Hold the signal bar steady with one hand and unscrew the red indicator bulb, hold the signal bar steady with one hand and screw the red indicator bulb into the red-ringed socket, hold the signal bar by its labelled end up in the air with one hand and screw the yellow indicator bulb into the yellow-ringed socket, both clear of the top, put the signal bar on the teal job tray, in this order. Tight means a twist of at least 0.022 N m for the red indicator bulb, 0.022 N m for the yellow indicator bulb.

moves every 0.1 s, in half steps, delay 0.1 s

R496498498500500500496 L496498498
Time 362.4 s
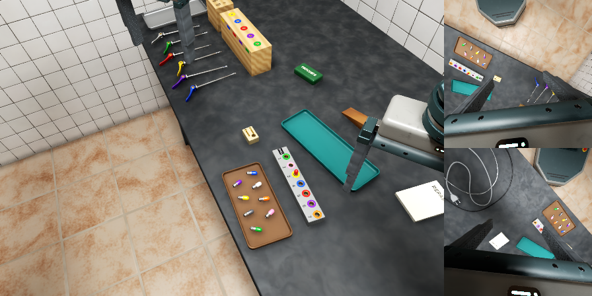C553 R553615308500600500415500552128e561561224 L459604394500600500415500552128e375548387

R494502505500496500500
R487512515500492500489
R478530536500482500500
R466550560500472500488
R456566579500462500500
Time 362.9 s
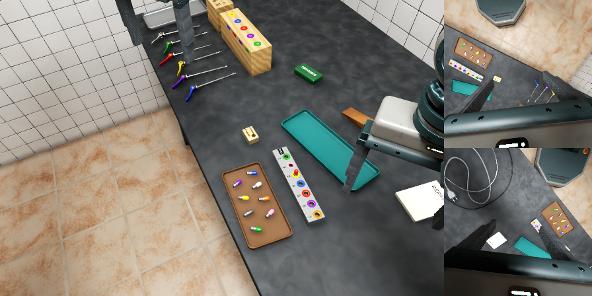C553 R551618311500600500412500548102e561562226 L459604394500600500415500552128e375548387

R451578591500456500488
R445584596502452500500e493520605
R446586598502452500488
R444586598502452500500
R444586600502450500492
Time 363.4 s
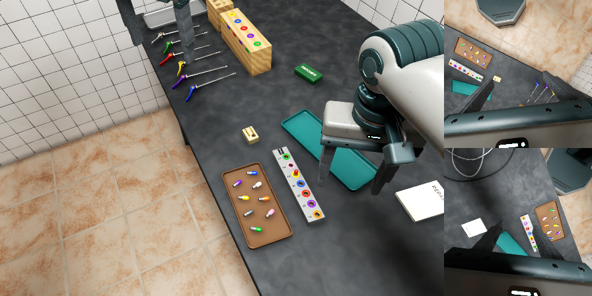C553 R542633328500600499402500520077e560565243 L459604394500600500415500552128e375548387

R446590598502450500500
R447594594502450500500
R454600583502452498500e473546595
R461604570502454498500
R469594553502460498500 L498498498
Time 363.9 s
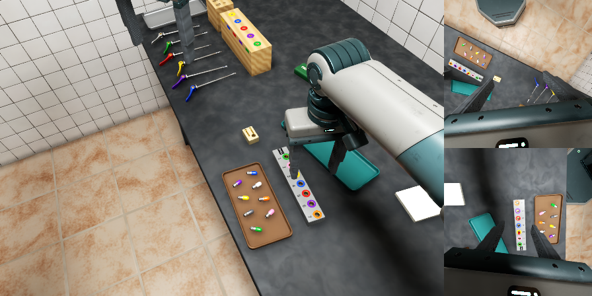C553 R532651347500600499401500487069e556573264 L459604394500600500415500552128e375548387

R478574538502470500500
R484548524502480500500
hold
hold
hold
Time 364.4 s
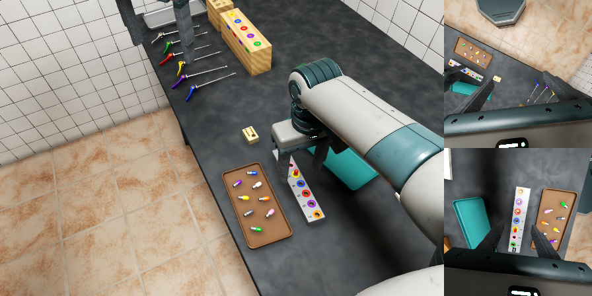C553 R529664353500600499405500470069e553580273 L459604394500600500415500552128e375548387

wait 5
R498496496
hold
hold
hold
R498500498500500500497
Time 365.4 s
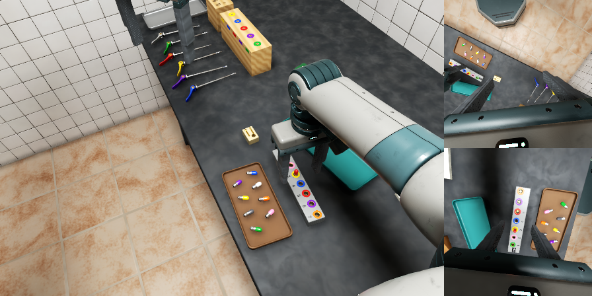C553 R529664353500600500405500470069e553580273 L459604394500600500415500552128e375548387

R498510498
R498524500500500500496
R498544500
R498558500
R498560498
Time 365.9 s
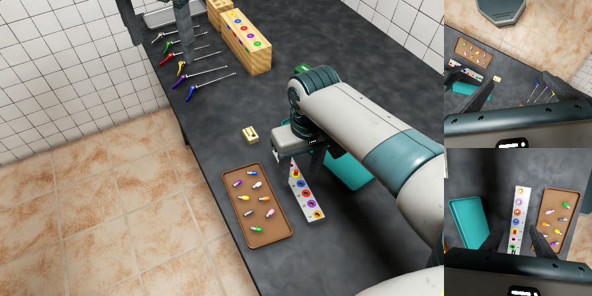C553 R529668353500600500405500470062e553582273 L459604394500600500415500552128e375548387

R498554498e497530510
R498538498e497518508
R498524498502500500497
R498512500502500500497
hold
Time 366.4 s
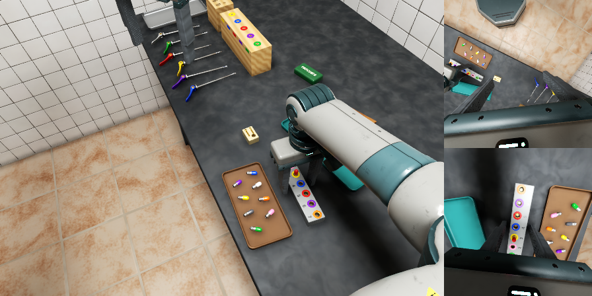C553 R529677353500600500405500470059e553586275 L459604394500600500415500552128e375548387

R498500498500500500500
R498498498500500500460
R498498498500500500460
R498498498500500500490
R500498498500500500490
R500498498500500500490
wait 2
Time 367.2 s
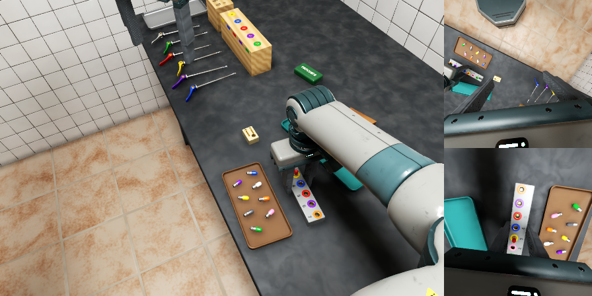C553 R529678353500600500405500470040e553587274 L459604394500600500415500552128e375548387

R498494500 L500510504496490496495
R498488500 L503524512489480491481
R492476505500498500500 L508550523478458484500
R485464512500496500500 L512572535468440477486
R471454527500488500500 L516590543457426476500
R458450542500484500500 L517598549451418477485e461600532
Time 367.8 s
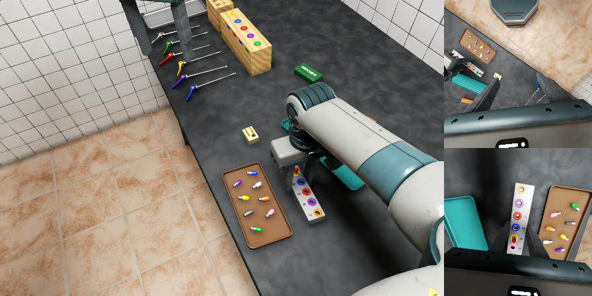C553 R528675354500600500405500469040e553586275 L461610397507599492407509536095e372554390

R444446558500478500500 L519602552444416480500e469606527
R436448567500474498500 L521604552440416482490
R431450571500472498500 L523602550434418487500
R427454574500472500500e442480582 L529600543431422491500
R425462574500472500500 L536596535429426497500
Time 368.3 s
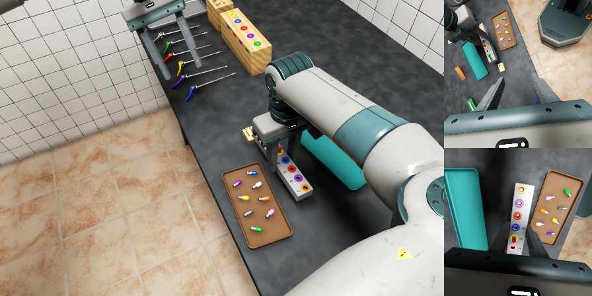C553 R519666364500600500410500456040e546582285 L465630407531589466406524476070e365574395

R425470578502472500500 L542590522432434499500
R423476578502472500500 L539574512442448502500
R424482580502474500500 L533554505456462500497
R423484578502474500500 L520530500474478501497
R429486574502476500500e419506577
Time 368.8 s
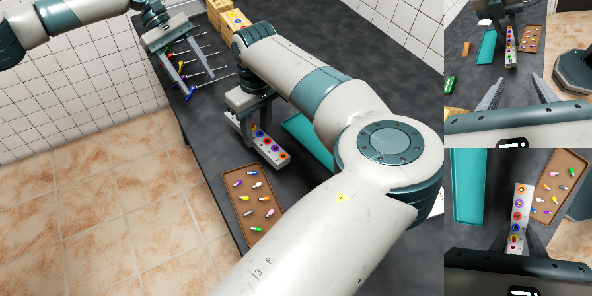C553 R504660380500600499420500440040e534580301 L472646412550570448425504433069e369593395

R442488558502480500500e432506561
R458492540502486500500e447506548 L500500496
R474494523e468506525
Re482506516
hold
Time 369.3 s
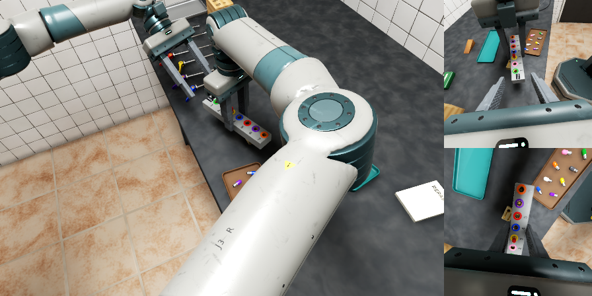C553 R493659391500600500428500430040e522580311 L473648412552567447429500430067e370596395

hold
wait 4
R502498496 L499496494
hold
L499494494
hold
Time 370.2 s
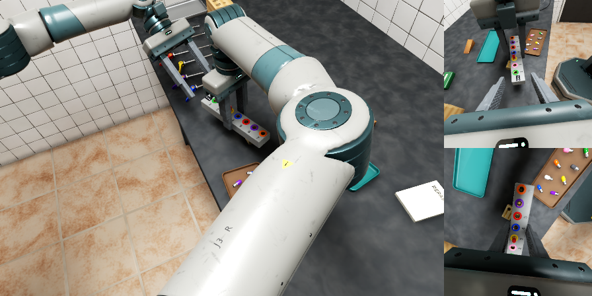C553 R493659392500600500429500430040e522580312 L473648412552567447429500430067e370596395

hold
hold
L505506491
L511514487500500500495
L518528480
L524536475502500500500
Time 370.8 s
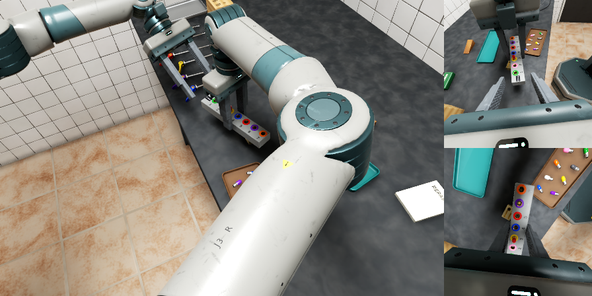C553 R493659392500600500429500430040e522580312 L474649411552567447429500430062e370596395

L525540473e523520494
L523536474
L518526480
L511516485500500500497
L505508489
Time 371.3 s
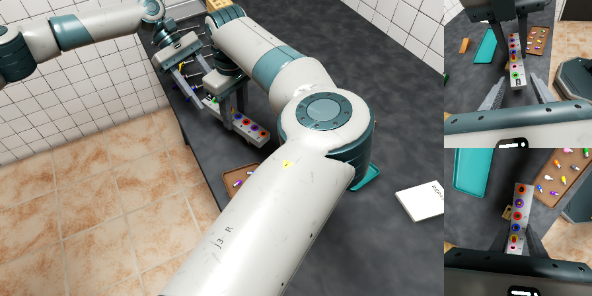C553 R493659392500600500429500430040e522580312 L478656407552567447429501430062e372599394

hold
hold
L500498496500500500460
L500498498500500500460
L500498498500500500490
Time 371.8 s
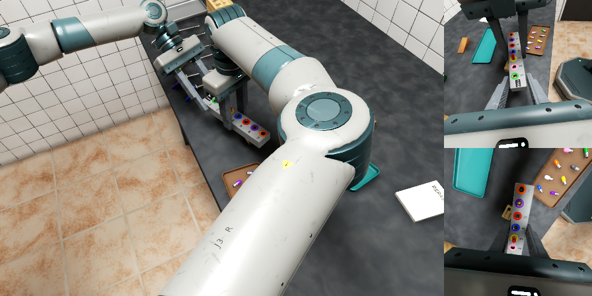C553 R493659392500600500429500430040e522580312 L479657406552567447429500430039e373600394

L500498498502500500490
L500498496502500500490
hold
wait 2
R500498498498500500514
hold
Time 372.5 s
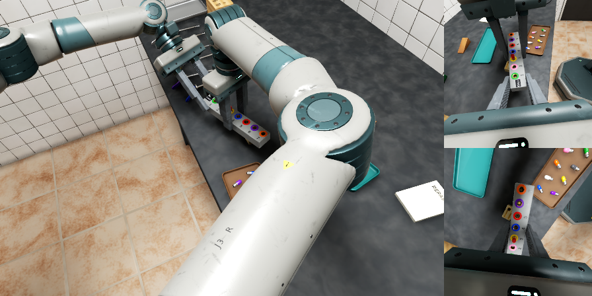C553 R493659392500600500429501430040e522580312 L479657406552567447429501430040e373600394

L500496498500500500500
R500498496500500500500
R500496496
R500488496
R500476498500502500497
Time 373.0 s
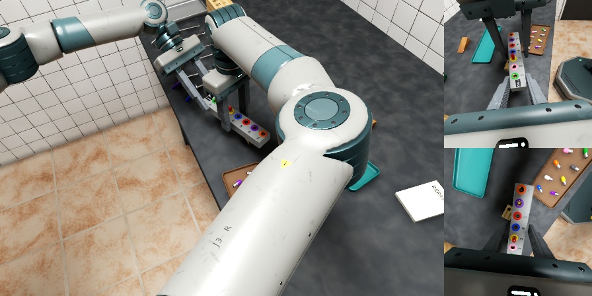C553 R493659392500600500429500430054e522580312 L479657406552567448429501430040e373600394

R498464500500512500500
R496456504500528500494
R493464509500562500500e481478510
R489476515500592500492
R488488519500618500500 L500496496
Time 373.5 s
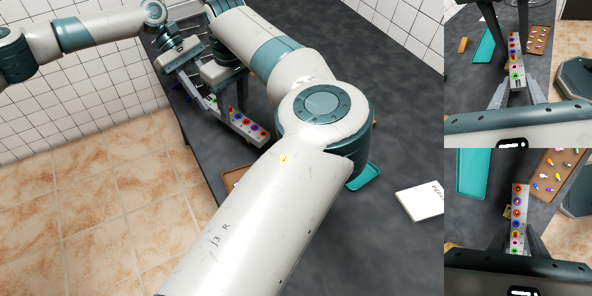C553 R492653393500600500420500440045e521577312 L479657406552567448429501430040e373600394

R486494522500630500495
R488496517500634500500e470494519
R491498511500636500500
R494498505502638498500
R496500500502638498495
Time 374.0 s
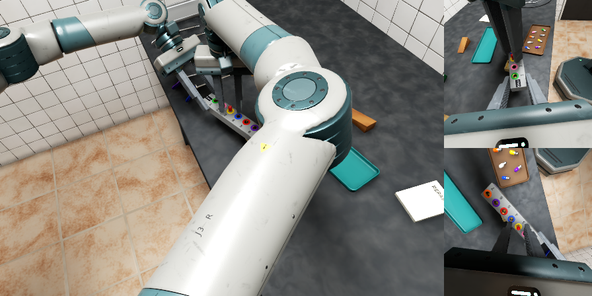C553 R490652397500600499402500518032e516575315 L479657406552567448429501430040e373600394

R500502498500638500500e490496505
R500502498500638500497
R502500498500638500500
R500500498502638500497
R500500496502638500500e493496507
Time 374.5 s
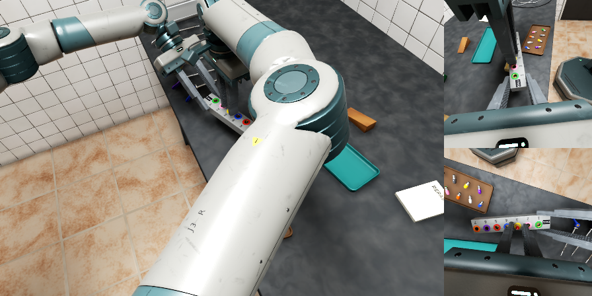C553 R490653397500600499456501590024e515573316 L479657406552567448429501430040e373600394

R500500496502634500500
R500498496500616500500
R500500496500592500500e490496505
R500498498500558500500
hold
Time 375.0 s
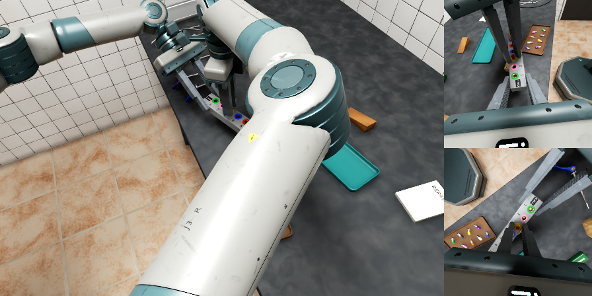C553 R490653397500600500537500593021e514572316 L479657406552567448429501430040e373600394

R500498498500512500500
hold
hold
hold
R501496494
R501496494502500500494
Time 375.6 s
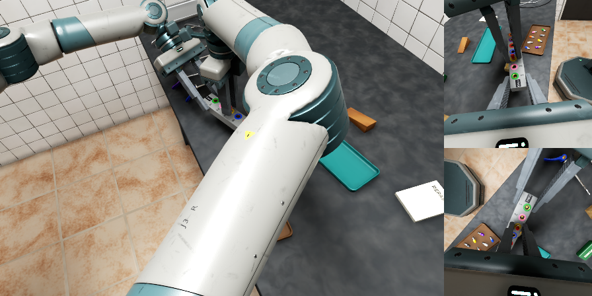C553 R490653397500600499549500587021e514571316 L479657406552567448429501430040e373600394

R503496494
R501496494502500500495
R502498496500500500500
R502498496500500500497
hold
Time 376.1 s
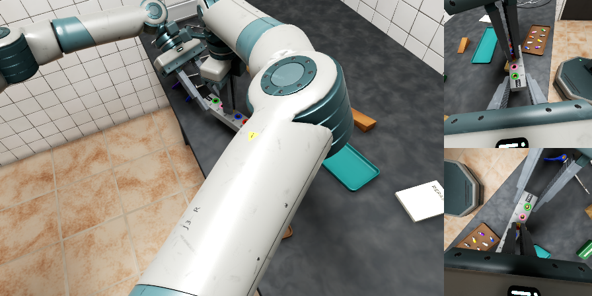C553 R490653397500600500549500587009e515570316 L479657406552567447429501430040e373600394

R500498496500492500500
R500498496500454500500
R500498496500408500500
R500498496500372500500e498518504
R500498496500354500500
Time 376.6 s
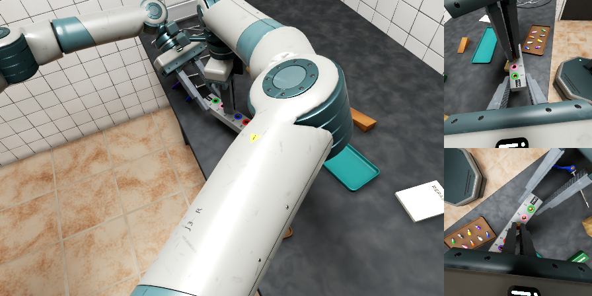C553 R490653397500600500524500597009e515571316 L479657406552567447429500430040e373600394

R502498496500348500500
R502498496498346500500e496522504
R502496496498344500500
R502496496500344500500e495516509
R500498496500344500500
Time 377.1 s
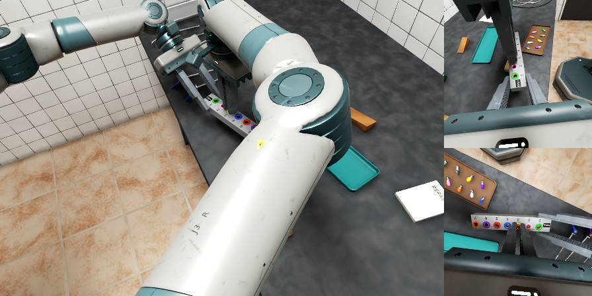C553 R490653397500600500430500571009e516574316 L479657406552567447429500430040e373600394

R500498496500344500500
R500498496500344500500e495516507
R500498496500344500500
R500496496500344500500
R500498496500344500500e494510505
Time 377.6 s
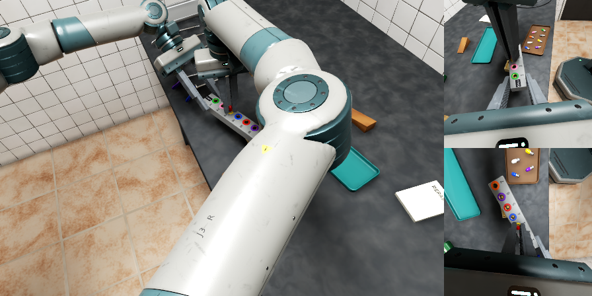C553 R490653397500600500403500475009e517577315 L479657406552567447429500430040e373600394

R500498496500344500500
R500498496500344500500
R500498496500344500500
R500498496500344500500e494514505
R502498498500344500500
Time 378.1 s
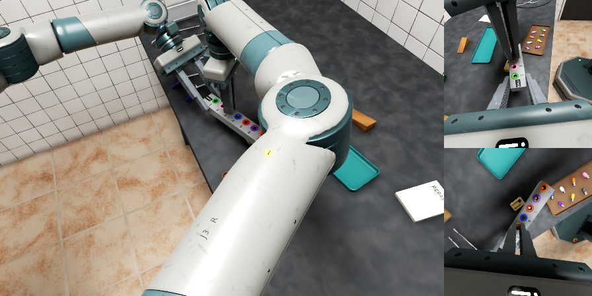C553 R490653397500600500473500404009e517579315 L479657406552567447428500430040e373600394

R500496496500342500500
R500496496500342500500e494506503
R500498496500344500500
R500498496500344500500
R500498496500352500500
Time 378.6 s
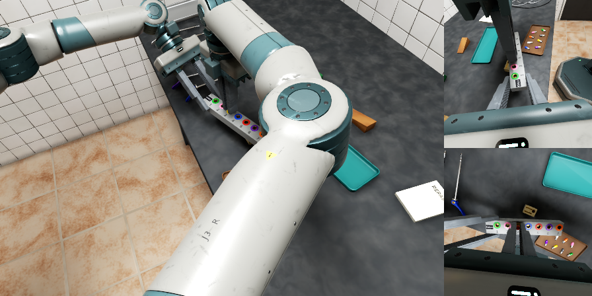C553 R490653397500600500570500428009e517580315 L479657406552567447428500430040e373600394

R500498496500390500500
R502498496500436500500
hold
hold
hold
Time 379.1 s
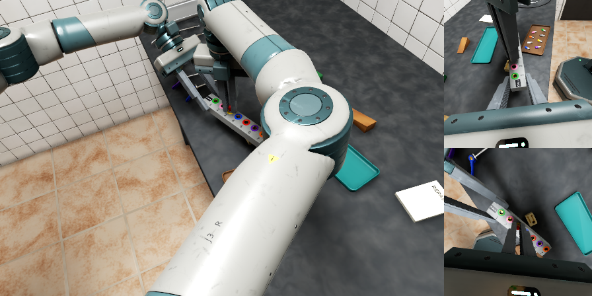C553 R490652397500600500598500479009e517581315 L479657406552567447428500430040e373600394

R500498496
R500498496500500500506
hold
hold
hold
R500498498500508500500e491498507
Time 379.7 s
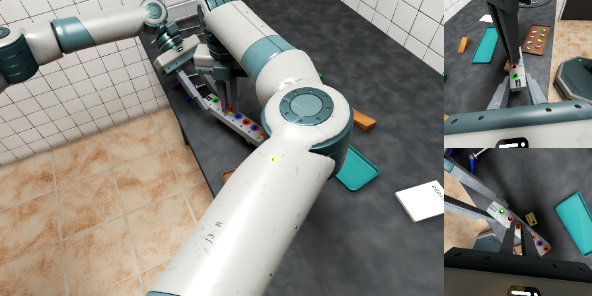C553 R490653397500600500598500479015e517581315 L479657406552567448429501430040e373600394

R500498498500546500500e491496507
R500496498500590500500
R500498496500628500500
R500498496500646500500e492496505
R500498496500652500500
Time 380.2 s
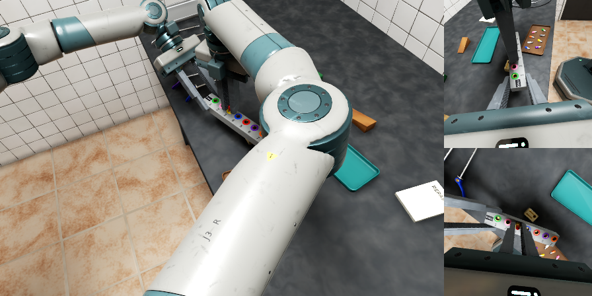C553 R490652397500600500578500438015e517580315 L479657406552567448429501430040e373600394

R500498498500654500500
R500498498500656500500e491496507
R500498496500656498500
R500496496500656498500
R500496496500656498500e492494503
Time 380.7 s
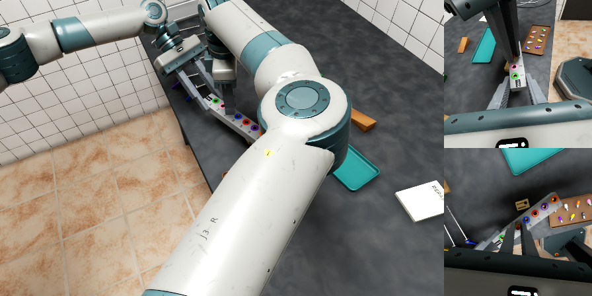C553 R490653397500600500486500401015e517579316 L479657406552567448429501430040e373600394

R500496496502656500500
R500498498502656500500
R500498496500656500500e492492503
R502498498500656500500
R500498498500656500500
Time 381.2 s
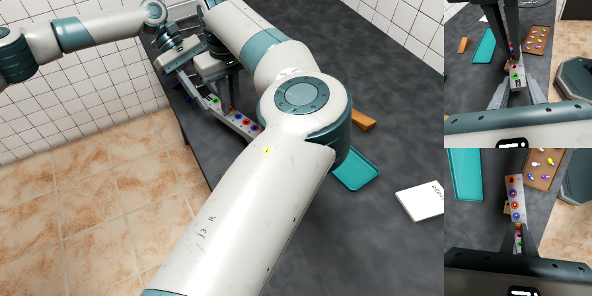C553 R490653397500600500408500462015e517577315 L479657406552567448429501430040e373600394

R500498496500656500500e491496507
R500498496500656500500
R502498496500656500500e492492503
R500496496502656500500
R500498498502654500500
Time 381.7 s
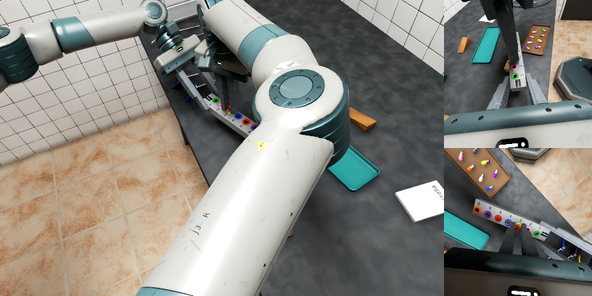C553 R490653397500600500421500561015e516575316 L479657406552567448429501430040e373600394

R500498496500654500500e490488503
R500498496500656500500
R500496498500656500500
R500496498502648500500
R502498496502610500500
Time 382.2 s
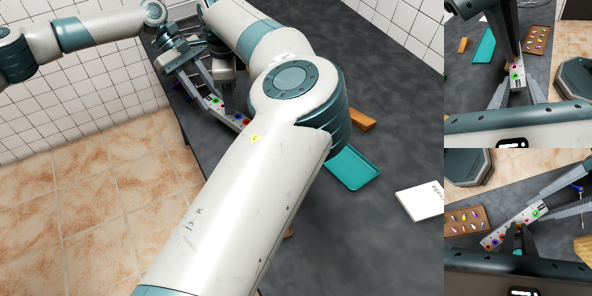C553 R490652397500600500512500599015e515572316 L479657406552567448429501430040e373600394

hold
hold
R500498498500510500495
hold
R500498498500500500497
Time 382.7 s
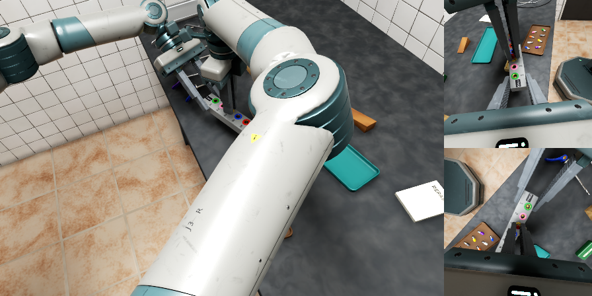C553 R490652397500600500548500588010e515571316 L479657406552567448429501430040e373600394

hold
R500498496500492500497e492502505
R500498496500454500500e494506505
R500498496500408500500
R500496496500372500500e498516504
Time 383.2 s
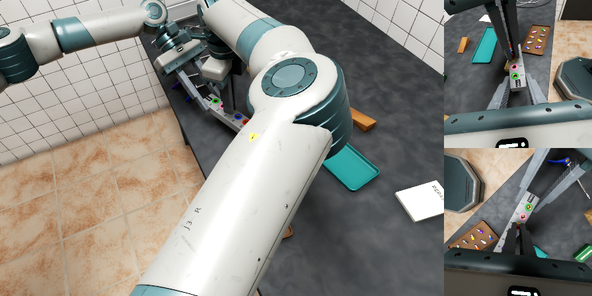C553 R490653397500600500538500592009e515571316 L479657406552567447429500430040e373600394

R500498496500354500500
R500498496500348500500
R500498496498346500500e496520504
R500498496498344500500
R500498496498344500500
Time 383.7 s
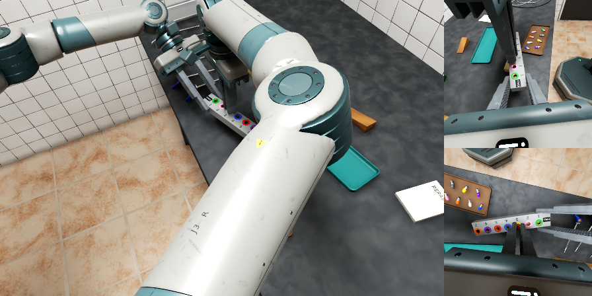C553 R490652397501600500445500584009e516574315 L479657406552567447428500430040e373600394

R500498496498344500500e496516502
R500498496500344500500
R500498496500344500500
R500498496500344500500e498516502
R500498496498344500500
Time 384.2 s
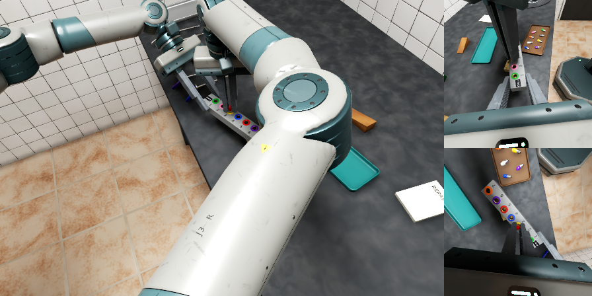C553 R490652397500600501400500495009e517576315 L479657406552567447428500430040e373600394

R502498496498344500500
R500498496498344500500e492512505
R502498496500344500500
R502498496500344500500
R502496496500344500500e494512505
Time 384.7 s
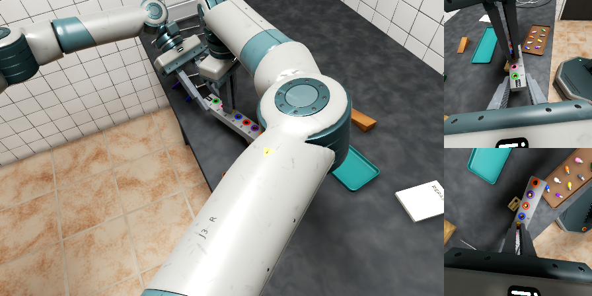C553 R490652397500600500454500411009e517578315 L479657406552567447429500430040e373600394

R502498496500346500500
R502498496500346500500
R500498496500344500500e493508507
R502498496500344500500
R502498496500344500500
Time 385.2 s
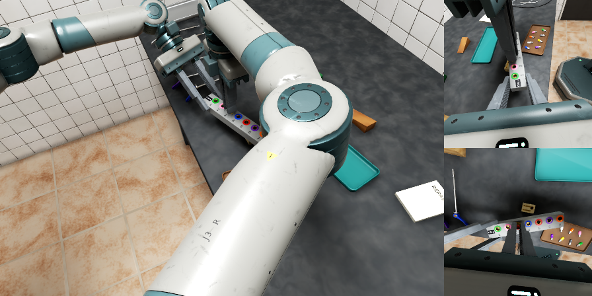C553 R490652397500600500553500415009e517580315 L479657406552567447429500430040e373600394

R500498496500352500500
R500498496500390500500e494506503
hold
hold
hold
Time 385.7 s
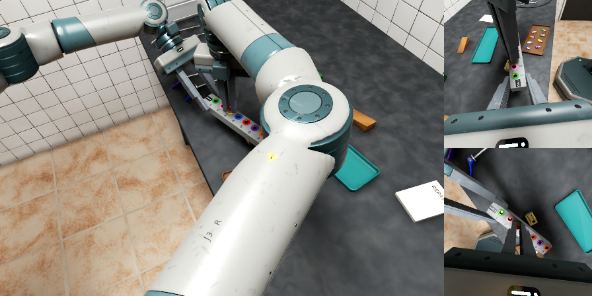C553 R490652397500600500597500477009e517581315 L479657406552567447429500430040e373600394

hold
hold
R502498498500500500506
hold
hold
hold
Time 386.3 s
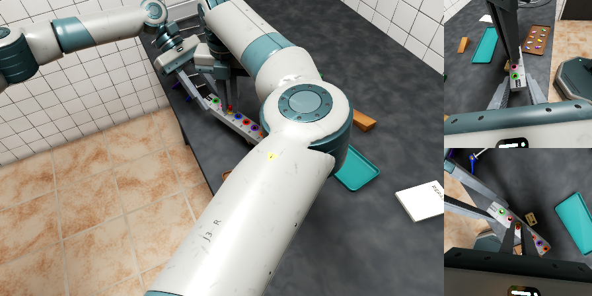C553 R490652397500600500598500479015e517580315 L479657406552567448429500430040e373600394

R498498496500506500500
R500498496500546500500
R500498496500590500500
R500498496500628500500e493500507
R500498496500646500500
R500498496500652498500
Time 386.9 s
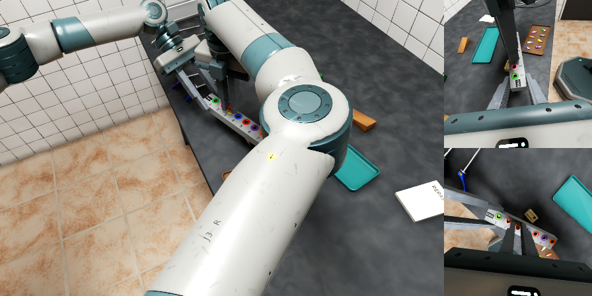C553 R490652397500600500584500446015e517580315 L479657406552567448429501430040e373600394

R500498498500654498500e490496505
R500498498500656498500
R500496498502656500500
R500496496502656500500e494492505
R502496496500656500500
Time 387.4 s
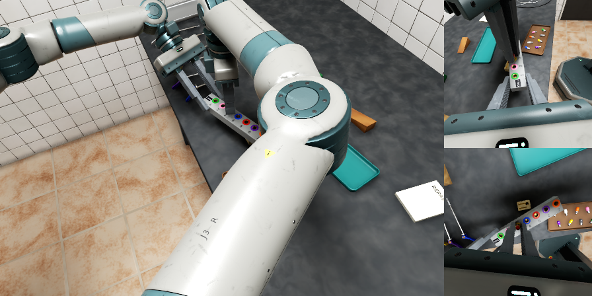C553 R490652397500600500497500400015e517579316 L479657406552567448429501430040e373600394

R502498496500656500500
R500498498500656500500e490494505
R500498498500656500500
R500498496500656500500
R500498496500656500500e490492505
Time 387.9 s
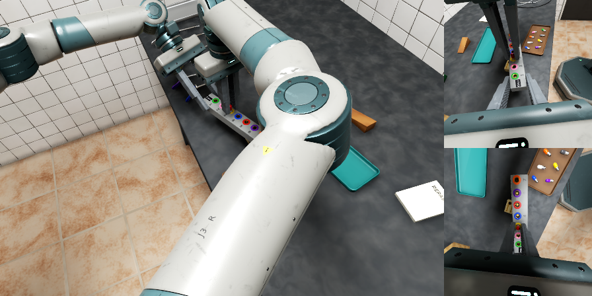C553 R490652397500600500412500452015e516577315 L479657406552567448429501430040e373600394

R500498496500656500500
R500496498500656500500
R500496498500656500500
R500498496500656500500e492492503
R500498496500656500500
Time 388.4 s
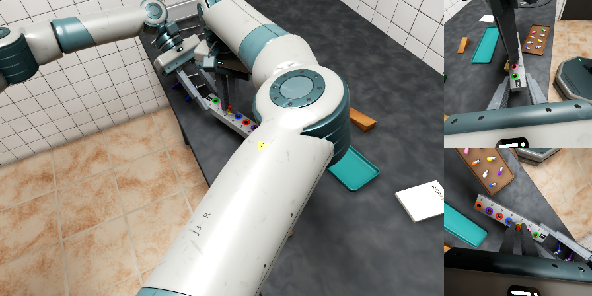C553 R490652397500600500415500552015e516575316 L479657406552567448429501430040e373600394

R500498496502656500500
R500498496502656500500e491490507
R502498496500654500500
R502498498500648500500
R500498496500610500500
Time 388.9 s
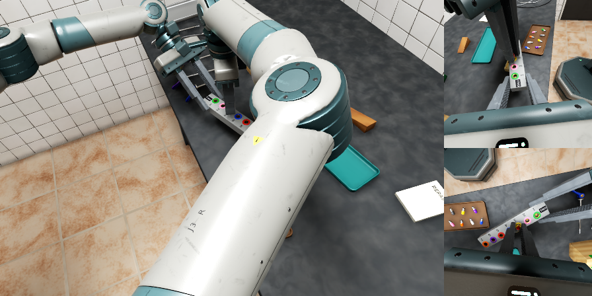C553 R490652397500600500502500600015e515572316 L479657406552567448429501430040e373600394

hold
hold
R500496498500508500495
hold
hold
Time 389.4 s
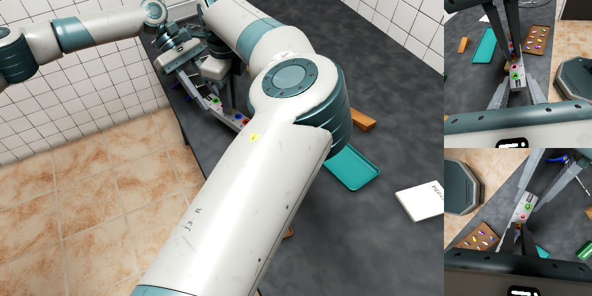C553 R490652397500600500548500588014e515571316 L479657406552567448429501430040e373600394

R500498496500500500497
hold
hold
R500498496502492500497
R500498496502454500500e498504502
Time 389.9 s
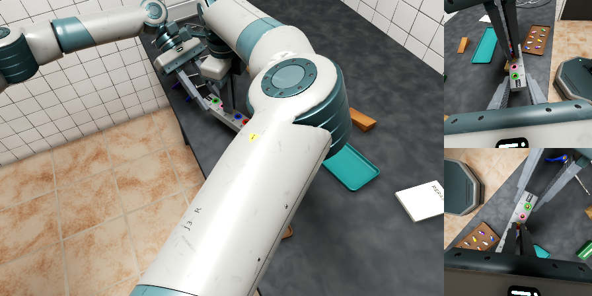C553 R490652397500600499548500588009e515571316 L479657406552567447429500430040e373600394

R500498496500408500500
R500498496500372500500
R500498498500354500500e498520504
R500498496500348500500
R500496496498346500500
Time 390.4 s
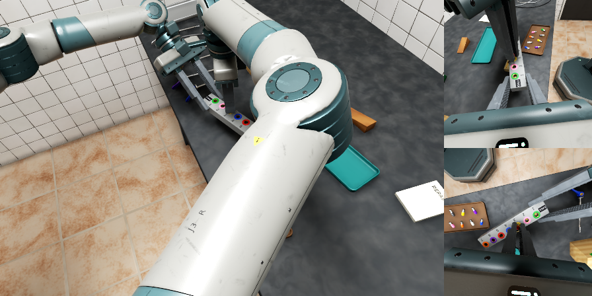C553 R490652397500600500484500599009e515573315 L479657406552567447428500430040e373600394

R500496496498344500500e496516502
R500498496498344500500
R500498496500344500500
R500498496500344500500e498520504
R502498496498344500500
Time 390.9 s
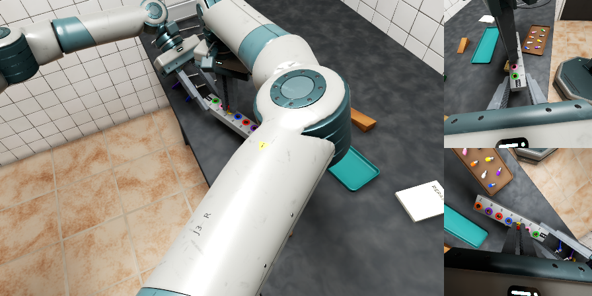C553 R490652397501600500407500536009e516575315 L479657406552567447428500430040e373600394

R502498496498344500500e493514507
R500498496498344500500
R500498496500344500500
R500498496500344500500e496512502
R502498496500346500500
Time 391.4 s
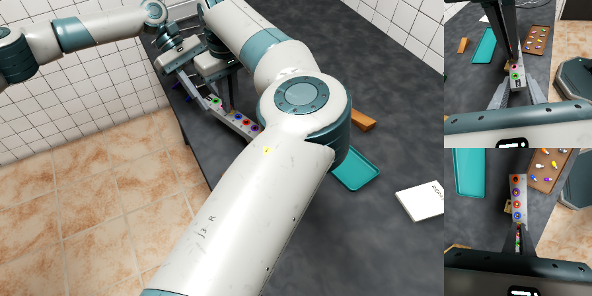C553 R490652397500600500422500437009e517577315 L479657406552567447428500430040e373600394

R502496496500346500500
R502496496500344500500e495514507
R500498496500344500500
R502498496500344500500e493506507
R502498496500344500500
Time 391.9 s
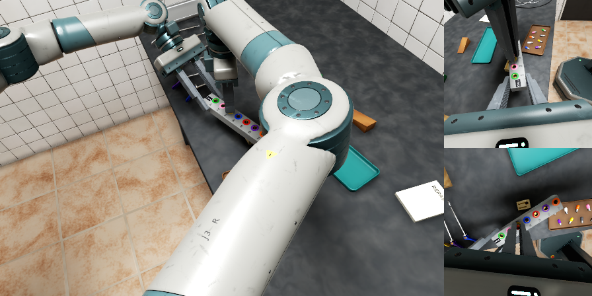C553 R490652397500600500515500401009e517579315 L479657406552567447429500430040e373600394

R502498496500344500500
R500496496500344500500
R500498496500352500500e494508503
R500498496500390500500
hold
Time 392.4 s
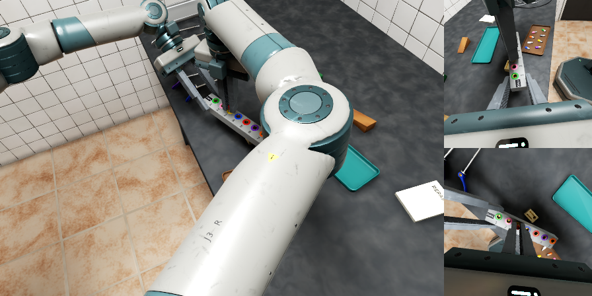C553 R490652397500600500592500461009e517581315 L479657406552567447429500430040e373600394

hold
hold
hold
hold
R502498496500500500506
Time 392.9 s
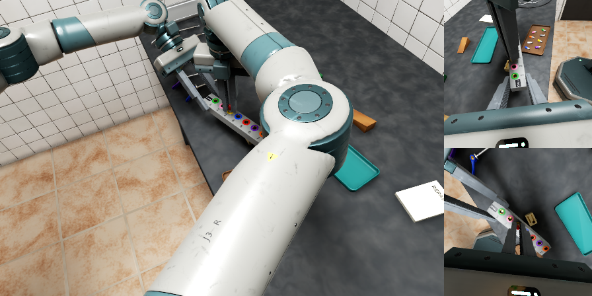C553 R490652397500600500598500479009e517580315 L479657406552567447429500430040e373600394

hold
R500498498500508500500
R500498498500546500500
R500498498500590500500
R500498496500628498500e492502505
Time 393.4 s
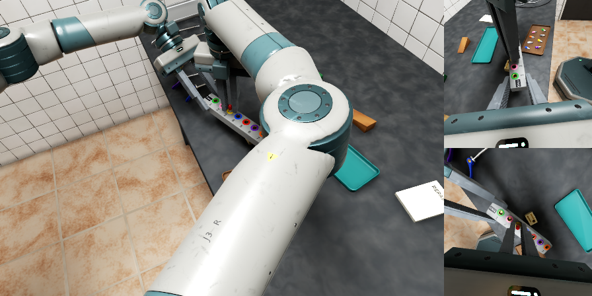C553 R490652397500600500595500468015e517580315 L479657406552567448429501430040e373600394

R500498496500646498500
R500496496500652498500e492492503
R500498496500654500500
R500498498502656500500
R500498498502656500500e493496507
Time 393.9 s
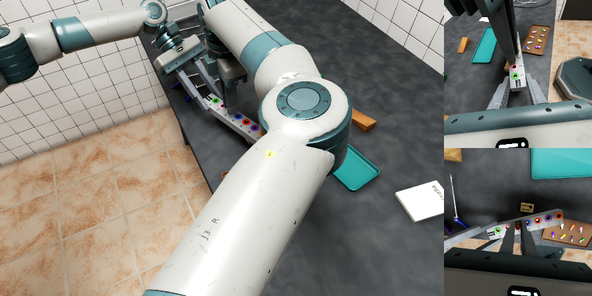C553 R490652397500600499528499404015e517579315 L479657406552567448429501430040e373600394

R500496498500656500500
R500496496500656500500
R500496496500656500500e491494507
R500498496500656500500
R500498496500656500500
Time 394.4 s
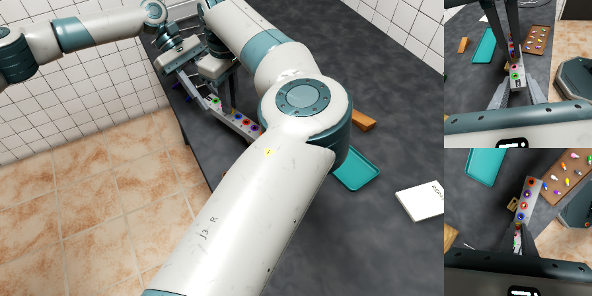C553 R490652397500600500431500428015e517578315 L479657406552567448429501430040e373600394

R500498496500656500500e491496507
R500498496500656500500
R500498498500656500500e490488503
R500498498500656500500
R500496498500656500500
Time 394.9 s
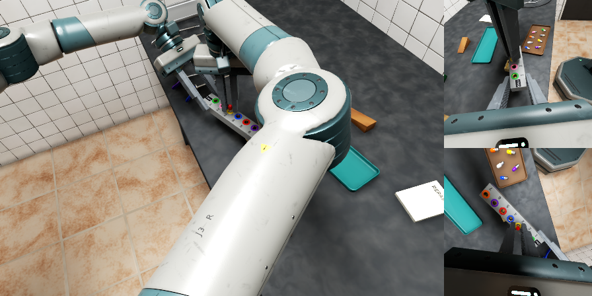C553 R490652397500600500403500523015e516576315 L479657406552567448429501430040e373600394

R500498496500656500500e490490505
R502498496500654500500
R502498496500654500500
R500496496500656500500
R500496498502656500500e491492507
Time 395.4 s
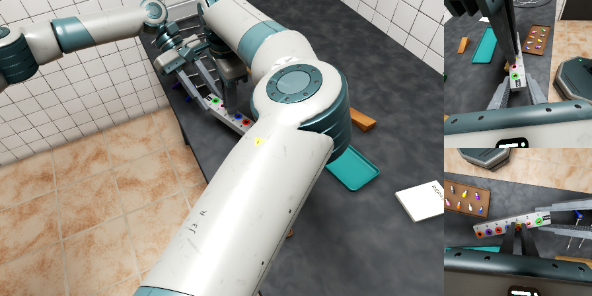C553 R490652397500600500471500596015e515573316 L479657406552567448429501430040e373600394

R500498498502648500500
R500498498502610500500
R500498496500564500500
hold
R500498496500508500495
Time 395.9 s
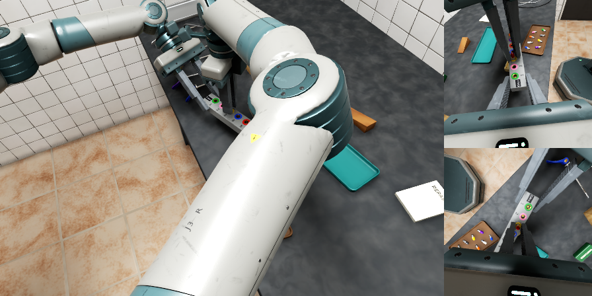C553 R490652397500600500546500589015e515571316 L479657406552567448429501430040e373600394

hold
R500498496500500500497
hold
R502498496500494500500
R500498496500454500500e494506505
R500498496500410500500
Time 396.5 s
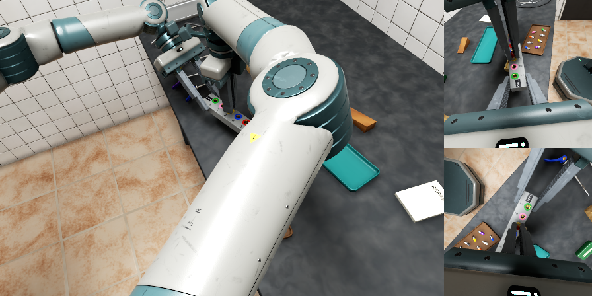C553 R490652397500600500547500588009e515571316 L479657406552567447428501430040e373600394

R500498496500372500500
R500498496500354500500e498520504
R502498496500348500500
R502498496500344500500
R500496496500344500500e498518504
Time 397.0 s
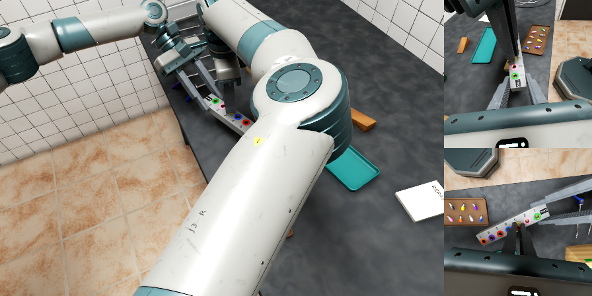C553 R490652397500600500474500597009e516573315 L479657406552567447428500430040e373600394

R500498496500344500500
R500498496498344500500
R500498496498344500500e493516507
R500498496498344500500
R500498496500344500500
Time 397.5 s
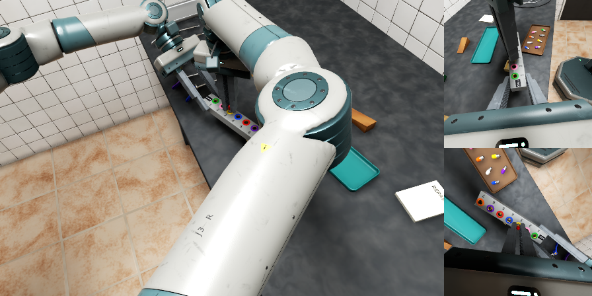C553 R490652397500600500403500526009e516576315 L479657406552568447428500430040e373600394

R500498496500344500500e495516507
R502498496500344500500
R502498496500344500500e496510502
R500498496500344500500
R500498496500344500500
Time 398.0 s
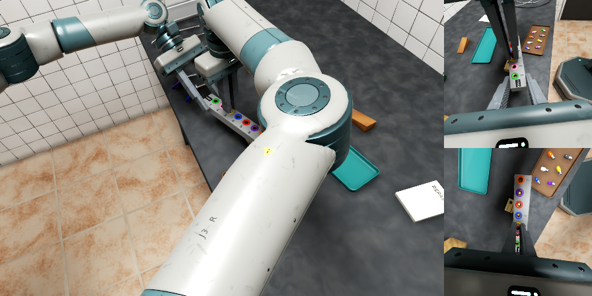C553 R490652397500600500429500430009e517578315 L479657406552567447428500430040e373600394

R500496496500346500500e493514509
R500498496500346500500
R502498496500344500500e494506505
R500496496500344500500
R500494498500344500500
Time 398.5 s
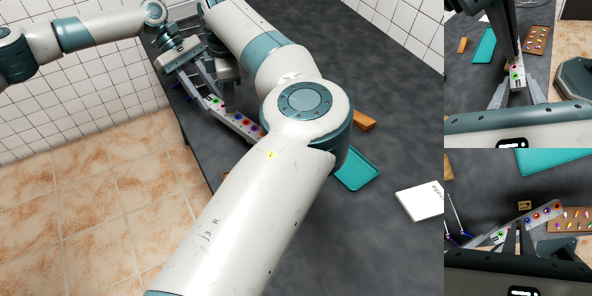C553 R490652397500600500525500403009e517579315 L479657406552568447428500430040e373600394

R500494498500344500500e494508503
R500494498500352500500
R500496496500390500500
R500496496500436500500
hold
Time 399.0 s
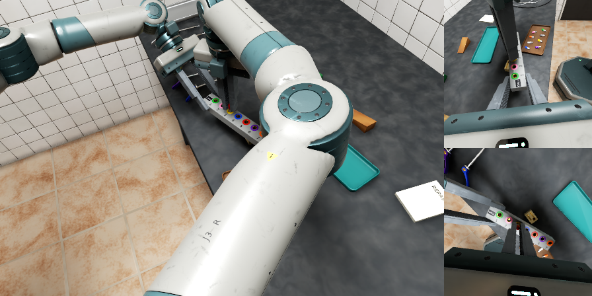C553 R490651397500600500595500468009e517580315 L479657406552567448429501430040e373600394

hold
hold
hold
R500492496
R502486496
R505482491
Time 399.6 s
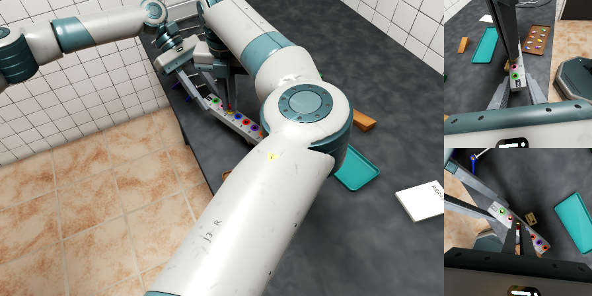C553 R490651397500600500598500479009e517580315 L479657406552567448429501430040e373600394

R511484485
R523488474
R536490462
R544496453e547496463
R545500451
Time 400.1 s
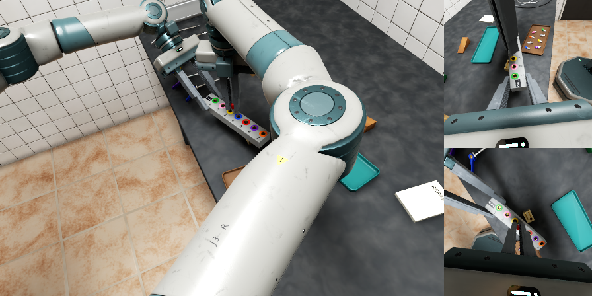C553 R493649394500600500598500479009e521579313 L479657406552567448429501430040e373600394

R536506458
R527508469
hold
R507504489
hold
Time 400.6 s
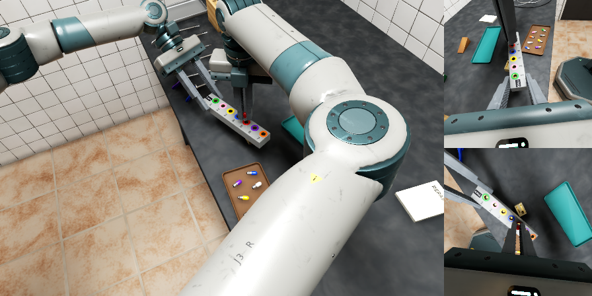C553 R500650387500600500598500479009e528579306 L479657406552567448429501430040e373600394

hold
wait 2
R500498498
R500500498
R500502498
R500504498
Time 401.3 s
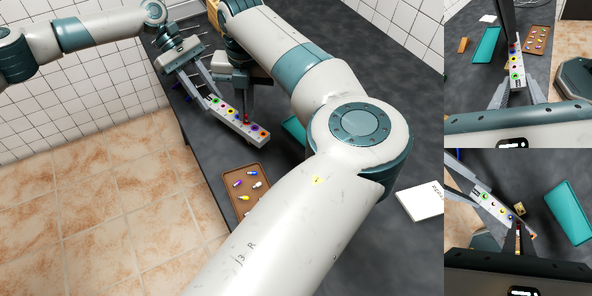C553 R500650387500600500598500479009e529579306 L479657406552567448429501430040e373600394

R500506498
hold
R500504498
R500502498500508500500
R500502498500546500500
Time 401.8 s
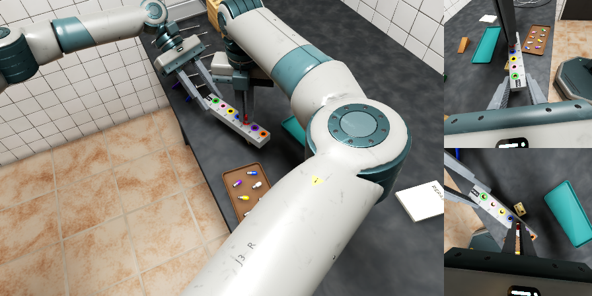C553 R500651387500600500598500479009e529580306 L479657406552567448429501430040e373600394

R500500498500590500500e494500505
R500500496500628500500
R500498496500646500500
R500498496500652498500e494494503
R500498498500654498500
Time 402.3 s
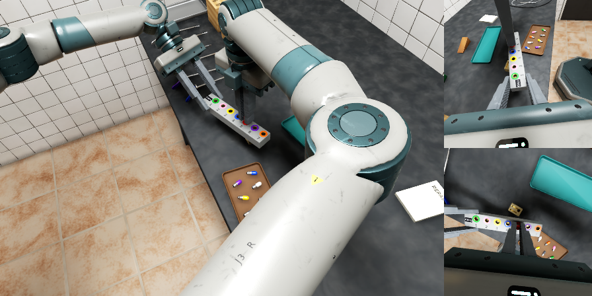C553 R500652387500600500564500423009e529580306 L479657406552567448429500430040e373600394

R500498498500656498500
R500498498500656500500e493494507
R500498496500656500500
R500498496500656500500
R500500496500656498500e492494505
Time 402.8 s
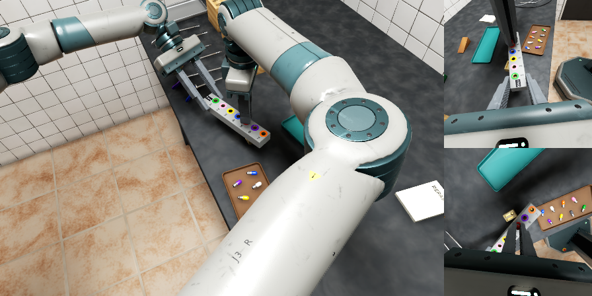C553 R500652387500600500466500406009e528578306 L479657406552567448429501430040e373600394

R500500498500656498500
R500498498500656498500e491492507
R500498498500656500500
R500498496500656500500e492488505
R500498496500656500500
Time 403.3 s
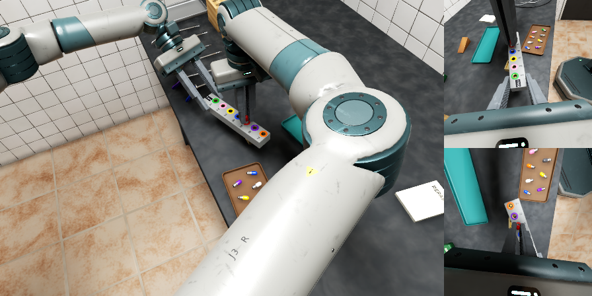C553 R500652387500600500402500482009e528576306 L479657406552568448429501430040e373600394

R500498496500656500500
R500498498500656500500e492492505
R500498498500656498500
R500498498500656498500
R500498496500656498500e490488505
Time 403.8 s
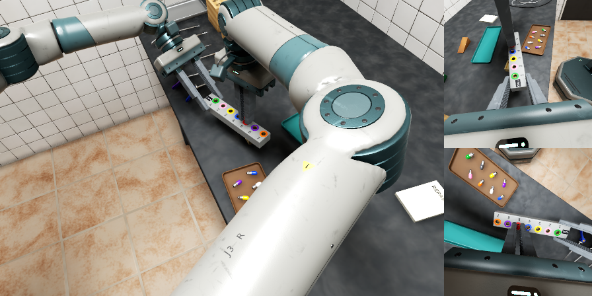C553 R500652387500600500435500576009e527573306 L479657406552567448429501430040e373600394

R500498496502656500500
R500498496502656500500
R500498496500650500500e490488505
R500498496500610500500
R500498498500564500500
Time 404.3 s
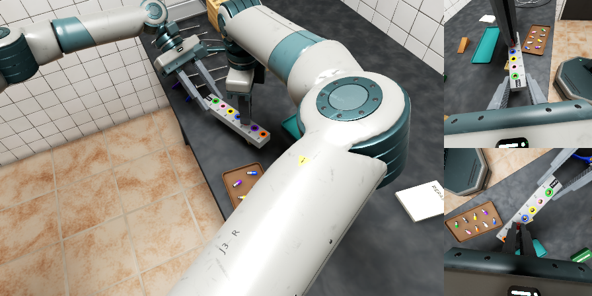C553 R500652387500600500531500595009e527571306 L479657406552567447429501430040e373600394

hold
hold
hold
R500498496500502498500
hold
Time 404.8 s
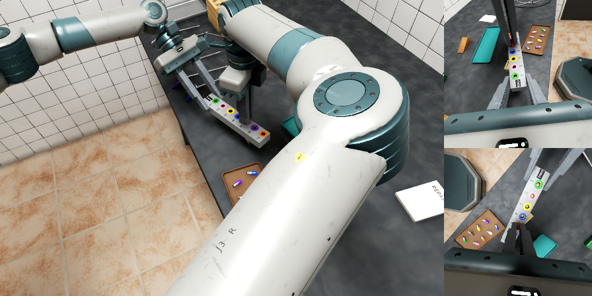C553 R500652387500600500548500587009e526569307 L479657406552567448429501430040e373600394

hold
R500498498500500500500
R500498498500500500506
hold
hold
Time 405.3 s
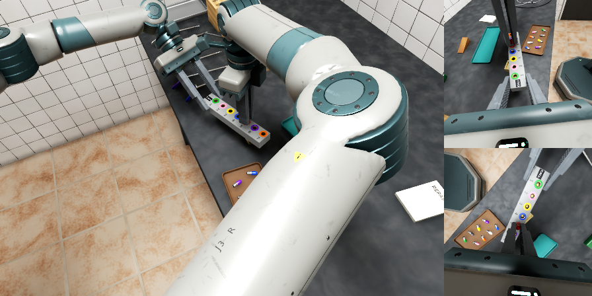C553 R500652387500600500549500587015e526569307 L479657406552567448429501430040e373600394

hold
R500498496500492500500
R500498496500454500500
R500498496500410500500
R500498498500372502500e500520504
R500498498500354502500
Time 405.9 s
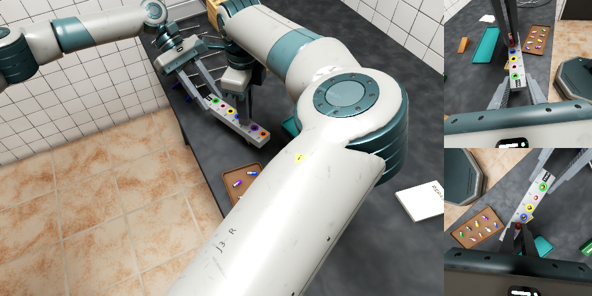C553 R500652387500600500532500595015e526570307 L479657406552567448429501430040e373600394

R502498498500348500500
R500498496500346500500e499520506
R500498496500344500500
R500498498500344500500
R500498498500344500500e497518506
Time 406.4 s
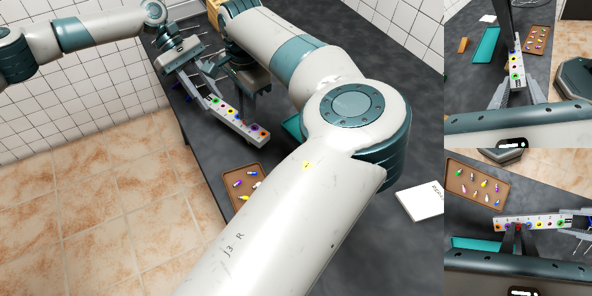C553 R500652387500600500438500578015e527573306 L479657406552567448429501430040e373600394

R500498498500344500500
R500498498500344500500e496512504
R500498498500344500500
R500498496500344500500
R500498496500344500500e498514502
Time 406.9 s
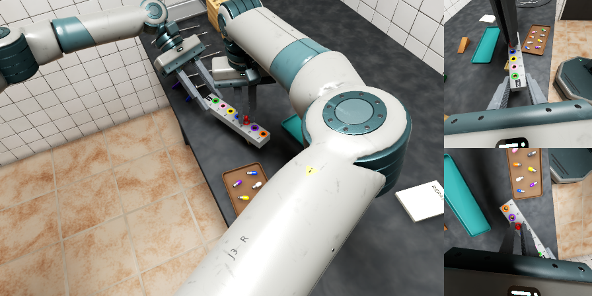C553 R500652387500600500401500486015e528576306 L479657406552567448429501430040e373600394

R500498496500344500500
R500498498500344500500
R500498498500344500500e496514504
R500498498500346500500
R500498498500346500500e496508502
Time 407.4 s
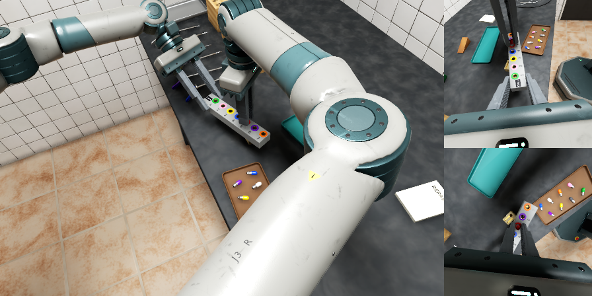C553 R500652387500600500463500407015e528578306 L479657406552567448429501430040e373600394

R500498496500344500500
R500498498500344500500
R500498498500344500500e495510507
R500498498500344502500
R500498498500352502500
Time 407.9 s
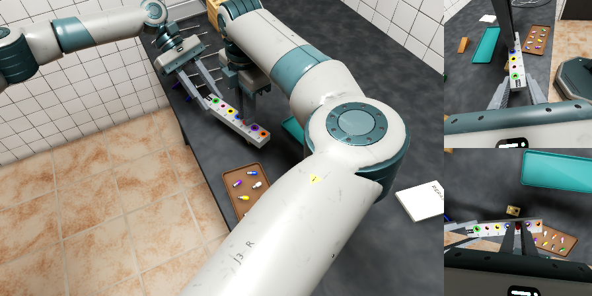C553 R500652387500600500561499421015e528580306 L479657406552567448429501430040e373600394

R500498496500390502500
R500498496
hold
R500498498502492500495
hold
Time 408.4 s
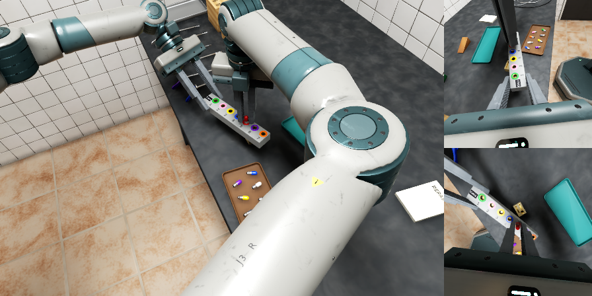C553 R500652387500600499597500477015e529581306 L479657406552567448429501430040e373600394

R500498498500500500497
R500498496500500500500
R500498496500508500500
R500498496500546500500e494492505
R500498498500590500497
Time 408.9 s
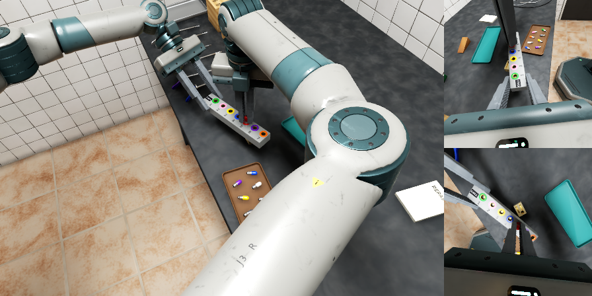C553 R500652387500600500597500477009e529581306 L479657406552567448429500430040e373600394

R500498498500628498500
R500498498500646498500
R500498498500652498500e494498503
R500498496500654500500
R500498496500656500500e494494505
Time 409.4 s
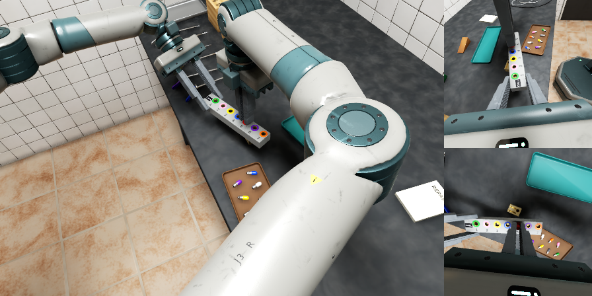C553 R500652387500600500555500416009e528580306 L479657406552567448429501430040e373600394

R500498496500656500500
R500498498500656498500e491490507
R500498498500656498500
R500498498500656498500
R500498496500656500500e493494507
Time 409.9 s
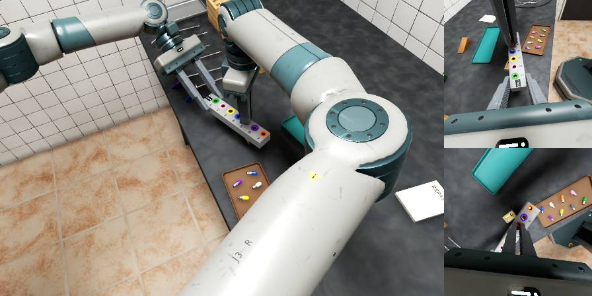C553 R500652387500600500456500410009e528578306 L479657406552567448429501430040e373600394

R500498496500656500500
R500498496500656500500
R500498496500656500500e493492507
R500498498500656500500
R500498498500656500500
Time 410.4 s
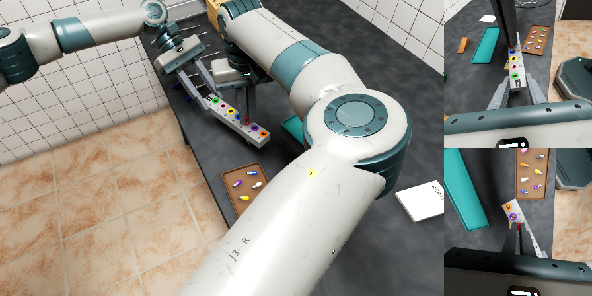C553 R500652387500600500400500493009e528576306 L479657406552567447429500430040e373600394

R500498498500656500500e491490507
R500498496500656500500
R500498496500656500500
R500498496500656500500e491488507
R500498496500656500500
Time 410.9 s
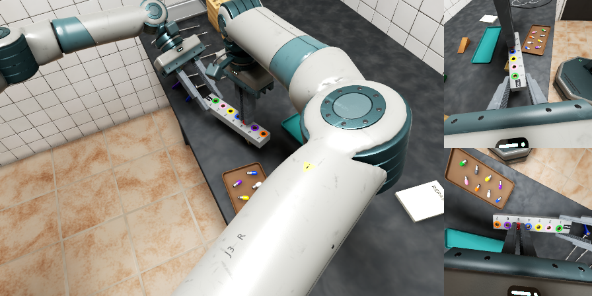C553 R500652387500600500444500583009e528573306 L479657406552567447429500430040e373600394

R500498498500654500500
R500498498500648500500e489492509
R500498498500608500500
R500498498500564500500
hold
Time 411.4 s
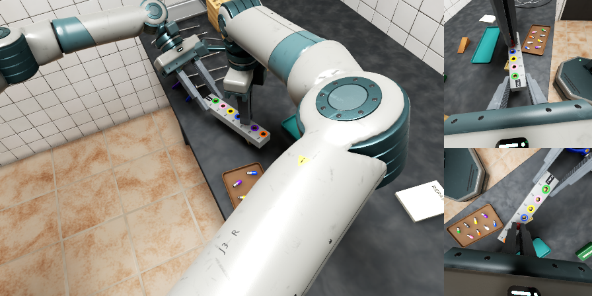C553 R500652387500600500538500592009e527570307 L479657406552567447429500430040e373600394

hold
R500498496
hold
R500498496500500500506
hold
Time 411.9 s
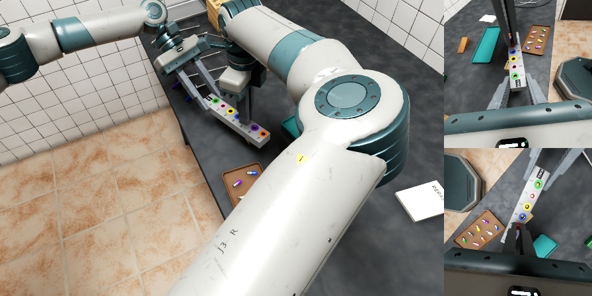C553 R500652387500600500549500587009e527570306 L479657406552567448429500430040e373600394

hold
hold
R500498498500492500500
R500498498500454500500
R500498498500410500500e496510504
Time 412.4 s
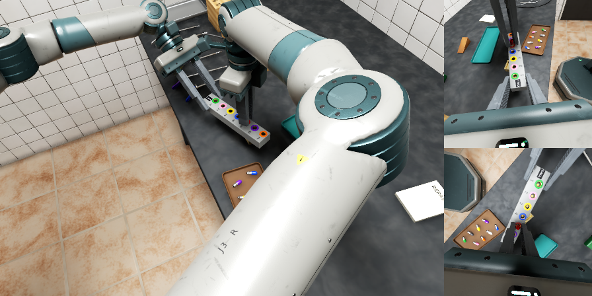C553 R500652387500600500547500588015e527570306 L479657406552567448429501430040e373600394

R500498498500372500500
R500498496500354500500
R500498496500348500500
R500498496500346500500e500520502
R500498498500344500500
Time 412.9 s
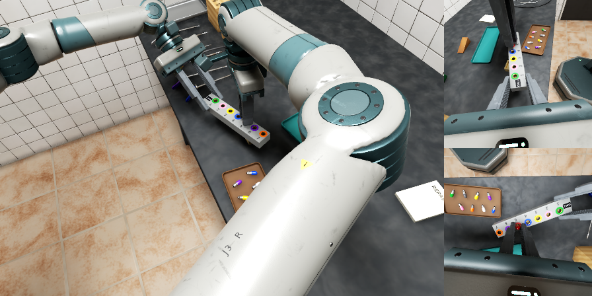C553 R500652387500600500465500594015e527572306 L479657406552567448429501430040e373600394

R500496498500344500500
R500498498500344500500e497518506
R500498496500344500500
R500498498500344500500e496512504
R500498496500344500500
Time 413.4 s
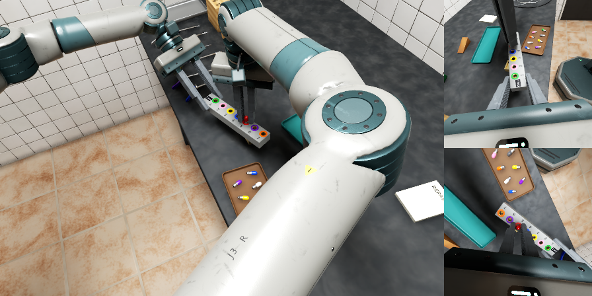C553 R500652387500600500401500517015e528575306 L479657406552567448429501430040e373600394

R500498498500344500500
R500498498500344500500e496516504
R500498498500344500500
R500498496500344500500e496510504
R498498496500344500500
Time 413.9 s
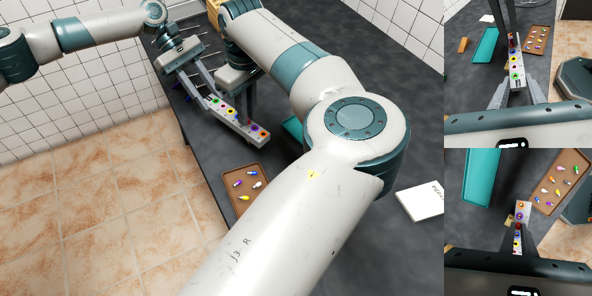C553 R500652387500600500436500423015e528577306 L479657406552567448429501430040e373600394

R500498496500346500500
R500498498500346500500e495512507
R500498498500344500500
R500498498500344502500e495508507
R500498498500344502500
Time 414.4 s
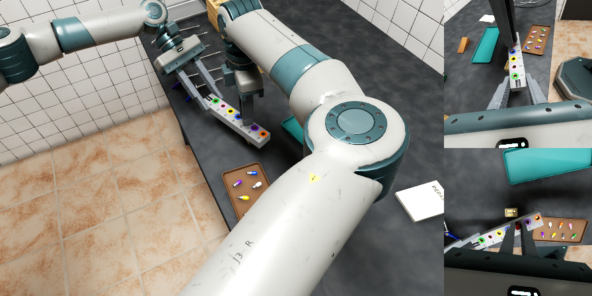C553 R500652387500600499534499406015e528579306 L479657406552567448429501430040e373600394

R500498496500344502500
R500498496502352500500e498510504
R500498496502390500500
hold
R500498498
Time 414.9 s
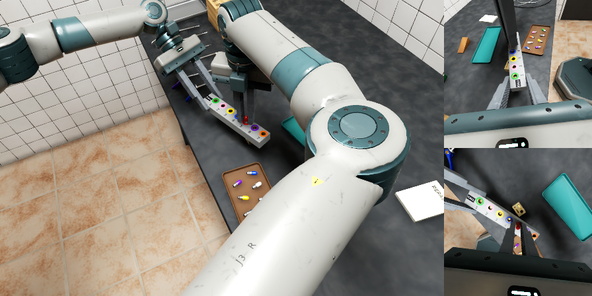C553 R500652387500600500596500471015e529580306 L479657406552567448429501430040e373600394

R500498498500492500495
hold
R500498498500500500495
R500498498500500500497
hold
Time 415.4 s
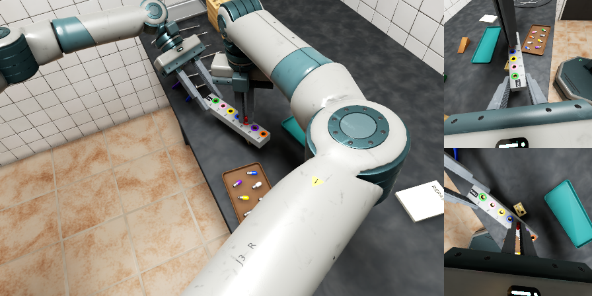C553 R500652387500600500598500478010e529580306 L479657406552567448429501430040e373600394

hold
R500498496500508500497
R500498496500546500500
R500498496500590500500e494496505
R500498498500628500500
R500498498500646500500
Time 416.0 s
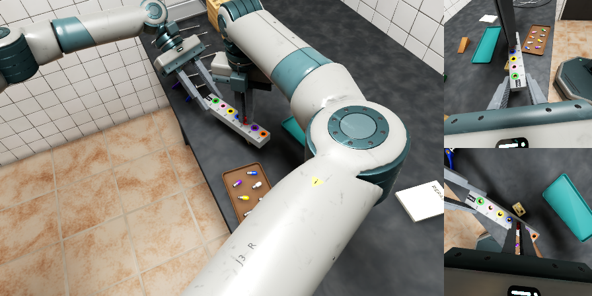C553 R500652387500600500592500461009e529580306 L479657406552567448429500430040e373600394

R500498498500652500500
R500498498500654498500e494498503
R500498496500656498500
R500498496500656498500e492488505
R500498496500656500500
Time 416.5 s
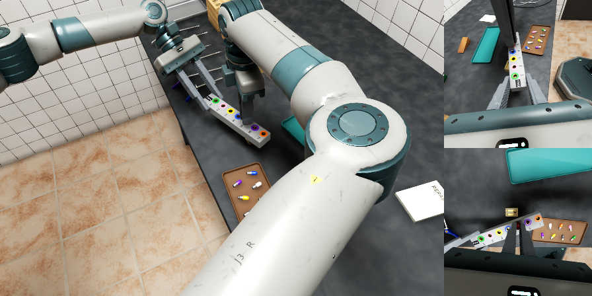C553 R500652387500600500517500401009e528579306 L479657406552567448429501430040e373600394

R500498498500656500500
R500498498500656500500e491494509
R500498498500656500500
R500498496500656500500
R500498496500656500500e493492507
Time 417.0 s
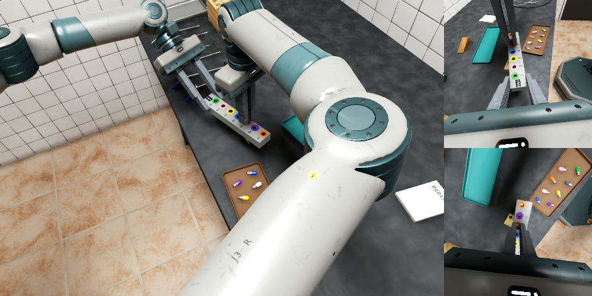C553 R500652387500600500423500436009e528577306 L479657406552567448429501430040e373600394

R502498496500656500500
R502498496498656500500
R500498498500656500500e491490507
R500498498500656500500
R500498498500656500500
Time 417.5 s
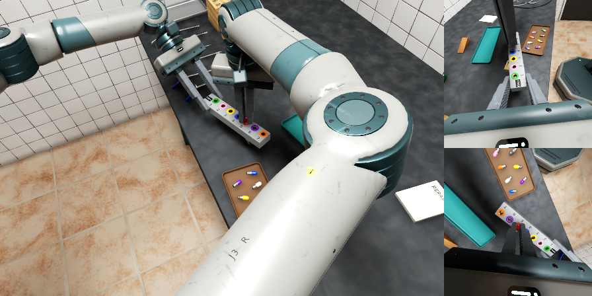C553 R500653387500600500406500534009e528575306 L479657406552567447429500430040e373600394

R500498496500656500500e491494509
R500498496500656500500
R500498496500656500500e491490507
R500498496500656500500
R500498496500648500500e489484507
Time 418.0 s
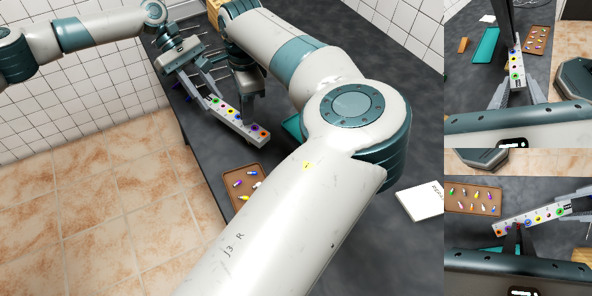C553 R500653387500600500482500598009e527573306 L479657406552567447429500430040e373600394

R500498498500608500500
R500498498500564500500
hold
hold
hold
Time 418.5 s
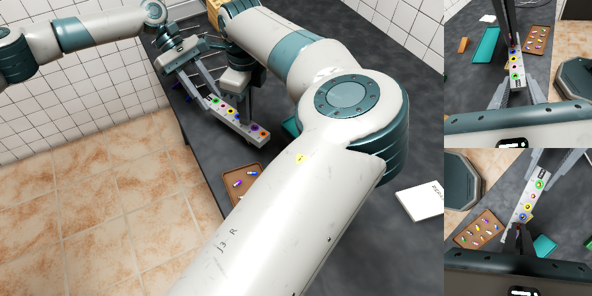C553 R500653387500600500548500588009e526570307 L479657406552567448429500430040e373600394

hold
R500498496500500500506
hold
hold
hold
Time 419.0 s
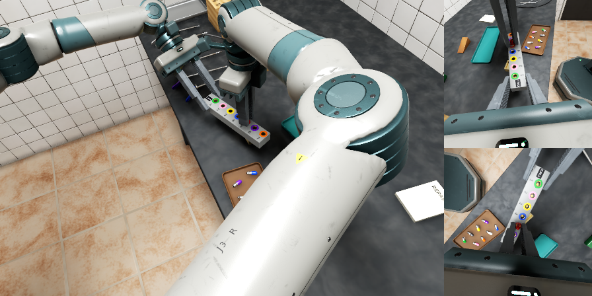C553 R500653387500600500549500587015e526570307 L479657406552567448429501430040e373600394

R500498498500492500500
R500498498500454500500
R498498498500408500500
R498498496500372500500e499520506
R500498496500354500500
R500498496500348500500
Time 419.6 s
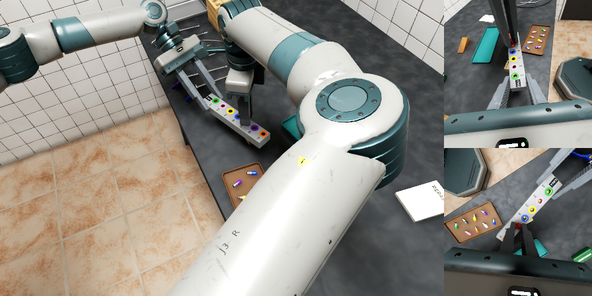C553 R500653387500600500515500599015e527572307 L479657406552567448429501430040e373600394

R500498496500346500500e499520506
R500498498500344500500
R500498498500344500500
R500498498500344500500e498516502
R500498498500344500500
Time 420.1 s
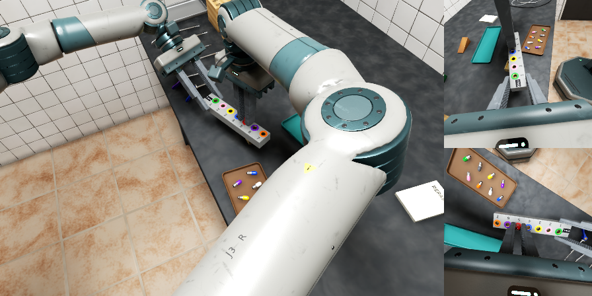C553 R500653387500600500423500564015e528575306 L479657406552567448429501430040e373600394

R500498498500344500500
R500498498500344500500e496514504
R500498496500344500500
R500498496500344500500
R500498496500344500500e496512504
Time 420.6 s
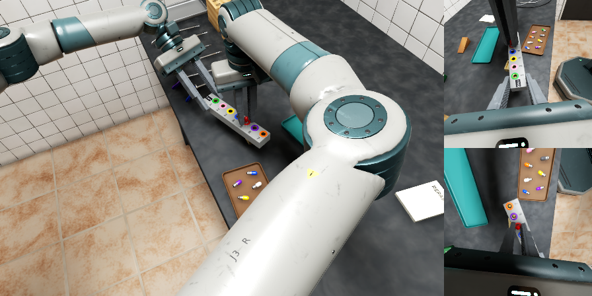C553 R500653387500600500406500466015e528577306 L479657406552567448429501430040e373600394

R500498498500344500500
R500498498500344500500
R500498498500344500500e496508502
R500498496500344500500
R500498498502346500500
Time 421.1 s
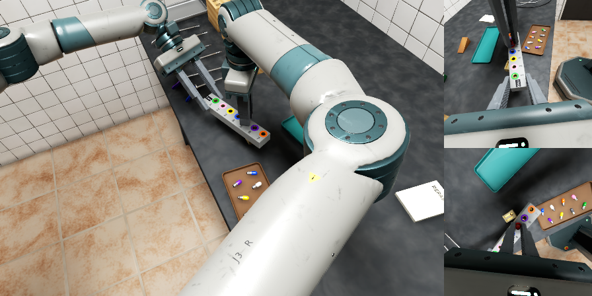C553 R500653387500600499483499402015e528579306 L479657406552567448429501430040e373600394

R500498498500346500500
R500498498500344500500e496508502
R500498498500344500500
R500498496500352500500
R500498496500390500500
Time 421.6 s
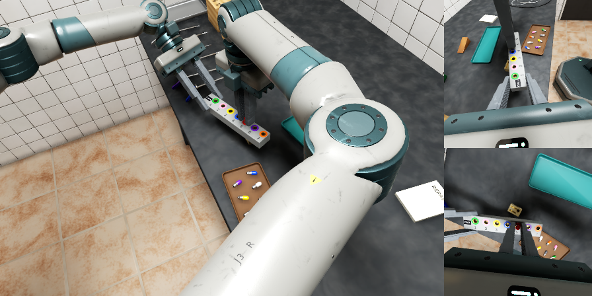C553 R500653387500600500576499435015e528580306 L479657406552567448429501430040e373600394

R500498496
hold
R500498498500492502495
hold
R500498498500500500497
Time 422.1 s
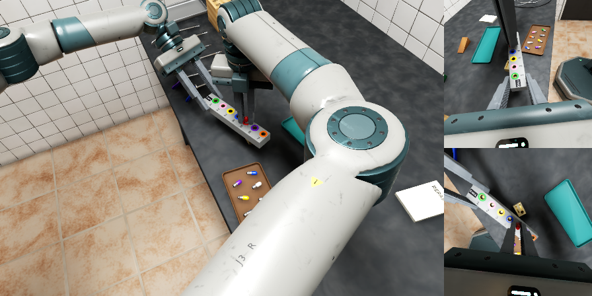C553 R500653387500600500597500478010e529581306 L479657406552567448429501430040e373600394

hold
R500498498500508500500
R500498498500546500500e494500505
R500498496502590500500
R500498496502628500500e496492504
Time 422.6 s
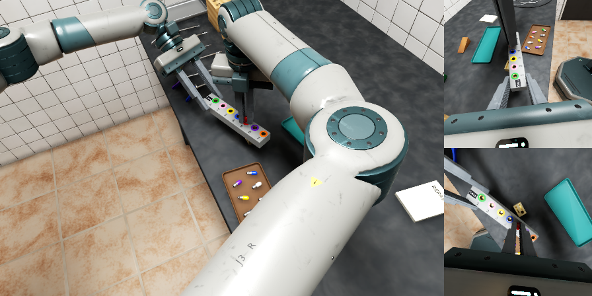C553 R500653387500600499596500473009e528581306 L479657406552567448429501430040e373600394

R500498496500646500500
R500498498500652500500
R500498498500654500500e493494507
R500498498500656498500
R500498496500656498500
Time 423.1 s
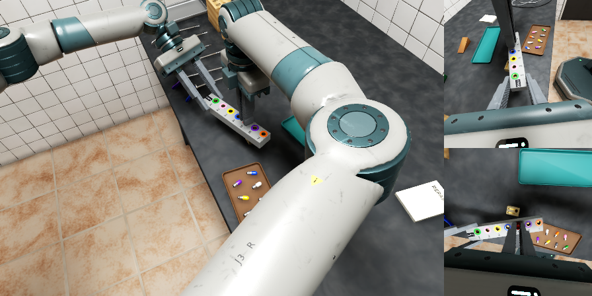C553 R500653387500600500537500407009e529580306 L479657406552567448429501430040e373600394

R500498496500656498500
R500498496500656500500e494496505
R502498498500656500500
R502498498500656500500
R500498498500656500500e492490505
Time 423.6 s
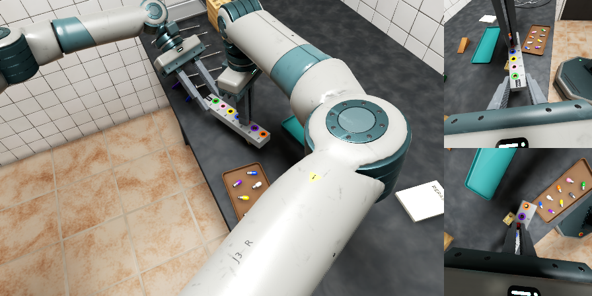C553 R500653387500600500438500421009e528578306 L479657406552567447429501430040e373600394

R500498496500656500500
R500498496500656500500
R500498496500656500500e491490509
R500498498500656500500
R500498498500656500500
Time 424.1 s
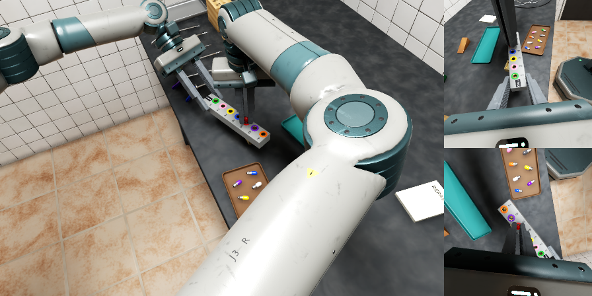C553 R500653387500600500401500514009e528576306 L479657406552567447429501430040e373600394

R500498496500656500500
R500498496500656500500e491494509
R500498496500656500500
R500498496500656500500e489486509
R500498498500656500500
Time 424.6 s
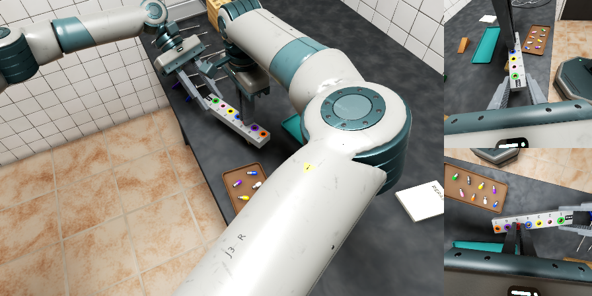C553 R500653387500600500462500593010e528574306 L479657406552567447428501430040e373600394

R500496498500648500500
R500498498500610500500
hold
hold
hold
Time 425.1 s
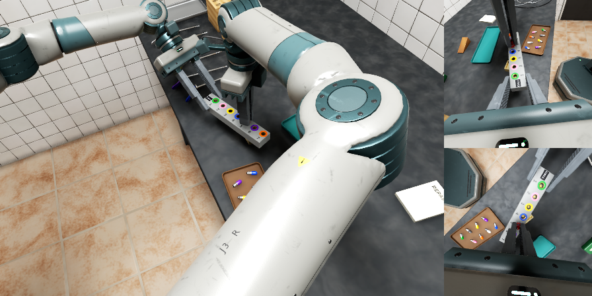C553 R500653387500600500546500589009e527571307 L479657406552567448429501430040e373600394

hold
hold
R500498496500500500509
hold
hold
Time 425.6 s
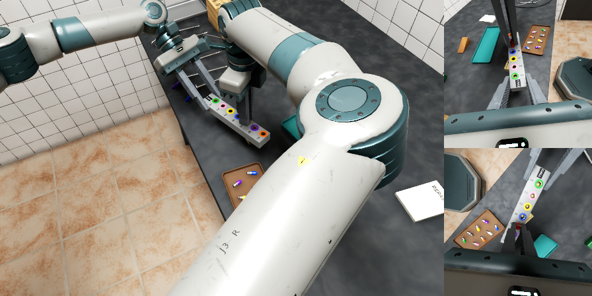C553 R500653387500600500549500587018e527571307 L479657406552567448429501430040e373600394

hold
R500496498
R500490498
R500482498e494488501
R499470494500494500500e496484498
R499460488500482500500e500482496
R497456474500454500500e511484487
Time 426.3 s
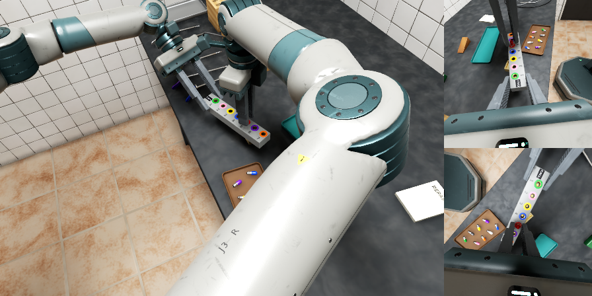C553 R500651387500600500548500588018e527570306 L479657406552567448429501430040e373600394

R498458462500424500500e522486476
R497468448500394500500e531488467
R498478442500374500500
R496496438500364500500
R496514440498360500500
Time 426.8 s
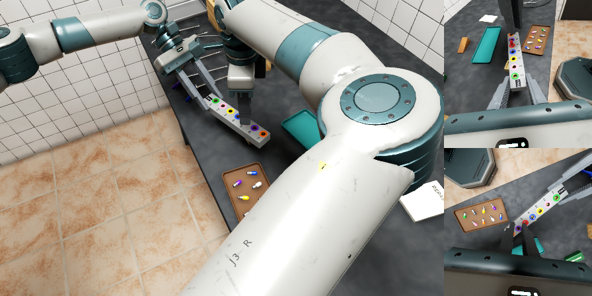C553 R500644380500600500500500600018e531566301 L479657406552567448429501430040e373600394

R496530442498358500500e533530471
R497540446498356500500e530536475
R497546446498356500500e529536473
R497550446498356500500e528542475
R497548446500356500500e527538473
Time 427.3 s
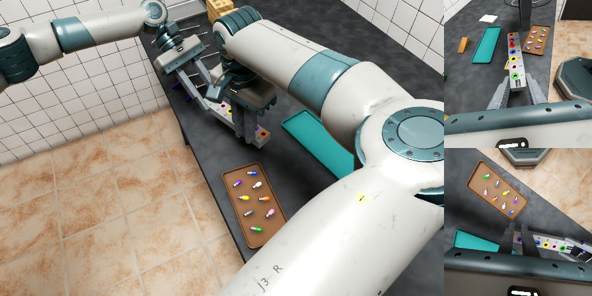C553 R499650369500600500419500558018e538571294 L479657406552567448429501430040e373600394

R497550446500356500500e527538471
R497548446500356500500e525536471
R495548446498356500500e520536478
R496544444498356500500e521532474
R494540442498356500500e523528470
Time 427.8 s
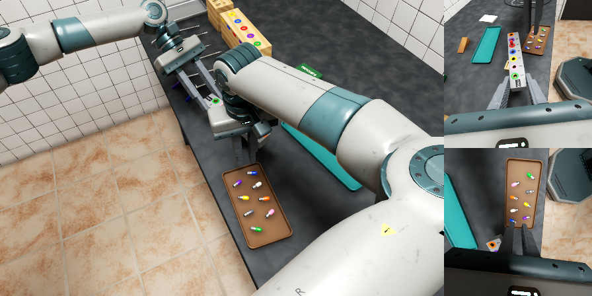C553 R499660359500600500406501466018e544578289 L479657406552567448429501430040e373600394

R496536440500360500500e523522468
R494532442500368500500
R497524452500394500500
R498516464500420500500
R498508478498452500500
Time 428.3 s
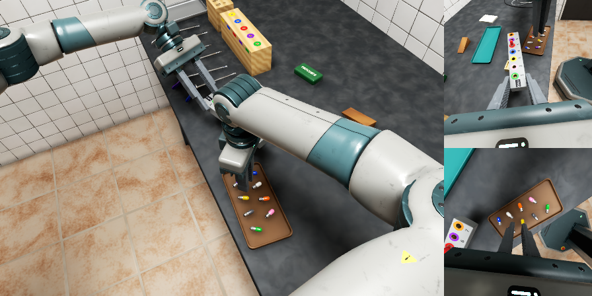C553 R498667349500600500469500405018e548582282 L479657406552567448429501430040e373600394

R499504488
hold
R498500496500498500500
hold
hold
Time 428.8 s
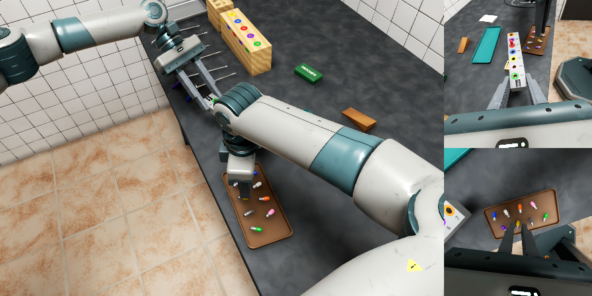C553 R498668346500600500489500401018e549583281 L479657406552567448429501430040e373600394

R500510498
R498524498
R498542498500502500500
R496548498
R498542498
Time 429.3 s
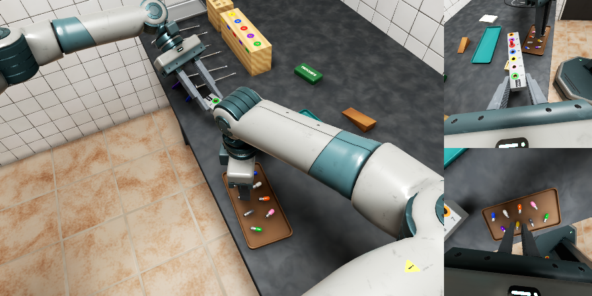C553 R498671346500600500489500401018e549585281 L479657406552568448429501430040e373600394

R498530498
hold
hold
hold
R500500498500500500494
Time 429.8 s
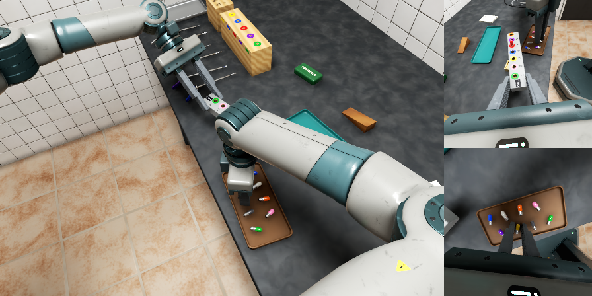C553 R497677346500600500488500401018e549588282 L479657406552567448429501430040e373600394

hold
R500498498500500500495
hold
R498498498500500500497
hold
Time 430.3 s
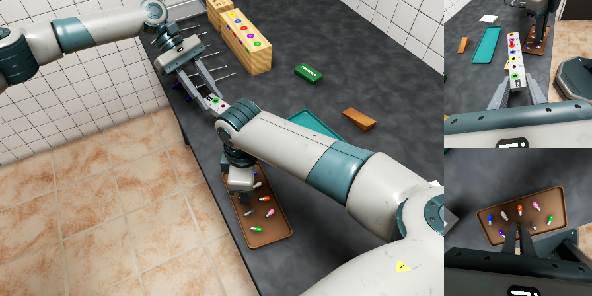C553 R497677346500600500488500401010e549588282 L479657406552567448429501430040e373600394

R498498498
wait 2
R500486498
R500476498
R500468498504498496500
R500468498505496489500e495472509
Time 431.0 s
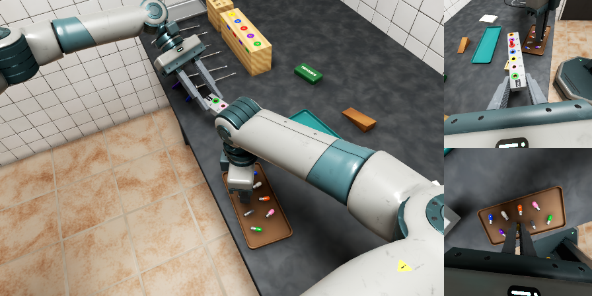C553 R497676346500600500488500401009e549588282 L479657406552567448429501430040e373600394

R498460500508490479500
R498450502511486469500
R495446511512482463500
R494446523514480456500
R492454537515480454500
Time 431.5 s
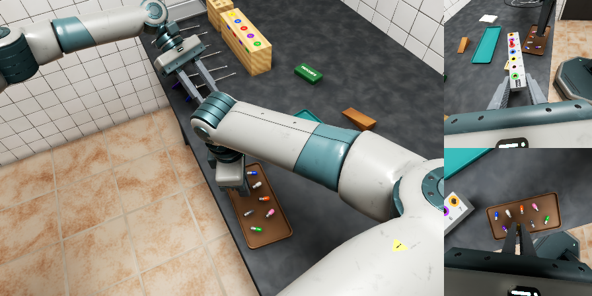C553 R497668347516598506497507400009e547580285 L479657406552567448429501430040e373600394

R489460549515480454500
R488464558515480454500
R486466560515480454500
R486466562517480454500
R486466562517478454500
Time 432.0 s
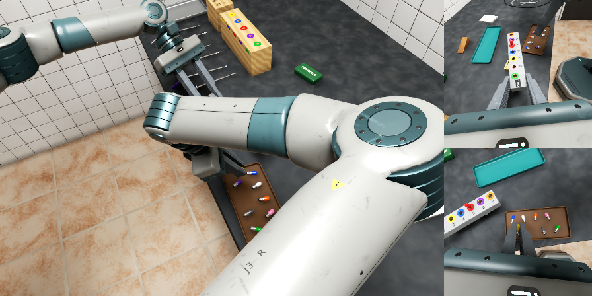C553 R495660357543588520514515402009e535573299 L479657406552567448429500430040e373600394

R484466562517478454500
R484464562517478452500e412480567
R482464560517480452500e412482563
R482462560517480452500
R482462562517480454500
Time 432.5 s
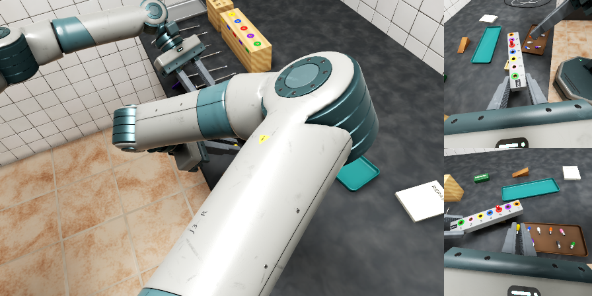C553 R493654369564568536533519407009e519568312 L479657406552567448429501430040e373600394

R482462562515478454500
R480462560515478454500
R480462560515478454500
R478462561517478454500
R480462560517478454500
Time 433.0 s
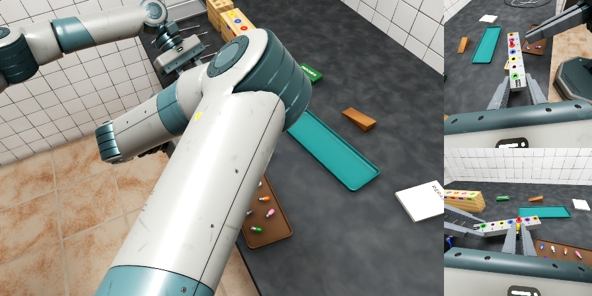C553 R489647382575542552551515415009e503567322 L479657406552567448429501430040e373600394

R486470558517478454500
R494480555517480454500
R509496547516480456500e456544523
R520510540514482460500e480564516
R523520532511484469500e503568508
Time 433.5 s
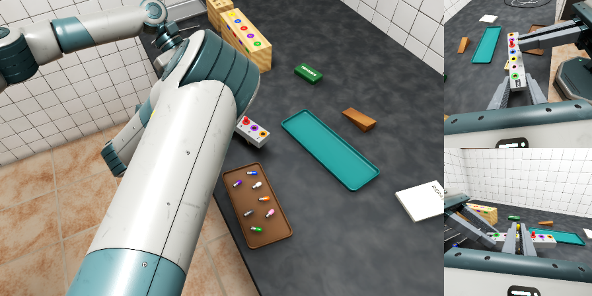C553 R488643393575512565565506424009e489570328 L479657406552567448429501430040e373600394

R520522522508488477500e512566503
R513520513e518550498
R509514505503496494500e520540496
hold
hold
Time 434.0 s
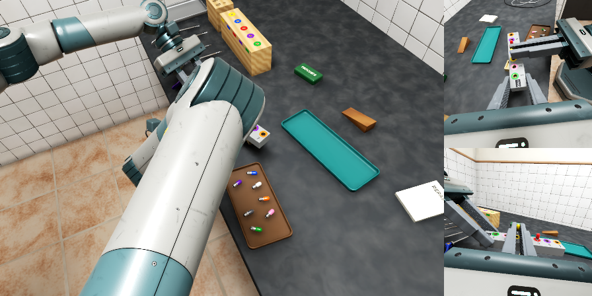C553 R491648397571500570570501429009e490580329 L479657406552567448429501430040e373600394

hold
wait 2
R500502496
R498506496e512524497
R498508496e518528498
R500510496e519534494
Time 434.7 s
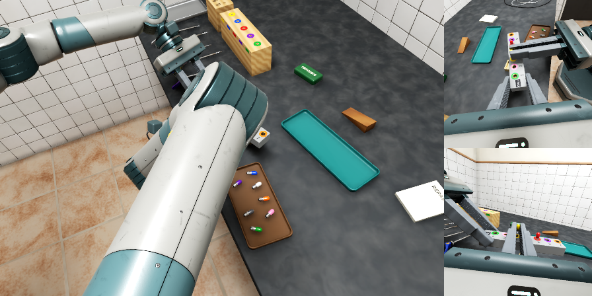C553 R491648397571499570570501429009e492582328 L479657406552567448429501430040e373600394

R500508496
R500506498
R500504498
hold
hold
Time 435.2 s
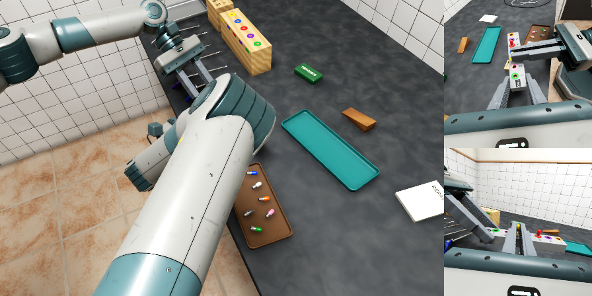C553 R491650397571500570570501429009e494587328 L479657406552567448429501430040e373600394

hold
R502498496500500500511
hold
hold
hold
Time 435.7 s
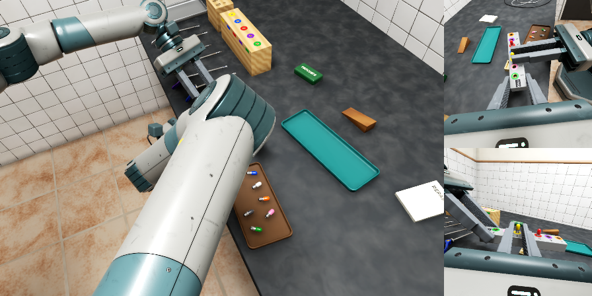C553 R491650397571500570570501429020e494587328 L479657406552567448429501430040e373600394

hold
R500492498496500504500
R500486498491500509500
R500474496482500518500
R499466494475500527500
R497458494469500531500
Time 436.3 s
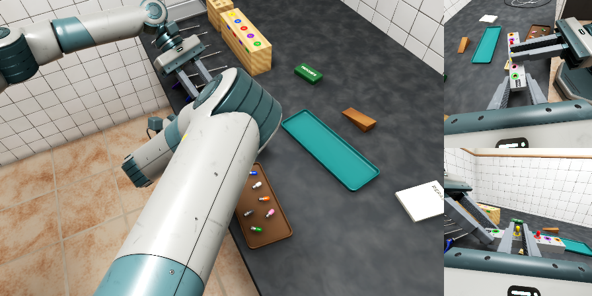C553 R491648397571507570570500429020e496584327 L479657406552567447429501430040e373600394

R497458494465500532500
R497468494461496530500
R498478496458494526500
R500488498454492525500
R500494498452490523500
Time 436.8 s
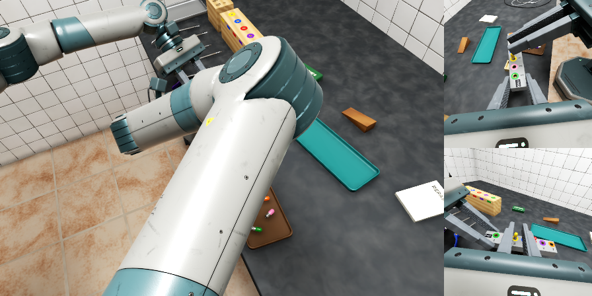C553 R490643397566538565571496430020e506569321 L479657406552567448429501430040e373600394

R500498498452488523500
R498498496452486523500
R500498496454484525500e531466471
R498498496454484525500
R498500496454482527500
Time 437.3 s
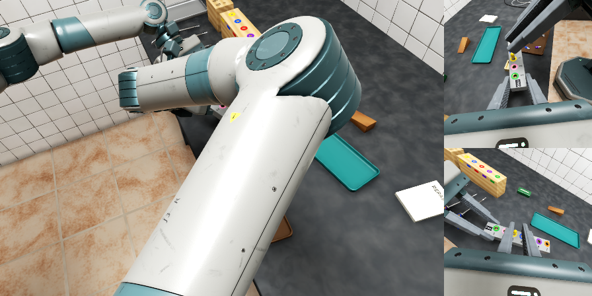C553 R490643397554566553578486439020e513560314 L479657406552567448429501430040e373600394

R498500496454482527500
R500502498456480527500
R500504498457480529500
R500506498459478528500
R500506498459478530500
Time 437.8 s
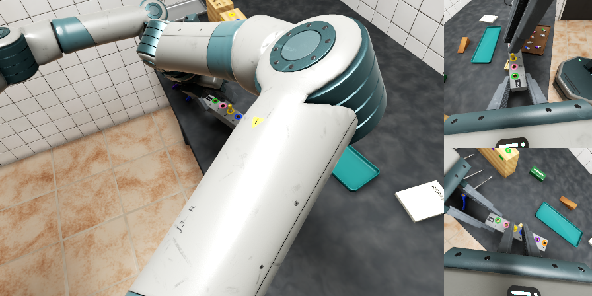C553 R490643397535587534587484454020e517557310 L479657406552567448429501430040e373600394

R498506498461478530500
R498506496461478530500
R498504496463476532500
R498506496465476532500
R498512496471480527500
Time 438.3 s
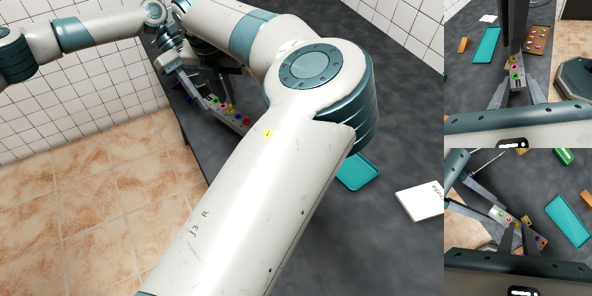C553 R490645397512598513595492471020e519564312 L479657406552567448429501430040e373600394

R500522496478486520500
R500528496487492513500
R500532496
R500526496
R500520496e493512507
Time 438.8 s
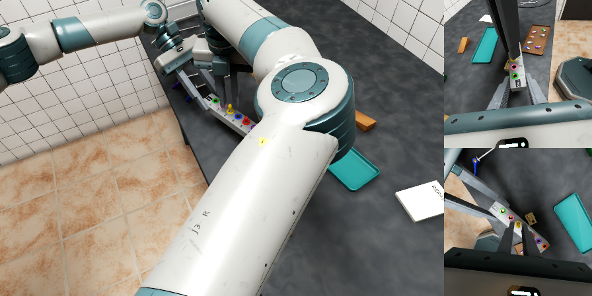C553 R490650397500600501598501479020e516572315 L479657406552567448429501430040e373600394

hold
hold
hold
hold
R502498498
R502496498500500500494
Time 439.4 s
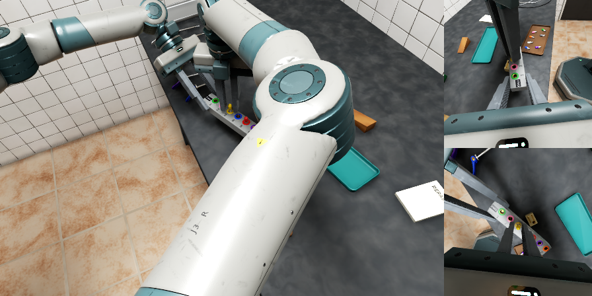C553 R490652397500600501598501479020e516573315 L479657406552567448429501430040e373600394

hold
R502496498500500500495
hold
R502498498500500500497
R500498496
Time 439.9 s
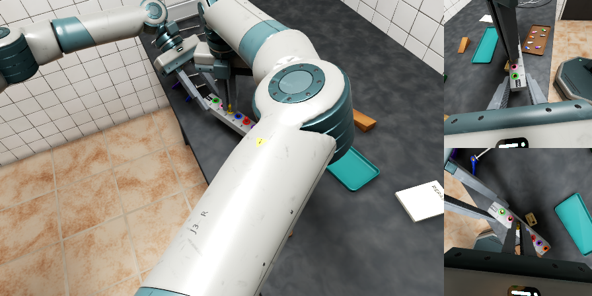C553 R490651397500600501598501479009e516573315 L479657406552567448429501430040e373600394

R500498496500508500500
R500498496500546500500
R500498498500590500500
R500498498500628500500e490496505
R500498498500646500500
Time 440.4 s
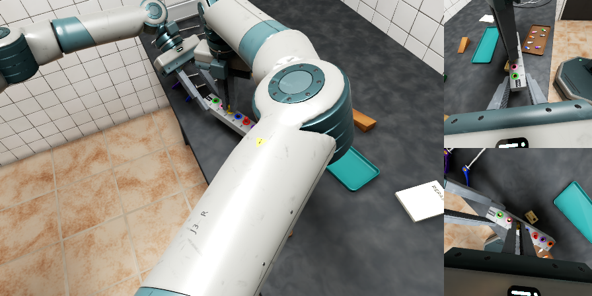C553 R490652397500600501589501454009e516573315 L479657406552567448429501430040e373600394

R500498496500654500500e488486505
R500498496500656502500
R502498496500656500500e488484503
R502498498500656502500
R502498498500656500500e484484506
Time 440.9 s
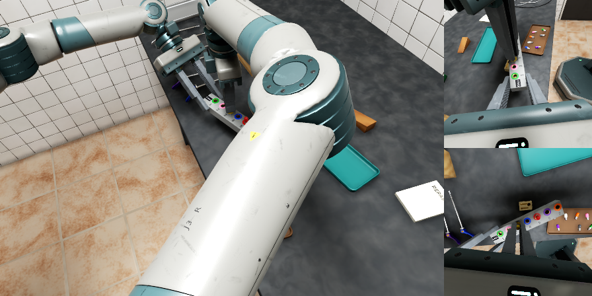C553 R490652397500600501507501400009e515570315 L479657406552567448429501430040e373600394

R500498498500656502500
R500498496500656500500e483486510
R500498496500656500500
R500498496500656500500e481484510
R500500496500656502500
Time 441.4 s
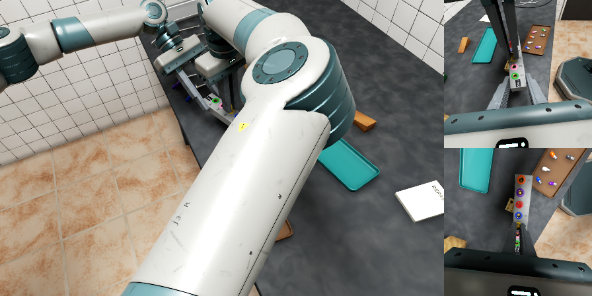C553 R490652397500600501417501444009e513566315 L479657406552567448429501430040e373600394

R500498498500656502500e481484508
R502498498500656502500
R502498498500656502500e477482510
R500498498500656502500
R500498496500656502500e477480508
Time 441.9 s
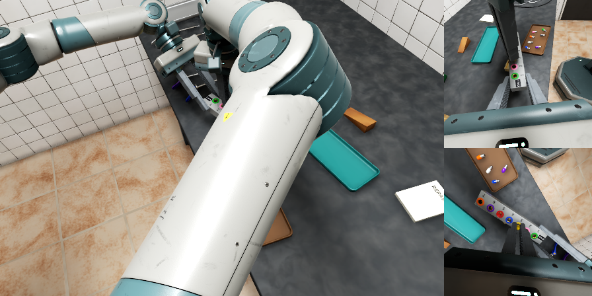C553 R490652397500600501410499543009e511561316 L479657406552568448429501430040e373600394

R500498496500656502500
R502498496500656500500e473482511
R502498498500656500500
R500500496500656500500e469482511
R500500498500648502500
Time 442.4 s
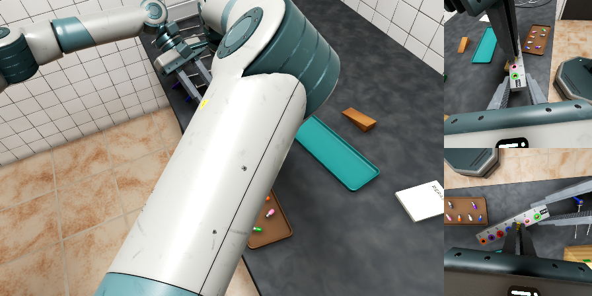C553 R490652397500600501492499600009e507556317 L479657406552568448429501430040e373600394

R500498496500610502500
Re483498510
R502498498500528500500
hold
hold
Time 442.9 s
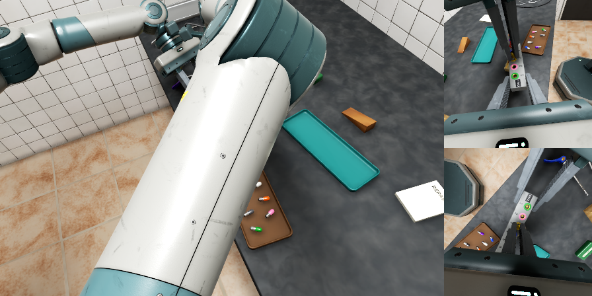C553 R490652397500600501549500587009e503553317 L479657406552568448429500430040e373600394

hold
R502498496500500500506
hold
R500498496500492500500
R498498496500452500500e528542499
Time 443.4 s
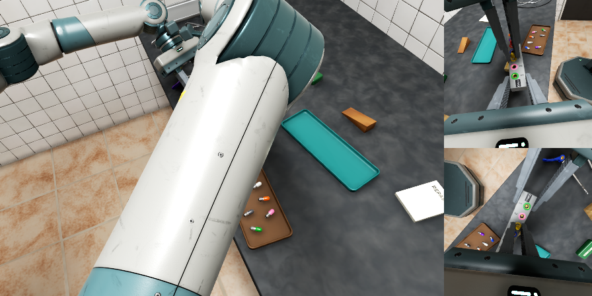C553 R490652397500600500549500587015e503552318 L479657406552567448429501430040e373600394

R500498496502408500500
R502498496502372500500
R504498498502354498500
R502498498502348498500
R500498498500346498500e514542503
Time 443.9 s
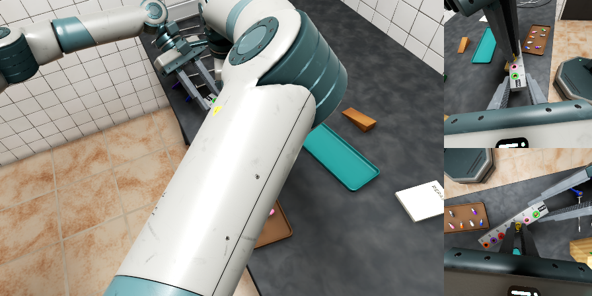C553 R490652397500600501485499599015e509559316 L479657406552567448429501430040e373600394

R500498496500346498500
R500498496500344498500e508532503
R500498496500344500500
R500498496500344500500e506528501
R500498498500346500500
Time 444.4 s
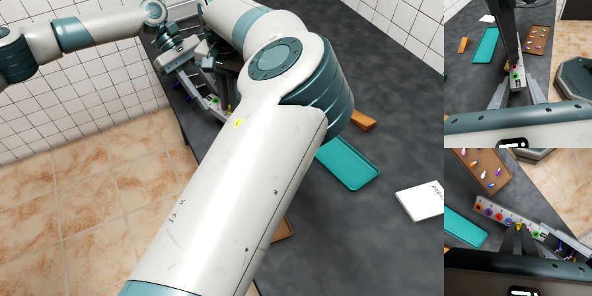C553 R490652397500600501407500537015e513564316 L479657406552567448429501430040e373600394

R500498498502344498500e502524504
R500498498502344498500
R500498496502344498500
R502498496500344498500e500524504
R502498496500344498500
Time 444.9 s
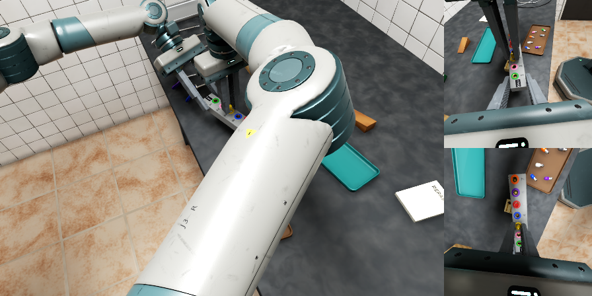C553 R490652397500600501421500438015e515569315 L479657406552567448429501430040e373600394

R500498498500344500500
R500498498502346500500e501524506
R500498498502346500500
R502498496502344498500e500514502
R500498496502344498500
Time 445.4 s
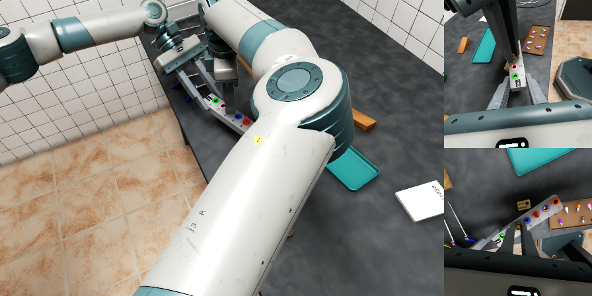C553 R490652397500600501513501401015e516572315 L479657406552567448429501430040e373600394

R500498496502344498500
R500498496500344498500e496518504
R500498498500352500500
R500498498500390500500
R500498498500436500500
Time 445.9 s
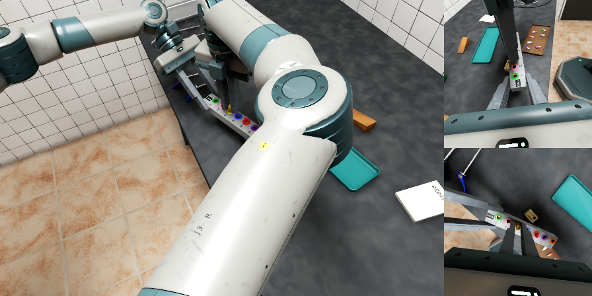C553 R490652397500600501592500460015e516575315 L479657406552567448429501430040e373600394

hold
R500498496502492500495
hold
R500498496500500500497
hold
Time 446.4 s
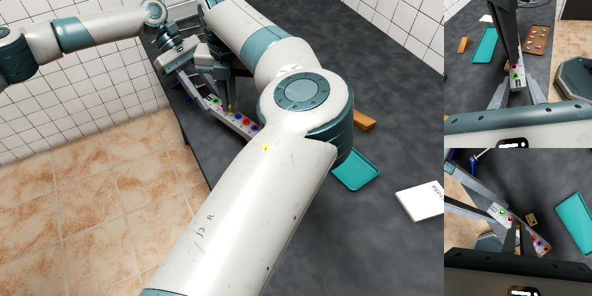C553 R490652397500600501598501478009e517576315 L479657406552567448429501430040e373600394

R500498498500508500500
R500498498500546500500e492496503
R500498496500592500500
R502498496500628500500
R500498496500646502500e492494505
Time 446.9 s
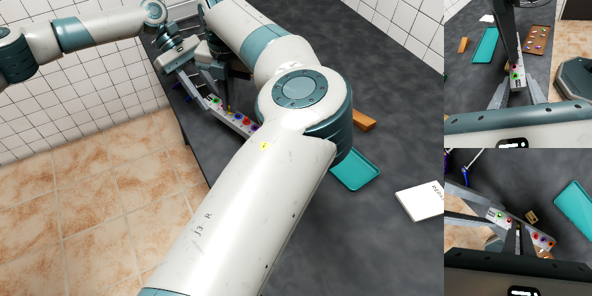C553 R490652397500600501588501453009e516575315 L479657406552567448429501430040e373600394

R500498496500652502500
R500498496500654502500e490488505
R500498498500656500500
R500496498498656500500
R500498498500656502500e487490509
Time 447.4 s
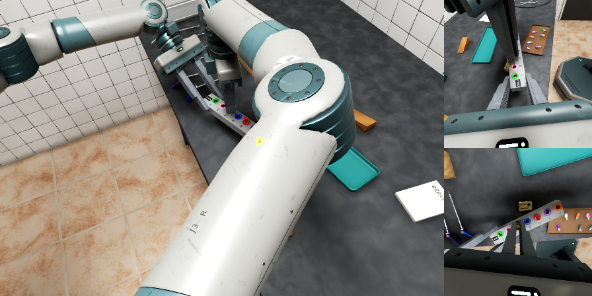C553 R490652397500600501506501400009e516572315 L479657406552567448429501430040e373600394

R500498496500656502500
R502498496500656502500
R502498496500656502500e487488509
R502498498500656500500
R500498498500656500500
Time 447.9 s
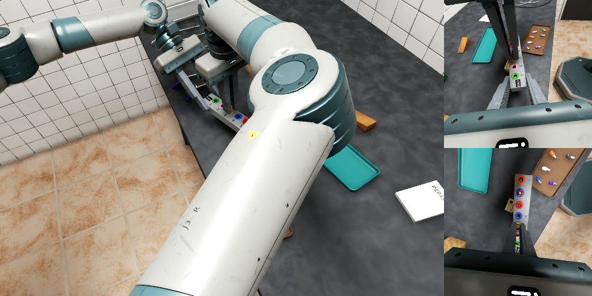C553 R490652397500600501417500444009e515569315 L479657406552567448429501430040e373600394

R500498498500656500500e483486508
R500498498500656502500
R500498498500656502500e483486508
R500498496500654502500
R500498496500654502500e481480508
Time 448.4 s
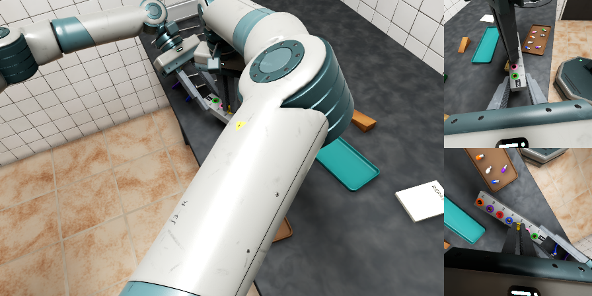C553 R490652397500600501410500544009e513565316 L479657406552567448429501430040e373600394

R502496498500656502500
R502498496500656502500
R502498498500656500500e479486508
R500498496500656500500
R500498498500648500500e475482509
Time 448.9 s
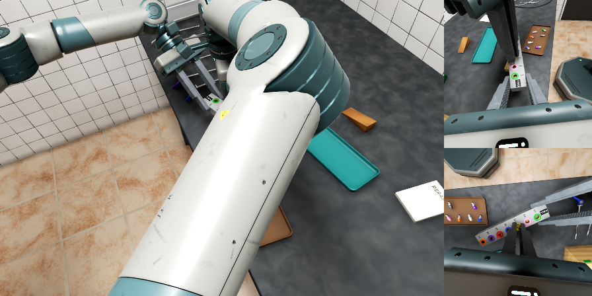C553 R490652397500600501492499600009e510561316 L479657406552567448429501430040e373600394

R500498498500610500500
R502496498500564500500
hold
R502498496
hold
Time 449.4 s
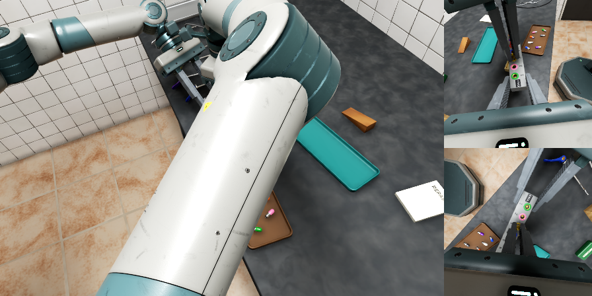C553 R490652397500600501549500587009e507557317 L479657406552567448429501430040e373600394

hold
R500498496500500500506
hold
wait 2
R500498496500492500500
R500498496502454500500e514530503
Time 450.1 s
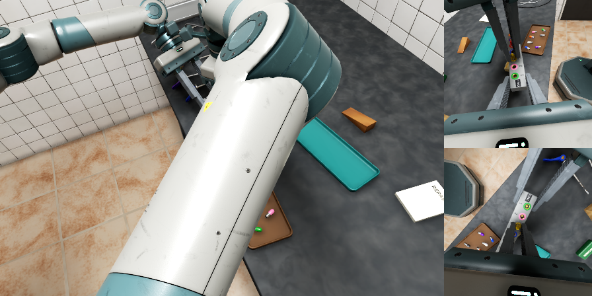C553 R490652397500600500549500587015e507557317 L479657406552567448429501430040e373600394

R502498496502408500500
R502498496502372500500
R504498498500354498500e516542500
R502498498500348498500
R500498498500346498500e506532503
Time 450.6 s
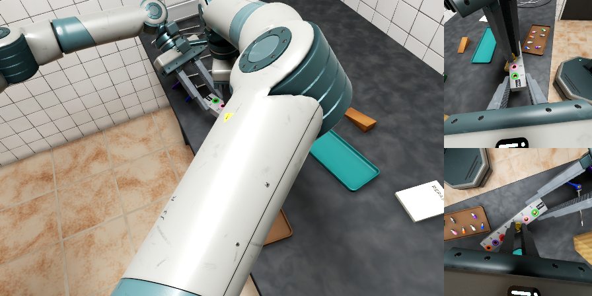C553 R490652397500600501495499600015e511562316 L479657406552567448429501430040e373600394

R500498498500346500500
R500498496500344500500e504528504
R500498496502344500500
R500498496502344498500e502522504
R500498496502344498500
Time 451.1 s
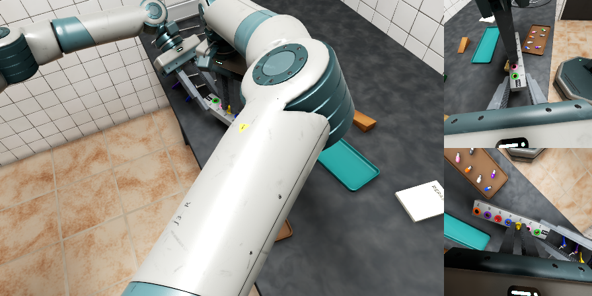C553 R490652397499600501411499546015e514567316 L479657406552567448429501430040e373600394

R500496498502344498500
R500498496500344498500e500526504
R502498498500344498500
R502498498500346498500e498520502
R502498498500346498500
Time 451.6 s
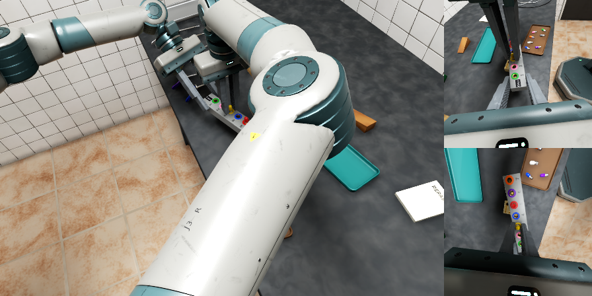C553 R490652397500600501415500447015e515571315 L479657406552567448429501430040e373600394

R500498496502344500500
R500498496502344500500e500518504
R500498496502344500500
R500498498502344498500
R500498498502344498500e497520506
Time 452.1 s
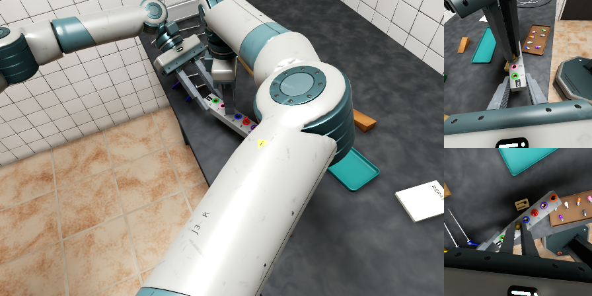C553 R490652397499600501503501400015e516573315 L479657406552567448429501430040e373600394

R498498498500344498500
R500498496500344498500e494514505
R500498496500352498500
R500498496502390500500
hold
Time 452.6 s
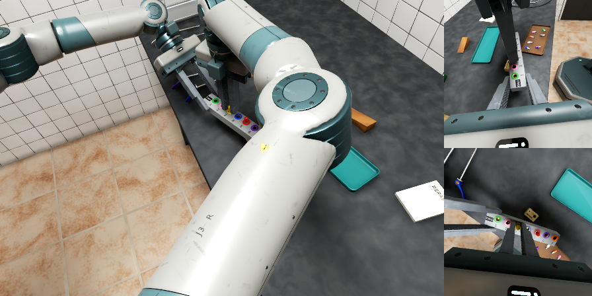C553 R490652397500600500588500452015e516576315 L479657406552567448429501430040e373600394

hold
R500498498500492500495
hold
R500498498500500500497
hold
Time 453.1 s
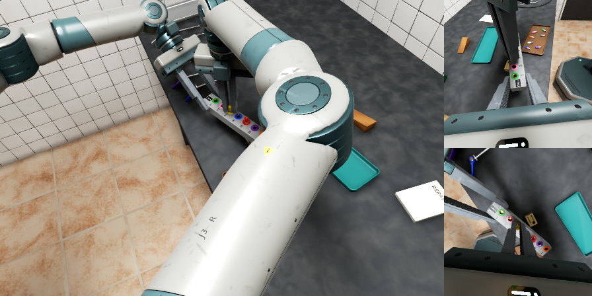C553 R490652397500600501598500478010e517577315 L479657406552567448429501430040e373600394

R500498496500508500500
R500498496500546500500
R500498496500592500500e491494507
R500498496500628500500
R500498496500646502500
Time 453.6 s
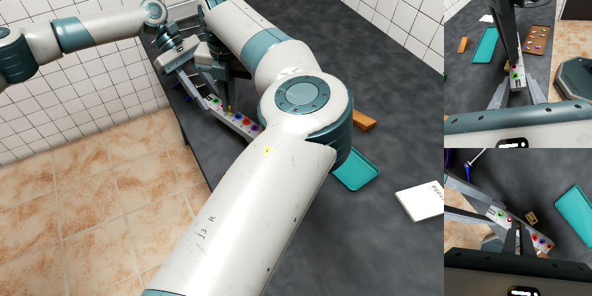C553 R490652397500600501592501460009e517577315 L479657406552568448429500430040e373600394

R500498496500652502500e492492505
R502498496500654502500
R502496498500656500500
R500498498500656500500e487490507
R500498498500656502500
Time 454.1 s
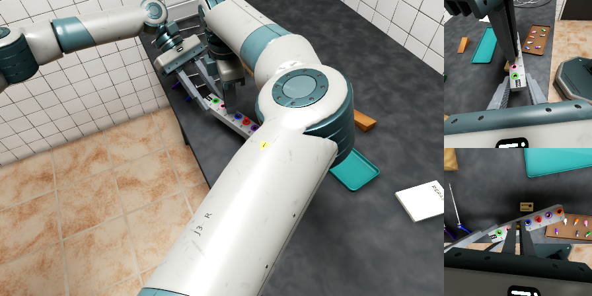C553 R490652397500600501517501401009e517574315 L479657406552567448429501430040e373600394

R500498498500656502500e488488505
R500496496500656502500
R500498496500656502500e487488509
R500498496500656502500
R500498498500656502500
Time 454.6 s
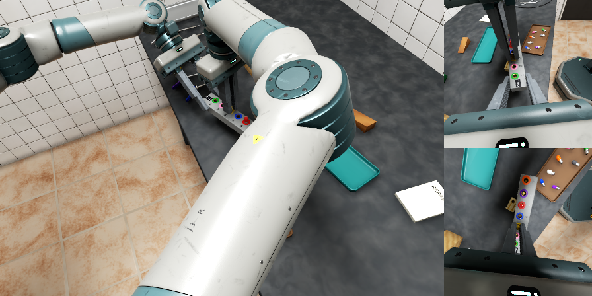C553 R490653397500600501423500436009e516571315 L479657406552567448429501430040e373600394

R500498498500656502500e485488510
R502498498500656502500
R500498498498656502500
R500498496500654502500e485484508
R500498498500654500500
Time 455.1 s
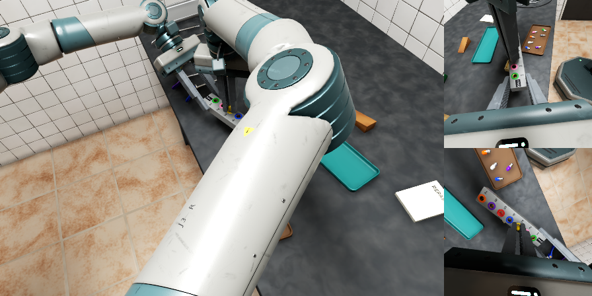C553 R490653397500600501406499534009e514568315 L479657406552567448429501430040e373600394

R502496498500654500500
R500498496500656500500e481484508
R502498498500656502500
R502498498500656502500
R502498496500648502500e481484508
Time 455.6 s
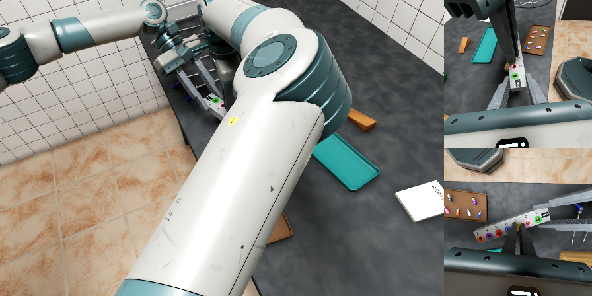C553 R490653397500600501482499598009e511563316 L479657406552567448429501430040e373600394

R502498496500610500500
hold
R500496496500528500500
hold
hold
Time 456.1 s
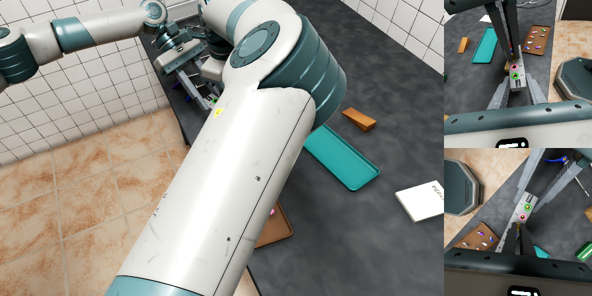C553 R490653397500600501548500588009e509560316 L479657406552567448429501430040e373600394

R502498498
hold
hold
R500498496500500500506
hold
hold
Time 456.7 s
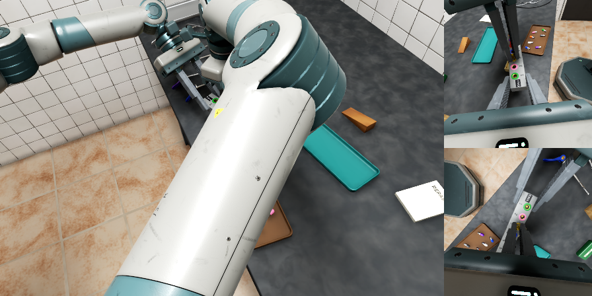C553 R490653397499600501549500587015e509560316 L479657406552567448429500430040e373600394

hold
R500498498502492500500
R500498498502454498500
R500498496502408498500
R500498496500372498500e508530503
R502498496500354500500
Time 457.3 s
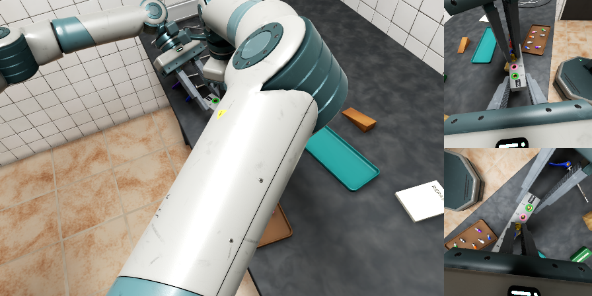C553 R490653397500600501532499595015e510561316 L479657406552567448429501430040e373600394

R502498498500348500500e508530501
R500498498500346500500
R500498496500344498500
R500498496502344498500e507532505
R500498496502344498500
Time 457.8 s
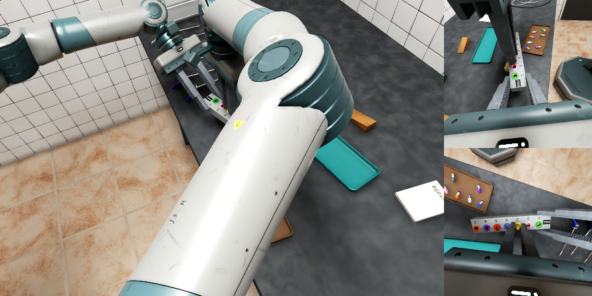C553 R490653397500600501438499578015e513566316 L479657406552567448429501430040e373600394

R500498496500344498500e502524502
R500498498500344498500
R502498498500344498500e500522502
R500498498500344500500
R502498496500346500500e502520500
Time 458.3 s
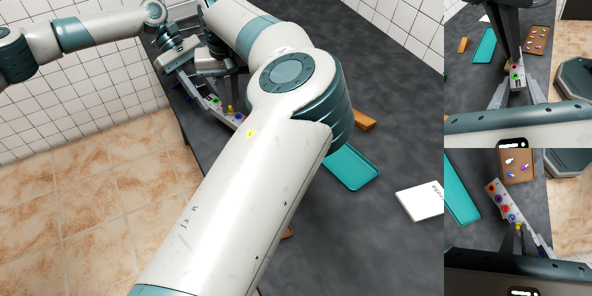C553 R490653397500600501401500486015e515570316 L479657406552567448429501430040e373600394

R500498496502346500500
R502498496502344498500
R500498496502344498500e499520506
R500498498502344498500
R500498498500344498500
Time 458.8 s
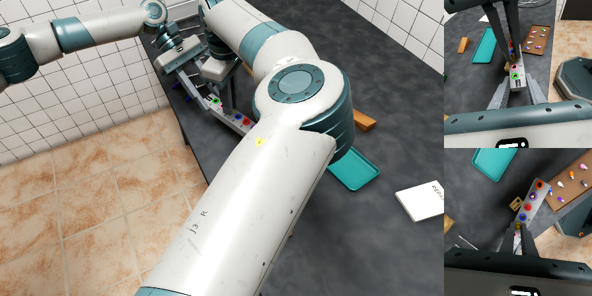C553 R490653397500600501462501407015e516573315 L479657406552567448429501430040e373600394

R500498498500344498500e496516502
R500498496500344500500
R500498496502344500500
R500498496502344500500e500516502
R500498498502352500500
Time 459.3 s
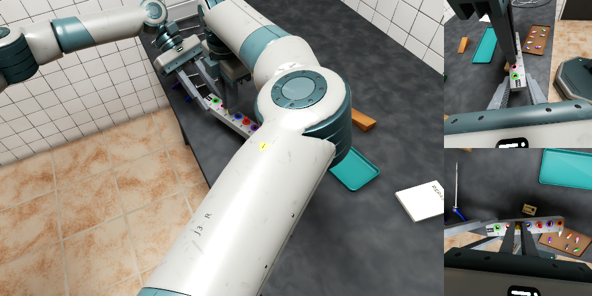C553 R490653397500600500561501421015e516576315 L479657406552567448429501430040e373600394

R500498498502392498500
R500498498500436498500
hold
R500498496500490500495
hold
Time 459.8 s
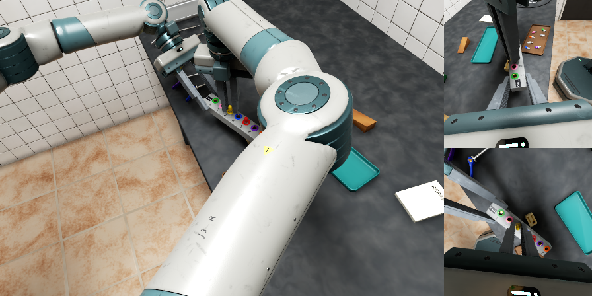C553 R490653397500600501597500477015e517577315 L479657406552567448429501430040e373600394

R500498496500500500497
R500498496500500500497
hold
R500498496500500500497
R500498496500508500500
R502498496500548500500
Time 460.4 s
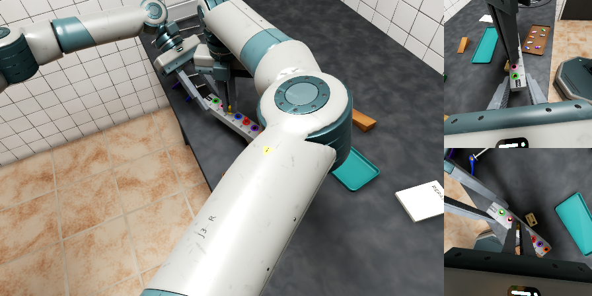C553 R490653397500600501598500478009e517577315 L479657406552567447429501430040e373600394

R502498498500592502500e492496505
R500498498500628502500
R500498498500646502500
R500496496500652500500e491494507
R500496496500654500500
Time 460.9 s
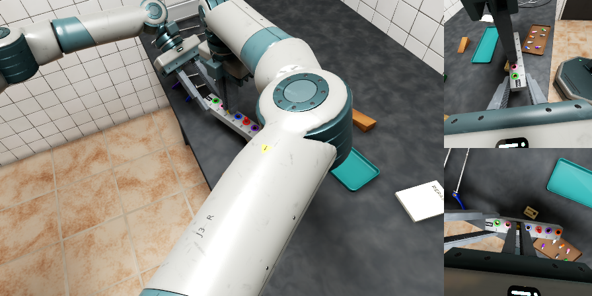C553 R490653397499600501563501423009e517576315 L479657406552568448429501430040e373600394

R500496496500656500500e490490505
R500498496500656502500
R500498498500656502500e489490507
R500498498500656502500
R500498498500656500500e486486505
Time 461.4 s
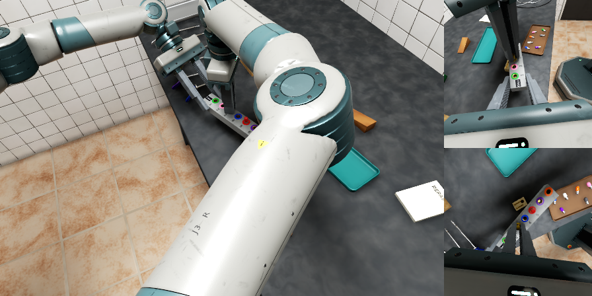C553 R490653397500600501465501406009e516574315 L479657406552567448429501430040e373600394

R500498498500656500500
R500498496500656502500e489488507
R500498496500656502500
R502498496500656502500e488486505
R502498498500656502500
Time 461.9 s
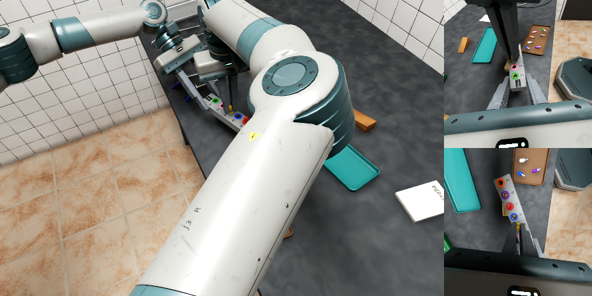C553 R490653397500600501401500483009e515570315 L479657406552567448429501430040e373600394

R502498498500656502500e485488510
R500498498500656502500
R500498498500656500500e482484506
R500496498500656500500
R500498496500656502500e481482510
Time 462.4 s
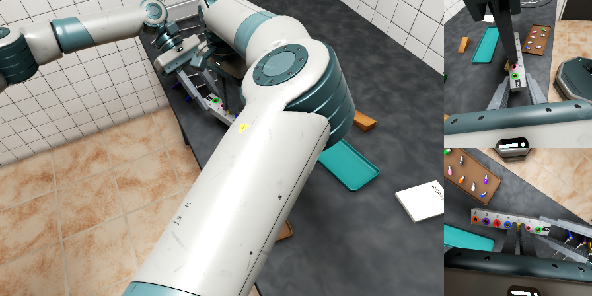C553 R490653397500600501436499577009e514567316 L479657406552567448429501430040e373600394

R502498496500656502504
R500498496500656502500
R500498496500648502500e481484508
R500498498500610500500
R500496498500564500500
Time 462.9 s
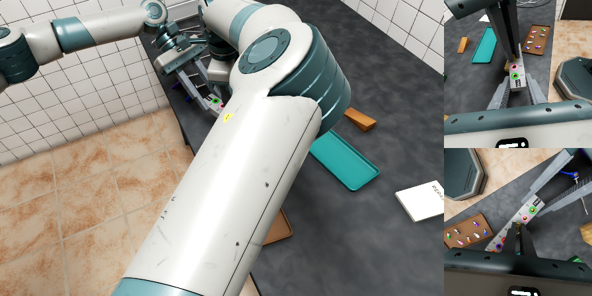C553 R490653397500600501532499595009e511562316 L479657406552567447429500430040e373600394

hold
hold
hold
hold
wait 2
R502498496500500500510
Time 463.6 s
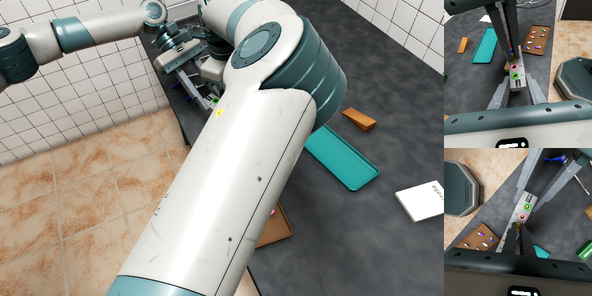C553 R490653397500600501549500587009e509560317 L479657406552567448429501430040e373600394

R502498496500500500509
hold
hold
R500494498502502500500
R500484498
R503476490500514500527
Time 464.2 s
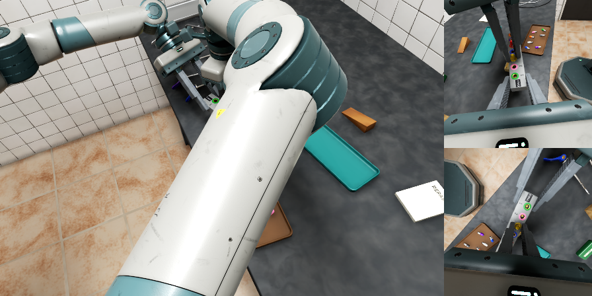C553 R490653397500600501549499587018e510560316 L479657406552567448429501430040e373600394

R510472477500532500500
R517484468500544500534
R519508468500544500500
R515532472500534500500
R508548483500522500500
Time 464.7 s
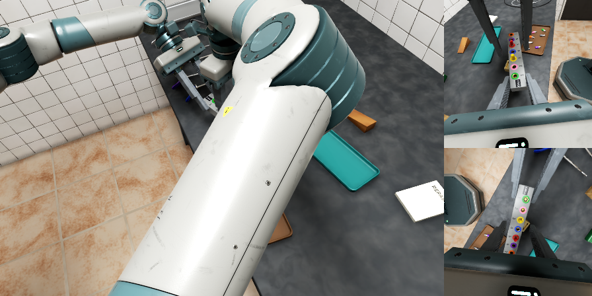C553 R492651393500600501566499575060e512556314 L479657406552567448429501430040e373600394

R503546490
R499536494
R500520498500500500460e495520509
R500508498500500500460e493510507
R500502498500500500460
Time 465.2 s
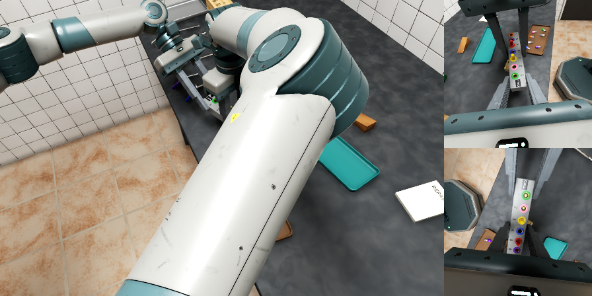C553 R493658392500600501571500570040e514560314 L479657406552568448429501430040e373600394

R500500498500500500490
R502500496500500500490
R502500496500500500490
hold
hold
R500498498
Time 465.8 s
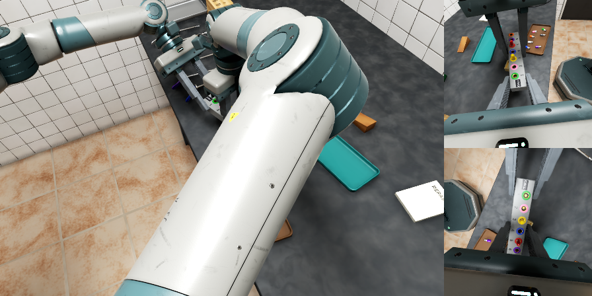C553 R493658392500600501571500570040e514559314 L479657406552568448429500430040e373600394

hold
hold
hold
L500496496500500498520
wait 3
L498498498
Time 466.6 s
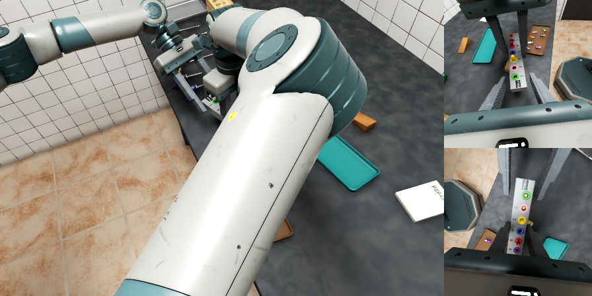C553 R493659392500600500571500570040e513560314 L479657406552567448429501430060e373600394

L494492503
L487482507500500500504
R502498496 L473468515
R506498495 L458456518500500500525
R521500492500502500500 L438450504
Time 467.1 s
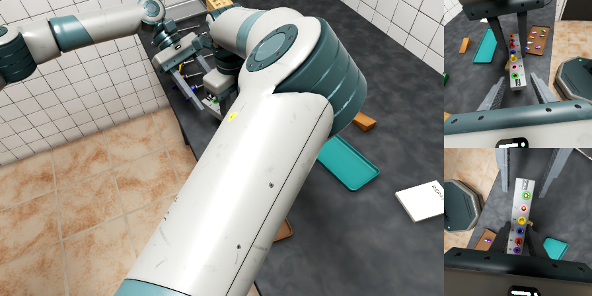C553 R493659392500600501571500570040e513560314 L477655408553567448429501430064e372599395

R541502490500504500500 L420450484500500500529e417472512
R569504485500506500500 L406456461
R593506481500508500500 L402460446500502500512
R606508477500510500500 L416468446
R614510476500510500500e542524474 L437476456
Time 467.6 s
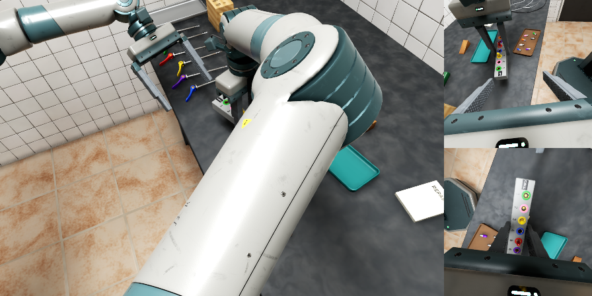C553 R502659390500600500573500568040e518561311 L463647405553567448429501429128e354594397

R616510476500510500500 L463484472
R616510476500510498500 L480492484
R616510476500512498500e542544476
R616512476500512498500
R616516474500512500500
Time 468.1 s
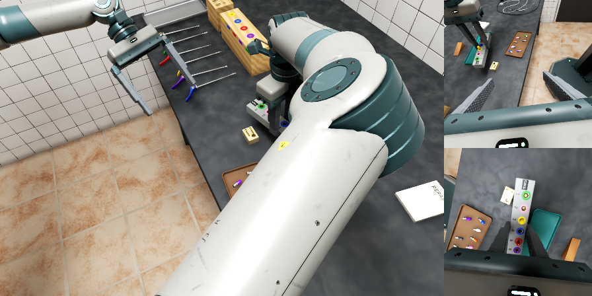C553 R524662387500600500578500563040e526565305 L454644400552567448429501430128e343593396

R612520477500510500500
R608528475500510498500
R598530480500510498500
R579530482
R557522486
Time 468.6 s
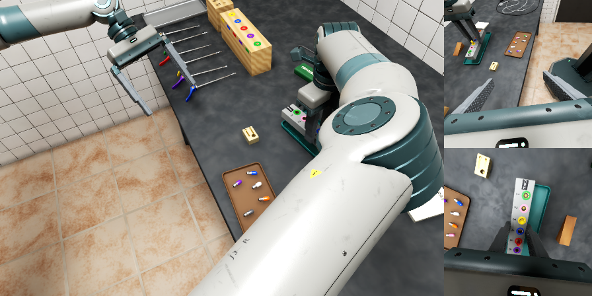C553 R545666383500600500582500557040e533574301 L454644400552567447428501430128e343593396

R531514491
R516504494
R504500496500502500500
hold
hold
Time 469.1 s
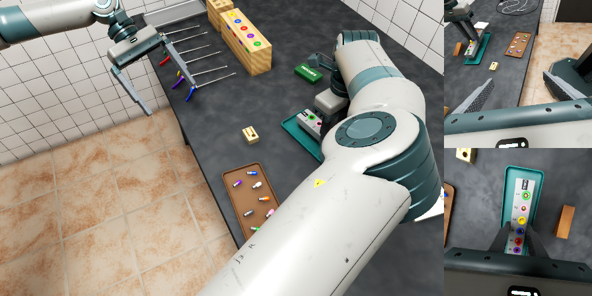C553 R553670381500600499583500556040e534578301 L454644400552567447428501430128e343593396

hold
hold
hold
R498496496
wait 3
R498504498
R498514496
R498524496
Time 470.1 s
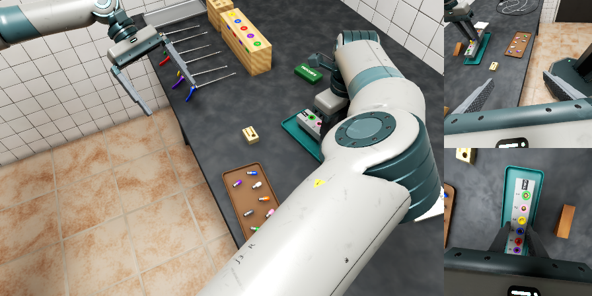C553 R553670381500600499584500555040e534578301 L454644400552567447428501430128e343593396

R498528496
R500522498
R500516498500500498513
hold
hold
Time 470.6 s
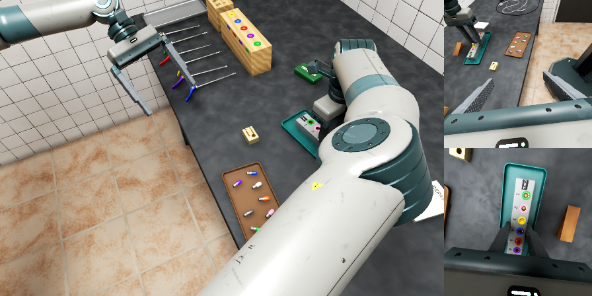C553 R553675381500600499584500555051e533582302 L454644400552567447428501430128e343593396

hold
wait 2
R498498496
hold
R500490496
R500480496502500500506
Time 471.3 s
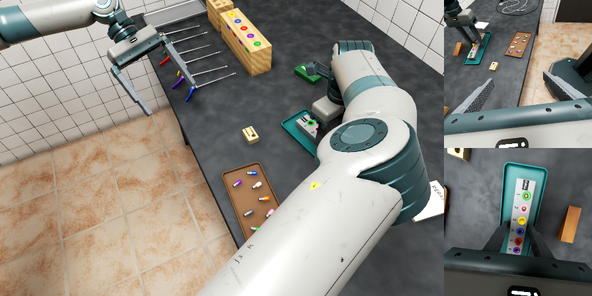C553 R552675381501600499583500555053e533582302 L454644400552567447428501430128e343593396

R497462494
R491444491500500500529
R482424482
R471408475500500500531
R462400466e517424468
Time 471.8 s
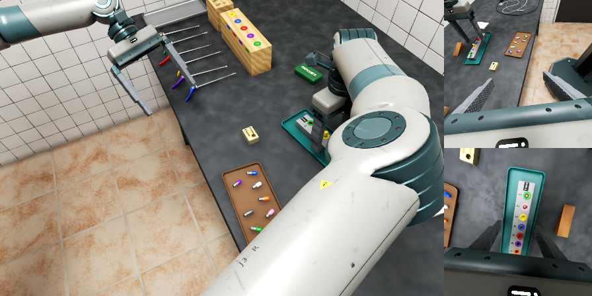C553 R551667380501600499583499555100e535577300 L454644400552567447428501430128e343593396

R458400464500500502513e512422465
R464416465
R471438473
R482464482
hold
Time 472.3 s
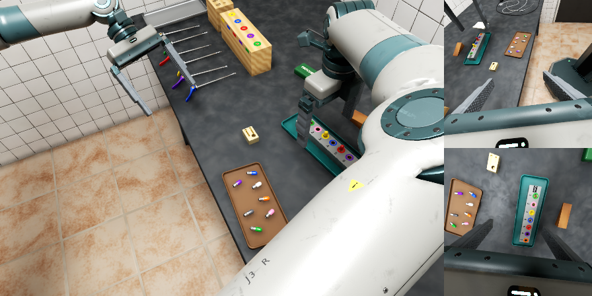C553 R545650374501600500584499555128e538562292 L454644400552567447428501430128e343593396

hold
hold
R500496498
R500496498
hold
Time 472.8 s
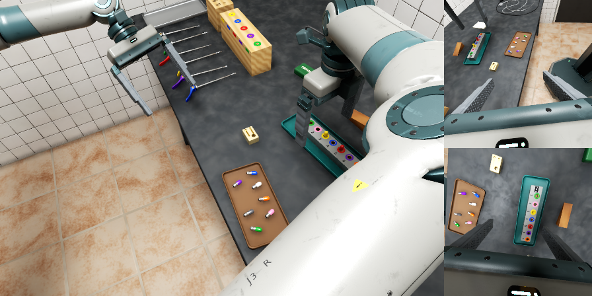C553 R544649374500600499584500555128e539561291 L454644400552567447428501430128e343593396

hold
hold
hold
hold
hold
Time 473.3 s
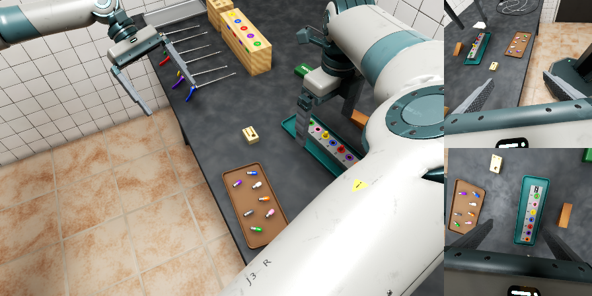C553 R544649374500600499584500555128e539561291 L454644400552567447428501430128e343593396

hold
hold
hold
hold
hold
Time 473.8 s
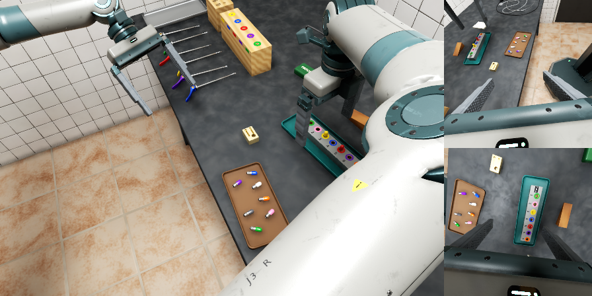C553 R544649374500600499584500555128e539561291 L454644400552567447428501430128e343593396

done
